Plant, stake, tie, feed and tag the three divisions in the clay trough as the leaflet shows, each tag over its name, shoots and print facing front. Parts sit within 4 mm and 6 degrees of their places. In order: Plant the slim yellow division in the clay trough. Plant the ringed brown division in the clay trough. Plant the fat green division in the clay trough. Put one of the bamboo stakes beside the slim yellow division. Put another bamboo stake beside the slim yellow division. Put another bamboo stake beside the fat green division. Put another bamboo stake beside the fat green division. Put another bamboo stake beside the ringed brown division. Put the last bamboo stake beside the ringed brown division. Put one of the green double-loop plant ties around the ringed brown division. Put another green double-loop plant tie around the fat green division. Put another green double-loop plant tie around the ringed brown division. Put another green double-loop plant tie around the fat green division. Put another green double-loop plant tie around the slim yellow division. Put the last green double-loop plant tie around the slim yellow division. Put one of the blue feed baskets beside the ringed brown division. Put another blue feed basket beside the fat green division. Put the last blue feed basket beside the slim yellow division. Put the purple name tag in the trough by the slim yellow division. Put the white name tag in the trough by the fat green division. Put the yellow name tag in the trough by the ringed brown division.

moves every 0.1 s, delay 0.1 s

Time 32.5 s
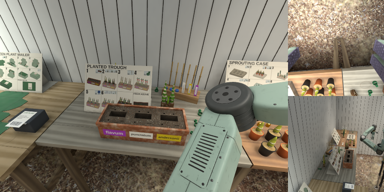C534 R613576260500600500402500520120e554552318 E512534

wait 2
R499500499
R498500498498499501500
R496500497497498502500
R494500496496497502500
R493500493495497503500
R492499492494497504500e496500503
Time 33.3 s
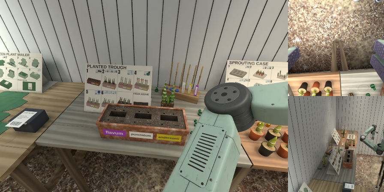C534 R611576259498600496401499517120e554553319 E512534

R490498491493496504500
R487498490492495505500
R486497489491494506500
R485495488491494507500e494503505
R482493486490493508500e493502505
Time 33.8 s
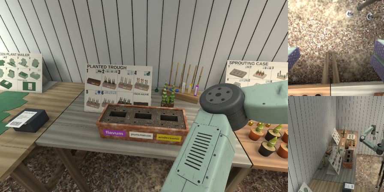C534 R605575254491598482401492509120e552554321 E512534

R481491486489493510500e492503506
R480489486487492511500
R478486485487491513500
R476483485487491514500
R475479485487491515500
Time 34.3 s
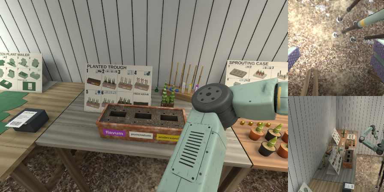C534 R596570246479590462403477499120e547556324 E512534

R474475486486491517500
R473471487486491520500
R473468489486491521500
R472463491486492522500
R472458494486493525500
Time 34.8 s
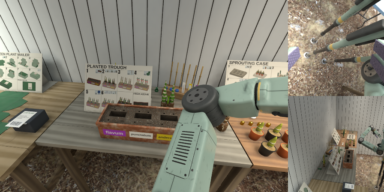C534 R582557238463568437416447492120e542559328 E512534

R473455498487494527500
R474452501487495528500
R474448506487496530500
R476445511488499532500
R478444516488501533500
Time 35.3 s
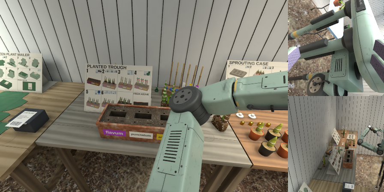C534 R565529237448523418457410502120e534563332 E512534

R480442522488503534500
R481441528489506535500
R484442533489509535500e482508506
R487443539489512535500e481509506
R490446544489515535500e481512506
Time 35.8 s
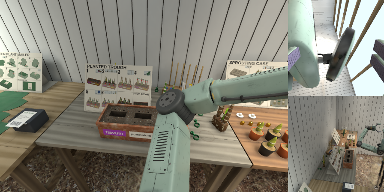C534 R554497250444470423520405522120e524567335 E512534

R493447549489518537500e480512505
R496449552490520537500e475511505
R498452553491521538500
R500456549491521541500
R502462540493520544500
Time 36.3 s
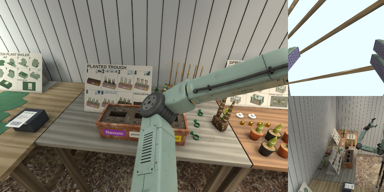C534 R550469276460424448581445518120e511572338 E512534

R504473526495516542500
R506485512497511540500e442505493
R507495502498507538500e444504489
R507503498497503537500e446502485
R507509495497499534500e451500483
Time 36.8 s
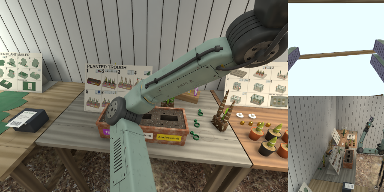C534 R552456288515409461598519495120e482574335 E512534

R507513494498496531500e459499483
R507514494499493528500e470499486
R506511496502490523500e484498492
R505507496506489517500e502497500
R504501499508488512500e519499509
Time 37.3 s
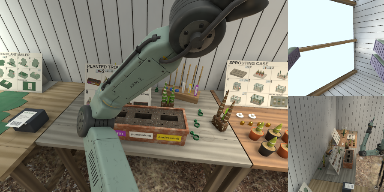C534 R556462286560427467577564499120e463574328 E512534

R503497499510491509500e536500516
R502494498510496507500e547499518
R501495496507503507500e551499516
R500496493502509508500e557497513
R498498488497516510500e556497509
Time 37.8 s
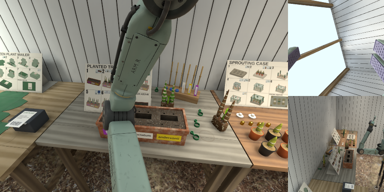C534 R557461284578448466560577520120e483574335 E512534

R495500484493522512500e556497505
R491503480491526515500e557496501
R487505479491529517500e554495497
R483507479491531519500e553496494
R480508481493531519500e551496491
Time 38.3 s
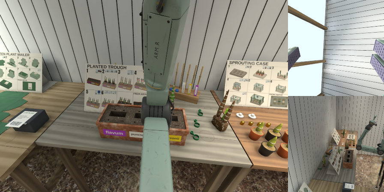C534 R553462275569461439540591487120e513572338 E512534

R478510484495531519500e550497488
R477512488498529519500e548496485
R476513492500529518500e547496482
R476514496502528517500e544496480
R478516501504526516500e540496479
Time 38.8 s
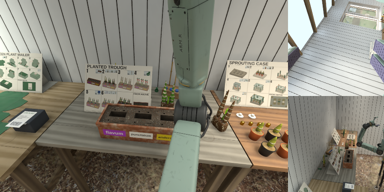C534 R541468268537475411491595470120e540571331 E512534

R479517504505525514500e537496478
R481518507506524513500e536497476
R484519511508523512500e534497475
R487519513509521510500e531496474
R489520514509520508500e529495473
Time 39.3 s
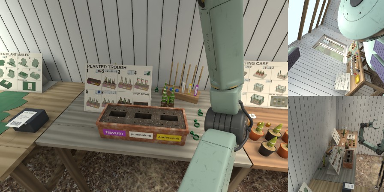C534 R530478271497489401456589491120e560569319 E512534

R493520515509518507500e525497475
R496519516509517506500e523497475
R498519516509516505500e521497475
R500519515509514503500e518499477
R503519515508513502500e516498478
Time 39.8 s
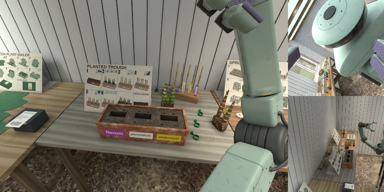C534 R526488279464502407446582522120e574568305 E512534

R505518514508512502500e515498478
R506517513507511501500e513499480
R506515511506509500500e511497481
R507514510506508500500e510496481
R508512508506507500500e508498484
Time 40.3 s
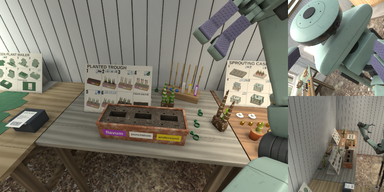C534 R528498286446511416450576542120e582568294 E512534

R507511507505507499500e506499488
R506510506504506499500e505499490
R506508505503504500500e505499489
R505506503502503500500
R504505502502502499500
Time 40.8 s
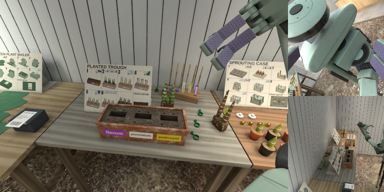C534 R532504291436518425457572554120e586567287 E512534

R503503502502502499500
R501501501
hold
hold
hold
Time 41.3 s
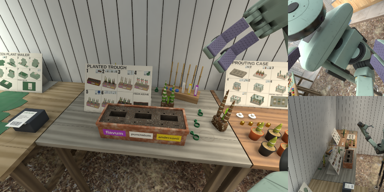C534 R534506292434521428459571558120e587567286 E512534

R498498500498500500500
R494491499493500499500
R487481499486501497500
R479469500477502495500
R473459503468501493500
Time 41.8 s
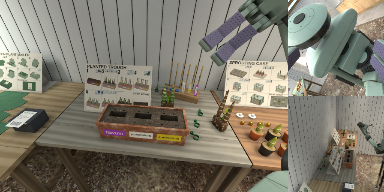C534 R531501291434514426461577550120e586566285 E512534

R469451509460500492500
R465446518453499490500
R464447528448498488500
R463449540443496487500
R464456551441494488500
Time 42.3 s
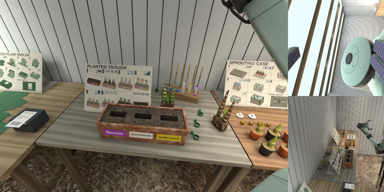C534 R511472301433465435482593469120e585556283 E512534

R466468559442493489500
R470480562444493491500
R475490560450493494500
R480499554458494496500
R485504544466496497500
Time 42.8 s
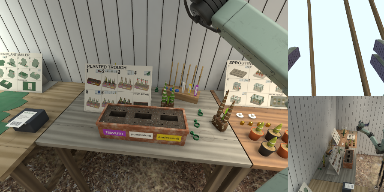C534 R494459332429433478506525403120e582547280 E512534

R490505530476498499500
R496503514489499500500
R499502505496500500500
hold
hold
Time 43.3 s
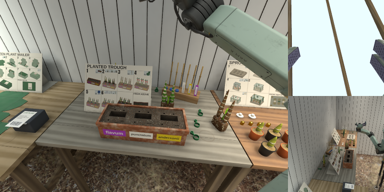C534 R491461342428431496510495401120e581544279 E512534

hold
R500500501
R500500504497500500500
R499500510491499500500
R499501517485497501500e500500500
R498503525479496501500e500502502
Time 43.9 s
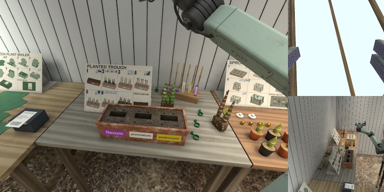C534 R491461345428430500511489401120e581544278 E512534

R498506532473495502500e500501501
R497511537467494504500e501502501
R496518541461493506500e501502501
R496525545457492507500e501502500
R496534546452492509500e500502501
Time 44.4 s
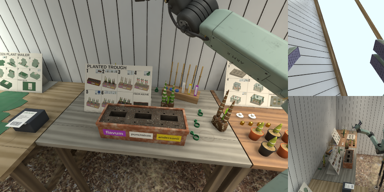C534 R489466363430435530523440423120e581545279 E512534

R496543543450493511500e501502500
R496552538449494512500e502502500
R495560532447495513500e501502501
R494565523447496513500e500500500
R496571517445500514500e500499499
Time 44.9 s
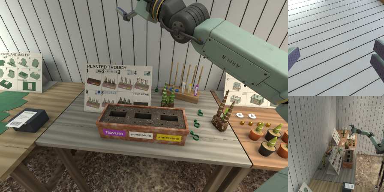C534 R486487383433464565543410495120e581546281 E512534

R496570505450502513500e500500500
R497567497453504511500e500499500
R498560490458505509500e499499501
R498555485461506507500e499500502
R500547483467506505500e499500502
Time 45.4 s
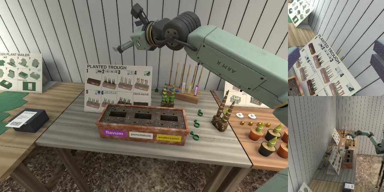C534 R484527386437523574564460566120e582547281 E512534

R501538483473506503500e499499502
R502529485478505502500e499499502
R501520489485504501500e499500502
R500512493491502500500
hold
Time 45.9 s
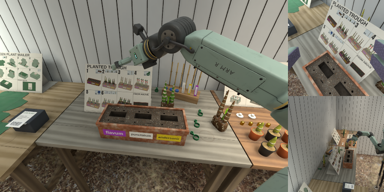C534 R485547378442552563573498569120e582547281 E512534

hold
hold
hold
B502501499
B508505495
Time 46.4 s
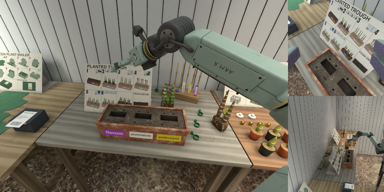C534 R485548377442554561573500569120e581547281 E512534

B518511490
B529516485
B538521480
B545525477
B551528473
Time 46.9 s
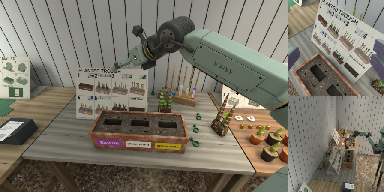C534 R485548377442554562573500568120e581547279 E512534

B555530471
B556531470
B555530471
B553529472
B551528473
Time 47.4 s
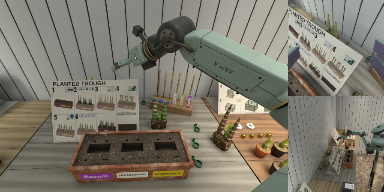C534 R485548377442554561573500569120e582547279 E512534

B544525476
B536520481
B527515485
R501499498 B518510490
B508505495
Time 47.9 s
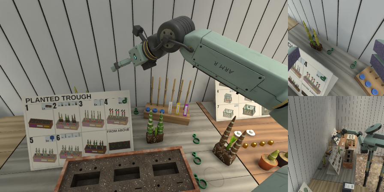C534 R485548377442554561573500569120e581547281 E512534

hold
hold
hold
hold
hold
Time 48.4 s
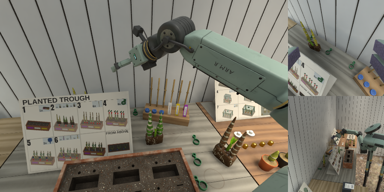C534 R485548377442554561573500569120e581547281 E512534

hold
E502505
E508525
E516550
E521567
E520563
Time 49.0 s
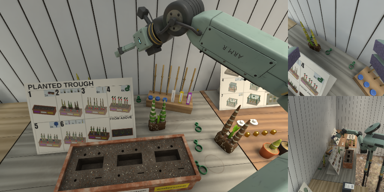C541 R491546379445554564576500565120e583545279 E514541

E513542
hold
hold
hold
hold
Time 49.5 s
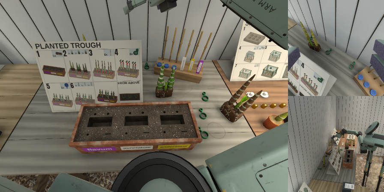C552 R500542381449554567579500561120e586541276 E518552

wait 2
R489505504497502498476e494498515
R476511510493505495500e485494532
R463516515489507492500e473491551
R454518518486509491500e460493565
R448519520485511491500e447497573
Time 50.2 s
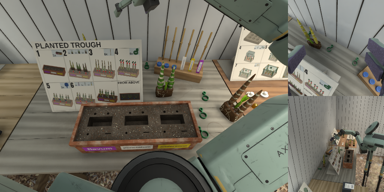C552 R488548386459566563584500555101e580540289 E518552

R447519521484511491500e437504572
R446517521484511491500e427510568
R445516521483511492500e417514560
R444516521483511493500e412505544
R446517521483510493500e410497527
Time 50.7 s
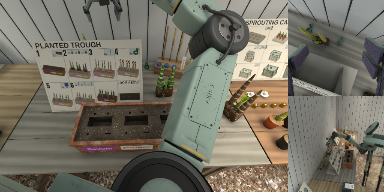C552 R458557397482588543593501536096e543543326 E518552

R451517518485509494500
R458519515487509496500
R470520511490507498500
R483520506494504498500
R494514503497502499500
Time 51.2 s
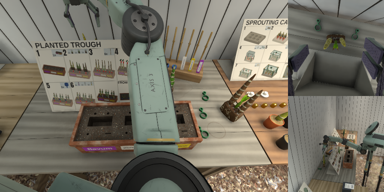C552 R437566405495597522598500522096e500543333 E518552

R498506501
hold
hold
R501509499
R503519497500501500500
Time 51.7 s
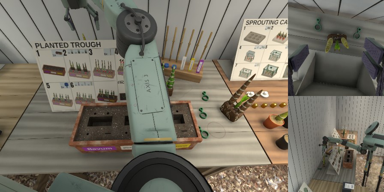C552 R435570405496598519598500520096e496545334 E518552

R505527496
R504531496500501500500
R502533498
R500534499
R500530500
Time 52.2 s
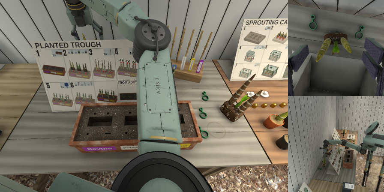C552 R437586404497598520598500519096e506552337 E518552

R500524500
R500517500
R500513500
hold
R500502500
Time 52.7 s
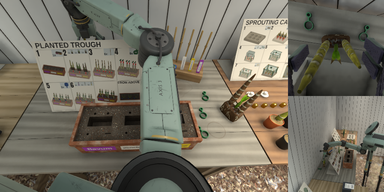C552 R437597404496598519598500519096e509558339 E518552

hold
R500500500500500500460
R500500500500500500460
R500500500500500500460
R500500500500500500460
R500500500500500500460
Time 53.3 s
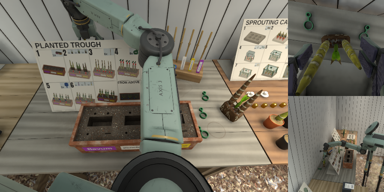C552 R437597404496598519598500519080e509558339 E518552

R500500500500500500460
R500500500500500500460
R500500500500500500490
R500500500500500500490
R500500500500500500490
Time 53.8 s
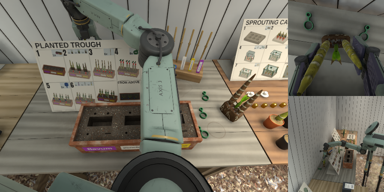C552 R437597404496598519598500519059e509558339 E518552

hold
hold
hold
hold
R500487500
R500473500
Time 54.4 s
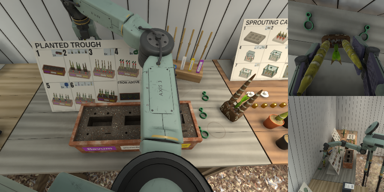C552 R437597404497598519598500519058e509558339 E518552

R502458497501500500500
R506450494
R512445490502500500500
R517444486503500501500
R522445483504500501500
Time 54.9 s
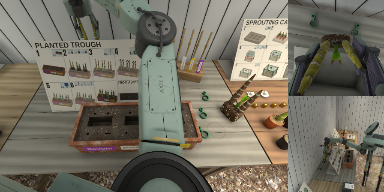C552 R441572400496598522598500519058e508547335 E518552

R524448480504500501500e521478489
R526450479504500500500
R527451479505499501500
R528451477506499501500
R529452475507499501500
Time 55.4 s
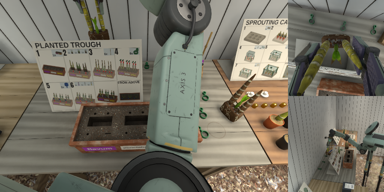C552 R455544389494595531598500520058e521534328 E518552

R527455470508499502500
R523461465508499502500
R512477454e526491483
R502495446501501500500e520497489
R495511443498503499500
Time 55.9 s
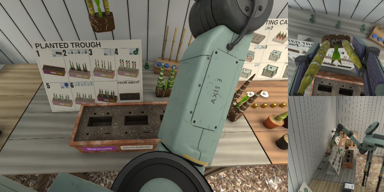C552 R465525369491590542598500521058e537525317 E518552

R493520444494504499500
R493526445492504499500
R494529445492504499500
R495531448492505499500e505504500
R496534448491505499500e504505502
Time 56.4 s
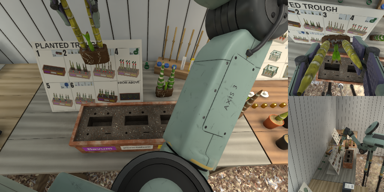C552 R462538338495594534599500514058e544524313 E518552

R497536452491505499500
R498540455492505500500
R499543462493504500500
R500543472494502500500
R499537484e504512507
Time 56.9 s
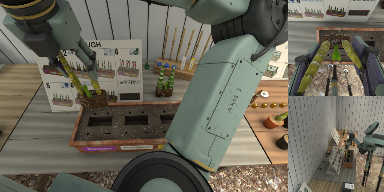C552 R462559315499598522600500505058e547527313 E518552

R499527494e502511507
R499513499
hold
R500499500500501500500
hold
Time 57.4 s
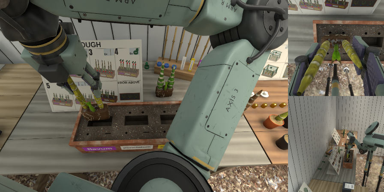C552 R461569312499598520600500505058e548530315 E518552

R500500500500500500500
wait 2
R501500499
R501502497500501500500
R501503497499502500500
R501504497499502500500
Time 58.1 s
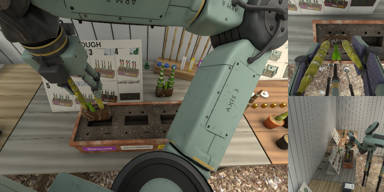C552 R462569311499598520600500504058e549530315 E518552

R501504497
R502504496500501500500
R501504497
R500504499
R500505500
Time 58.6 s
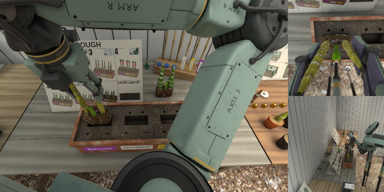C552 R462572310500598519600500501058e549530315 E518552

R500505500
R500505500
hold
hold
hold
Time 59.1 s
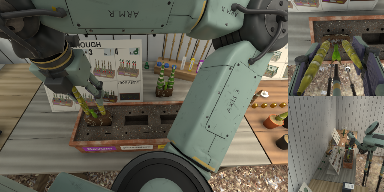C552 R462574310500598519600500501058e550531315 E518552

R500511500e498512510
R500521500e496522518
R500522501e497519514
R500517500e500509506
R500509499e500504502
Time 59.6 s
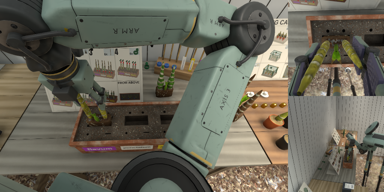C552 R462581310500598519600500501058e549538320 E518552

hold
hold
hold
R500500500
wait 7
R500500500500500500529
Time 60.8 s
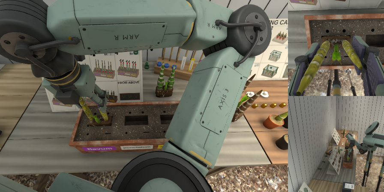C552 R462584310500598519600500501058e549538321 E518552

hold
hold
hold
hold
hold
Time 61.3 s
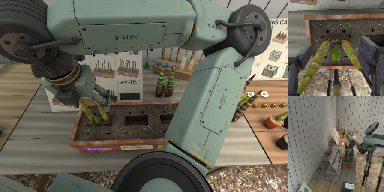C552 R462584310500598519600500501086e549538321 E518552

hold
hold
R500488500
R500475500
R500466499
R500464499e495488495
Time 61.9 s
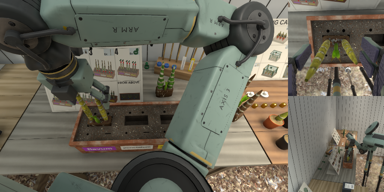C552 R462578310499598519600500501088e548536319 E518552

R500462500e493487495
R502463501500501500508e495486493
R511467501500506500500e503487489
R522473502500512500500e513491485
R539487507500520500500e529501480
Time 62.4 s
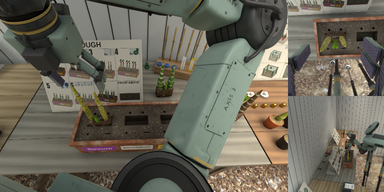C552 R463560310500598519600501500091e547529315 E518552

R552501512499525500500e541512476
R557510515498525500500
R558513516497523500500e547514460
R558514516497521500500e546506445
R557513514497518501500e539506444
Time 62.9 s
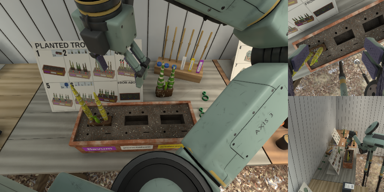C552 R491558316506599515590501457096e569535300 E518552

R558512514498516501500e532508446
R557510514498514501500e524505447
R559509513498514501500e519506450
R558507511498512501500e512502453
R559507510498511501500e510505460
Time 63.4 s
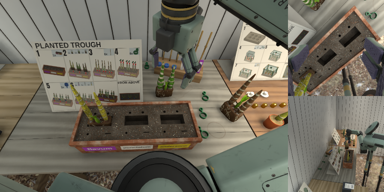C552 R520564324507599508575500434096e586539271 E518552

R559506510499510501500e506504466
R559505509499509501500e503501469
R561504508499509501500e503505477
R561504508499509501500e500499479
R559504507499508501500e498495484
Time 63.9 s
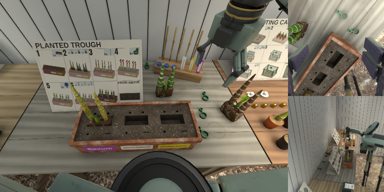C552 R556567329504600503559500419096e590542253 E518552

R559503506499507501500
R559503506500507500500
R557504505500507500500
R551504503500506500500
R540504503500505500500
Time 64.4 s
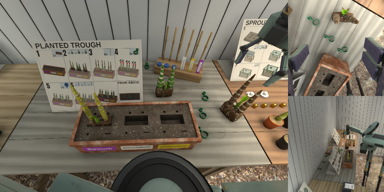C552 R588569332500600501546500411096e591543249 E518552

R524505503500503500500
R511504502500502499500
R503501501
hold
hold
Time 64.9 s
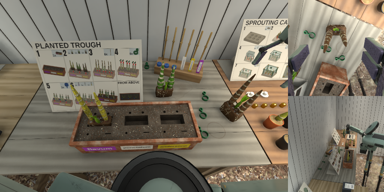C552 R601571333500600500541500409096e591545250 E518552

hold
hold
R497510499
R494520497e501503490
R492526496500499500500e499499486
R492528496e500503488
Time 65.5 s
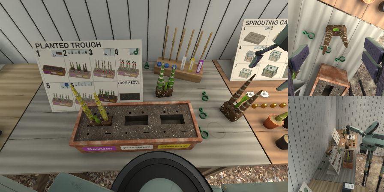C552 R600576333500600500541500409096e592546248 E518552

R494532498e504512492
R498533499
R500530500
R500526500
R500519500
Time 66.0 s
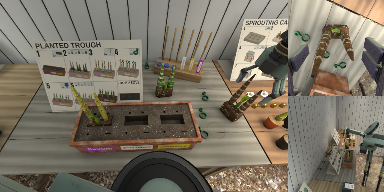C552 R597591331500600500542500409096e593551243 E518552

R500514500
R500506500
hold
hold
R500500500500500500460
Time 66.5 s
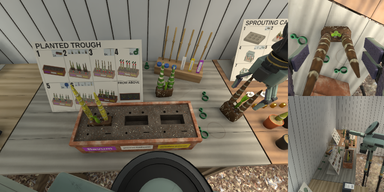C552 R597599332500600500542500409096e594554242 E518552

R500500500500500500460
R500500500500500500460
R500500500500500500460
R500500500500500500460
R500500500499500500460
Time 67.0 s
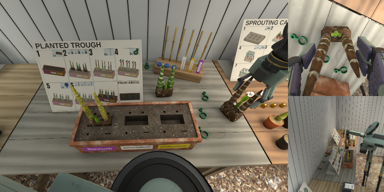C552 R597599332500600501542500409074e594554242 E518552

R500500500499500500460
R500500500500500500490
R500500500500500500490
R500500500500500500490
hold
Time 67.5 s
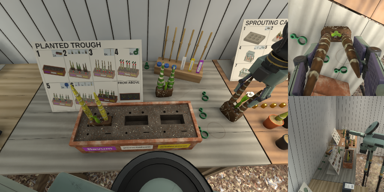C552 R597599332500600500542500409061e594554243 E518552

hold
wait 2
R500488500
R500476500500498500500
R497468498500490500500
R494467496500481500500
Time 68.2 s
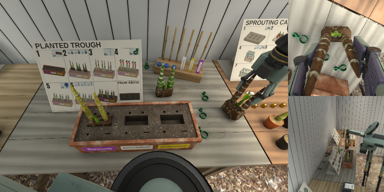C552 R597594331500600500543500410061e593551243 E518552

R491470495500475500500
R489475494500472500500
R488480493500471500500e496492496
R487483493500471500500e494487494
R486485494500472500500
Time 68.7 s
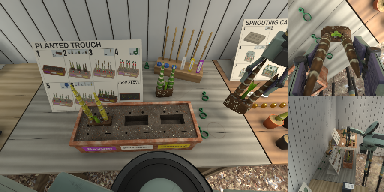C552 R593580329500600500575500434061e592547243 E518552

R485486494500471500500
R485488495500471500500
R484488495500471500500e496491497
R483489495500471500500e495489496
R484490495499472500500e499498501
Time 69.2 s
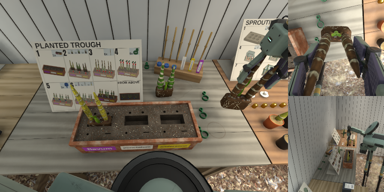C552 R584572325500600501599500490061e590544241 E518552

R484492496499471500500e498496500
R484492496500471501500e496491498
R482492496500471501500e499497500
R482493496500472500500e501502504
R483494497500472500500e499498502
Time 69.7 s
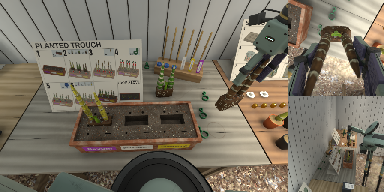C552 R575567323500600501590500544061e589541241 E518552

R482494497500471500500e498495501
R482494497499471500500e501499505
R482495497499471500500e501500506
R482496497500472500500e498496502
R481496497500472500500e499498503
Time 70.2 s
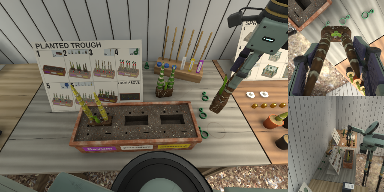C552 R565564321500600500554500584061e589541242 E518552

R481496497500471500500e501501507
R482497497500471500500e498496503
R482497497500472500500e499497504
R481497497500472500500e502502509
R481498497499471500500e499496505
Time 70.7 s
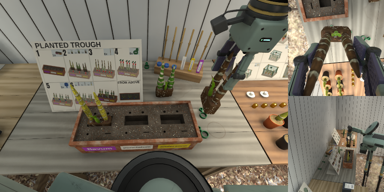C552 R556563319501600500507499600061e589539244 E518552

R482498497499471500500e499497506
R482498497500472500500e503505512
R482499497500472501500e501502509
R481500496500471501500e499497505
R482500496500472500500e501502510
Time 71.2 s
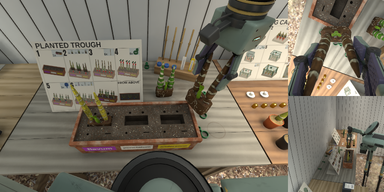C552 R544562317500600500448500586061e589540249 E518552

R482500496500471500500e500500509
R483501496499472500500e499497506
R482501495500471500500e501502511
R483502494500471500500e501503510
R485504495499471500500e500500507
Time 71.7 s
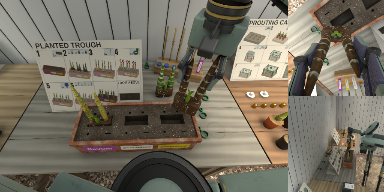C552 R535562315500600500411500546061e589540254 E518552

R486505495499473500500e502505511
R488507495500476500500e503507510
R492508497500481500500e500500500
R496511498500488501500e500500496
R499513499500496501500e502505497
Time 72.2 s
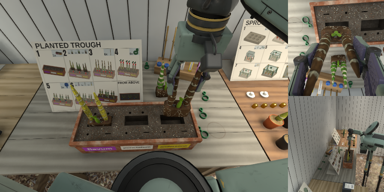C552 R528566312501600500400501499061e589541258 E518552

R500509500500499500500
R500503500
hold
hold
hold
R500501499
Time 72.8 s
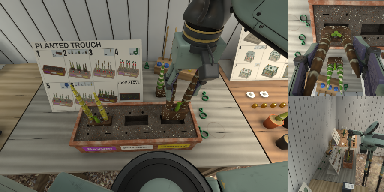C552 R527570312500600500400500495061e590543257 E518552

R500504498
R500505498
R500505498
R500504499
R500504500
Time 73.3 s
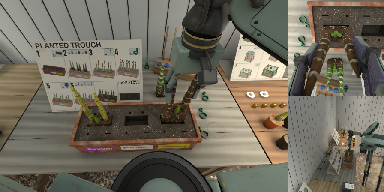C552 R527573311500600500400500495061e591544256 E518552

R500505500
R500505499
R500505499
R500504500
hold
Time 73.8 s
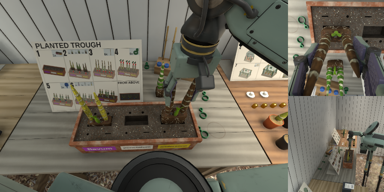C552 R527575311500600500400500495061e592546256 E518552

hold
hold
R500510500e501503497
R500521500e503508497
R500522500e504510498
R499517500
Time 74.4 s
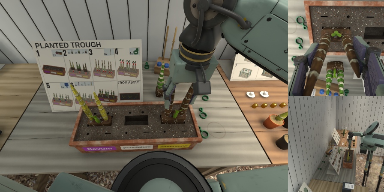C552 R527580311500600500400500495061e592548255 E518552

R500509500
hold
hold
R500499500
hold
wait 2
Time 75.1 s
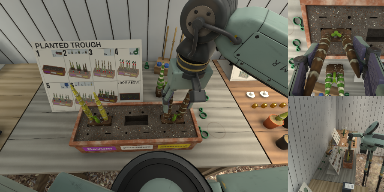C552 R527585311500600500400500495061e593550255 E518552

R500500500500500500527
hold
hold
hold
hold
hold
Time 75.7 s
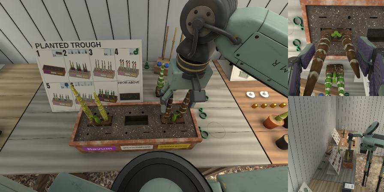C552 R527585311500600500400500495080e593550255 E518552

hold
hold
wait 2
R500489500
R500477500
R500470499
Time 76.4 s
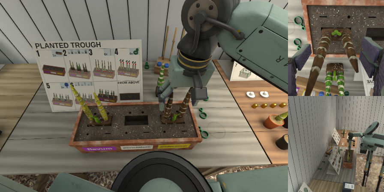C552 R527581311500600500400500495088e593549256 E518552

R500466500e493482501
R500465500e492481501
R500466500500500500508e492482502
R500468503e492483504
R500472507
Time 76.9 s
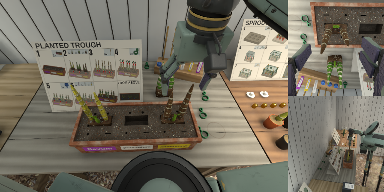C552 R527563311500600500400500495090e589541256 E518552

R499489521500502500500
R499506536500503500500
R499517546500504500500e493496527
R499522550500504500500e492497530
R499522552500504499500e491499534
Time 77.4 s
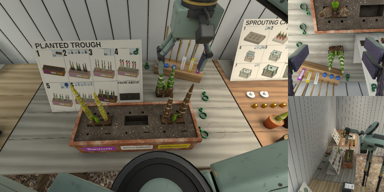C552 R527561325500600500400500499096e585535266 E518552

R499520552501504499500e490501535
R499519550502504500500e490503532
R499518544502504500500
R499518530
R499516515501501500500
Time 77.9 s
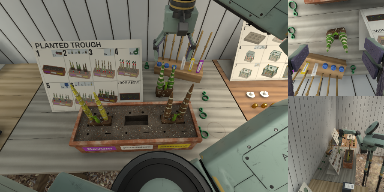C552 R526573354500600499400500507096e580536285 E518552

R500510506
hold
hold
hold
R500509503500496500500
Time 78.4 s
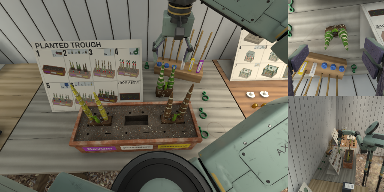C552 R526576356500600500400500508096e579538288 E518552

R501518505500492500500
R501523507500489500500
R500527507500488500500
R499529505500492500500
R500531502501496500500
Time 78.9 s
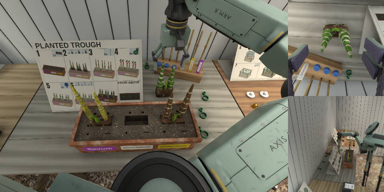C552 R526588359500600500400500491096e581544291 E518552

R500532500e505511499
R501530500500500500500e505511499
R500523500e504510500
R500515500
R500508499
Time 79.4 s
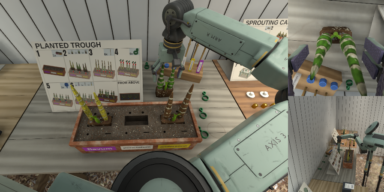C552 R526603360500600500401500489096e584552291 E518552

R500502500
hold
R500499500500500500460
R500500500500500500460
R500500500500500500460
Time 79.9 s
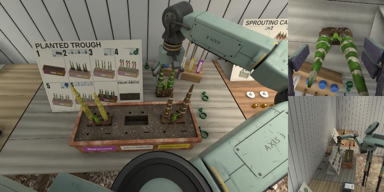C552 R526604360500600500401500489095e584552291 E518552

R500500500500500500460
R500500500500500500460
R500500500500500500460
R500500500500500500490
R500500500500500500490
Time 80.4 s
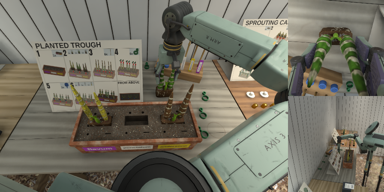C552 R526604360500600500401500489068e584552291 E518552

R500500500500500500490
hold
hold
hold
R500488500
R499474499
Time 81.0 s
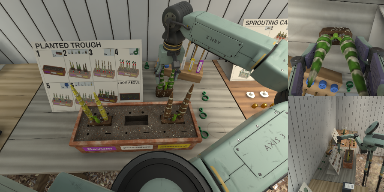C552 R526604360500600500401500489067e584552291 E518552

R496460493
R491452486500501500500
R485452477
R480454468500501500500
R477460462e493475485
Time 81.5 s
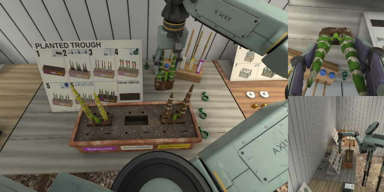C552 R522583353500600500400500490067e581543288 E518552

R473464458499501500500e493475484
R470471454499502500500
R469478453499502500500e497493498
R469486452499502500500e498497501
R469496451e497494498
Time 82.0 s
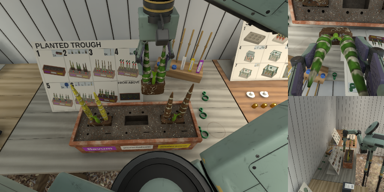C552 R507565330500600501400500493067e578532282 E518552

R472511456499502500500e500504507
R479524466e502510511
R488528482
R496523493
R499512499
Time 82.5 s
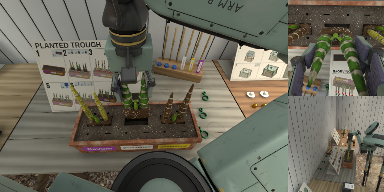C552 R495572310501600500400501495067e578533284 E518552

R500504500
R500500500
hold
hold
R500502500501500500500
R500504500
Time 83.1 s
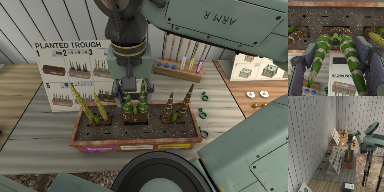C552 R495575310500600500400500495067e579535285 E518552

R500505499501499500500
R500505499
R499505500
R499505500
R500505500
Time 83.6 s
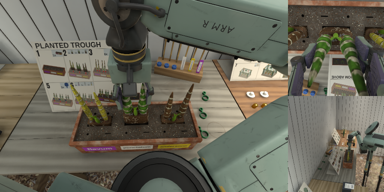C552 R495578310500600501400500494067e579536285 E518552

R500505500
R500505500
hold
hold
hold
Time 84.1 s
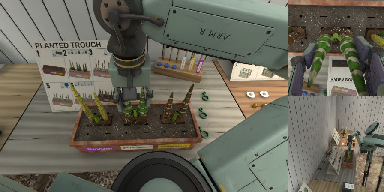C552 R495581310500600501400500494067e580537285 E518552

R500511500e501501498
R500522500
R500522500
R500516500e503512508
R500508500e502510508
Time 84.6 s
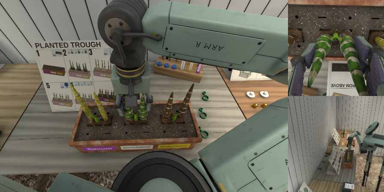C552 R495588310500600501400500494067e581538285 E518552

R500502500e501504503
hold
hold
R500499500
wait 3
R500500500500500500521
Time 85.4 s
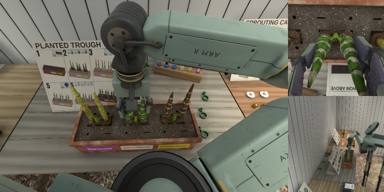C552 R495590310500600501400500494067e581541287 E518552

hold
hold
hold
hold
hold
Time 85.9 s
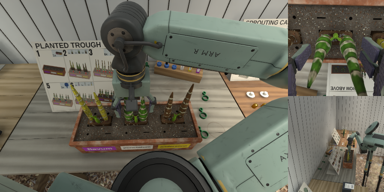C552 R495590310500600501400500494089e581541288 E518552

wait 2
R500489500
R500476500
R500468500
R500466500
R500464500e493485497
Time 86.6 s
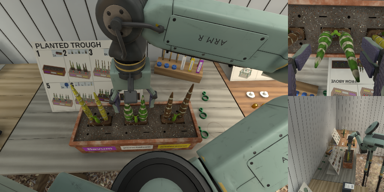C552 R495581310500600501400500494088e580539287 E518552

R500464500500500500460e493484496
R503465502498504500460e492485496
R507468507496508500460e493486495
R516478517493516500460e497490492
R525487527490523501460e500495491
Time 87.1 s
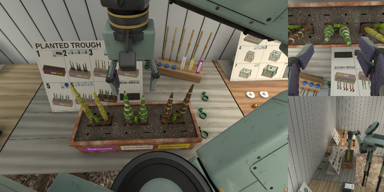C552 R496562311500600499400500500076e577532285 E518552

R530495533489526502460e503500493
R532500536489526503467e504502495
R533502537489526504500e504504497
R534503537490526505500e504506499
R534504537491527506500
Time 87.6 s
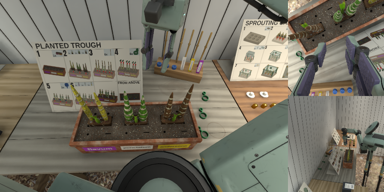C552 R512559329489597480411500545032e578531282 E518552

R534504537492527507500
R534503538493526507500
R534502540494527508500e502509507
R533502539495526509500e502508507
R534502540495527510500e502510509
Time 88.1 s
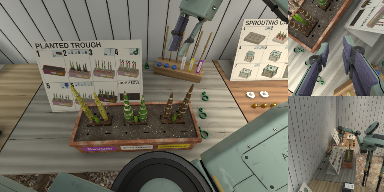C552 R530560349464590476444500583026e580537285 E518552

R534501540496527510500
R534500540498527510500
R533499539499526511500
R534499540500527511500
R533499540501526511500
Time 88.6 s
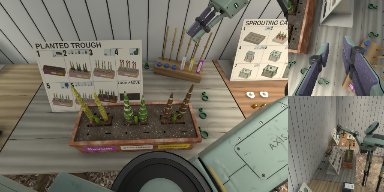C552 R549560371438579494491500600026e581544291 E518552

R533499540502527511500
R534500540503528511500e503510501
R532502538505526510500e505509497
R529504535506525509500
R526508530505523509500
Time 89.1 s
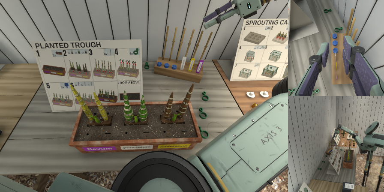C552 R565559391429565526535501594026e581549294 E518552

R518512521504518507500
R509514512504512503500
R503509505503506501500
R501503501
hold
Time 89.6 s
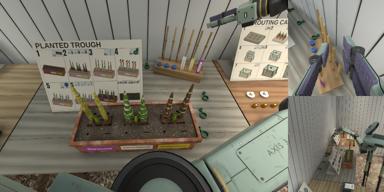C552 R575564402434554553562500578026e587555287 E518552

hold
R500513503
R500525505
R499532504
R500532501
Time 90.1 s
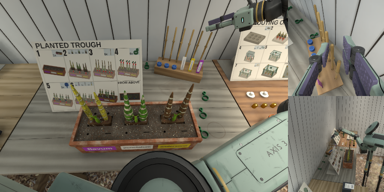C552 R575570403435554553563500578026e588558288 E518552

R500524500
R500517500
R500509500
hold
hold
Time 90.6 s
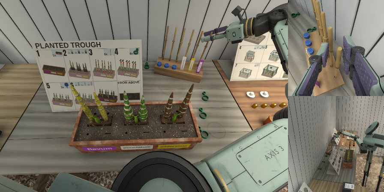C552 R575582404434554553563500578026e590565286 E518552

R500499500499500500474
hold
R500500500
hold
hold
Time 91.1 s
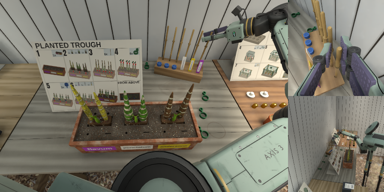C552 R575582404435554553563500578012e589565286 E518552

hold
hold
hold
hold
hold
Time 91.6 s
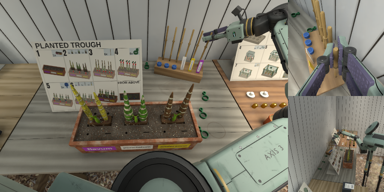C552 R575582404435554553563500578006e589565286 E518552

R500488500
R500475500
R500466500
R498463499e493479507
R494457496500498500500e491475507
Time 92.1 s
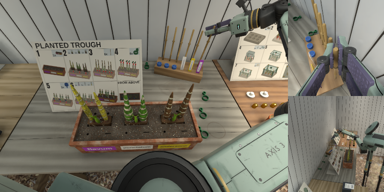C552 R575573404435554553563500578005e588560288 E518552

R489452492500495500500e488475507
R479452486500493500500
R470457480500491500500
R463463474501490501500
R458469471501488502500
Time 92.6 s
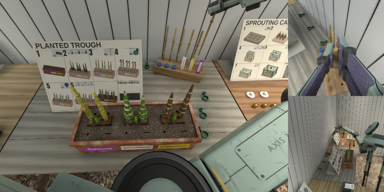C552 R566548398430555546555500583005e583547289 E518552

R454477470500487501500
R452482469500487501500
R450486468500487502500
R450490467500487502500e505505493
R450494467500488501500e505507495
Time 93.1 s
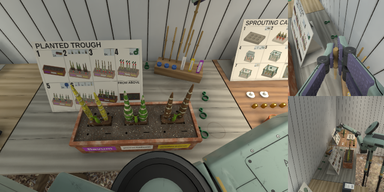C552 R541535381421553530535500594005e585543282 E518552

R450495468500488501500e503504496
R449497467500487501500e502502498
R450500467500487501500e501502499
R450502466500488501500e501502501
R450503466499488501500e500502503
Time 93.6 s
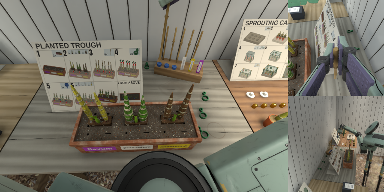C552 R514533362415552511513499599005e586545279 E518552

R452503466499488501500e498500505
R451505465500488500500
R452506465500489500500
R451508464500488500500
R453509464500488500500e493496513
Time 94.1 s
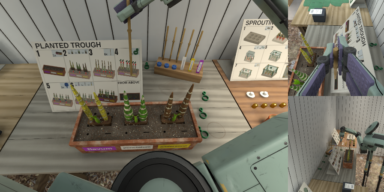C552 R486535343415552493491500600005e585544282 E518552

R455511464500489499500
R455514463500489499500
R457518464500489499500e489504525
R463526469501489499500e490513529
R473531476501491499500e493514523
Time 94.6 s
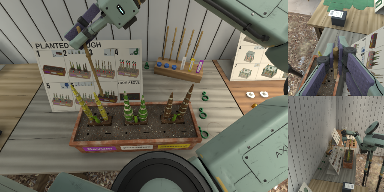C552 R461543322420555474470500595005e580543291 E518552

R485529486500495500500
R495523495500498500500
R500513500
R500504501
hold
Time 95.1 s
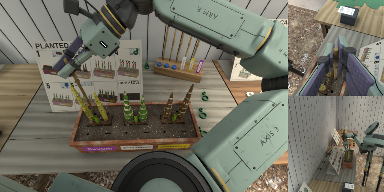C552 R454556315423555468461500592005e579549298 E518552

hold
hold
R499502500
R498505500501500500500
R498506500
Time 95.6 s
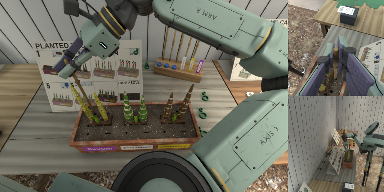C552 R454556315423556468461500592005e579549298 E518552

R499505500
R500505501
R500506501
R500505500
hold
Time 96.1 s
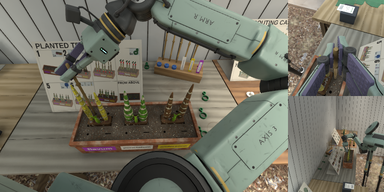C552 R453560316423556468461499592005e579550298 E518552

R500501500
hold
hold
R500510500
R500520501
R500524502499500500500
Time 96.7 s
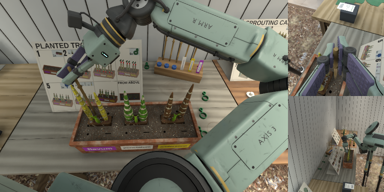C552 R453563316423556468461499592005e579551299 E518552

R501524502e503509500
R500520501499500500500e501505500
R500515502
R500508501
hold
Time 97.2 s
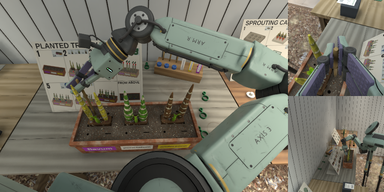C552 R453573317423555467461501592005e581556299 E518552

R500502500500500499500
hold
R500500500500500500500
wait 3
R500500500500500500512
hold
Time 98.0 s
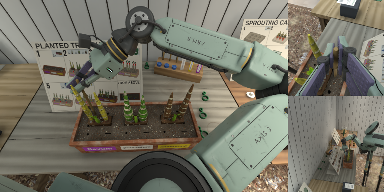C552 R453573317423555467461501592006e581556299 E518552

hold
hold
hold
hold
R500488500
R500476500500500500508
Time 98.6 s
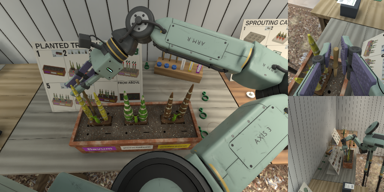C552 R453573317423555467461501592018e581556299 E518552

R500468500
R502465502500501500500
R514469512500505500500e503486487
R528477523500510500500
R539488531500512501500
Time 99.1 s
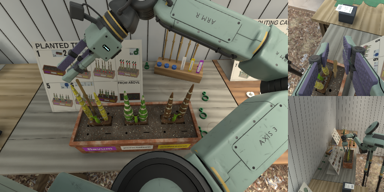C552 R456557319422555470465501594026e580550297 E518552

R545497536500513501500
R546503538500513500500
R547504538500513500500e512507477
R547505537500512500500e509505480
R546506538500512499500e507506485
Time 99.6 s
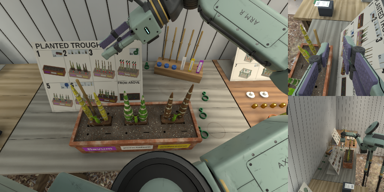C552 R477555336417554488486501599026e588554283 E518552

R547506539500512499500e505505489
R546505537501512500500e504503490
R546503537501512500500
R547503539500513500500
R547503539500513499500
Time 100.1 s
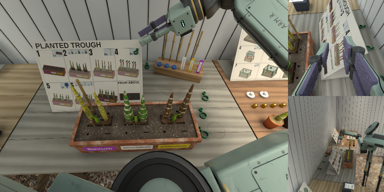C552 R505557359416554509511500599026e591557277 E518552

R547502538500512499500
R546501537500512500500e498496504
R547501538501513500500
R546500538501513499500
R547501539500513499500
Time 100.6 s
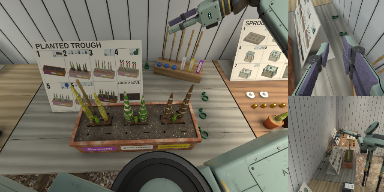C552 R531558380420554528533501594026e591557279 E518552

R546501539500513500500
R547503539501514500500
R543506536501513499500
R539510532501512499500
R527514523500510500500
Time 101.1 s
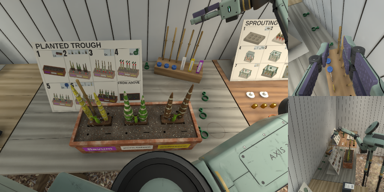C552 R555559399428554544553500585026e587557288 E518552

R514515513500507500500
R504509506
hold
hold
R500500500
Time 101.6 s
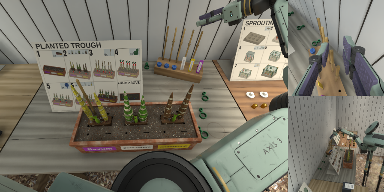C552 R565565407434554553563500578026e586559291 E518552

R500498500
R501488499
R502476498
R502464498e490478506
R502459498
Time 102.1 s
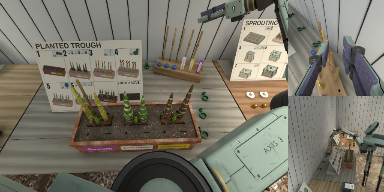C552 R565560407435554553563500578026e585556291 E518552

R502467498
R502480499
R501491500
hold
hold
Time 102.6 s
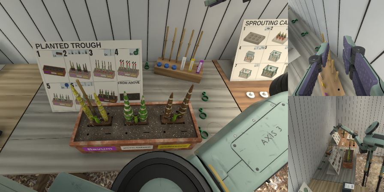C552 R567545406435554553563500578026e580548295 E518552

hold
R499512500
R499524501
R499535502
R497539502
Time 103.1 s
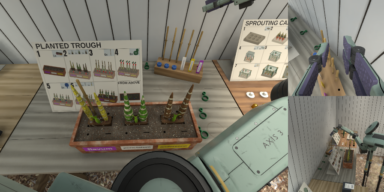C552 R566552406435554553563500578026e582551293 E518552

R498534501
R499523500
R500511499
hold
R500500500
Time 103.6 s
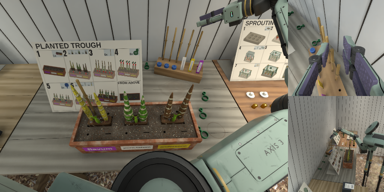C552 R565565407435554553563500578026e587559290 E518552

hold
R500502500
R500512500
R501524500
R501532500e505512493
R500531500e505513493
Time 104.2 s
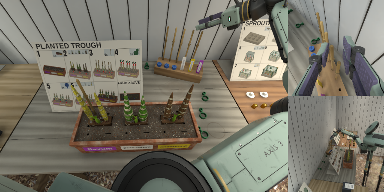C552 R565571407435554553563500578026e588562289 E518552

R500524500
R500517500
R500509500
hold
hold
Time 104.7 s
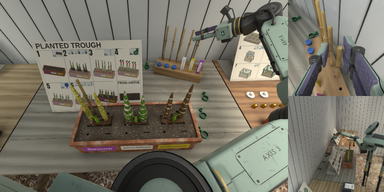C552 R565582407435554553563500578026e590567287 E518552

R500500500500500500474
R500500500
hold
hold
hold
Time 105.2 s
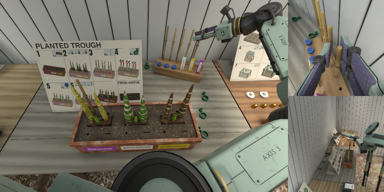C552 R565582407435554553563500578013e590567287 E518552

hold
hold
hold
hold
hold
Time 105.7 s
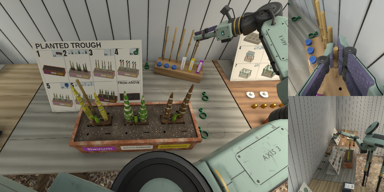C552 R565582407435554553563500578006e590567287 E518552

hold
hold
R500488500
R500476500500500500500
R500467500
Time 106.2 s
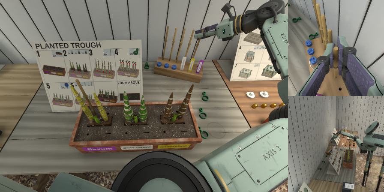C552 R565579407435554553563500578005e589567287 E518552

R499464499
R494457497500498500500
R487454495500496500500
R476453490500495500500
R468457484500494500500
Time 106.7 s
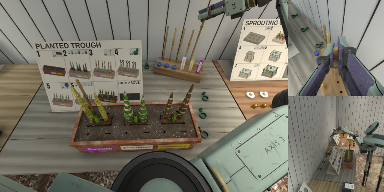C552 R561556405433554551560500580005e585556291 E518552

R461462479500491499500e494478495
R458468476499490500500e495481494
R455475472499489500500e498486492
R454480468500488500500
R455486465500487500500
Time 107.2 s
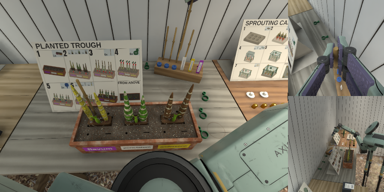C552 R541539393427555540547500588005e583545288 E518552

R456490463499486500500
R456495460499484500500
R458499459499484500500e503502494
R460502457500485500500e504503493
R461504456500485500500e504505494
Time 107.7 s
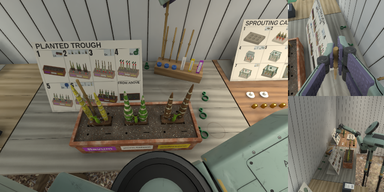C552 R515535370419556517520500598005e584544283 E518552

R461506456499485501500e504507497
R461507456499485501500e503507500
R462508457500485500500e502507502
R462509457500485500500e501506504
R461511457500486501500e500506506
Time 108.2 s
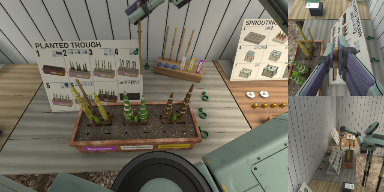C552 R493538345418556494493499600005e586546281 E518552

R460512457499487501500e499506509
R460513458499487500500e497505513
R461516461500487500500e495503515
R464522464500488501500e495506516
R470526471500490501500e496509515
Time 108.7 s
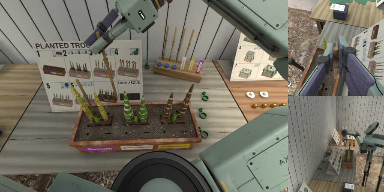C552 R472546322422557474469500595005e585548286 E518552

R483525484500494501500e499511510
R494521495e502511504
R499512500500499501500e502506501
Re500501500
R500500500
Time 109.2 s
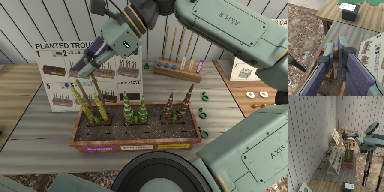C552 R465556316423555468461500592005e584552290 E518552

hold
hold
R500503500
R500505500
R500505500
R500506500501500500500
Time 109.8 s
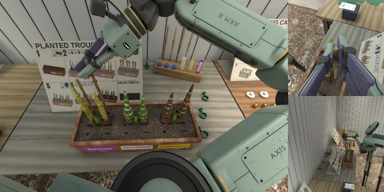C552 R465557316423556468461500592005e585553290 E518552

R500506500
R500505500
R500505500
hold
hold
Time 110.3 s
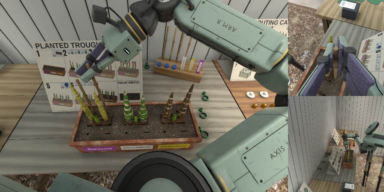C552 R465560316423556468461499592005e585554290 E518552

hold
R500510501499500500500
R500520502
R500524502499500500500
R500524502499500500500
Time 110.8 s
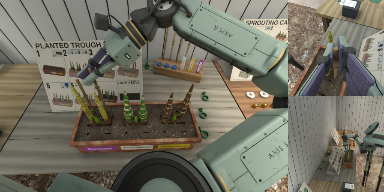C552 R465564316423555468461500592005e586557290 E518552

R500520501499500500500
R500515501
R500507501
hold
hold
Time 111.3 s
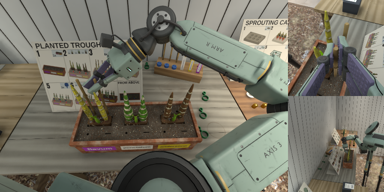C552 R465573317423555467461501592005e587562291 E518552

R500502500500500500512
hold
hold
hold
hold
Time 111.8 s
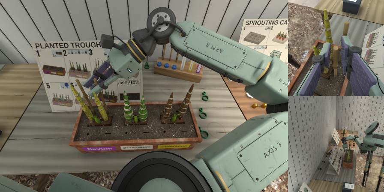C552 R465574317423554467461501592018e587562291 E518552

hold
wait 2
R500488500e498490499
R500476500500500500508
R500469500
R501467502
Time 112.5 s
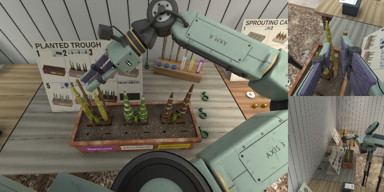C552 R465567317423555467461501592019e586559291 E518552

R509468512500503500500
R519474522500507500500
R528486533500510501500e506497486
R534497541500511501500e506501487
R537503544500510500500e505504491
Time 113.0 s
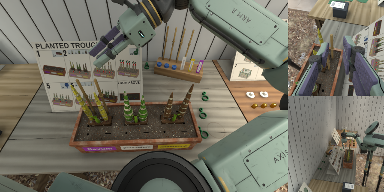C552 R473554327420555475470501596026e586554288 E518552

R538505545500510500500
R537505545500511500500
R537506544500511500500
R537505544501510500500e500501501
R538505546501511499500
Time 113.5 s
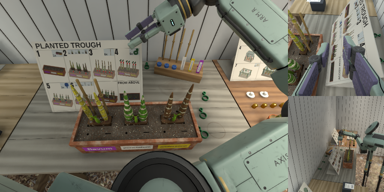C552 R496557354416554492492501600026e588557285 E518552

R538504545500511499500
R538503545500511500500
R537502545501510500500e494498511
R538502546501511499500
R537501546500511499500
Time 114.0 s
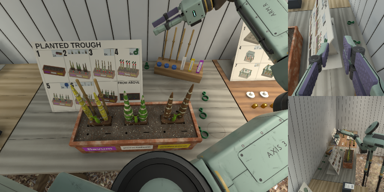C552 R517558379416554509511501599026e586557289 E518552

R536500545500511500500
R537501545501511500500
R537503545501511499500
R535507543501512499500
R530511537501511500500
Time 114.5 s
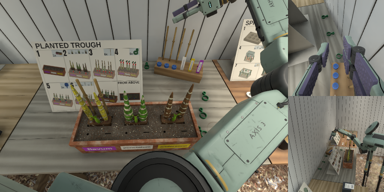C552 R537559403420554525531501595026e579556302 E518552

R521514526501508500500
R510515514500505499500
R503510506
hold
hold
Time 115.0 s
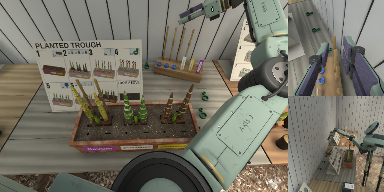C552 R545565413423554534540500592026e575559308 E518552

hold
R502512499e505503495
R504525498
R503531499
R501531500
R500525500
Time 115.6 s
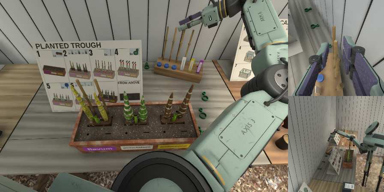C552 R546574412423554534540500591026e578563305 E518552

R500517500
R500509499
hold
hold
R500500500500500500474
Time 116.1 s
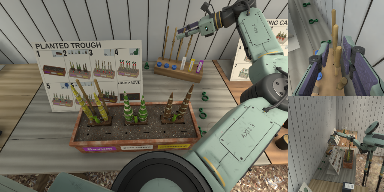C552 R546582412423554534540500591026e580568304 E518552

hold
hold
hold
hold
hold
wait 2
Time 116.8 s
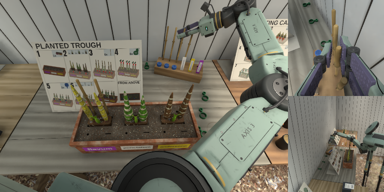C552 R546582412423554534540500591010e580568304 E518552

hold
hold
hold
hold
hold
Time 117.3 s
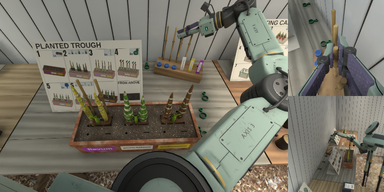C552 R546582412423554534540500591006e580568304 E518552

hold
R500488500
R500475500500500500500
R500466500
R498464497500499500500
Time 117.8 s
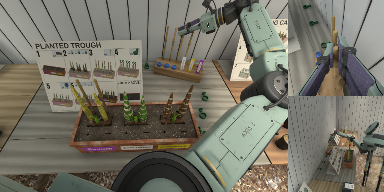C552 R547579412423554534540500591005e579565305 E518552

R490466485500495500500
R480471471500491500500
R473480458500489500500e514490476
R469488452499488500500
R467493449499487500500
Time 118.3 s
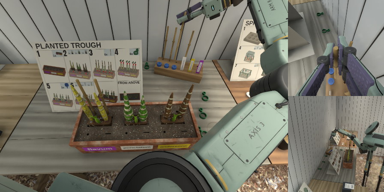C552 R539561401420555526530499595005e580557300 E518552

R467495449500487500500
R467495448500487500500
R468494448499487500500e509499480
R468493449499487500500e507497482
R467492449499487501500e506499484
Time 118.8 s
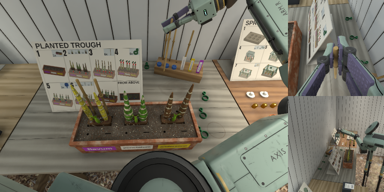C552 R521557373417556507508499600005e588557286 E518552

R468491450499488501500e505499486
R468490450500488500500
R467489449500487500500
R468489449499487500500e501497495
R468490449499487500500e500495496
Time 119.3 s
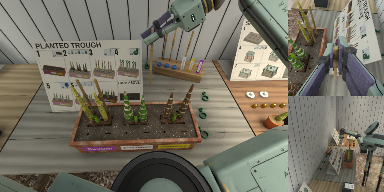C552 R503552345418556489486499599005e590556278 E518552

R468492450500487500500e499495498
R470500454500488500500
R475509461499489500500
R485516476499492501500
R495518492
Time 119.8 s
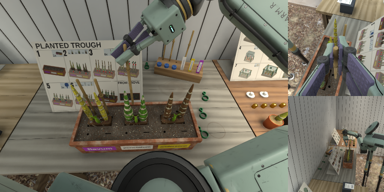C552 R487551319423557471464500593005e590554278 E518552

R499513499
hold
hold
hold
R500501500
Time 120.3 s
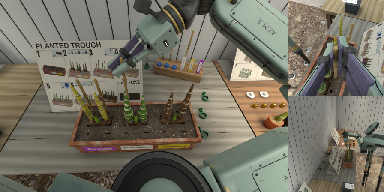C552 R486556317424556468462500592005e591558278 E518552

R500504500e500499498
R499506500
R499506500
R500505500
R500505500501500500500
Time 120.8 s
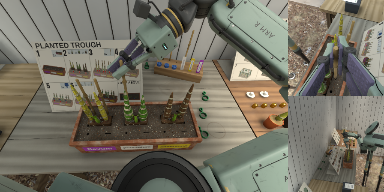C552 R486558317424556468462500592005e591558278 E518552

R500505500
R500504500
hold
hold
R500510500499500500500
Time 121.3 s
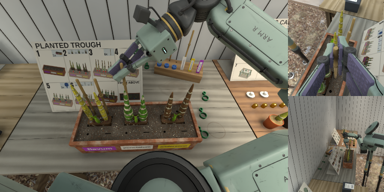C552 R486560317424556469462499592005e592560277 E518552

R500520501
R501524502e503512498
R501524502499500500500e502509498
R500520502
R500515502499500500500
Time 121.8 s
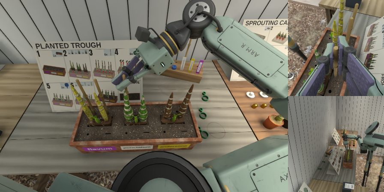C552 R486571318423555468462501592005e593565277 E518552

R500508500
hold
R500502500500500499500
hold
R500500500500500500500
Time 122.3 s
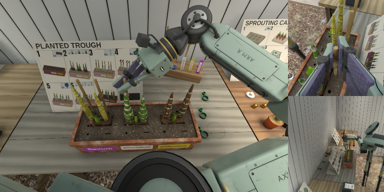C552 R486574318423555467462501592005e593567277 E518552

hold
hold
hold
R500500500500500500512
hold
hold
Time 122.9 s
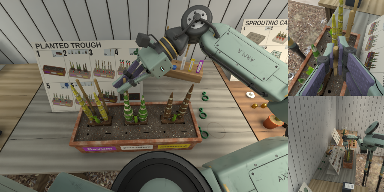C552 R486574318423555467462501592006e593567277 E518552

hold
hold
hold
R500488500
R500476500500500500508
R500468500
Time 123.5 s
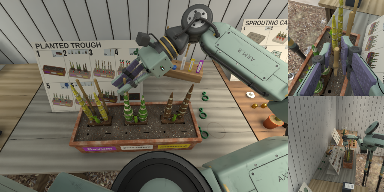C552 R486573318423555467462501592018e593566277 E518552

R502466502500501500500e496480501
R510469513500506500500
R519476527500511500500
R529488539500514501500
R534498546500516501500e502499491
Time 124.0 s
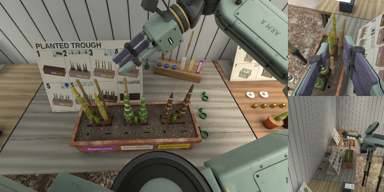C552 R490555324421556474470501595026e592558276 E518552

R536504548500516501500e502499492
R536506547501516500500e501500496
R535506547501515500500e500500499
R536506548500515500500e499498502
R535505547500515500500
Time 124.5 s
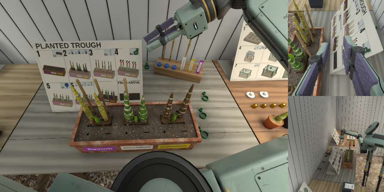C552 R510556350416554499499501600026e592558274 E518552

R536504548501516499500
R536504548501516499500
R537502549501516500500e495495511
R535501548500516500500e494493512
R536501549500517500500e493494515
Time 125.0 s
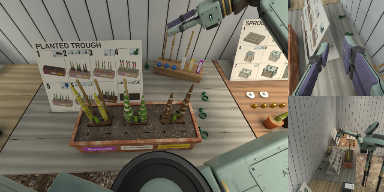C552 R527558374418554520524501597026e591557279 E518552

R536501549501516500500e492495517
R536503547501516499500
R534506545501516499500
R530510540501515499500
R520515528501512500500
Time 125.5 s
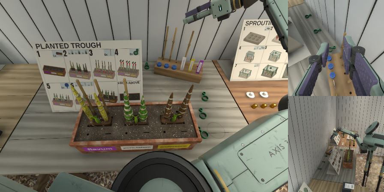C552 R549560402429554545554501584026e586555289 E518552

R510516515501508500500
R503511506
hold
R500500500
hold
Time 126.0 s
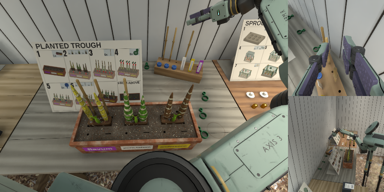C552 R555565410435554553563500577026e585557291 E518552

R500501499
R501509499
R503517498
R504523498
R503525498
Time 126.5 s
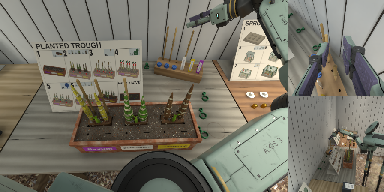C552 R556569410435554553563500577026e587559290 E518552

R501525499
R500521500
R500516500
R500511500
hold
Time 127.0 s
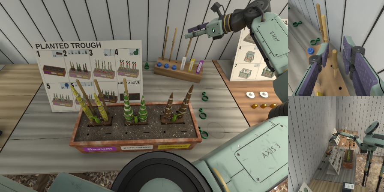C552 R556581409435554554563500577026e589566288 E518552

R500502500
R500500500500500500474
hold
hold
hold
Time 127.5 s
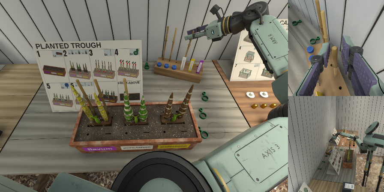C552 R556582409435554554563500577018e589567288 E518552

hold
hold
hold
hold
hold
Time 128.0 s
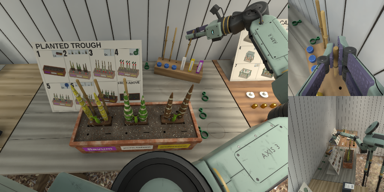C552 R556582409435554554563500577006e589566288 E518552

hold
R500488500
R500476500
R500468500e494479503
R498465498500499500500
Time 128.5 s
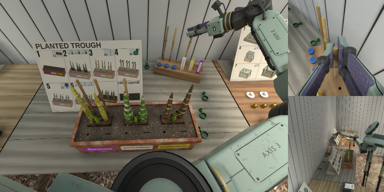C552 R556577409435554554563500577005e588564289 E518552

R486468487501493501500
R473472476502487502500
R466477467502481503500
R463481461501476504500
R464485456500473503500
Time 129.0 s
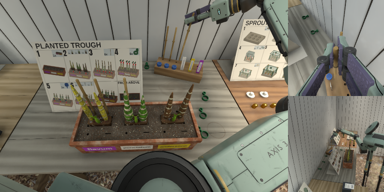C552 R548561402427552545552499585005e587558288 E518552

R465487452500473502500
R467490449500475501500e501500499
R470493448499478499500
R472494447499481498500
R472495446499483498500
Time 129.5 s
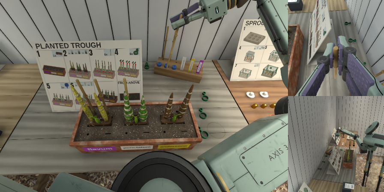C552 R530554377413549509510499600005e588559287 E518552

R472497447500485498500e506500485
R471498447500486498500e506498482
R471498447500487498500e505499484
R472499449500489498500e505500485
R471499448500490498500e505500484
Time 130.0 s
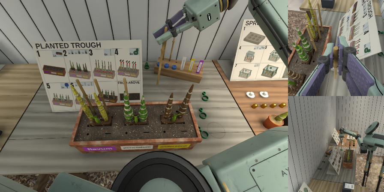C552 R514552347417553484481499598005e591558279 E518552

R472500450500490498500e503499488
R475502456500491499500e502500491
R481503466499493499500e502500493
R489508479499496500500
R495513492
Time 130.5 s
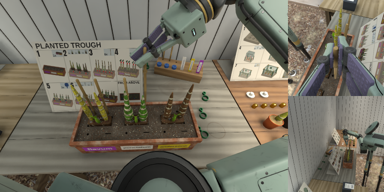C552 R499552320423557470463500593005e593557272 E518552

R499510499
R500504500500499500500
hold
hold
hold
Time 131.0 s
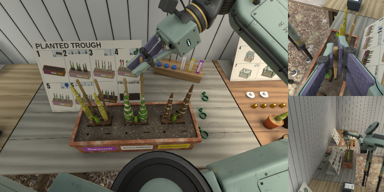C552 R498556318424556468461500592005e593560272 E518552

R500503500
R500505500501500500500
R501505501
R500505500
R500506500
R500506500
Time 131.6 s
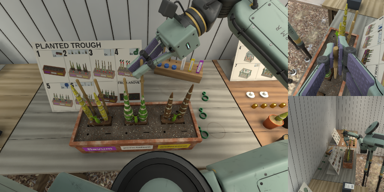C552 R498558318424556469461499592005e594562272 E518552

R500505500
hold
R500501500
hold
hold
R500510501
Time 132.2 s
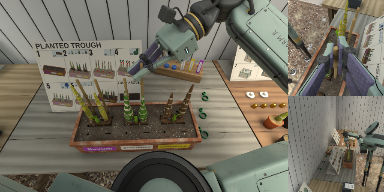C552 R498560318424557469461499592005e594563271 E518552

R500520501499500501500e503511496
R500524502e503511495
R500524502499500500500e502511498
R500520502499500499500
R500515501
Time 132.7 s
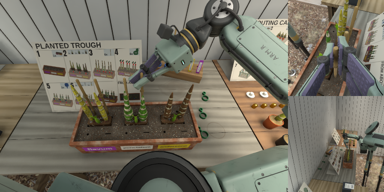C552 R498570318423555467461500592005e595568270 E518552

R500508500
hold
hold
R500500500500500500500
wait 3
R500500500500500500512
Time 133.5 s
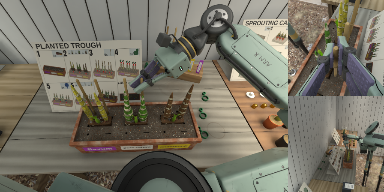C552 R498574319423555467461501592005e595570270 E518552

hold
hold
hold
hold
hold
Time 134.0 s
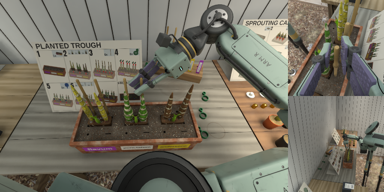C552 R498574319423555467461501592018e595570270 E518552

R500488500
R500475500500500500508
R500467500
R501465503500501500500e496479504
R506469517500505500500e495479505
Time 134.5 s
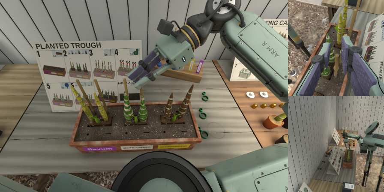C552 R498567319423555467461501592020e594566272 E518552

R512478533500509500500e495483506
R518490546500512501500e496491508
R521500555500513501500e496497512
R523505558500514501500e496499513
R522507556500514500500e495499515
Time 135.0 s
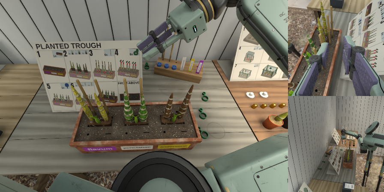C552 R505555338419555481478501597026e592558276 E518552

R523507556501514500500e494498516
R523507558501513500500e492498520
R522505557501513500500e491497521
R522504557501514500500e490496522
R523503558501514500500e488497523
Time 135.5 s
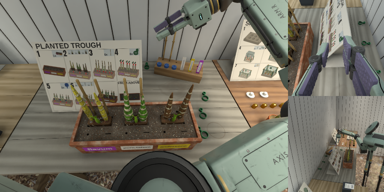C552 R516558366416554499499501600026e588557287 E518552

R523502558501514500500e485496526
R522502557500514500500e483496527
R523502557501514500500e481497528
R522506555501514499500
R519511548501513499500
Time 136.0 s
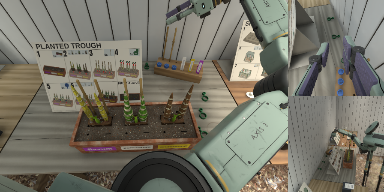C552 R529559397418554519524501597026e578556302 E518552

R513516534501510500500
R507518518501507500500
R503511507
R501504502500502499500
hold
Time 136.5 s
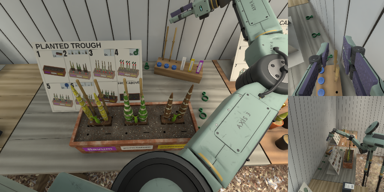C552 R536565416423554534540500592026e573558309 E518552

hold
R502512499
R504525498
R504532498
R501532499
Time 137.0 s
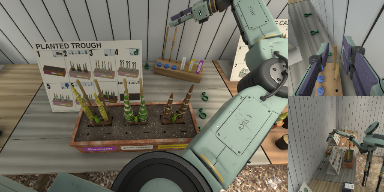C552 R537571416423554534541500591026e576561308 E518552

R500525500
R500517500
R500508500
hold
R500500500
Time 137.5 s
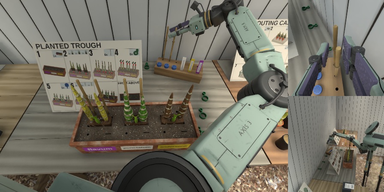C552 R537582415423554534541500591026e578567306 E518552

R500500500500500500474
hold
hold
hold
hold
hold
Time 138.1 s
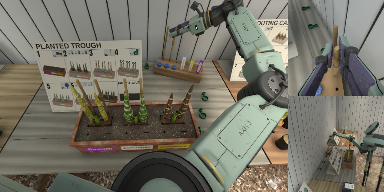C552 R537582415423554534541500591007e578567306 E518552

hold
hold
hold
hold
R500488500
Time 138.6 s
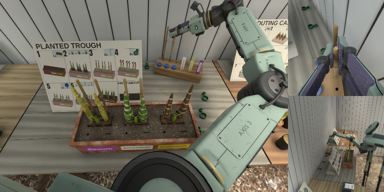C552 R537582415423554534541500591005e578567306 E518552

R500475500
R500467500
R499466497500499500500e493479502
R496467483500495500500
R494470466500490500500
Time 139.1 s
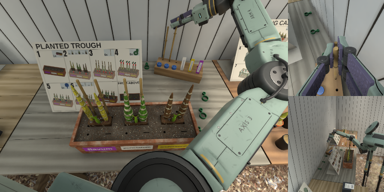C552 R537570415423554534540500592005e576560307 E518552

R491479453500488500500
R489488444500486500500
R489493441499485500500
R488494440499485500500e516499471
R488494440499485500500
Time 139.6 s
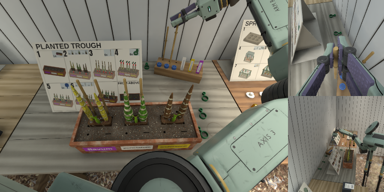C552 R532559393419555519522499597005e584557294 E518552

R488492439499485500500
R489491441499486500500
R489490442500486500500e509500476
R488489441500485500500e508500475
R488488441499486500500e506499478
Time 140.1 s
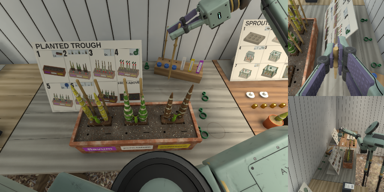C552 R526554357417556496494499600005e591557278 E518552

R489488441499486500500e505500480
R489490442499485500500e505503481
R490499447500485500500e505508484
R492509455500487500500e505512486
R496517473499492500500
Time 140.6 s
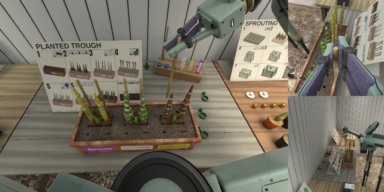C552 R520550326421557475469499595005e594558266 E518552

R498519490499496500500
R500512499
R500504500
hold
hold
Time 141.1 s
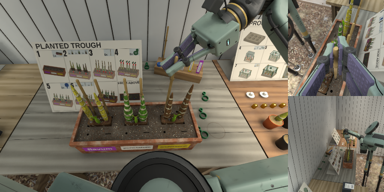C552 R518556318424556468462500592005e596563264 E518552

hold
R500502501500500501500
R499505500
R499506500
R500505500
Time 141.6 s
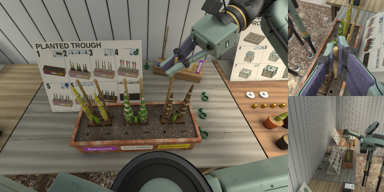C552 R518557318423556468462500592005e596565264 E518552

R500505500501500500500
R500506500
R500505500
R500503500
hold
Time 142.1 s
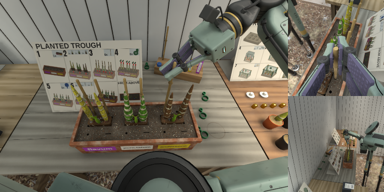C552 R518560318423556469462499592005e596567263 E518552

hold
R500501500
R500510500499500500500e501504497
R500519501e502509495
R500524502499500501500e502513496
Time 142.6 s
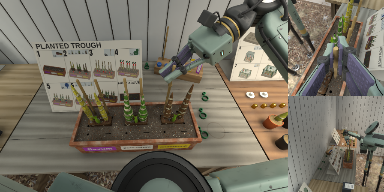C552 R518564319423556468462500592005e596567263 E518552

R499524502499500500500
R500520502
R500515501499500499500
R500508501
R500502500500500500500
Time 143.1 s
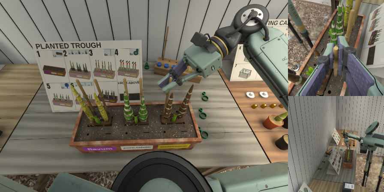C552 R518574319423555467462501592005e597574262 E518552

hold
hold
R500500500
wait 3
R500500500500500500512
hold
hold
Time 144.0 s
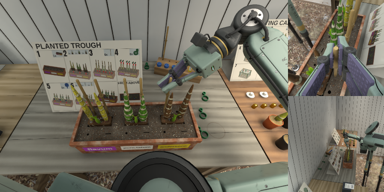C552 R518574319423555467462501592007e597574262 E518552

hold
hold
hold
R500489500
R500476500500500500508
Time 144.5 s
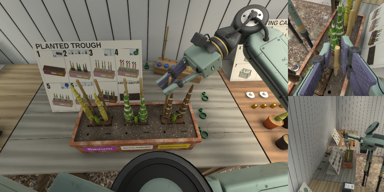C552 R518573319423555467462501592018e597574262 E518552

R500469500
R500466503500501500500e497478505
R501469515500504500500e496477507
R502475531500509500500e495480512
R503488546500512501500e494487519
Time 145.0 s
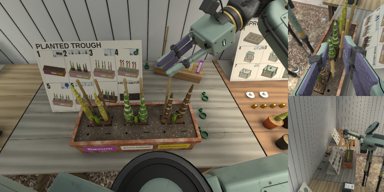C552 R519557324422555471466501594026e596564265 E518552

R504499555500513501500e494492521
R505506558500513500500e493495524
R505508560500514500500e492496525
R505507561501514500500e491497525
R505506559501514500500e490496526
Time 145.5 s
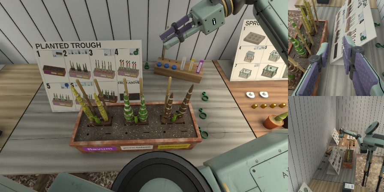C552 R520556351417555488487502599026e591559278 E518552

R505505559501514500500e489496525
R505505559501514500500e487496526
R506503561501515500500e485495528
R506502561501515500500e483495529
R505502559501514500500e480494530
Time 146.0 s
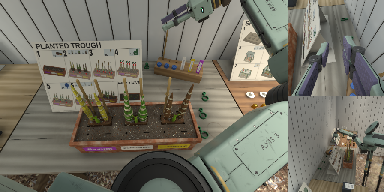C552 R524558387417554512514501599026e584557294 E518552

R505503559501514500500
R505507557501514500500
R505512549501513500500
R504515534501511500500
R502517517501507499500
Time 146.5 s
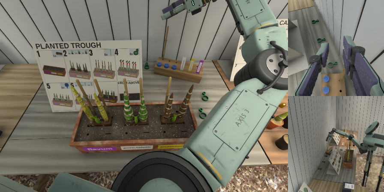C552 R526562416421554531537501593026e571555310 E518552

R501511506
hold
hold
hold
R503513499
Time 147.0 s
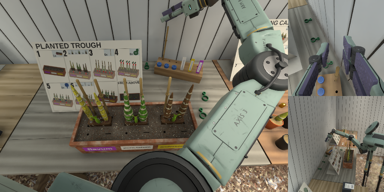C552 R526565419423554534541500591026e572557311 E518552

R504526499
R503533499
R501531500
R501525500
R500517500
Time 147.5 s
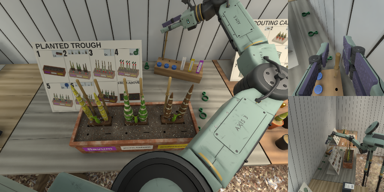C552 R527579418423554534541500591026e575564309 E518552

R500509500
hold
hold
R500500500499500500474
hold
R500500500500500500500
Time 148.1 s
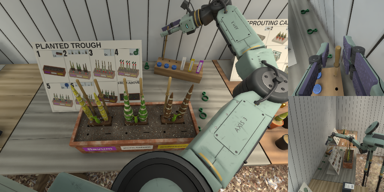C552 R528582418423554534541500591026e576567309 E518552

hold
hold
hold
hold
hold
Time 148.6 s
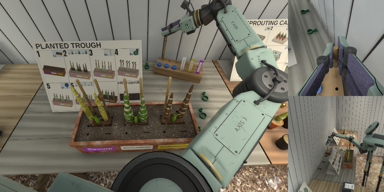C552 R528582418423554534541500591006e576567309 E518552

hold
hold
hold
hold
R500488500
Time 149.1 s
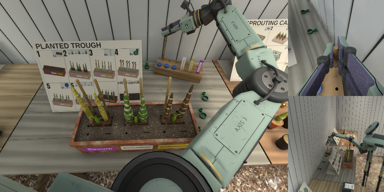C552 R528583418423554534541500591005e576567309 E518552

R500476500
R500468500e493480502
R497466500
R485472498500501500500
R468482497500502500500
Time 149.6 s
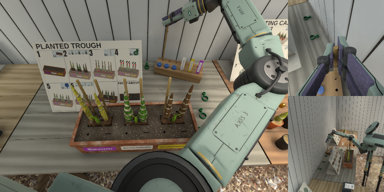C552 R526569418423554534541500591005e573559310 E518552

R455495496500502500500
R446505495500503500500
R444509494500503501500
R443509494500503501500e496490500
R444509494500503500500
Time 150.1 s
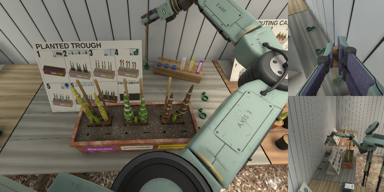C552 R499568415425554538545500589005e573555309 E518552

R443508494501502500500
R446506495501502500500
R450504495500503500500
R462502495
R476501497
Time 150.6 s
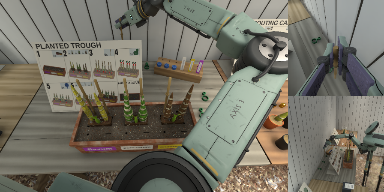C552 R470571412427555541549500587005e566547312 E518552

R489501499500501501500
hold
R500500500
hold
R499501500
R492509500
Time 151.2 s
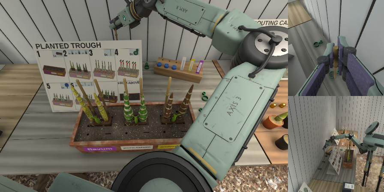C552 R466572412427554542550500586005e564545313 E518552

R484517500
R483519500
R488517500
R493515499
R499513500
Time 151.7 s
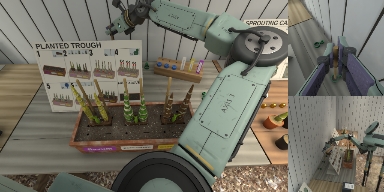C552 R459579412427554542550500587005e561547316 E518552

R510508502
R519503503
R525500501
R527500499e513504490
R526499497
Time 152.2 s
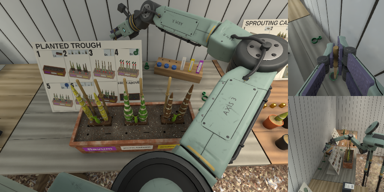C552 R466583412427554542550500586005e565550314 E518552

R526500494
R526500492
R526500491
R525500490
R525500489
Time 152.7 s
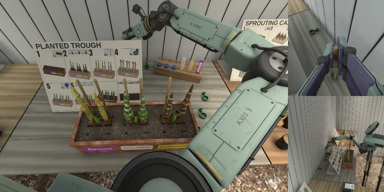C552 R480583409427554542550500586005e574553307 E518552

R525501488
R525500489
R525500489
R525500489
R522500490
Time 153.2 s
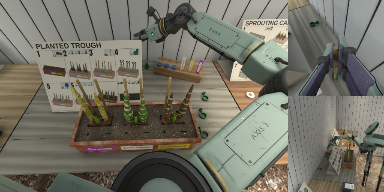C552 R494583403427554542550500586005e582556297 E518552

R518500492
R510501496
hold
hold
hold
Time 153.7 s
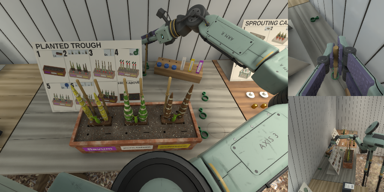C552 R502583400427554542550500586005e585558292 E518552

R500488500
R500474500
R500459500
R500450500e491474500
R500444500e488471501
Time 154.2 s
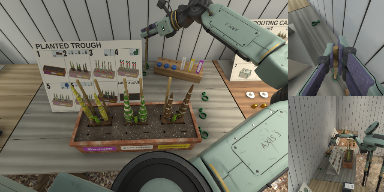C552 R502572400427554542550500586005e584553292 E518552

R500441500e488477504
R499440500e488485510
R499439501e487492515
R500440501e484495519
R500442500e481493521
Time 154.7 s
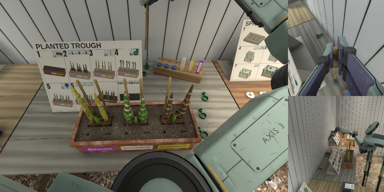C552 R502544399427554542550500586005e577543296 E518552

R500440500e476489523
R499441501e470487525
R499444501e465482523
R500448501e462478519
R500460501e467479512
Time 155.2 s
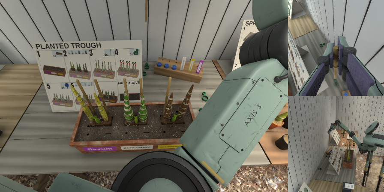C552 R502508399427554542550501587005e562535309 E518552

R499475501
R499488501
hold
hold
hold
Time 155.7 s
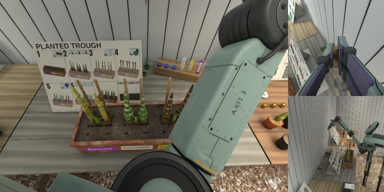C552 R502495399427554542550501587005e551528312 E518552

R500500500
B499500500
B492497500
B480492500
B466487500
B454484500
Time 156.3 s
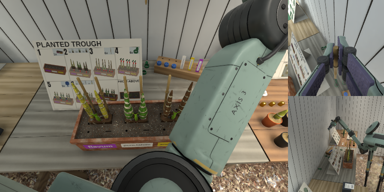C552 R502496400427554542550501587005e551528311 E518552

B448481500
B448481500
B452482500
B458485500
B469489500
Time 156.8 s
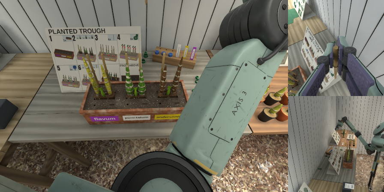C552 R502495399427554542550500586005e551528312 E518552

B484494500
B497500502
B503505509
B505511519
B505516530
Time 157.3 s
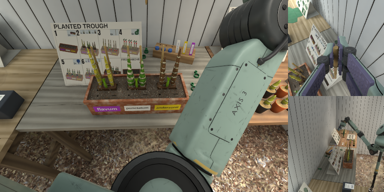C552 R502496400427554542550501586005e551528312 E518552

B506521540
B507525548
B507529555
B508533562
B509535567
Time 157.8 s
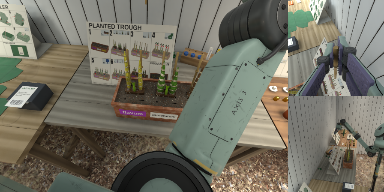C552 R502495399427554542550501587005e546528314 E518552

B510538572
B510540575
B510540575
B510540577
B510540575
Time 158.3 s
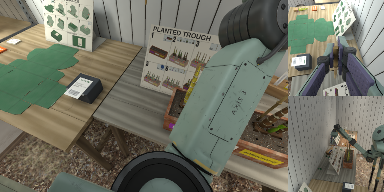C552 R502495399427554542550501587005e551528312 E518552

B510539573
B509535567
B509532563
B508529556
B507526548
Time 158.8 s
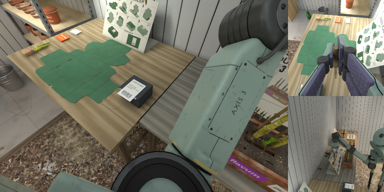C552 R502495399427554542550501587005e547528314 E518552

B506521539
B505516530
B503510520
B502505510
hold
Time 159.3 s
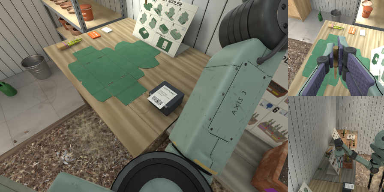C552 R502495399427554542550500586005e550528312 E518552

hold
hold
hold
R502501500500501500500
R511506498500506500500e517510496
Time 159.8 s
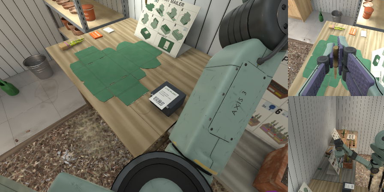C552 R502495399427554542550501586005e551528312 E518552

R523511496500512500500e532518488
R538517493500518500500
R548521491500523500500
R553524490500526500500
R553525490500526500500
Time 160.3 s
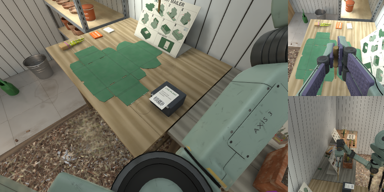C552 R517502397441554560572500570005e570536301 E518552

R553525491499526500500
R554525490499527500500
R554526490500528500500
R554525490500527500500e513502463
R555525489499527500500e511509474
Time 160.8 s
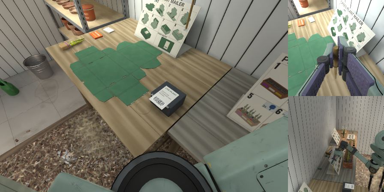C552 R547516392479553582597501525005e585540275 E518552

R553525489499527500500e507505478
R554526490499528499500e504500477
R554525489499528499500e505506485
R555525488500528500500e504507491
R554525489500528500500e501500492
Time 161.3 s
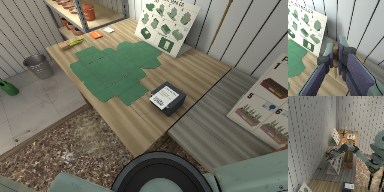C552 R577530386522554581596500474005e590544263 E518552

R554525488499528500500e499496495
R554525488499528500500e502507505
R553525488500527500500e503511511
R553526489500527500500
R553525488499528500500
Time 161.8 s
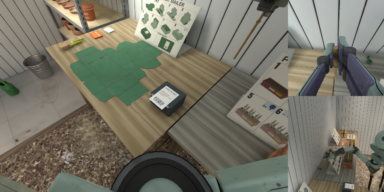C552 R607544380560554560570501429005e591546262 E518552

R553525488499528500500
R553525488499528500500
R553525488500528499500
R552525488500528499500
R550525488500527500500
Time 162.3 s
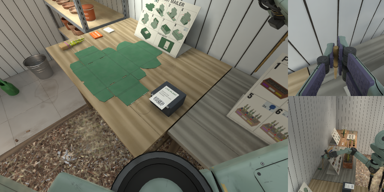C552 R634557374580554525530500405005e590548273 E518552

R549525489499526500500
R545523490499524500500
R533517492500518500500
R520510495500511499500
R509505498500505499500
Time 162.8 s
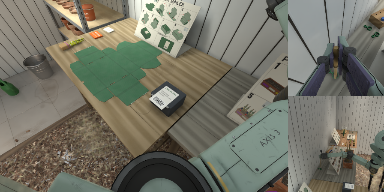C552 R661570367582554485482500402005e583554293 E518552

R502502501500501500500
hold
hold
R501512501
R504523500
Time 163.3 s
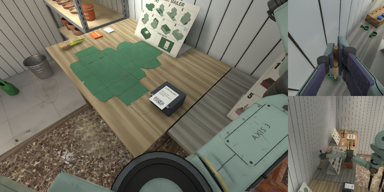C552 R665572366582554479475500403005e582556297 E518552

R504524500
R501519500
R496512500
R492508501
R483505502
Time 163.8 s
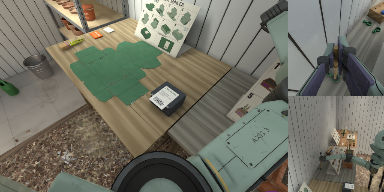C552 R666581367582554479475500403005e584560295 E518552

R475501502
R471499502
R471499502
R471500502
R470500502e499493498
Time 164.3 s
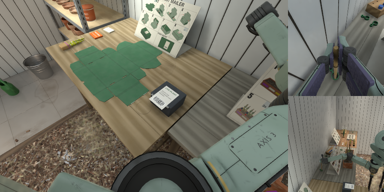C552 R652583368582553480476500403005e586560292 E518552

R471500501e497486499
R471500501e496485501
R470500501
R471500501
R471500500
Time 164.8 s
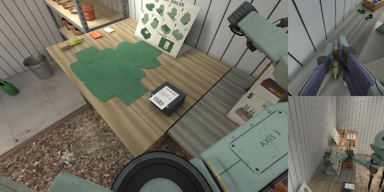C552 R636583368582553480476500403005e585554290 E518552

R471500498e496488501
R471500497e495485499
R472500495e497492500
R475500496
R480500497e497493501
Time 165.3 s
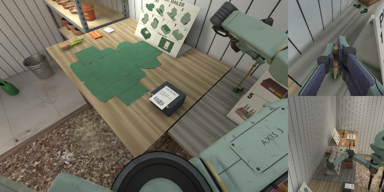C552 R622583367582553480476500403005e584550290 E518552

R489500498
R496500499
R500500500500500501500
hold
hold
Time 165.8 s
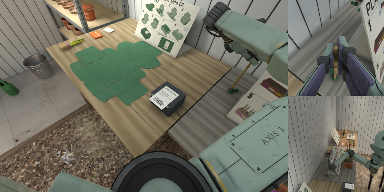C552 R614583366581554479475500403005e583548290 E518552

R499489500
R498476500500498499500
R494464496500491500500
R490458491500483500500
R486457487500477500500
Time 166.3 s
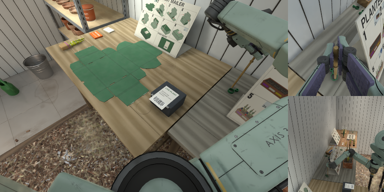C552 R613574365583554484481500402005e582543286 E518552

R483459486500474500500
R481459485500472500500e509494447
R480459484499472500500e512507451
R481459484499472500500e510510453
R482459485500473500500
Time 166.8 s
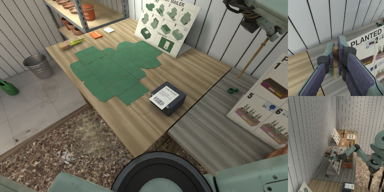C552 R603550357580554526530500405005e587536259 E518552

R483459486500474501500
R484461487500476501500
R489471491500482500500
R493481494500488500500
R497491497500494500500
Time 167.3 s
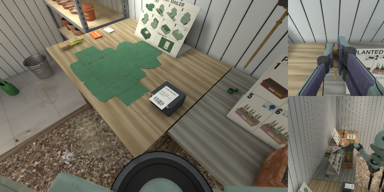C552 R594530350561554558569499427005e589540242 E518552

R499497499
hold
hold
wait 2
R501501500
hold
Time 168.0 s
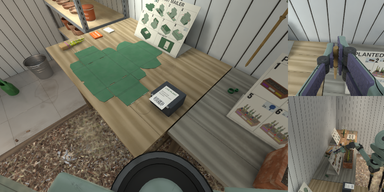C552 R593527349558554561572499431005e589541241 E518552

hold
hold
B500499498
B499495492
B497490484
B495485476
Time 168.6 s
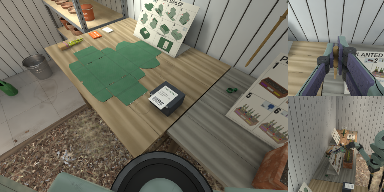C552 R594528349559554561572499431005e590541241 E518552

B494480468
B493476460
B492472453
B490469447
B489466443
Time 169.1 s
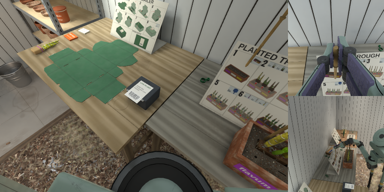C552 R594528349558554561572499431005e589541241 E518552

B488463438
B488461435
B487460433
B486460431
B486459430
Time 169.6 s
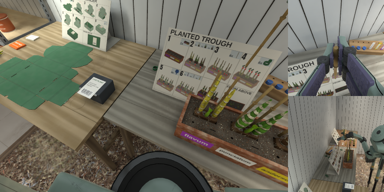C552 R594528349558554561572500431005e592541237 E518552

B486458430
B487460432
B487462435
B489464440
B489466443
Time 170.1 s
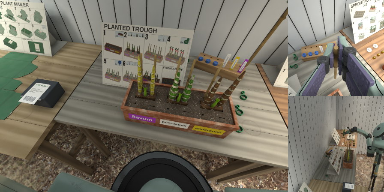C552 R594528349558554561573500431005e589541241 E518552

B490469448
B492473454
B494477461
R499500501500500500500 B495482470
B496486477
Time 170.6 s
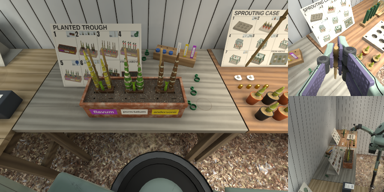C552 R594528349558554561573500431005e589541241 E518552

B497491485
B499496493
B507502499
B520508501
B534513500
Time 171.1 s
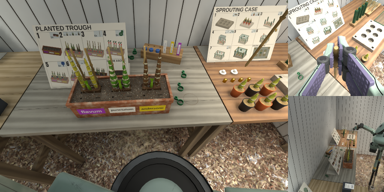C552 R594528349558554561573500431005e589541242 E518552

B544516500
R501501501 B546516500
B541514500
B530511500
B514505500
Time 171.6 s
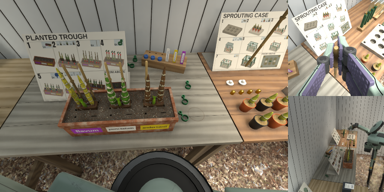C552 R594528349558554561573500431005e589541240 E518552

hold
hold
hold
hold
hold
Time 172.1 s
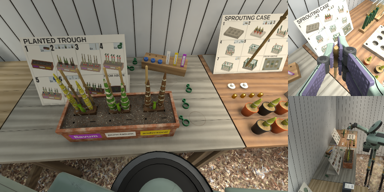C552 R594528349558554561573500431005e589541241 E518552

hold
hold
hold
R494502499500494500500
R487504498500487500500
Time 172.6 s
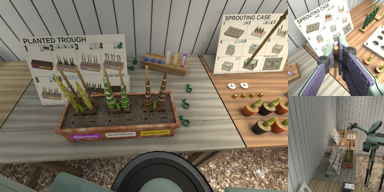C552 R594528349558554561573500431005e589541241 E518552

R481506497500480500500
R475508496500475500500
R472509495500472501500
R471509495499471501500
R470509495499470500500
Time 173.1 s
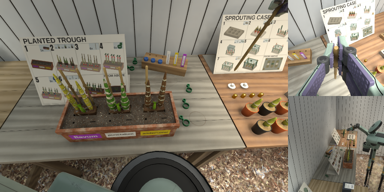C552 R584531347535554577591499458005e594556237 E518552

R471508495500471500500
R470508495500470501500
R470508495499471501500
R469508494499470500500
R470507494499471500500e503522527
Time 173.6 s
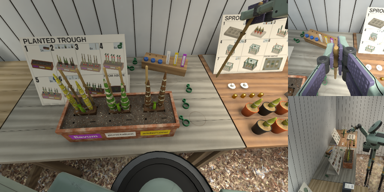C552 R566536344485554583598500518005e597573242 E518552

R470507493499471500500
R469507493499470500500
R469506493500470500500
R470505493500471500500
R470505493499470500500
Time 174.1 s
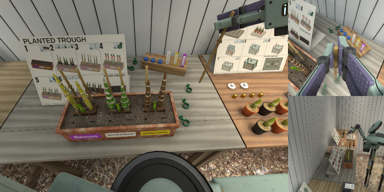C552 R549539340444555563574499567005e598583256 E518552

R469506493499470500500
R470506493499471500500
R471506492500471500500
R472506492500472500500
R471507492500471499500e490498531
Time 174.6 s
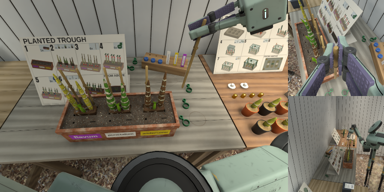C552 R534542336421555527533500595005e594586276 E518552

R472509492500471499500e490493528
R473511493500471499500e491493523
R478516494499473500500e491494521
R482520494499476500500e493499515
R490521497500486500500e498502504
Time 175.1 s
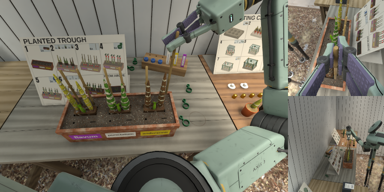C552 R518549331420556478473500596005e589584291 E518552

R497519499500495500500e501506497
R500512499500499500500e501506497
Re501501498
hold
hold
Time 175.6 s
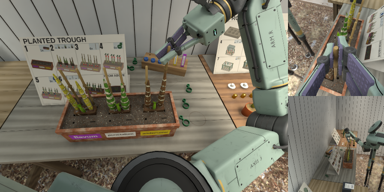C552 R516556330424555467460500592005e588585291 E518552

hold
hold
R500501501
R499502503
R497503504
R497503504501500501500
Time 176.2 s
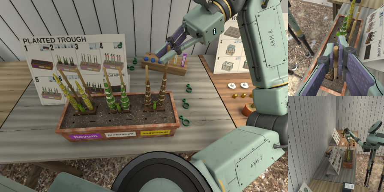C552 R515556331424556467460500592005e588585291 E518552

R498504502
R499505501
R500505501
R500505501
R500505500
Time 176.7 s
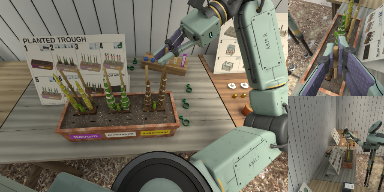C552 R515559332423555468460499592005e588587292 E518552

R500504500
hold
hold
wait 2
R500509500
R499520501499500500500e503508491
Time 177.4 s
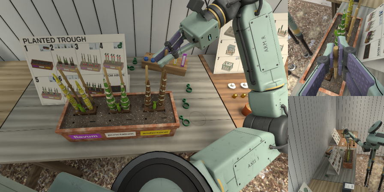C552 R514560332423555468461499592005e588588291 E518552

R500525502e505505487
R500524502499500500500e503506491
R500520501499500499500e501509495
R500515502
R501507501
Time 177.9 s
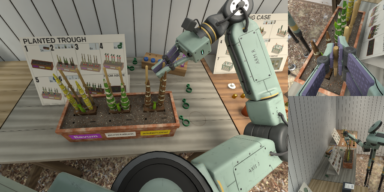C552 R514572333423555466460501592005e589593287 E518552

R500503500500500500500
R500501500
hold
R500500500500500500512
hold
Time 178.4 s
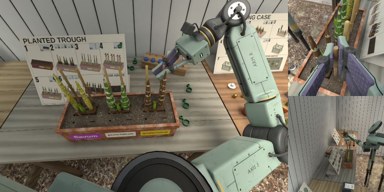C552 R514574333423554466460501592005e589594287 E518552

hold
hold
hold
hold
R500488500
R500475500500500500530
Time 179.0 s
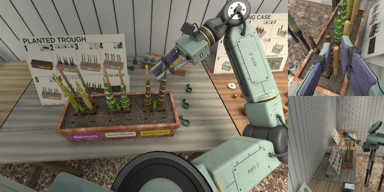C552 R514574333423555466460501592018e589594287 E518552

R500467500
R500466500500501500500
R504472502501507497500
R508484503502515494500e510479479
R513497504502522492500e514483467
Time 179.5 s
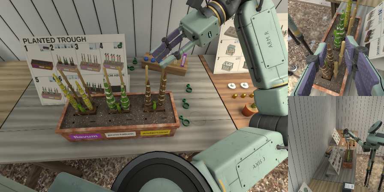C552 R515558333423557470464501593038e589583289 E518552

R517509505502525490500
R520517506501527489500
R520520506500527489500
R521523505499527488500
R521525505497526489500
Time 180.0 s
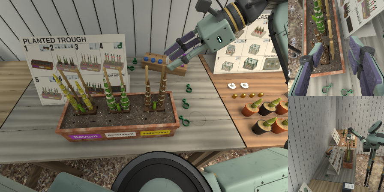C552 R523562336429570504506502600048e596577268 E518552

R521527506496527489500
R521528505496527489500
R521530504495527490500
R521532504493527491500e498482475
R521534505492527491500e497478480
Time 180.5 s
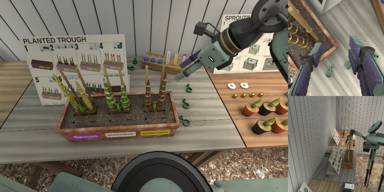C552 R536579339457585531560501580048e598571250 E518552

R521536504492527492500
R522539504491527493500
R521542503490527494500
R518544503490525495500
R515544502491523496500
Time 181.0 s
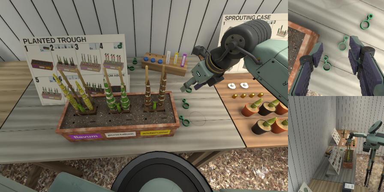C552 R548600342486594530592501540048e596560244 E518552

R510535501494516498500
R504524500496509499500
R501512500498504499500
hold
R500500500
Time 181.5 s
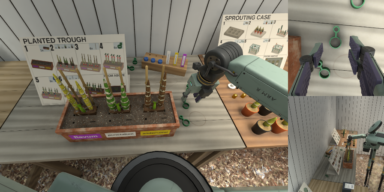C552 R552616342496598521599501515048e595558249 E518552

hold
R500502500500501500500
R499510500500503500500
R498519500500505500500
R498525499500504500500
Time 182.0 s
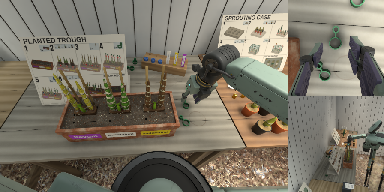C552 R552620342498598521599500511048e596558249 E518552

R499524499
R500519500
R500514500
hold
R500501500
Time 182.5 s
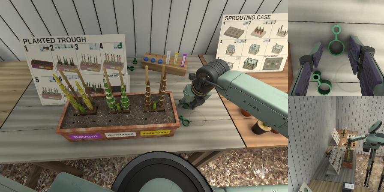C552 R552630342498598522600500509048e597563250 E518552

R500501500500500500460
R500501500500500500460
R500501500500500500460
R499501500500500501460
R499501500500500501466
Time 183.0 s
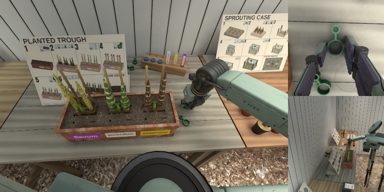C552 R552630342499598522600499509034e596563250 E518552

hold
hold
hold
hold
hold
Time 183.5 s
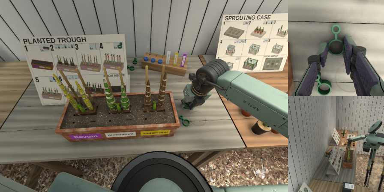C552 R552630342498598522600500509028e597563250 E518552

R499488500
R497474500
R492459501
R487451501
R483446501500501500500
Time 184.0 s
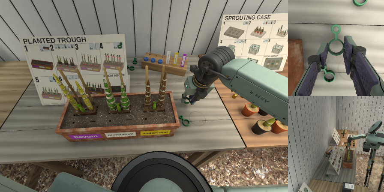C552 R549616342498598522600500509028e595558250 E518552

R481445501
R479445501e493481514
R478445501500500500500e496491520
R478446500500501500500e493485519
R477445499e489477518
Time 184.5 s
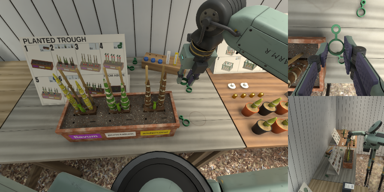C552 R539589342499597522600499508028e592546256 E518552

R474445498500501500500e490483524
R473449496e488483523
R471451492500501500500e484474515
R467454487
R462464478e486481514
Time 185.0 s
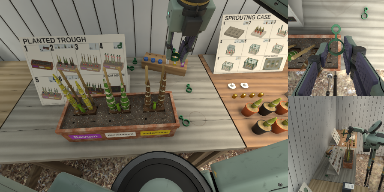C552 R523557339499597523600499506028e585534266 E518552

R461478470e490491514
R463494466e493492505
R467506465498499501500
R479514476
R492518489
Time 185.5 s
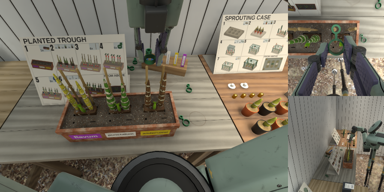C552 R504551322499597523600499507028e579526270 E518552

R498512497
hold
R500500500
hold
hold
R501501503
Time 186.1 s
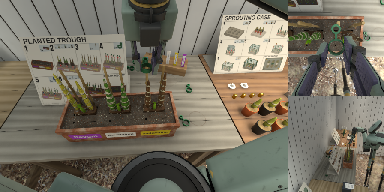C552 R503555321499598522600500507028e579527269 E518552

R501502505501501500500e501503505
R501502505e502505507
R501502504501501500500e501504505
R501503504e501504504
R501505503501501500500e502505505
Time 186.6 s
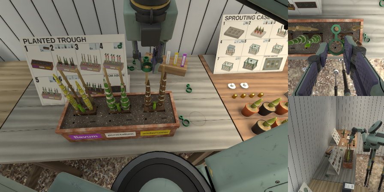C552 R504556323499597523600500505028e580529272 E518552

R501505502e502505505
R501505502e502505505
R500505501501500499500e501504503
R500506500
R500506500500500500500
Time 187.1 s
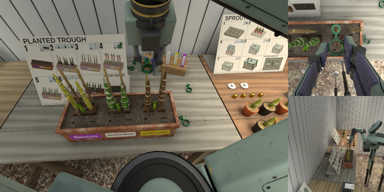C552 R504559324499597524600500504028e581531274 E518552

R500505500
R500505500
R500506500
R500506500
R500505500
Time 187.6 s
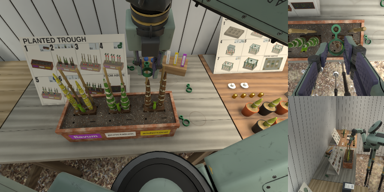C552 R504562324499597524600499504028e582532274 E518552

hold
hold
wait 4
R499499501
hold
R500500500
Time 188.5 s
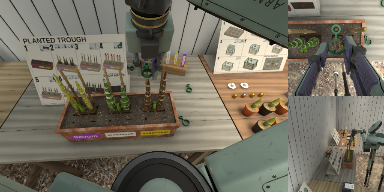C552 R504563324499597524600500504028e582533274 E518552

hold
R500502500
R500505500
R501508500
R502510502
R503512502
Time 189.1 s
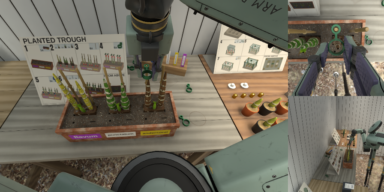C552 R504565324499597524600500504028e582534274 E518552

R502518499
R501524497
R500526496
R500522496
R500511497
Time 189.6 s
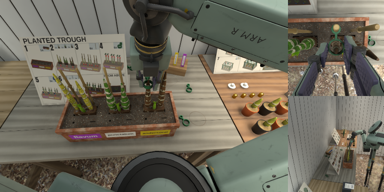C552 R505576324500597524600499504028e585538273 E518552

hold
hold
hold
R500500500500500500510
R500500500500500500507
hold
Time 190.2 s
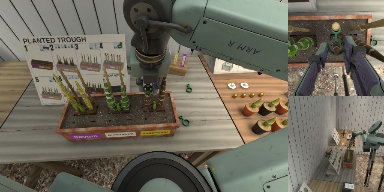C552 R505579323499597524600500504029e586539272 E518552

hold
hold
hold
R500488500
R500474500
R499466500
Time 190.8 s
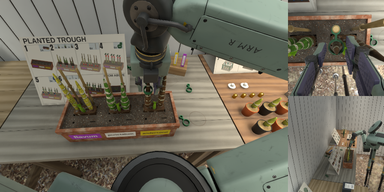C552 R505577323499597524600500504036e585538272 E518552

R500464500500500500513
R500461501e492487503
R503462503
R516466514
R531472525499501500500
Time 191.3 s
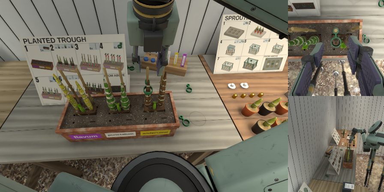C552 R505556323499597524600500504048e581531273 E518552

R541490532499502500500
R545507535500502500500
R546520536500502499500
R544528534500502499500
R541535532
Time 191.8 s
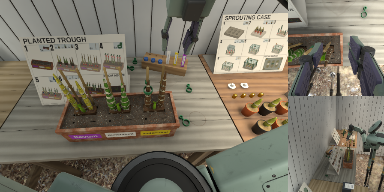C552 R526553340499597523600500502049e585538273 E518552

R537539529500501500500e510518492
R534543526500502499500e509514490
R532546524501502499500
R528549522
R527553521
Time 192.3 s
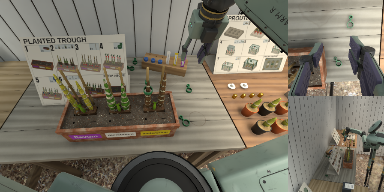C552 R546575356500598522600500499049e591550272 E518552

R524553518500501499500
R522555516
R518554514501501500500
R515551511
R509540507
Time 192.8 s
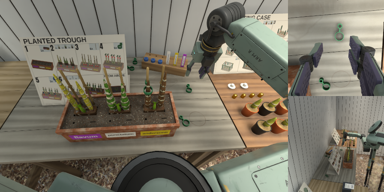C552 R558604366500598521600500498049e594565272 E518552

R504529503
R501514501
R500504500
hold
hold
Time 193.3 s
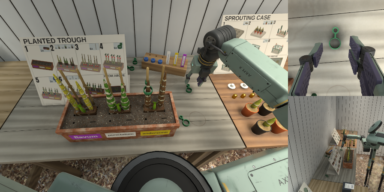C552 R561617368500598522600500497049e595571272 E518552

R498511499500502500500
R497521498499503500500
R497526499500503500500
R499524500
R500520500500500500500
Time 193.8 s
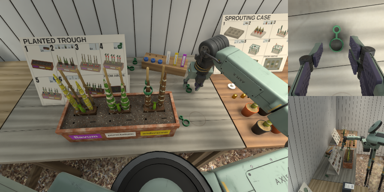C552 R560626367501598522600500494049e595574272 E518552

R500514500
hold
R500502499
R500501500500500500460
R500501500500500500460
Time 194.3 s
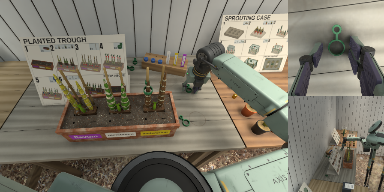C552 R560630367502598522600500494049e596577271 E518552

R500501500500500500460
R499501500500500501460
R499501500500500501464
hold
hold
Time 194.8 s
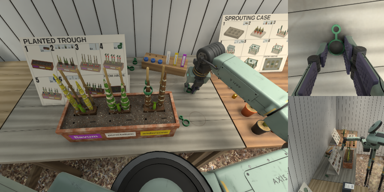C552 R560630367502598522600500494029e596577271 E518552

hold
hold
hold
R498489500e500497500
R494477499e499492503
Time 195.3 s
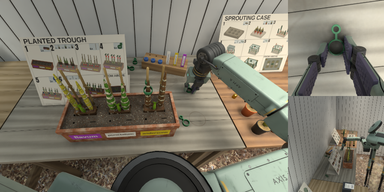C552 R560630367501598522600500494028e596577271 E518552

R483467495
R470462492
R463461491499500500500
R460462490
R459463490
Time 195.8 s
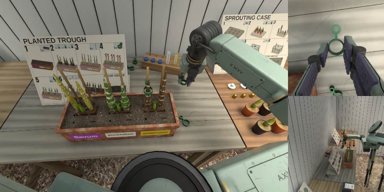C552 R546610363502598522600500494028e594568275 E518552

R459463491
R458462490499499500500
R459462490
R460462490500499501500
R460462489500498501500
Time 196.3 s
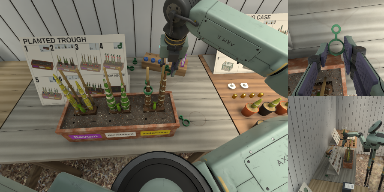C552 R523589358502598521600499495028e588553284 E518552

R461461487500498500500
R461461486500498500500e480475516
R463461483500498500500
R465463479500497501500
R466464474500497501500
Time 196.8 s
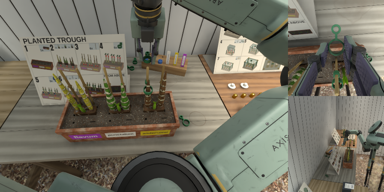C552 R502568349501598522600499499028e577538292 E518552

R468466469500497500500
R471471463500496500500
R474477458500496500500e488489505
R478486455499497500500e491498512
R482497459e493498507
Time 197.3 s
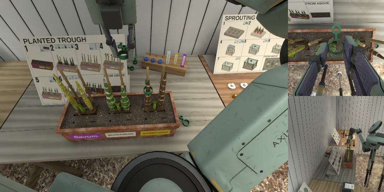C552 R486552329499597523600499505028e568526293 E518552

R488508473498499501500e498500502
R495514489
R499510497499499500500
hold
R500500500500500500500
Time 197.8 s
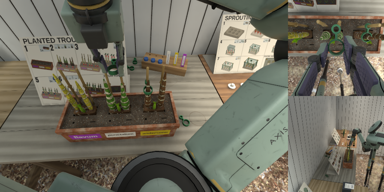C552 R482555319499598522600500507028e567526295 E518552

hold
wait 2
R501501501
R501501504501501500500
R502501506502501500500
R502501505
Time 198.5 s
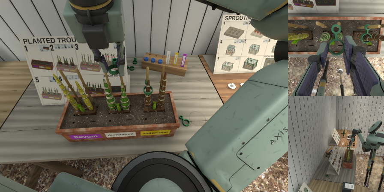C552 R482555320499597522600500506028e567527295 E518552

R502502505502501500500
R502502505502501500500
R501503504
R501504502501500500500
R500505501
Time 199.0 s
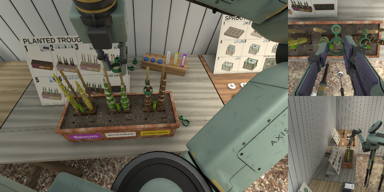C552 R483557322499597525600499505028e568527294 E518552

R500505500
R500506500
R500506500
R500505500
R500505500
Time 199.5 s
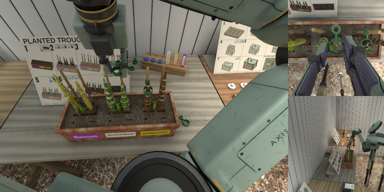C552 R483560322499597526600499505028e569528294 E518552

R500506500
R500506500
R500505500
R500504500
hold
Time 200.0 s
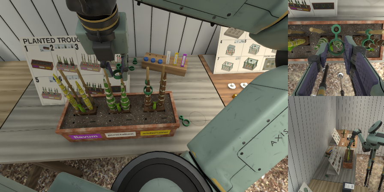C552 R483563322499597526600499505028e569529295 E518552

hold
hold
R500504500
R501508500
R503509502
R504511503
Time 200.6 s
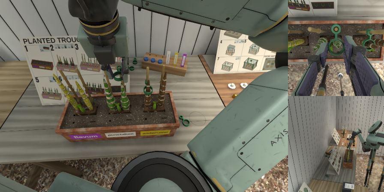C552 R483565322499597526600499505028e570530295 E518552

R503517501
R501522498
R500525496e506511503
R500525496
R500516497
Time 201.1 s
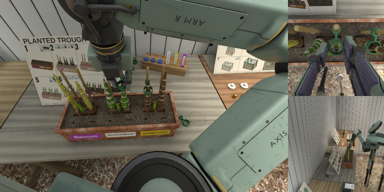C552 R485575322499597526600499505028e573534295 E518552

hold
hold
hold
R500500500500500500510
R500500500500500500507
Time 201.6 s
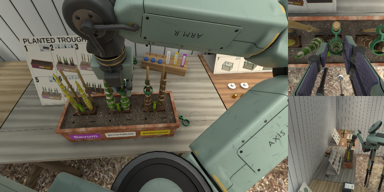C552 R484579322499597526600499505028e573535295 E518552

hold
hold
hold
hold
R500488500
R500476500
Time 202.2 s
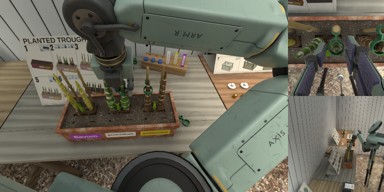C552 R485578322499597526600499505036e573535295 E518552

R500469500
R500466500500500500513
R500465500
R503465501500499500500e494491500
R516468505500496499500e503503500
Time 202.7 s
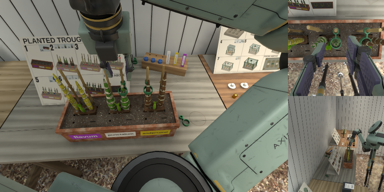C552 R485560322499597526600500505043e571530293 E518552

R531471511499492500500
R544482515499490500500e522522488
R552492517500489500500e528516468
R554501516500488499500e528513458
R554508514499488499500e524515460
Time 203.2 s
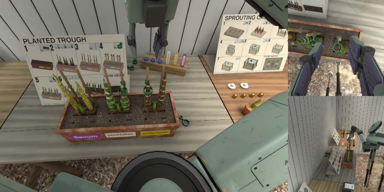C552 R505550329494597524598500522049e579537287 E518552

R553518512499487499500e522518460
R548526508499488499500e519517459
R542534502499489499500e515515457
R538541497498489498500e512513456
R531546492498490498500e510517461
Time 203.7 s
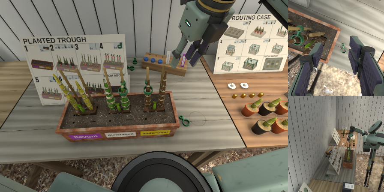C552 R530561333490597520591500542049e591546264 E518552

R525549489498492498500e509523470
R520552487497494498500e506518469
R516552486497495498500e504518472
R513552484497495498500e505526477
R511552484498495498500
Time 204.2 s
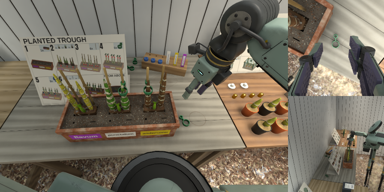C552 R544592326491599513583500556049e595557246 E518552

R508549486498496498500
R506547488498497499500
R503535492499498499500
R502522496
R500511498
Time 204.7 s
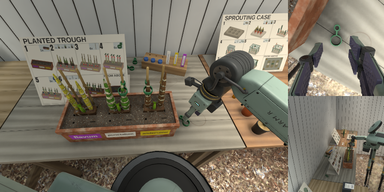C552 R548615320492599510579500561049e597571237 E518552

hold
hold
hold
R500509500499504500500
R500519501500507500500
R500525501500505500500
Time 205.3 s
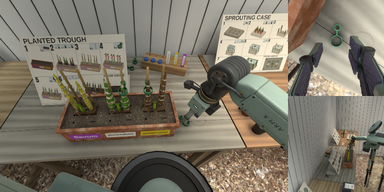C552 R548619320493599509581500559048e597573237 E518552

R500525500500502500500
R500521499
R501514499
R500507500
hold
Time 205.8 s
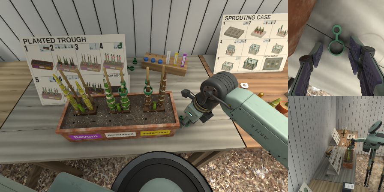C552 R548630320493599510583500556049e597578236 E518552

hold
R500501500500500500460
R500501500500500500460
R500501500500500501460
R499501500500500501460
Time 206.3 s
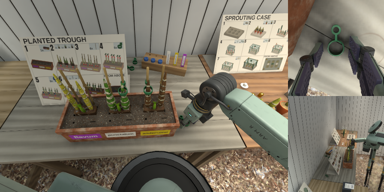C552 R548631320494599510583499555048e597578236 E518552

R499501500500500501461
hold
hold
hold
hold
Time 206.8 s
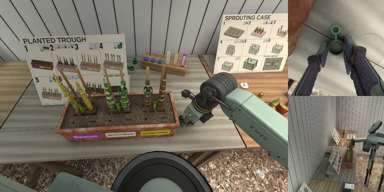C552 R548630320494599511583500555029e597578236 E518552

hold
hold
hold
R499489500
R499474501500501500500
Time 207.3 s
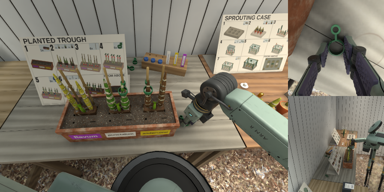C552 R548630320494599511583500555028e597578236 E518552

R499459503500503500500
R497451504500504500500
R495446505501505500500
R493444507501506501500
R492443508500507501500
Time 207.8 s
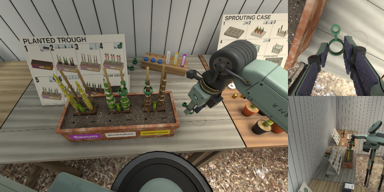C552 R547608322495599512587499550028e596566239 E518552

R492444509500508501500
R490443510501509501500
R488444510501510500500
R484444509500512500500
R478447507500513500500e485466523
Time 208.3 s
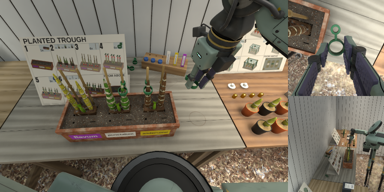C552 R542577327496599514593499536028e591545247 E518552

R469453502499513500500e486473528
R461462497499513500500e486478531
R456473490499512500500e486479526
R457486486498509500500e489486525
R472500489498505500500e496497517
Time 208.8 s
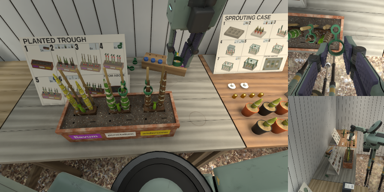C552 R522553325500599514599499511028e583530260 E518552

R486511494499503501500
R496510498
R499503499
hold
hold
hold
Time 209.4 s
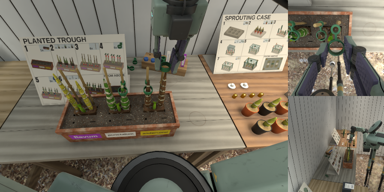C552 R516556322499599512600500507028e582529264 E518552

R501501502
R502502504501502501500
R503502505
R503502505501502501500
R502502505501502501500
R501504503501501501500
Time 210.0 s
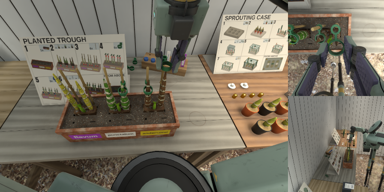C552 R517557324498599513600501504028e583530264 E518552

R500505501
R500506500
R500505500
R500505500
R500506500
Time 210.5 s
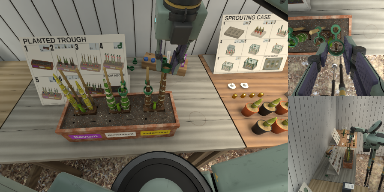C552 R517559325498599514600502503028e584532264 E518552

R500506500
R500506500
R500505500
R500505500
R500504500
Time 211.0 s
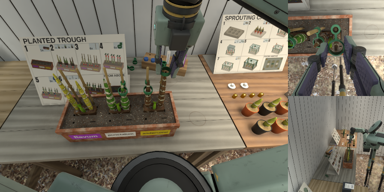C552 R517562325498599514600502503028e584533263 E518552

hold
hold
R500504500
R500508500
R500510502
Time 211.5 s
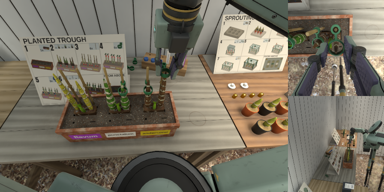C552 R517564325498599514600502503028e585533263 E518552

R500511503
R500516501
R500522497
R500526495
R500525496
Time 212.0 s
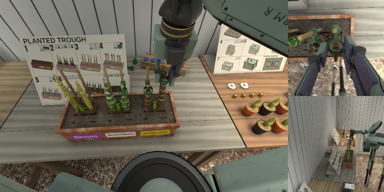C552 R517572325498599514600502503028e587536263 E518552

R500515498
R500505499
hold
hold
R500500500500500500510
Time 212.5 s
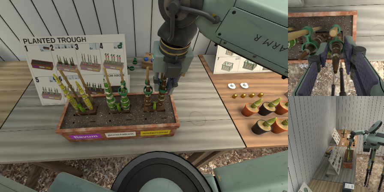C552 R517579324498599514600502503028e588539262 E518552

R500500500500500500507
hold
hold
hold
hold
R500488500
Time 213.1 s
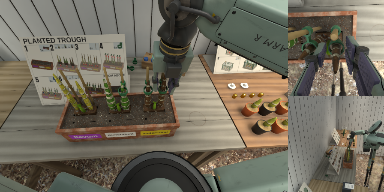C552 R517579324498599514600502503035e588539262 E518552

R500476500
R500469500
R500466501500500500504
R499464502500499500500
R498467507500497500500
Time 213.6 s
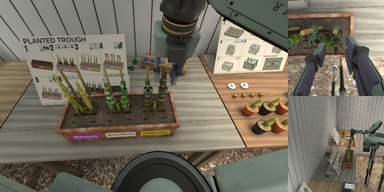C552 R517566324498599515600502503037e586534262 E518552

R493479524500492500500
R489494542500487499500
R487505552501485499500
R487512555502484500500e489509547
R488517555502485500500
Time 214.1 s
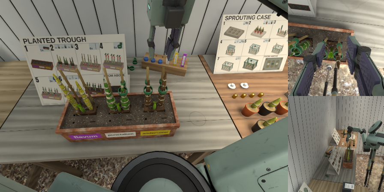C552 R513557337496599514598501518039e579530277 E518552

R488522554502485500500
R487525553502485500500
R487527551502486501500
R486530549503485501500
R485532547503485500500
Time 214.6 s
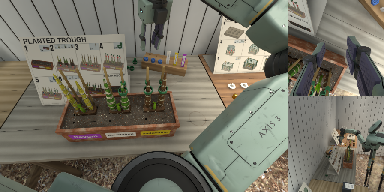C552 R506569369491599513588502547039e571538300 E518552

R484534546502484500500
R483536544502484501500
R481538543503483501500
R479540541503483501500
R478541537502483501500
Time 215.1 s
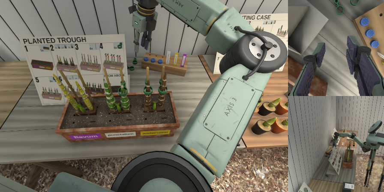C552 R496588394485598512570502572040e560551319 E518552

R477543533502483501500
R478544527502484500500
R481543521502486500500
R487534513502490501500
R494525506502495500500
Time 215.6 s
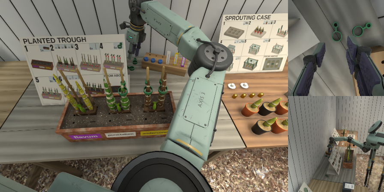C552 R485610410481598508545501589040e547564331 E518552

R498513502501498500500
hold
R500501500
hold
hold
hold
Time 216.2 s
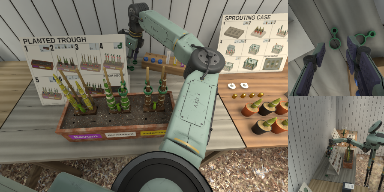C552 R483617412480598509541500591040e546568332 E518552

R500510498500498500509
R501521496500496500500
R501525498
R500525499
R499520499
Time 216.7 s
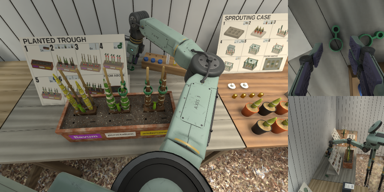C552 R483625411480598508537500593049e547572332 E518552

R500514500
R500506500
R500502500
hold
R500501500500500500460
R500501500500500500460
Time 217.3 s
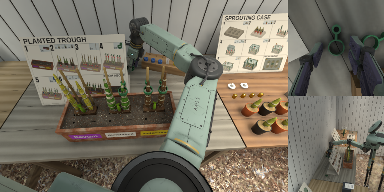C552 R483630411480598508537500593048e548575332 E518552

R500501500500500500460
R499501500500500500460
R499501499500500501461
hold
R500501500499500500500
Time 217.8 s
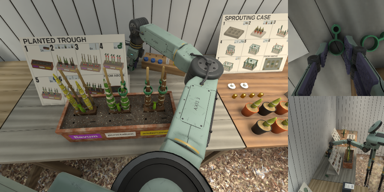C552 R483630411480598509537499593029e548575332 E518552

hold
hold
hold
R500488500
R502474499500501500500
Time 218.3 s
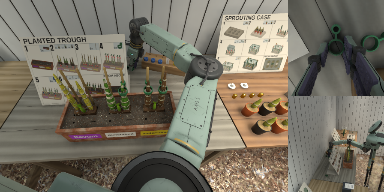C552 R483630411480598508537500593028e547575332 E518552

R508459494500504500500
R514452487500507500500
R520449481500510500500
R522453476499512500500
R521454471499513500500
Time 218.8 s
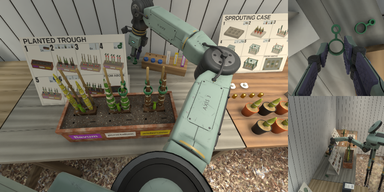C552 R488611407481598510545499589028e554563327 E518552

R518454467499514500500
R513455463499516500500e519476476
R507457459498517500500
R499462457498517500500
R492464454499517500500
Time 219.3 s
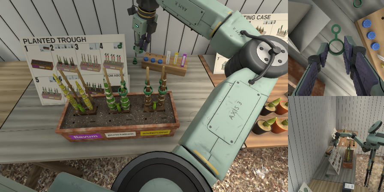C552 R497586389484598515567499574028e566549313 E518552

R486467452499517500500e504482485
R482470452499516500500e500487491
R479474452499515500500e497481490
R476476450499515500500e494485496
R475478449499515500500e492486497
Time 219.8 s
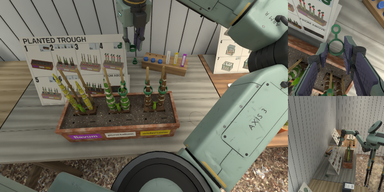C552 R490566361490598520588499547028e568537304 E518552

R475481449499515501500e489481495
R474482448499514501500e487484500
R475484447499514500500e485484502
R479488451499513500500e484487505
R482492455499512500500e485487503
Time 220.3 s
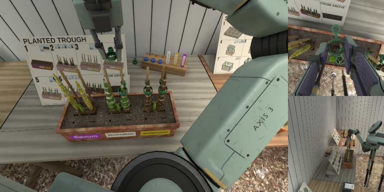C552 R478556335495597522597500524028e562528303 E518552

R488499469499509501500e490492502
R494506484499505500500e496500504
R498505494e498503505
hold
hold
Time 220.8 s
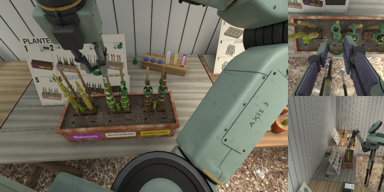C552 R472555318499598522600500507028e557525304 E518552

hold
R500501501
R500501503501501500500
R501501504
R501501505501501500500
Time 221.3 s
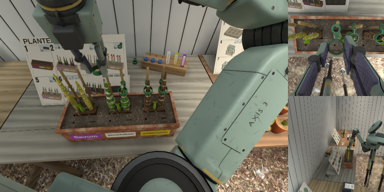C552 R471555319499598522600500507028e557526304 E518552

R501502506502502500500
R501502506502502500500
R501503504
R500504502
R500505501501500500500
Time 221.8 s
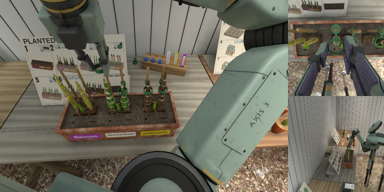C552 R472557322499597524600500504028e558526304 E518552

R500505500
R500506500
R500506500
R500505500
R500505500
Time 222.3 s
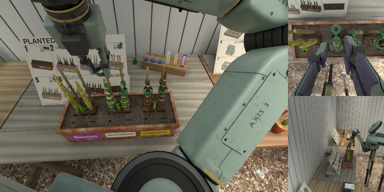C552 R472560322499597525600500504028e559527304 E518552

R500506500
R500506500
R500505500
R500504500
hold
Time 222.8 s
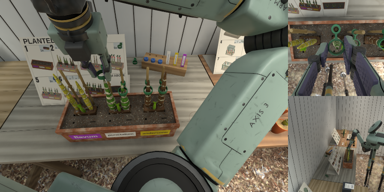C552 R472562322499597525600499504028e559527304 E518552

hold
R500501500
R500504500
R501507500
R501509502
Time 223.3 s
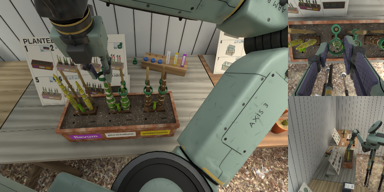C552 R472564322499597525600499504028e560528304 E518552

R502511503e503508504
R501517500e502516512
R500523497e501521516
R500526496e502517512
R501524496e503511506
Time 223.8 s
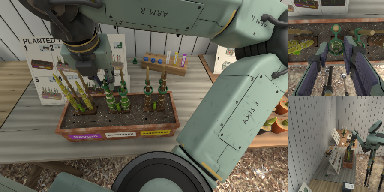C552 R472572322499597525600500504028e561534309 E518552

R501515497
hold
hold
R500500500500500500510
R500500500500500500507
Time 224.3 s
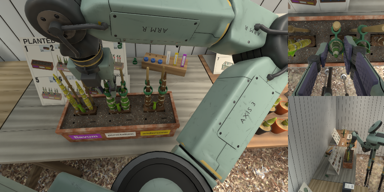C552 R473579321499597525600500504028e562537310 E518552

hold
hold
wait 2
R500488500
R500475500
R500468500
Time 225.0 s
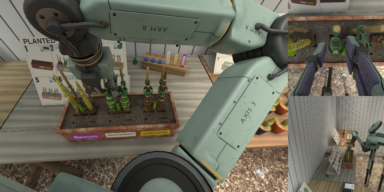C552 R473577321499597525600500504036e561537310 E518552

R500466501500500500504
R500465502e492488497
R501467507500501500500e493491498
R507478524500502500500e497498500
R513491541500503499500e502506503
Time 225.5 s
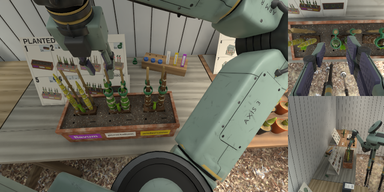C552 R473558322499597525600500504040e558530308 E518552

R518502551500503500500e506513506
R521509554500503500500e508517507
R523514553499502500500
R523518552
R523521550500501500500
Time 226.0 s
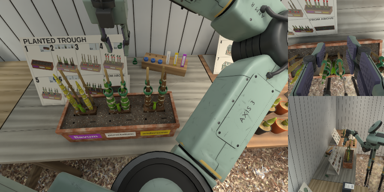C552 R481558345500597524600500499040e561537311 E518552

R523523548499501500500
R523527548499500500500
R521530548499500500500e500522511
R519533547e498524513
R515534546500499500500
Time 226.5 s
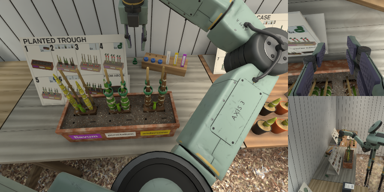C552 R495572375500598519600500498040e563548315 E518552

R511536546
R506538545
R499539544503499499500
R493538544504500499500
R486538543504501500500
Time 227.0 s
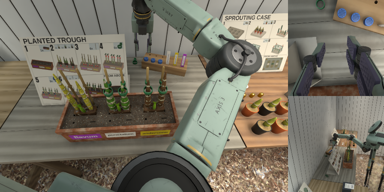C552 R499592400500598519600500500040e557558324 E518552

R481537542505501500500
R477536539506501500500
R476533534507501500500
R482525523506502500500
R488519513
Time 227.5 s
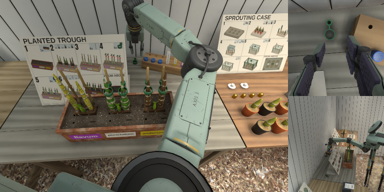C552 R489611421500597526600500498040e542567333 E518552

R495510506
R498504502502500500500
hold
hold
R500509499500496500500
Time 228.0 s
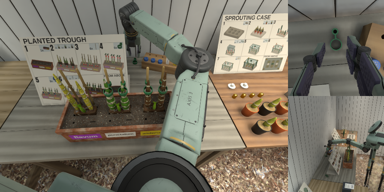C552 R486616425501596530600500496040e539570335 E518552

R500519499500493500500
R500526500500495500500
R500526500500498500500
R500521499
R500513500
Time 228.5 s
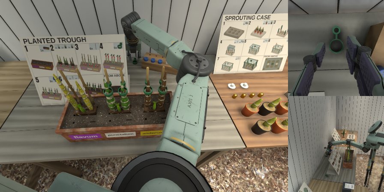C552 R486626425499596529600500503040e541575335 E518552

R500507500
hold
R500501500500500500461
hold
hold
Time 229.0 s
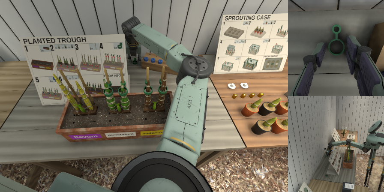C552 R486630425499596530600500503040e541577335 E518552

hold
hold
hold
hold
hold
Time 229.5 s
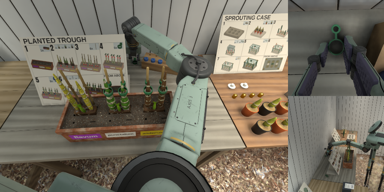C552 R486630425499595530600500503029e541577335 E518552

hold
hold
R500488500
R499474499
R496458495
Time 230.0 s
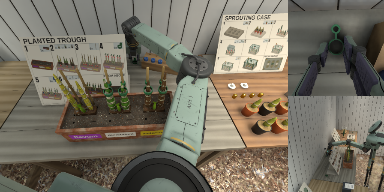C552 R486628424499595530600500503028e541576334 E518552

R492449490
R489445485e497476498
R487446483
R485447481
R484447480500499500500
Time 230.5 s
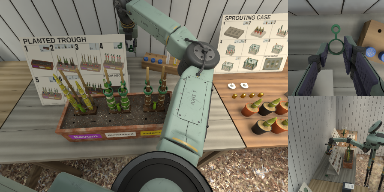C552 R482601418499595530600500503028e540563334 E518552

R482447478
R482450477
R481452475500499500500
R480453471
R479458466500499500500
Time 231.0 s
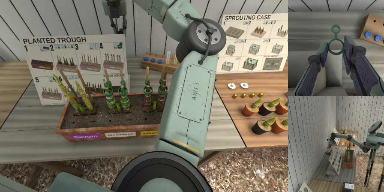C552 R473575407498595530600501504028e536547331 E518552

R477465462
R476473456500499500500
R477481451e499488494
R478488447e500491495
R478494447499499500500e499492496
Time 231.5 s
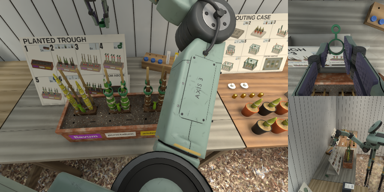C552 R460554383498595532600500506028e533537326 E518552

R478496445e497491496
R478498446
R478499444
R479499445498500500500
R479499445e485489497
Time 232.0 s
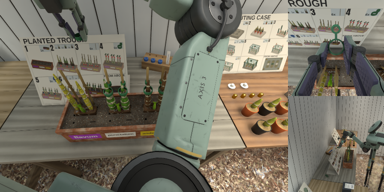C552 R448552352498595532600500507028e532531324 E518552

R478500445e482488497
R478501448498500500500e480488497
R482503455e479494500
R488507470e485500503
R493510485
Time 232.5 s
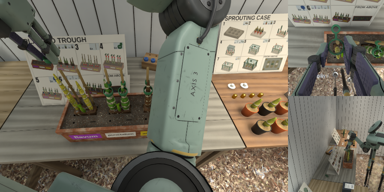C552 R437552324498595530600500507028e522524322 E518552

R497508495
hold
R500501500
hold
R501500500
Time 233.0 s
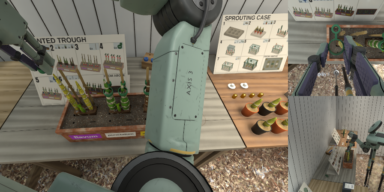C552 R436555320498596530600500507028e520525322 E518552

R506500501
R511500501501501500500
R514500501502502501500
R514500501
R513500501501501500500
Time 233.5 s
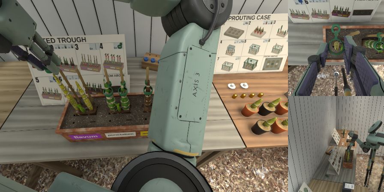C552 R441555320497595532600501505028e524526322 E518552

R512500500
R507500500
hold
hold
hold
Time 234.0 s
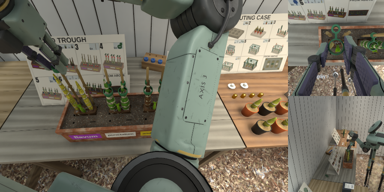C552 R445555320498595532600501505028e529527321 E518552

hold
R498500499
R496501499
R495502499499500500500
R494502499
R494501499
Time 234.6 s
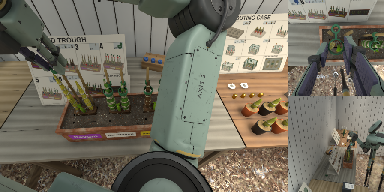C552 R443556320498595532600501505028e528526322 E518552

R495501498
R495502498
R497503499
R498504500499500501500
R498505500
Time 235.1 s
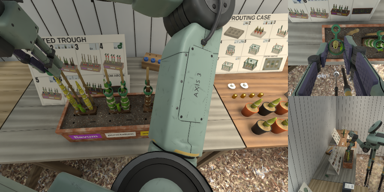C552 R440557319498595531600501505028e525525322 E518552

R499506500
R499506499e498505503
R500505500
R500506500
R500506500
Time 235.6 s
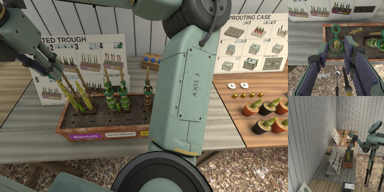C552 R440559319497595530600502505028e525527323 E518552

R500505500
R500505500
R500505500
hold
hold
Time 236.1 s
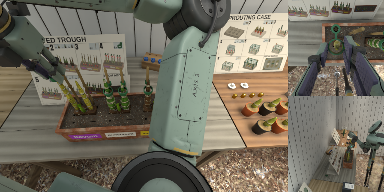C552 R440562319497595530600502505028e526528324 E518552

R500504500
R500508500
R501510502
R501511503
R501517501
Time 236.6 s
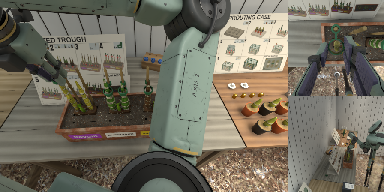C552 R440565319497595530600502505028e526529324 E518552

R501523497
R501525496
R501524496e500510506
R500515497
hold
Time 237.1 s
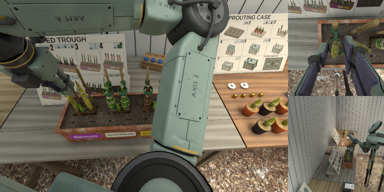C552 R440577319497595531600502504028e527533326 E518552

hold
hold
R500500500500500500510
R500500500500499500507
hold
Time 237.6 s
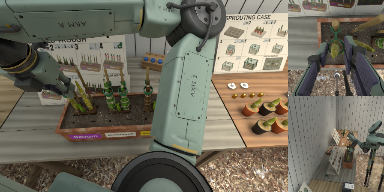C552 R440578318497595530600502505031e527534327 E518552

hold
hold
hold
R500492500
R500482500
R500475500
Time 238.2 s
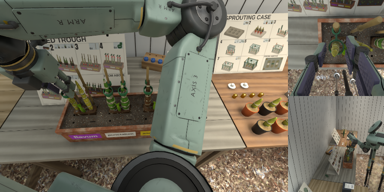C552 R440577318497595530600502506036e527533327 E518552

R500472500
R500471500500501500500
R500473500e495491495
R500478500
R499484500
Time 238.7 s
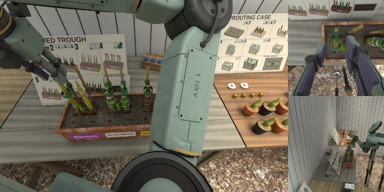C552 R440561318497595530600502505036e526528323 E518552

R500492500
hold
R500500500
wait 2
B497502501
B494506503
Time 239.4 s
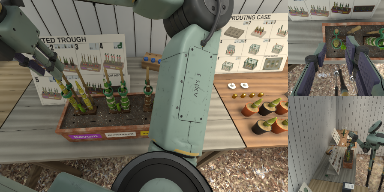C552 R440558318497595530600502505036e525526322 E518552

B489511505
B485515506
B481520508
B477523510
B473527512
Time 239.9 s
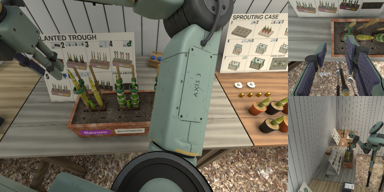C552 R440558318497595530600502505036e525526322 E518552

B470530513
B467533515
B465535516
B462538517
B461540517
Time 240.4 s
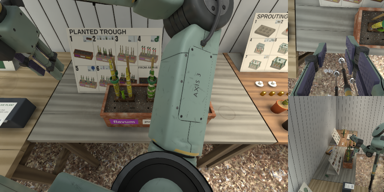C552 R440558318497595530600502505036e525526322 E518552

B459541518
B458541518
B458542519
B457543519
B458542518
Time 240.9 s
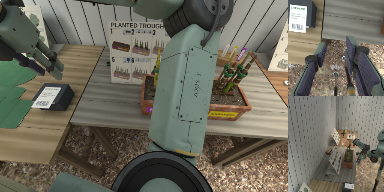C552 R440558318497595530600502505036e521526321 E518552

B460540518
B461539518
B462538517
B464536515
B467533514
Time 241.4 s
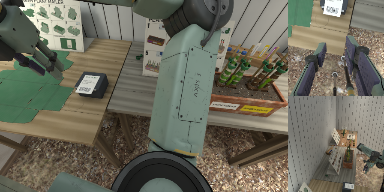C552 R440558318497595530600502505036e525526322 E518552

B470530513
B473527512
B477523510
B481519509
B485516507
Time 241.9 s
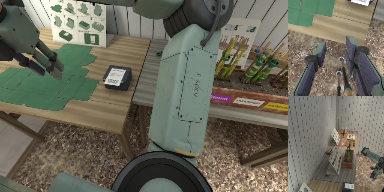C552 R440558318497595530600502505036e526526322 E518552

B489512505
B493507503
B498503501
B509501500
B525502500
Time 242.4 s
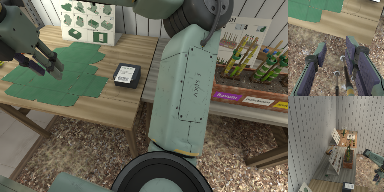C552 R440558318497595531600502505036e525526323 E518552

B539504500
B546505500
B545505500
B535503500
B519502500
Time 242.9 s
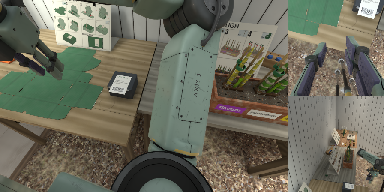C552 R440558318497595530600502505036e525526322 E518552

hold
hold
hold
hold
hold
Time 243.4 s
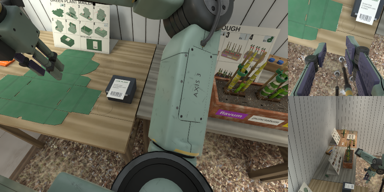C552 R440558318497595530600502505036e525526323 E518552

hold
E498499
E481491
E452476
E422461
E405453
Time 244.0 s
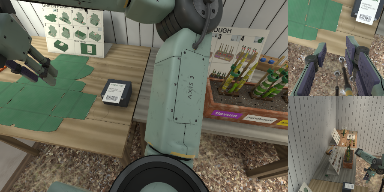C550 R434558313495595530599502512036e519527323 E513549

E408455
E432467
hold
hold
hold
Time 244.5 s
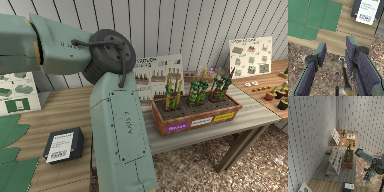C538 R408562276483595525586502552036e481531320 E489538

hold
hold
hold
R500501502500500500504
R502505511500502500500
R505509523500505500500
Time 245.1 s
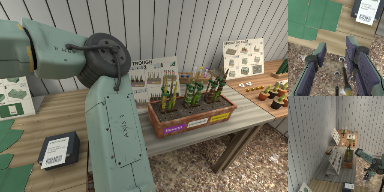C537 R407563275482595525585502553037e479531320 E488537

R509514538499508499500
R512518548499511499500e527519517
R513519554499512499500e529521516
R513518554500513499500e529519513
R512517554500513500500
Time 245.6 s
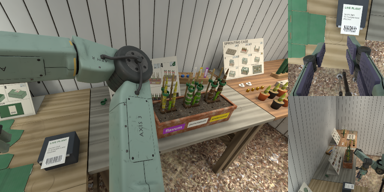C537 R413571299488596526593502536040e492539328 E488537

R511517555499514500500
R510518556499514499500
R509518555500513499500
R508519554500512500500e513515505
R508520555500512500500e510515505
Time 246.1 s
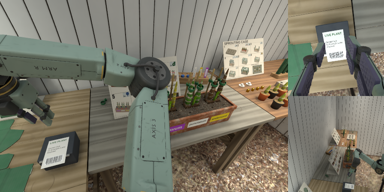C537 R418581330496596526599501512040e504547332 E488537

R508521556500512500500e508515505
R509521556500511500500
R508522553500510500500
R509523554500510500500
R509523553500509500500
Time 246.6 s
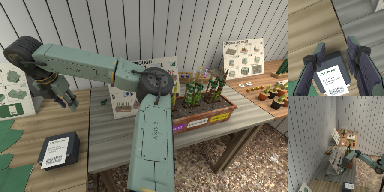C537 R423594360502597524600500490039e508556335 E488537

R509524554500509500500
R509524553500508500500
R510525553500508500500
R511525553500508500500
R510525551501508501500
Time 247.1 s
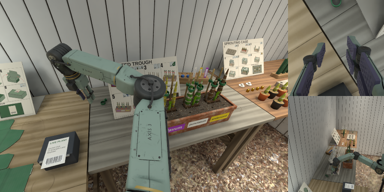C537 R428606387506597521597499476040e505563337 E488537

R510525548501508501500
R509524544501507500500
R507520533501505500500
R504515521501504500500
R501506509
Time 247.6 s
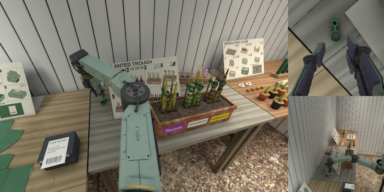C537 R434620412509598519592499462040e494570338 E488537

R498501502
R499499500
hold
R500501500500500500509
R500505501500497500500
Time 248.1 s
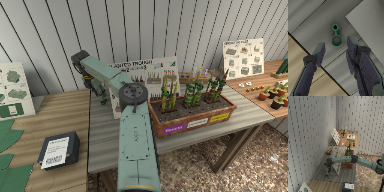C537 R434621413509598520592500461040e493571338 E488537

R501510502500494500500
R502513502500493501500
R502515501500493501500
R501518501500495500500
R501521501
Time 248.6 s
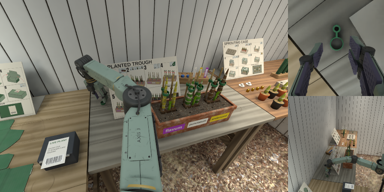C537 R434626414506598521595500470049e495574339 E488537

R500518500
R500512500
R500506499
hold
hold
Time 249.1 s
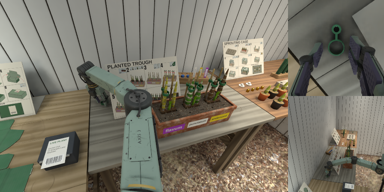C537 R435634414506598521596500472048e496578339 E488537

R499501500500500500460
R499500500500500500460
R499500500500500500460
R500501500500500501460
R500501500500500501464
hold
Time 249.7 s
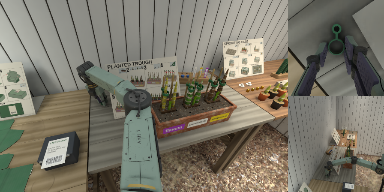C537 R434634414506598521596500472029e496578339 E488537

hold
hold
hold
hold
R499489500
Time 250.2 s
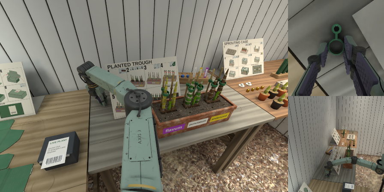C537 R434634414506598521596500472028e496578339 E488537

R498475498501498500500
R496463487502493499500
R495458476502488499500e520482497
R498458467502485499500e528483496
R503460461502484500500
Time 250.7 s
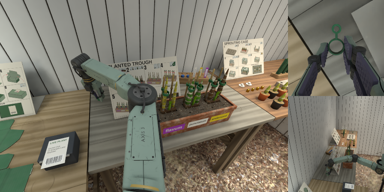C537 R433620408504597524598500481028e501571339 E488537

R512462459501484500500
R520464460499484500500
R527466463499486500500
R531467465499488500500
R535468469498489499500
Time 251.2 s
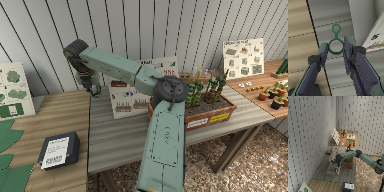C537 R439601389497596527600501508028e523562333 E488537

R539469473498490499500
R543470477498492499500
R546470479498494499500e536487475
R548471482497495499500e535483471
R548472486497496500500e531487472
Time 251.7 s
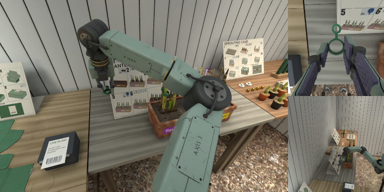C537 R463582373493596525596500527028e544555322 E488537

R550473489498497500500
R551474490499497499500
R552475492498498499500e525485467
R553476495e522484467
R554477498e518493474
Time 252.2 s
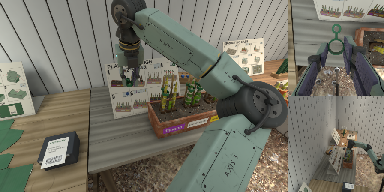C537 R490568367492597522594500534028e560550306 E488537

R555479500499501499500
R556481501499502499500e513490474
R555483503499502499500e510487473
R553489505500502499500e509494480
R546498506500502500500
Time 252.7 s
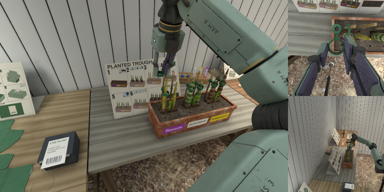C537 R517557367493598521595500532028e568545292 E488537

R531508505500502500500
R513514503
R503510501
hold
hold
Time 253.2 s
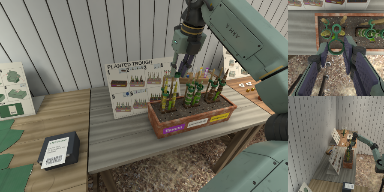C537 R533559369493598521595501530028e572548288 E488537

R500500501
R500501503
R501501504
R502501505501500500500
R502501505
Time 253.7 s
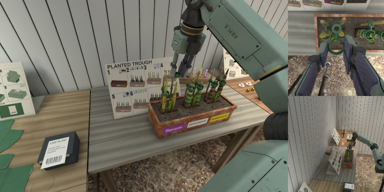C537 R534560370493598521595500530028e572548289 E488537

R502501505501500500500
R502501506501500500500
R502501506501500500500
R502501505501500500500
R502501505501500500500
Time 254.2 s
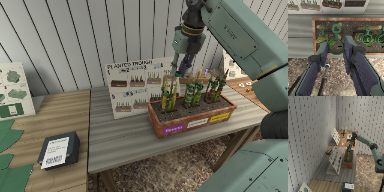C537 R535560373493597522595500530028e572549290 E488537

R502501505501500500500
R502502505
R501503503501500500500
R501505502
R501505501
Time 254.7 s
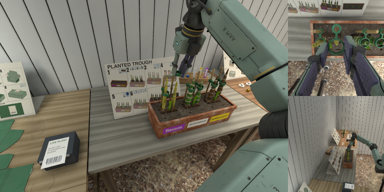C537 R536562375493597524595499530028e572549291 E488537

R500505501
R500505501
R500506501
R500506500
R500505500
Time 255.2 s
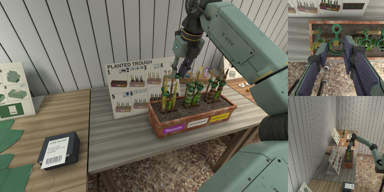C537 R536565376493597524595499530028e572551290 E488537

R500505500
R500505500
R500504500
hold
hold
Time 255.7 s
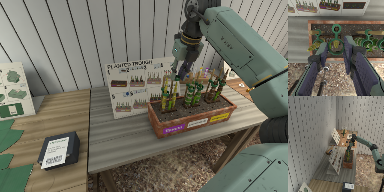C537 R536567376493597524595499530028e573552290 E488537

R500504499
R501508500
R501510502
R500511504
R500517501
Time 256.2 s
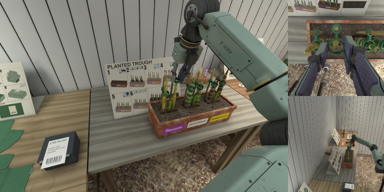C537 R536571376493597524595499530028e574554290 E488537

R501523498
R501526496
R501525496500499501500
R501515497
hold
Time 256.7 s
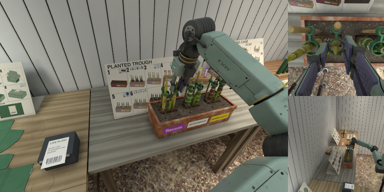C537 R537583375492597524595500530028e578561287 E488537

hold
R500500500500500500510
R500500500500500500507
hold
hold
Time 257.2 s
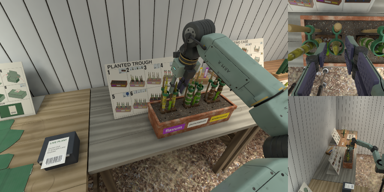C537 R536583375492597524595500531036e578562287 E488537

hold
hold
R500488500
R500475500
R499467500
R500465500
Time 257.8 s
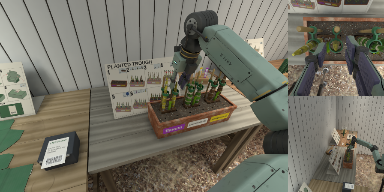C537 R537576375492597524595500530036e577559287 E488537

R500462501
R500462500
R500470500
R500477500
R500488500
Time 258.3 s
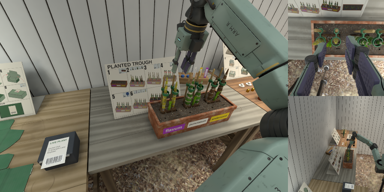C537 R537557375492597524595500531036e571548290 E488537

hold
hold
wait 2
B498500500
B491499500
B481498500
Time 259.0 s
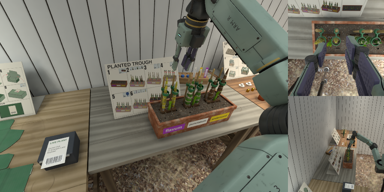C537 R536555375492597524595500531036e570546290 E488537

B475498500
B481498500
hold
B501498499
B504496499
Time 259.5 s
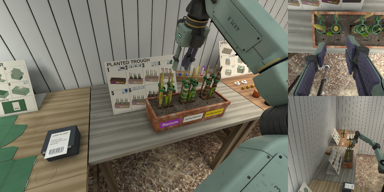C537 R537555375492597525595500531036e570546291 E488537

B504493498
B505490498
B506487497
B506485497
B507483496
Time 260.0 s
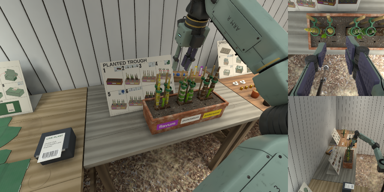C537 R537555375492597524595500531036e570546290 E488537

B509480496
B510478495
B511476494
B512474494
B513471494
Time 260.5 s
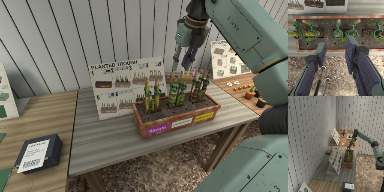C537 R537555375492597524595500531036e570546290 E488537

B514469494
B514468493
B515467492
B516464492
B517463492
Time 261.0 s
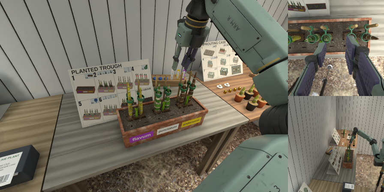C537 R537555375492597524595500531036e570546291 E488537

B517462492
B518460491
B519458491
B519457490
B519457490
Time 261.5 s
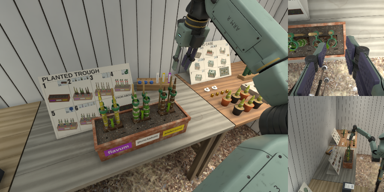C537 R536555375492597524595500531036e570546291 E488537

B520457491
B520456491
B520454490
B520455490
B520455490
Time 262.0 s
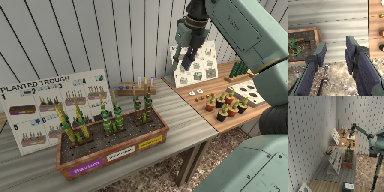C537 R536555375492597524595500531036e573546292 E488537

B520455490
B520456490
B521455490
B520455490
B520456490
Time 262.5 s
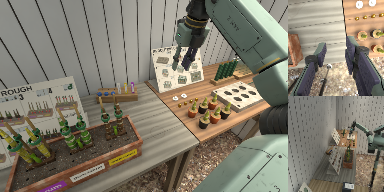C537 R536555375492597524595500531036e570546291 E488537

B519457490
B519458491
B519458491
B518459491
B517461491
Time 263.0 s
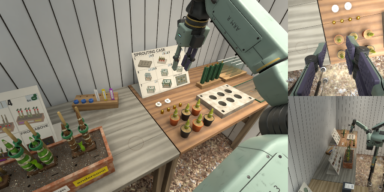C537 R537555375492597524595500531036e570546291 E488537

B517463492
B516465493
B516465493
B515467492
B514469493
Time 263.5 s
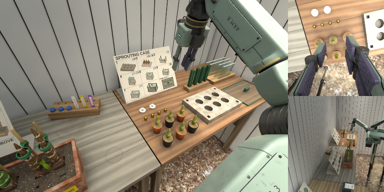C537 R537555375492597524595500531036e572546292 E488537

B513472494
B512474494
B511476494
B510477495
B509479496
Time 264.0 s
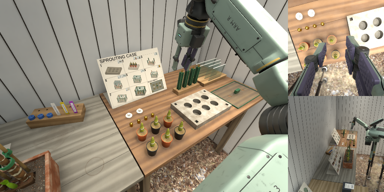C537 R536555375492597524595500531036e570546290 E488537

B508482496
B507485497
B506488497
B505490498
B503493498
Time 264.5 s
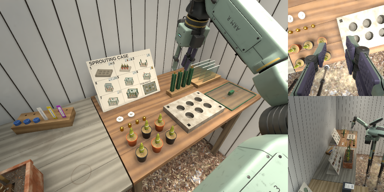C537 R536555375492597524595500531036e570546290 E488537

B502495499
hold
hold
hold
hold
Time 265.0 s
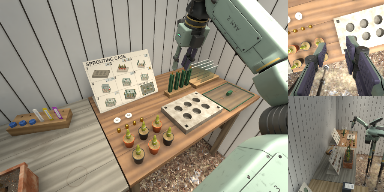C537 R536555375492597524595500531036e570546290 E488537

hold
hold
E511500
E535499
E567499
E599499
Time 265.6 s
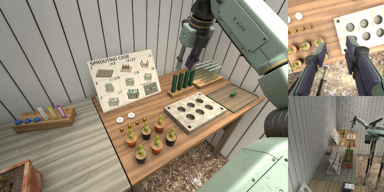C537 R543555373493597525597500526036e573546287 E491537

E625499
E639499
E640499
E628499
E605499
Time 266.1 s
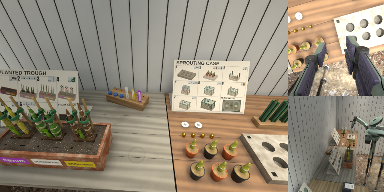C537 R620556320509597524593500463036e592546234 E528537

E571500
hold
hold
hold
hold
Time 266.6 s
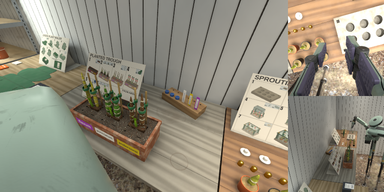C537 R645556269518597518572500430036e586546200 E550537

hold
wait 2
R494503511499503501506
R488507523498507502500
R483509536498511503500
R480510545497513504500
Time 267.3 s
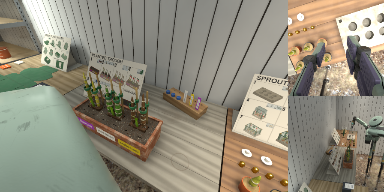C537 R643557273517597516568500426042e587545202 E551537

R477509551497515504500
R475507554497516505500
R475506552497516505500
R473506551498517506500
R470506549498518506500
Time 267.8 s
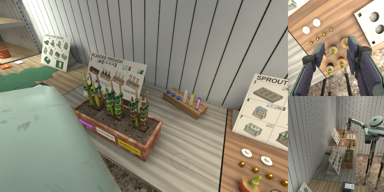C537 R631561298513599507547500412042e591538221 E551537

R468506548498519506500
R465507549499520507500
R464509547500520507500e507509541
R463510546501520507500e508514539
R464512545501519507500
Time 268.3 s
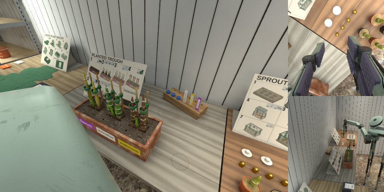C537 R611565327500600500509499400042e593535245 E551537

R464513544501519506500
R464514545501518506500
R466515546502517506500
R467516547503516506500e500517536
R470517547503515505500e500520536
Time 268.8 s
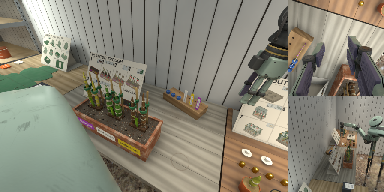C537 R591573352488599502474499403042e591538265 E551537

R471519548502515504500e494515536
R472519549503515504500
R475520548503513504500
R476522550503513503500
R479524549503512502500
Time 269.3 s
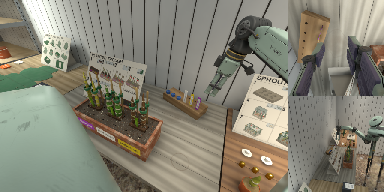C537 R574583379481598510448499414042e587547286 E551537

R481527549504511502500
R483531547504510503500
R487534542503509502500
R491535533503508501500
R495530520503506500500
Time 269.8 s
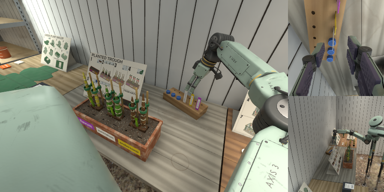C537 R564599404479596518432499427042e576556305 E551537

R499523510502504500500
R501512503
hold
hold
hold
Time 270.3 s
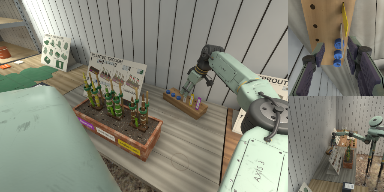C537 R562609410480596521428500431042e575561307 E551537

R491504506
R483507512
R481509513
R486510510
R492516505
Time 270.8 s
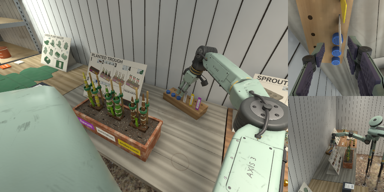C537 R556612414480596521428500431042e572563311 E551537

R497521501
R500520500
R501514500
R500508500
hold
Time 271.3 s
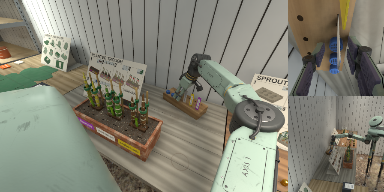C537 R554620415480596521428500431042e572567312 E551537

R500500500500499500500
R500500500500499500460
R500500500500500500460
R500500500500500500460
R500500500500500500462
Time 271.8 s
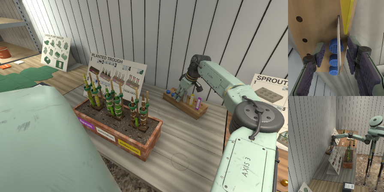C537 R554622415480596521428500430038e572567312 E551537

hold
hold
hold
hold
hold
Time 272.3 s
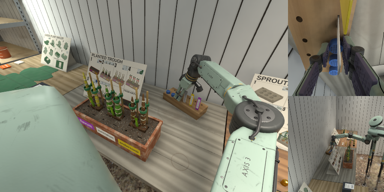C537 R554622415480596521428500430024e572567312 E551537

hold
hold
hold
R500488500
R500475499500498500500
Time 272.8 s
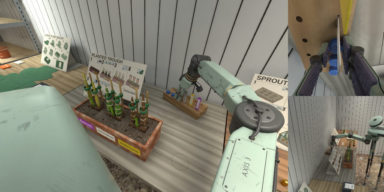C537 R554621415480596521428500430024e572567312 E551537

R499467495500491500500
R498466490500484500500
R496470482499477499500
R496476476499472499500
R495481472499470499500
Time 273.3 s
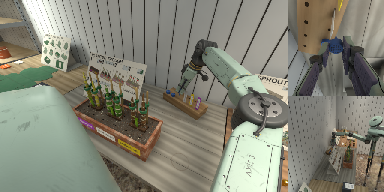C537 R553604409476596514451501413024e570561311 E551537

R494483470499470499500
R493485469499470499500
R493486469499469499500
R494488467499469498500
R493489467499470498500
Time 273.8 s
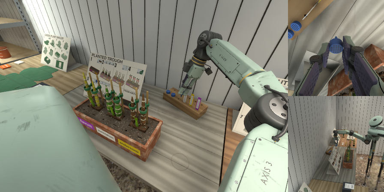C537 R550595392474597499507501400024e575556306 E551537

R492490468499470499500
R492490467499469499500
R492491468500469499500
R491492468500469499500
R491492469500469499500
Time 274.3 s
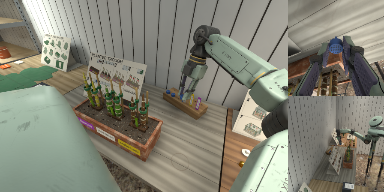C537 R546590375482597487560501420024e580553299 E551537

R490493470500470499500
R490493471500470500500
R489494471500469500500e504491489
R488495472500470500500e503489489
R487495473500470500500
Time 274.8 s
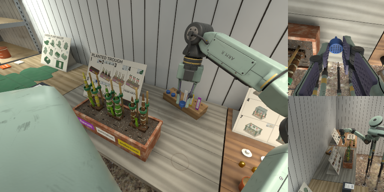C537 R540586358493598481594500467024e584550293 E551537

R486495475500470500500
R486495476500470500500
R485495477500470500500e499489493
R484496478499470500500e497488494
R483497480499470500500
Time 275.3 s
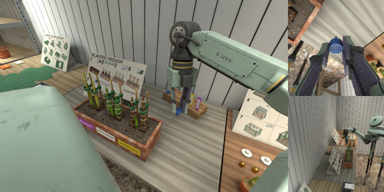C537 R532583345505598481597499524024e585547289 E551537

R482497482500470501500
R481497484500470500500
R480497484499470500500e494490502
R479498486499470500500e492488502
R478498488499470500500
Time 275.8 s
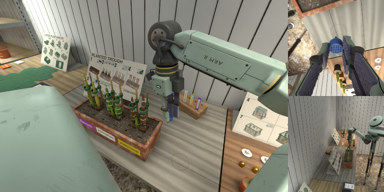C537 R522581335515598487568499574024e583545290 E551537

R478499491499470500500
R477499493499470499500
R476500494500470499500e487495512
R474500496500470499500e486489509
R474501498499471499500e485495513
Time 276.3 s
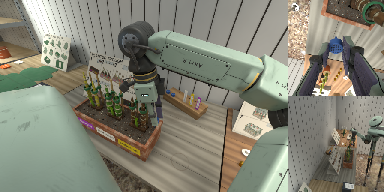C537 R509581330522598497516499599024e577543296 E551537

R473502501499470499500
R473504503500470499500
R472505505501469499500
R472506508501470498500
R472509510501470498500e482501515
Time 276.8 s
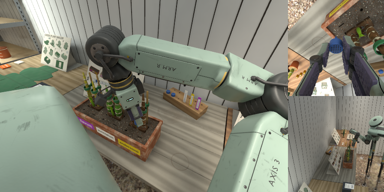C537 R494583332522597510458500591024e567544306 E551537

R473513514502471499500e486497509
R475517516502470499500e489505511
R481525519502472499500
R488530520502477500500
R496528516501486500500
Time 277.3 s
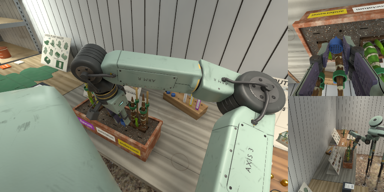C537 R482591339518596522420501560024e559547314 E551537

R502522510501495501500
R503512504
R501504501500500500500
hold
hold
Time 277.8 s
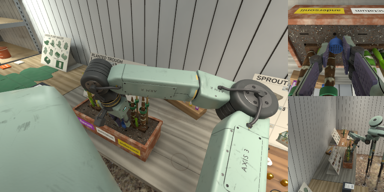C537 R481601344514596526413500549024e561554315 E551537

hold
R501502500
R502504500
R502505499
R501506499
R501506500
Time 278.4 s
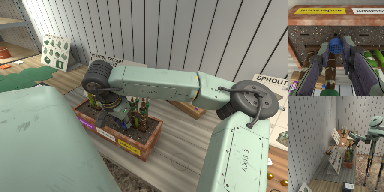C537 R482602344515596525413500549024e562554315 E551537

R500505500
R500505500
R500506500
R500506500
R500506500
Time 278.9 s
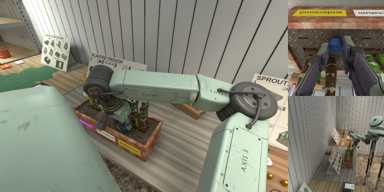C537 R482605344515596525413500549024e562556316 E551537

R500506500
R500505500
R500505500
R500506500
R500506500
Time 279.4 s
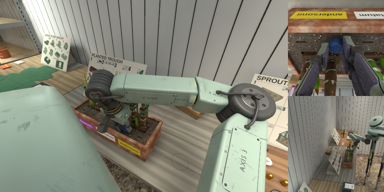C537 R482608344515596525413500549024e562557316 E551537

hold
R500500500
hold
hold
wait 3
R500500500500500500510
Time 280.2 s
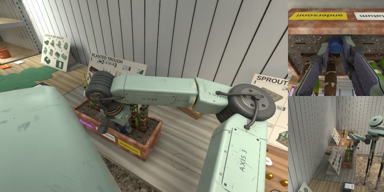C537 R482609344515596525413500549024e562557316 E551537

hold
hold
hold
hold
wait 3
R498488498
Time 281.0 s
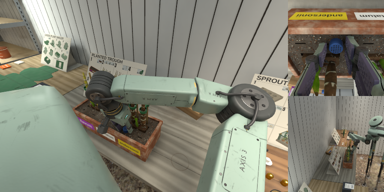C537 R482609344514596525413500549034e562557316 E551537

R497476495500500500508
R496468490500503500500
R496465487499507500500
R501465485499516500500
R507468484499525500500
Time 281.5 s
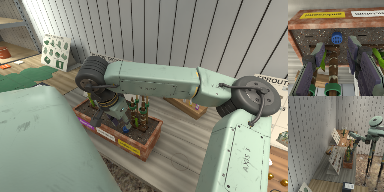C537 R481598340515596525415500552042e560550315 E551537

R513473485499531501500
R517479488499532501500
R520483490499532501500
R521486490498532502500
R522489492499532502500
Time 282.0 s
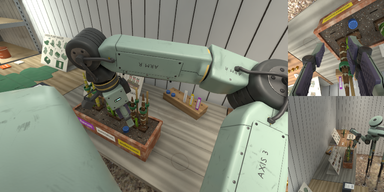C537 R488582332524596512456500590042e560538307 E551537

R523490494499533502500
R523492496499532502500
R524494497500532502500e516502487
R524495499501532501500e517509491
R523496501500532502500e516504486
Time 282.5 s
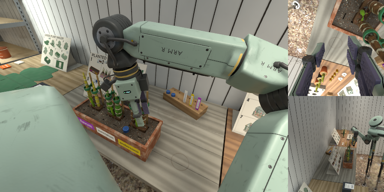C537 R500577329522598496516500599042e569534297 E551537

R523497502500532502500e515497480
R523498503501531501500e514496480
R523499506502531501500e515507488
R523500508501532501500e514509489
R523501509501532501500e511502485
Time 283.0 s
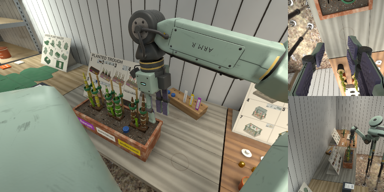C537 R512576331514598488566500575042e578536289 E551537

R522501510502531500500
R522502512502531500500e509503489
R521503515502531500500e509509495
R521504518501532500500e506504495
R520504519501532500500e503500494
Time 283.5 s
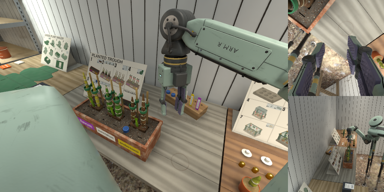C537 R524576336503599485597500524042e583538282 E551537

R519504521501532499500e504508501
R518505523501532499500e503509504
R517506525501532500500
R516506526501532500500
R514506528500531499500e498504509
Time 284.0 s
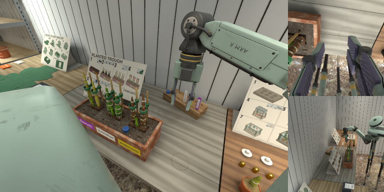C537 R536579350494599487590500457042e585540282 E551537

R514507531500532499500e499512514
R513508533500532500500e496509514
R511508533500531501500
R509507535500532501500
R509508537500532501500
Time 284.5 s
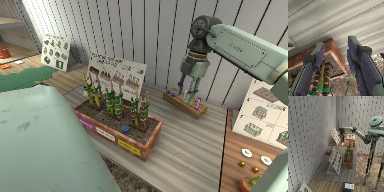C537 R543583367487599492549499413042e582543290 E551537

R508509539501532501500
R506510540501532502500
R505511541501532502500
R504512542501531502500
R502513544502532503500
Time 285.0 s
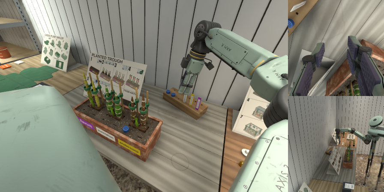C537 R547588388481598501490499401042e575545300 E551537

R501514544503532503500
R500517545503532502500
R498520544503532502500
R497524540504530502500
R497528535504527502500
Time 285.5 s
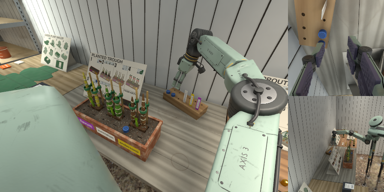C537 R548595410480597514439499421042e563552314 E551537

R497528525503521501500
R498524514502514500500
R499512505502506500500
R500504501
hold
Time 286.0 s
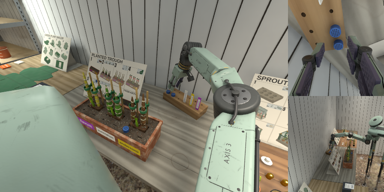C537 R547609423486596525413500451042e560558318 E551537

hold
R500510499
R501519499
R501523500
R500522500
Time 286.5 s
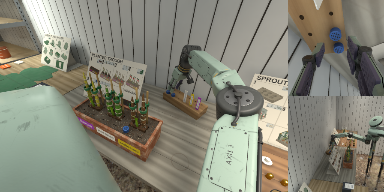C537 R547613423486596526413500451042e561560317 E551537

R500518500
R500512499
R500506500
R500502500
hold
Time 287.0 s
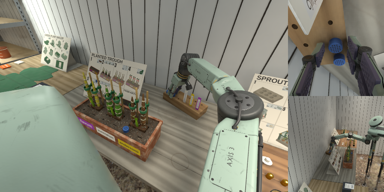C537 R547621423486596526413500451042e563563317 E551537

R500500500500500500460
R500500500500500500460
R500500500500500500460
R500500500500500500463
hold
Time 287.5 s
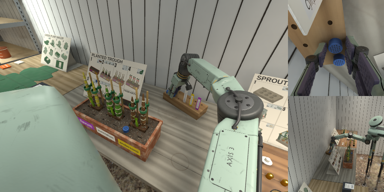C537 R547622423486596526413500451034e563563317 E551537

R500501500
hold
hold
hold
hold
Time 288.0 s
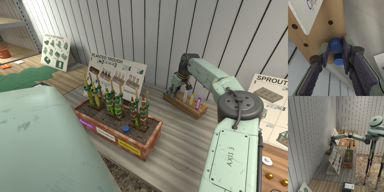C537 R547621423486596526413500451024e563563317 E551537

R500487500
R499472498500498500500
R498462491500492500500
R497460481500484500500
R495465467499476500500
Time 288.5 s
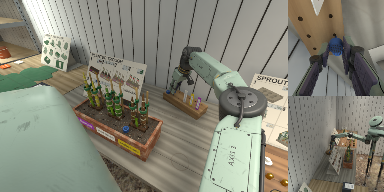C537 R546611421484596525416500446024e563558316 E551537

R492472454498471500500
R491479447498468499500
R490484444498467499500
R489488445498467499500e526503474
R489489446498467499500e523507478
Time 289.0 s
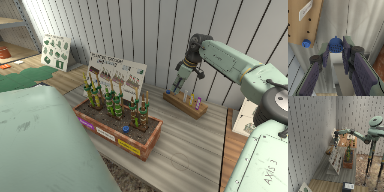C537 R543598400477596515449501414024e576549301 E551537

R490491448498467499500e518504480
R489492450498467499500
R488494453499468499500
R488494455499468499500
R487494457499468499500
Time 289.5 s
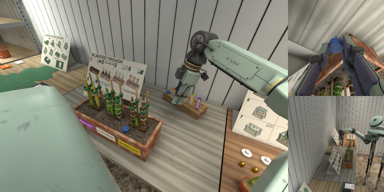C537 R538592372476597499509501400024e586551289 E551537

R486494458499467499500
R486494462500467499500e503497493
R485495464500467499500e502496494
R484495467500468499500
R483494469500467499500
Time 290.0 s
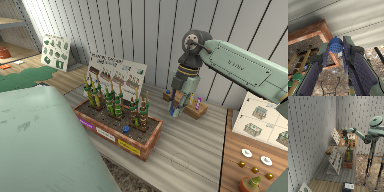C537 R530589347484598486569501427024e589550284 E551537

R484494473500468499500
R482494476500468500500
R480494479500467500500
R481494482500468500500
R480494484500468500500e490498514
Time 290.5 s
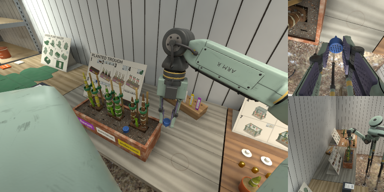C537 R520585333497598482598500481024e588550287 E551537

R479494486500468500500e487495515
R477494490500468500500e485487512
R476495492500468501500e482488515
R476495495499469500500
R475495498499469500500
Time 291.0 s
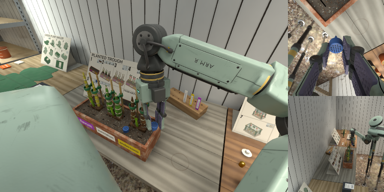C537 R508582326508598483591500542024e580546295 E551537

R474495501500468500500e477494521
R473495503500468500500e475488516
R473495505499469500500e474494519
R472497508499469500500
R470498511500468499500
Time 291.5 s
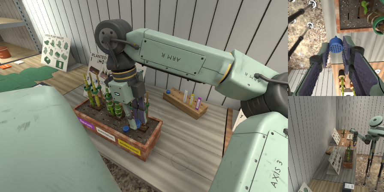C537 R495579326516598489556500583024e567543307 E551537

R469498512500467499500e469497519
R470499514500468499500e471493513
R469500517500468499500e470496513
R468502519501468499500e469500514
R468504521501468498500e470504514
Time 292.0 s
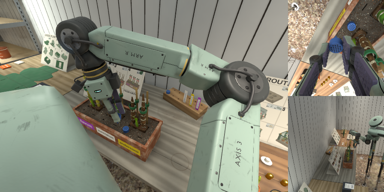C537 R479579332522598499498501600024e549543317 E551537

R468507523502468498500
R468510526502468499500e475502509
R470515528502468499500e480498505
R473520530503469499500
R480530530503472499500
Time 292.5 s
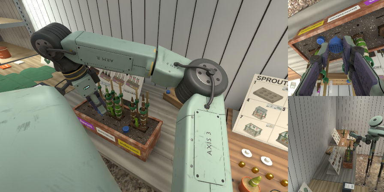C537 R461582345522597514440501580024e533544323 E551537

R488537529502476500500
R496534521502485500500
R501525512501493500500
R502514506
R502505502500500501500
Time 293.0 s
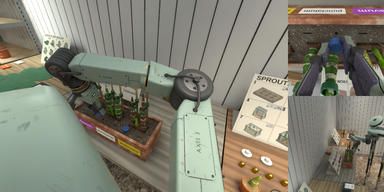C537 R453600359515596525413501549024e532553327 E551537

hold
hold
R500500500
R500502500
R500504501
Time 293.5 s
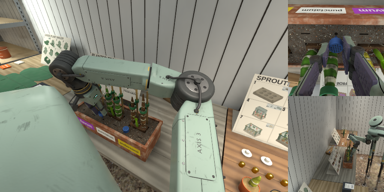C537 R454601359514596525413500548024e533554327 E551537

R500506501501500499500
R500506500
R500506500
R500505501
R500505501
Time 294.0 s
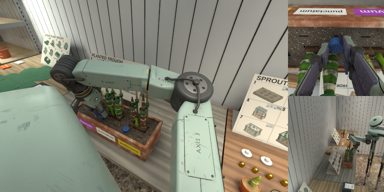C537 R454604360515595526413501549024e532555327 E551537

R500505500
R500506500
R500506500
R500505500
R501505500
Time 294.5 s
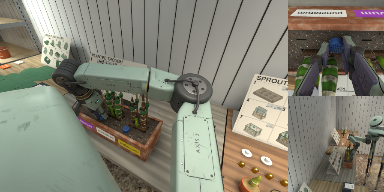C537 R453607360515595526413501549024e533556328 E551537

R501506500
R500506500
R500505500
R500500500
hold
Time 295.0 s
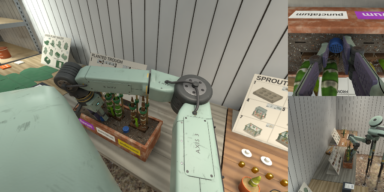C537 R454609360515595526413501549024e533557328 E551537

hold
hold
hold
hold
R500500500500500500510
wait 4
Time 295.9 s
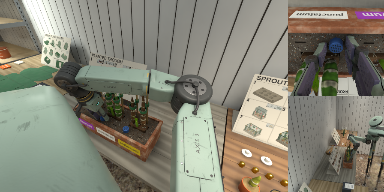C537 R454609360515595526413501549034e533557328 E551537

hold
R498490498
R497479495500500500508
R495470491
R494465489
R496458490
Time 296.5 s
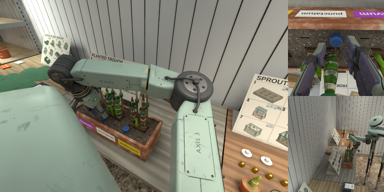C537 R452601358515595526413501548040e532553327 E551537

R499451494500499500500
R507447502500498500500
R517448511500498500500
R527454520500497500500
R535463525500496500500
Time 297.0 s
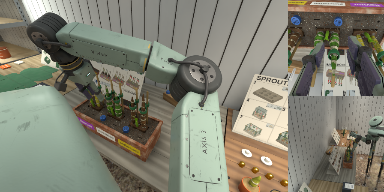C537 R455574357514595527411500546042e531541322 E551537

R542473530500496500500e521498493
R546481532500496500500e523502494
R548491533500496499500e524505495
R550499533500496499500
R550507534500496500500
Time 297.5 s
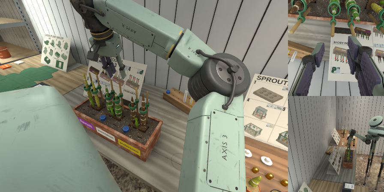C537 R477561373512596527408500539042e542540318 E551537

R548511534500496500500
R546515534500497500500
R543518534500497500500
R541521534501497500500
R541524535501498500500
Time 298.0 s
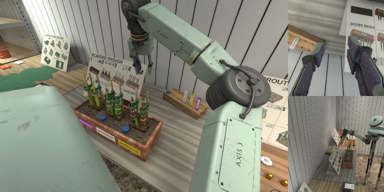C537 R503567392509596526405500533042e554546316 E551537

R538526535501498500500
R536528536501498499500
R535531536
R533533536501499500500
R530536536501499500500
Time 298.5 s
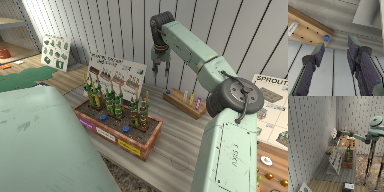C537 R524582412508596527404500529042e556555319 E551537

R527539535501499500500
R521540530
R517540524502499499500
R509533515
R503524508
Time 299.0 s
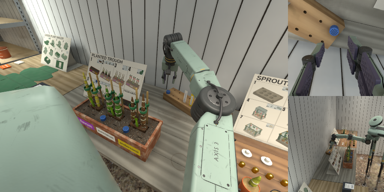C537 R538603429507596527404500527042e549565325 E551537

R500512503
hold
hold
hold
R500509500
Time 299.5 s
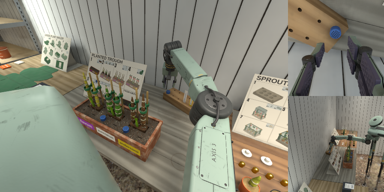C537 R539610431508596528404500527042e549569326 E551537

R501519500
R501523501
R499522501
R499517500e504513499
R500512500
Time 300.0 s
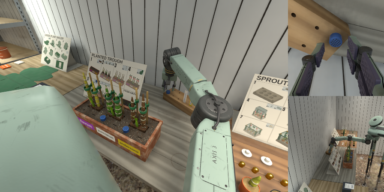C537 R540619431508596528404500527042e551573326 E551537

R500506500
hold
hold
R500500500500500500460
R500500500500500500460
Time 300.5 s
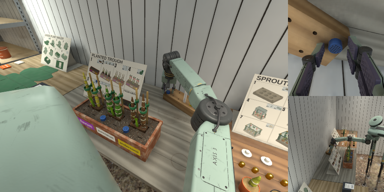C537 R539622431508596529404500527042e552576326 E551537

R500500500500500500460
hold
hold
hold
hold
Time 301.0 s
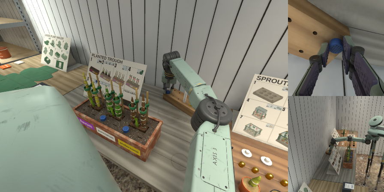C537 R540622431508596529404500527024e552576326 E551537

hold
hold
hold
R500488500
R499474499
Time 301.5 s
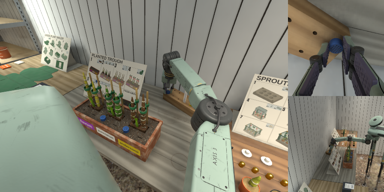C537 R540622431508596528404500527024e552576326 E551537

R496462496
R491457492
R482454483499501500500
R475454475
R470458470499501500500
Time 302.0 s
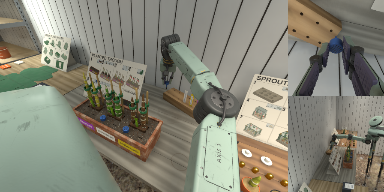C537 R534599425508595529404500528024e551565324 E551537

R467461467499502500500
R466465466498502501500
R464466465
R462466463498501501500
R463469464498502500500e493485497
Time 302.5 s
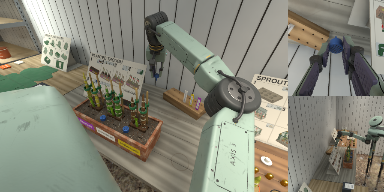C537 R517580409508596528405500530024e555554319 E551537

R462470465
R460471464499502501500
R459472464499502501500
R457473464499502500500
R456476467499503500500
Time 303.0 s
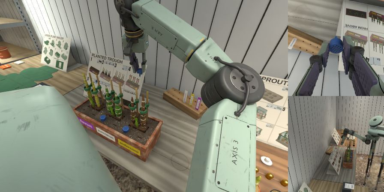C537 R496563389509596527406500533024e550544317 E551537

R452478468499503500500
R448485473499503500500
R446494479500504500500e462493507
R445506486500505500500e460500509
R443516491501504501500e458504510
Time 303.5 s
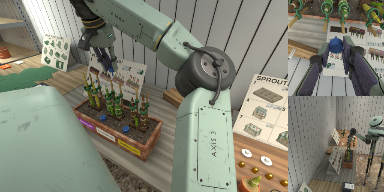C537 R469554372511596525408501539024e533536318 E551537

R445525496501503500500
R448531499501503500500
R451537501501503500500
R455541502502503501500
R460545503501502501500
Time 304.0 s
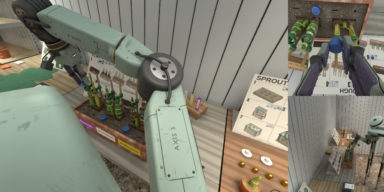C537 R437570370514596525411501546024e510541323 E551537

R466548505501502501500
R478550509
R489549512
R498538511500500501500
R503526508
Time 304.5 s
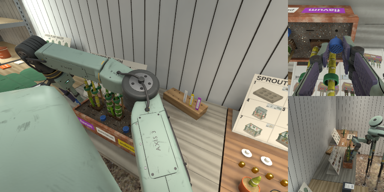C537 R424596374514596526413500549024e499553326 E551537

R503511505500500500500
R502504502
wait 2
R500500500
R500502500
R500505500
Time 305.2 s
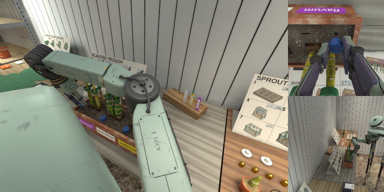C537 R425601375514596526413500549024e500556328 E551537

R501506500501500500500
R501506501
R500505501
R500505500
R500506499
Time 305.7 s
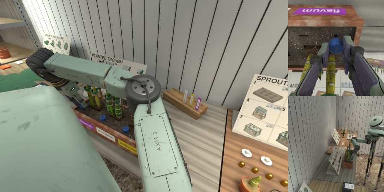C537 R425604376514595527413500549024e500558328 E551537

R500506500
R500506500
R500506500
R500505500
R500505500
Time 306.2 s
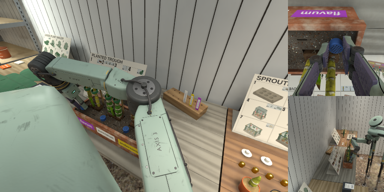C537 R425607375514595527413500549024e501559329 E551537

R500505500
R500505500
R500505500
R500503500
R500500500
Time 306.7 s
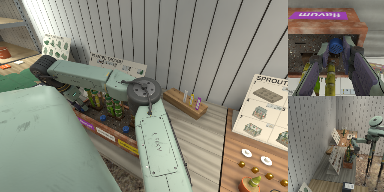C537 R425609376514595527413499549024e501560329 E551537

hold
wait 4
R500500500500500500510
hold
hold
hold
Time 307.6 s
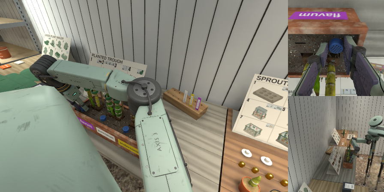C537 R425609375514595527413500549032e501560329 E551537

hold
hold
R499490498
R497479496500500500495
R495470492
R494466489
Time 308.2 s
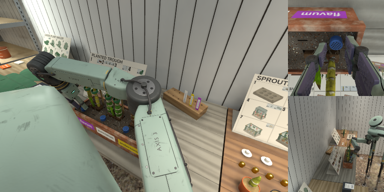C537 R425606375514595527413500549034e500558328 E551537

R500459488500501500500
R509453488500502500500
R522451492500503500500
R533454496500504499500
R541460499500505499500
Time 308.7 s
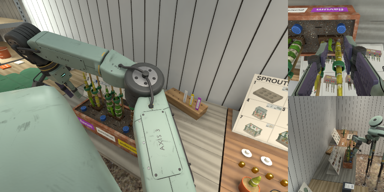C537 R428582369515595527414499551029e502546324 E551537

R546465500499505500500
R551470501499506499500
R555476502500507499500
R557483503500506499500
R559489504500506499500e544498492
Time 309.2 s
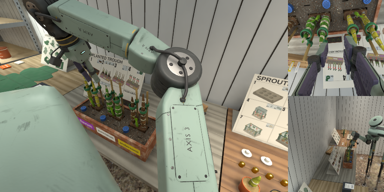C537 R451564369518595525419500558029e521537320 E551537

R560495505500506499500
R559499507500505499500
R559502508499504500500
R559505508499504500500
R559507509499504499500
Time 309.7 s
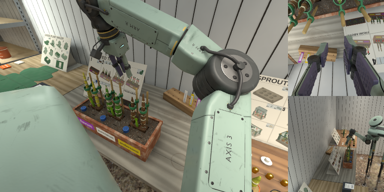C537 R482560372520595524425499566029e545537315 E551537

R556509510500503499500
R556510510500503500500
R557512511499503500500e531514487
R557514512499503500500e528515488
R556515512e526514487
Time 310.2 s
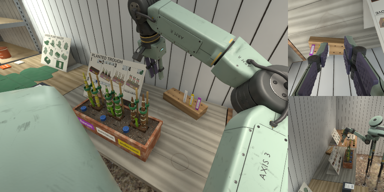C537 R518565378521595522429500571029e564542307 E551537

R556516511500502499500
R555518512500502500500
R552521512500502500500
R553524512
R551528512500501500500
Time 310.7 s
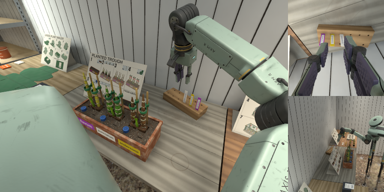C537 R548575385522595520432500574029e577550300 E551537

R546531511500502500500
R538536509
R530538507
R518532505e509520496
R506522502e505515499
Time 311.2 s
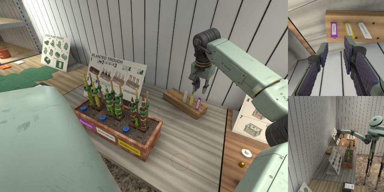C537 R571594391522596519434500575029e585560296 E551537

R501511501500501500500
R500503500
hold
hold
R500510500
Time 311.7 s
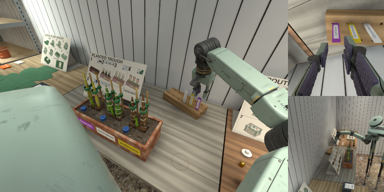C537 R573599391522596519435500576029e586564296 E551537

R499521499
R499526500
R500524500501500500500
R500519500
R500514500
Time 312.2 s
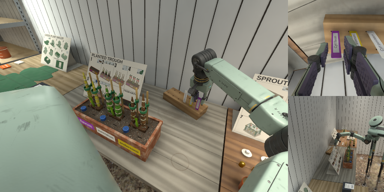C537 R573611391522596519435500576029e588569295 E551537

R500506500
R500502500
hold
R500500500500500500471
hold
hold
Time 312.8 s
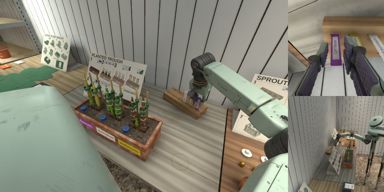C537 R573613391522596519435500576026e589571295 E551537

hold
hold
hold
hold
hold
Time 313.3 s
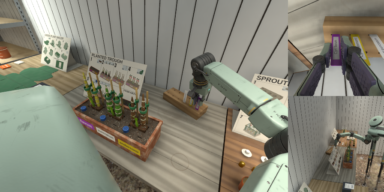C537 R573613391523596519435500576016e588570295 E551537

hold
hold
R499488500
R500475500500500500500
R500467500
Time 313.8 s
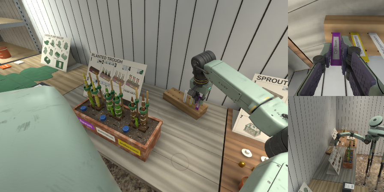C537 R573610391523596519435501576016e588569295 E551537

R498463499
R492460491e496482499
R483458482500499500500
R475461473e500476488
R469466466499499501500e500469482
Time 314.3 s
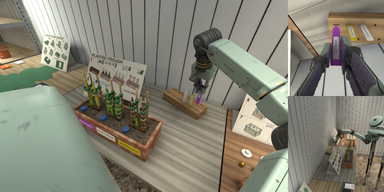C537 R569591387523595520434500575016e586560294 E551537

R465472462e501473481
R463475461498499502500
R461479460
R460481459498499501500
R460484460498498501500
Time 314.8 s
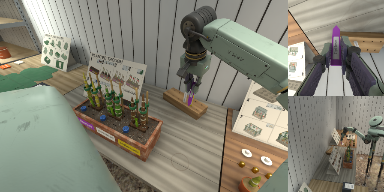C537 R548574364521596519433500574016e587547285 E551537

R458486461498498502500
R456488462498498502500
R454489464498497502500
R451491466498496502500
R450493470498496502500e484489514
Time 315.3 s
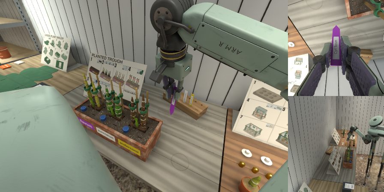C537 R524566343518597519429500570016e584539283 E551537

R446496475498496502500e478491523
R443499481499496501500e472488526
R442502490500495501500
R442504498500494501500e462491531
R442507507500494501500e457506543
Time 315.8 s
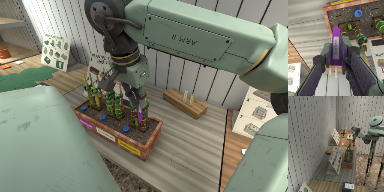C537 R494566333516597519423500564016e570532294 E551537

R444510515501494501500e455510542
R445512521501495500500e453505533
R448512525502495500500
R449513530503495500500
R452515534503495500500
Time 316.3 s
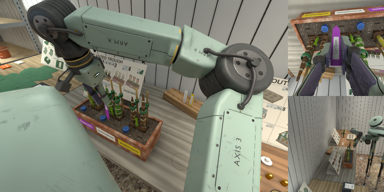C537 R464571342515597521417500556016e544533313 E551537

R454517536503496500500
R457518537503496500500
R463521537503496500500
R471524534504497500500
R485524524503498500500
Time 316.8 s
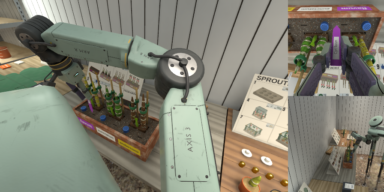C537 R442581361515596525413500550016e520538321 E551537

R497520513
R502511506
hold
hold
hold
R500501500500500499500
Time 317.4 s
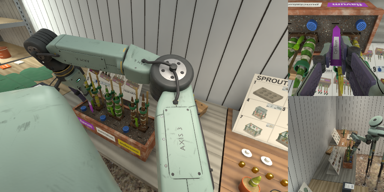C537 R439587366514595528413499549016e517542324 E551537

R500502500499500498500
R499504500
R500505500499500499500
R500506500
R500506500
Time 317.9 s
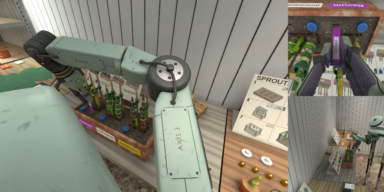C537 R439589366516595527413501549016e515543324 E551537

R500505500
R500503500
hold
hold
R500513500
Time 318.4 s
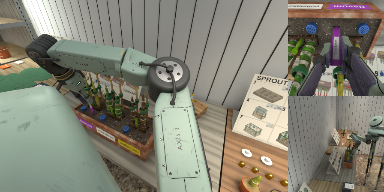C537 R439591366516595526413501549016e515544324 E551537

R500525500
R501526500
R500521500
R500512500
hold
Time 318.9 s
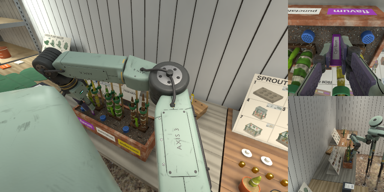C537 R439600366516595526413502549016e516548326 E551537

hold
R500501500500500500511
hold
hold
hold
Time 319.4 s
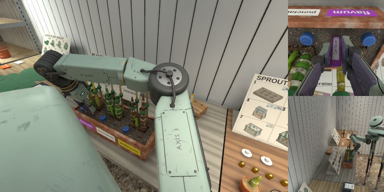C537 R439602366516595527413501549019e517548326 E551537

hold
hold
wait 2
R498491497
R496481494
R493473489
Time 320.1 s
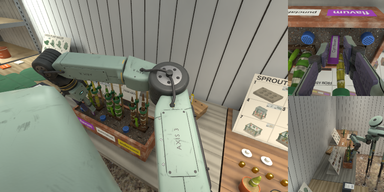C537 R439600365516595527413501549027e516548326 E551537

R493469485500500500503
R497463485500501500500
R505459488500502500500
R521458498500503499500
R537460509501503499500
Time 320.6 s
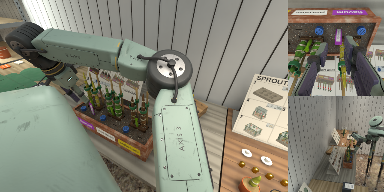C537 R439580359517595527414501550030e515539322 E551537

R545465516501504500500
R549470519501505499500
R551475522501506499500
R553480523500506499500
R554487523500506499500
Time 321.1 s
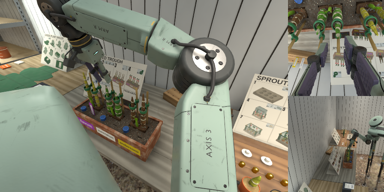C537 R465563369520594527418501558030e529531316 E551537

R555492523500507500500
R554498522500506500500
R555504522500505500500e529509496
R556509522500505500500
R556512522500505500500
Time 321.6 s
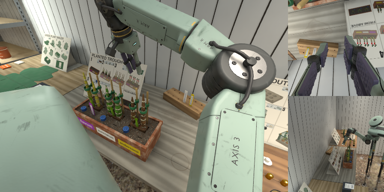C537 R495561381522595524425500566030e545533312 E551537

R553514521500504500500
R553517520500504500500
R552520520500503500500
R553522520500503500500
R551523520500503501500
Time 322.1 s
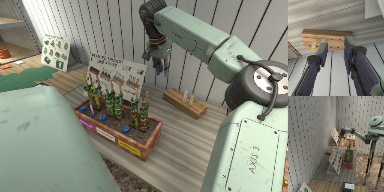C537 R525571393523595521430500572030e559540310 E551537

R551526519
R548529518500502500500
R546532518500502500500
R540536516500502500500
R532537512
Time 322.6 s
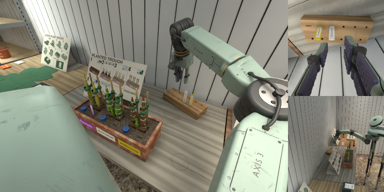C537 R552587404522596519434500575030e567549309 E551537

R520532508
R509524504
R502512501
R500503500
hold
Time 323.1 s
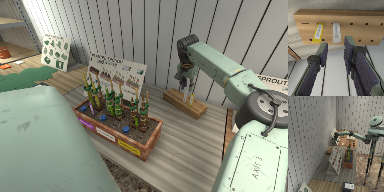C537 R560600407522595519434500575030e571557309 E551537

hold
R499510501
R500521501
R500526501
R500525500500501500500
R500519500
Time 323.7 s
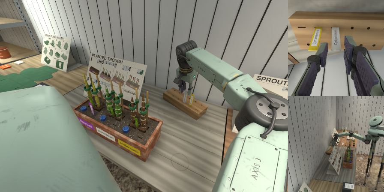C537 R559606407523595520434500575030e572560310 E551537

R500514500
R500507500
hold
hold
R500500500500500500470
hold
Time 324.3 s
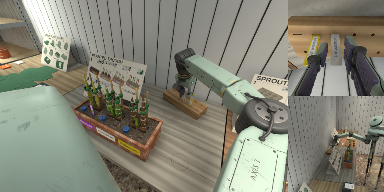C537 R559613407523595519435500576030e574563310 E551537

hold
hold
hold
hold
hold
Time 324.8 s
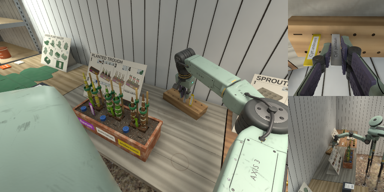C537 R559613407523595519435500576017e574563310 E551537

hold
hold
hold
R499488500
R500476500500500500500
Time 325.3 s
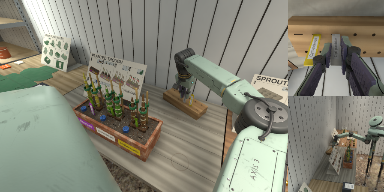C537 R559613407523595519435501576016e573563310 E551537

R500468500
R499466499
R495462491
R487460480500499500500
R481463469e509482483
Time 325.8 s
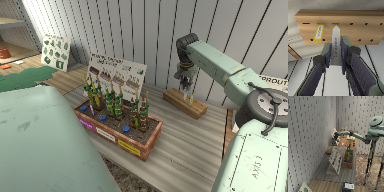C537 R558596405523595519435501576016e571555309 E551537

R476469461500499500500
R475476458500499500500
R472479454499498500500
R472482452
R472485451499499501500
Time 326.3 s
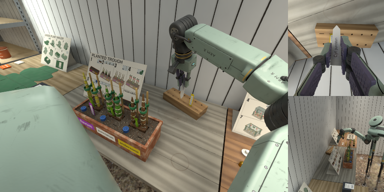C537 R546580384523595521432500574016e577545297 E551537

R472488451499498501500
R472491452
R470493452499498501500
R468494452499497501500
R466496455498497501500
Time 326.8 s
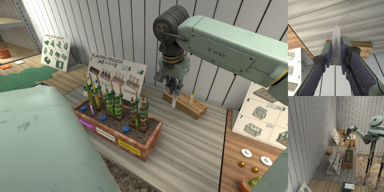C537 R530573357522595523430499571016e582538285 E551537

R463498458498497501500
R457500463499495501500
R452501469499494501500e484498521
R446502481499493501500e476502536
R444503493499493501500e467499540
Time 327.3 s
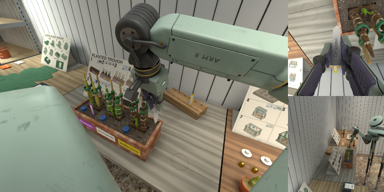C537 R509572336520595524424499565016e578533286 E551537

R443504505500493501500e461505545
R443506514501493501500e457505542
R449509522501493501500e458502532
R453512526501493501500e460515535
R463521528501494501500e469524533
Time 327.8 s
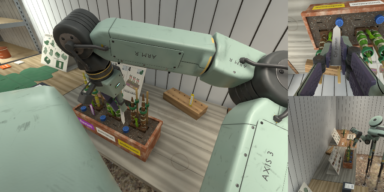C537 R481574337517595526417500556016e556534307 E551537

R478528527501496501500
R491526519
R500520510501499501500
R502511505
R501504502
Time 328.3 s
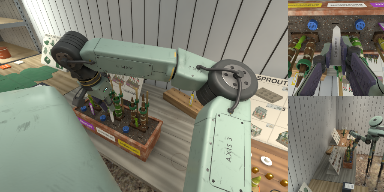C537 R468587350514595528413499549016e547543318 E551537

hold
hold
hold
R500500500499500499500
R500501500498500498500
R500502500498500498500
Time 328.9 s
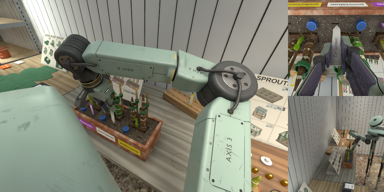C537 R468588350514595527413499549016e547544318 E551537

R500503500499500498500
R500504500
R500505500
R500505500499500500500
R500505500
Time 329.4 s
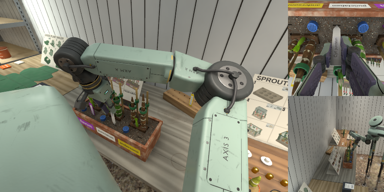C537 R468590350517595526413502549016e546544319 E551537

R500505500
hold
hold
hold
R500512500
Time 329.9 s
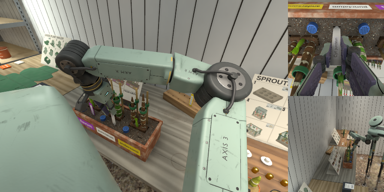C537 R468591350517595525413503549016e546545319 E551537

R500525500
R500527500
R500520500
R500511500
hold
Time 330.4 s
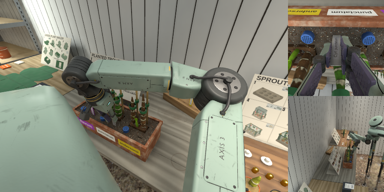C537 R468602350517595525413503549016e546549321 E551537

hold
R500500500500500500511
hold
hold
hold
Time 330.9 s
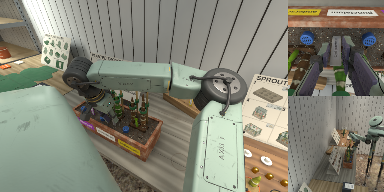C537 R468602350517595525413503549026e547549321 E551537

hold
hold
R498491497
R496481493
R493473488500500500503
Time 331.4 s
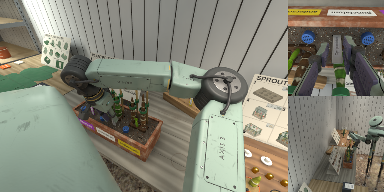C537 R467600350517595525413503549027e546548321 E551537

R492468484
R494463485
R501458490500501500500
R515456501499502500500e506487490
R529456513499503500500
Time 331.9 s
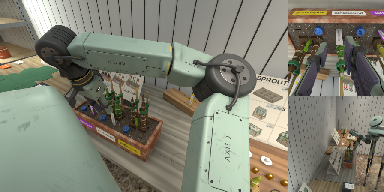C537 R466580343517595525413502550030e544539317 E551537

R538462523499503500500
R543470528499503500500
R547477532499503500500
R547483533500503500500
R549489535500504500500
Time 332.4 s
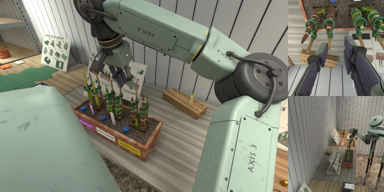C537 R485563355517596522416502554030e553536311 E551537

R550495535500504500500
R550502534501505500500
R550508533501505500500
R551515532501506500500e517515497
R551521529501506499500e517517498
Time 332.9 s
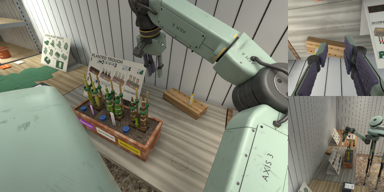C537 R515562376517596520421501562030e563540307 E551537

R549525525501506499500
R550528524502506499500
R550530522502506500500
R551530520502505499500
R549531519501505499500
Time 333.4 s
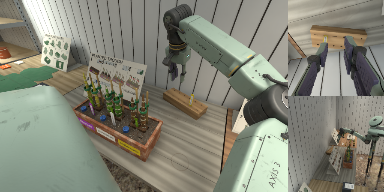C537 R543576389520596519429501570030e572549305 E551537

R547532519501505500500
R541535517502504499500
R534537513502503499500
R521533508
R508524504
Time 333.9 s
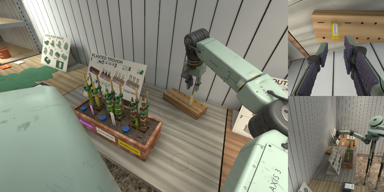C537 R565595398522596519434500575030e578559304 E551537

R501514502e503510500
R500504501500501500500e500506501
hold
hold
R499510500
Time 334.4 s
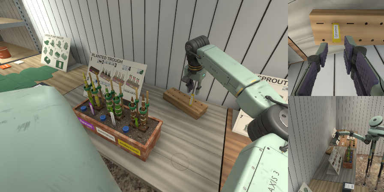C537 R566599399522596519435500576030e579563304 E551537

R499521500500499500500
R500526501
R501524501
R500520500
R500514499
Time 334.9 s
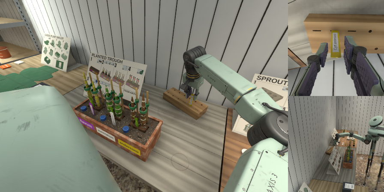C537 R566609399522596519434500575030e581567303 E551537

R500507500
hold
hold
R500500500500500500470
hold
hold
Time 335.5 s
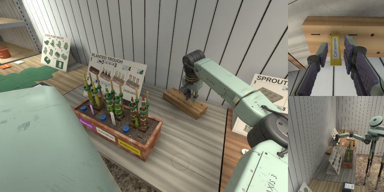C537 R566613399522596519434500575030e582569303 E551537

hold
hold
hold
hold
hold
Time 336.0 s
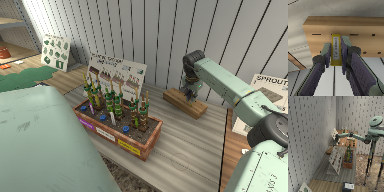C537 R566613399522596519434500575016e582569303 E551537

hold
hold
R499488501
R500476500500500500500
R500469500
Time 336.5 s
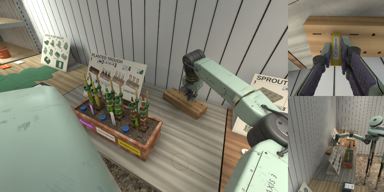C537 R566613399523596519434501575016e581568303 E551537

R498467499
R490471490500499500500
R479476480
R471481471499499500500e507493489
R464483464499499501500e507491488
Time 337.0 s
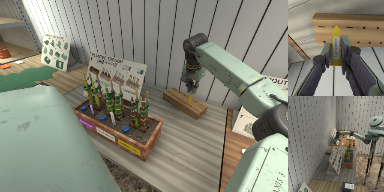C537 R562595395522595520434500575016e581560301 E551537

R463487461499499501500e506480483
R463488460498499501500e503478485
R462488458498499501500
R463489459
R464489458498499501500
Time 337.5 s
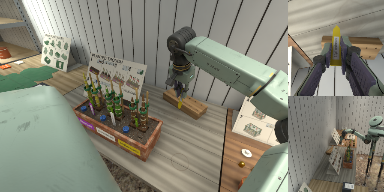C537 R542588373522596520432500573016e584552293 E551537

R464489457499498501500
R465489457499497501500
R465489458499497501500
R464490458499495501500
R461490459499493500500
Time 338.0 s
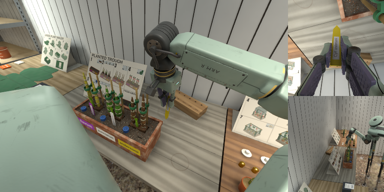C537 R524582352520596520429500570016e583545289 E551537

R457492464500489499500
R455498472500487499500e482493518
R458510484500486500500e482506527
R468521497501487500500e485512526
R483523504501492500500
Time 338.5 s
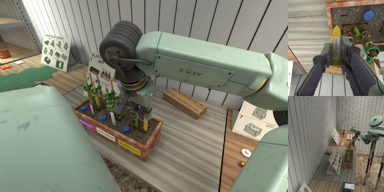C537 R500580333517595525416501554016e576541296 E551537

R497518506
R502510504
hold
hold
hold
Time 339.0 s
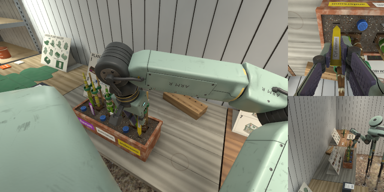C537 R496588335515595527412500548016e574545300 E551537

R500500500499500500500
R499502500498500499500
R499504500
R500505500
R500506500
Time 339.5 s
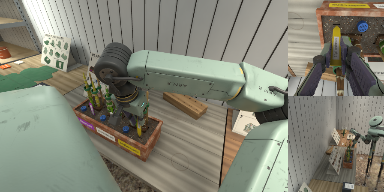C537 R496589335516595526412502548016e574545301 E551537

R500506500
R500505500
R500503500
hold
hold
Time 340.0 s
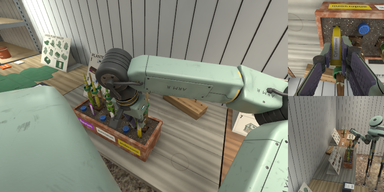C537 R496591335516595526412502548016e574546301 E551537

R500512500
R500525500
R500527500
R500520500500500500500
R500511499
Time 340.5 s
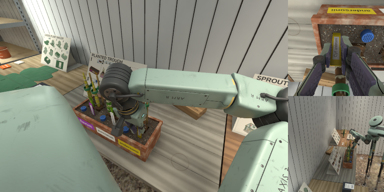C537 R496601335516595526412502548016e575549302 E551537

hold
hold
R500500500500500500511
hold
hold
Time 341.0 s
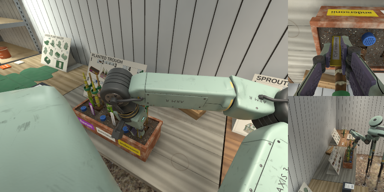C537 R496602335516595526412502548018e575550303 E551537

hold
hold
hold
hold
hold
R499491497
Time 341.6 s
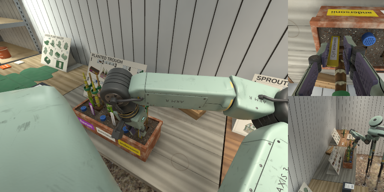C537 R496602335516595526412502548027e575549303 E551537

R496481494500500500540
R493474489500500500540
R489471485500500500540
R480471484500500500540
R468474486500500500537
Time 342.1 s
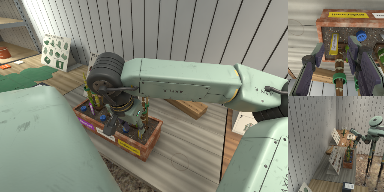C537 R492590329516595526412502548047e572544302 E551537

R454481490e456483523
R446489494e446494533
R441491496499500500500e440492529
R441491496500500500537e439492522
R445490495e444493515
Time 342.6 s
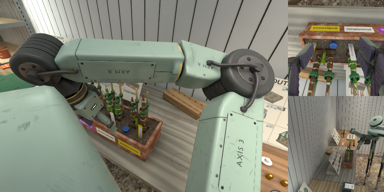C537 R465582324517595525412503548081e547536313 E551537

R450489495e448499512
R461491496e458507512
R475495497e474507508
R488498499
hold
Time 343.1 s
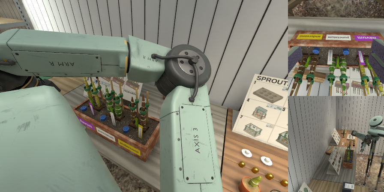C537 R443577322517595526412503548115e521536320 E551537

hold
hold
hold
hold
hold
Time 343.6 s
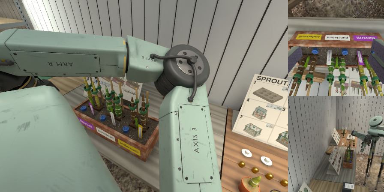C537 R443577322516595526412502548115e521536320 E551537

hold
hold
hold
hold
hold
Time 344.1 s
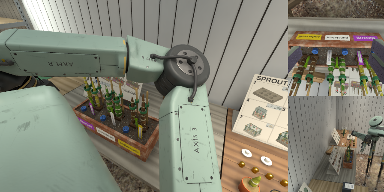C537 R443577322516595526412502548115e521536320 E551537

done
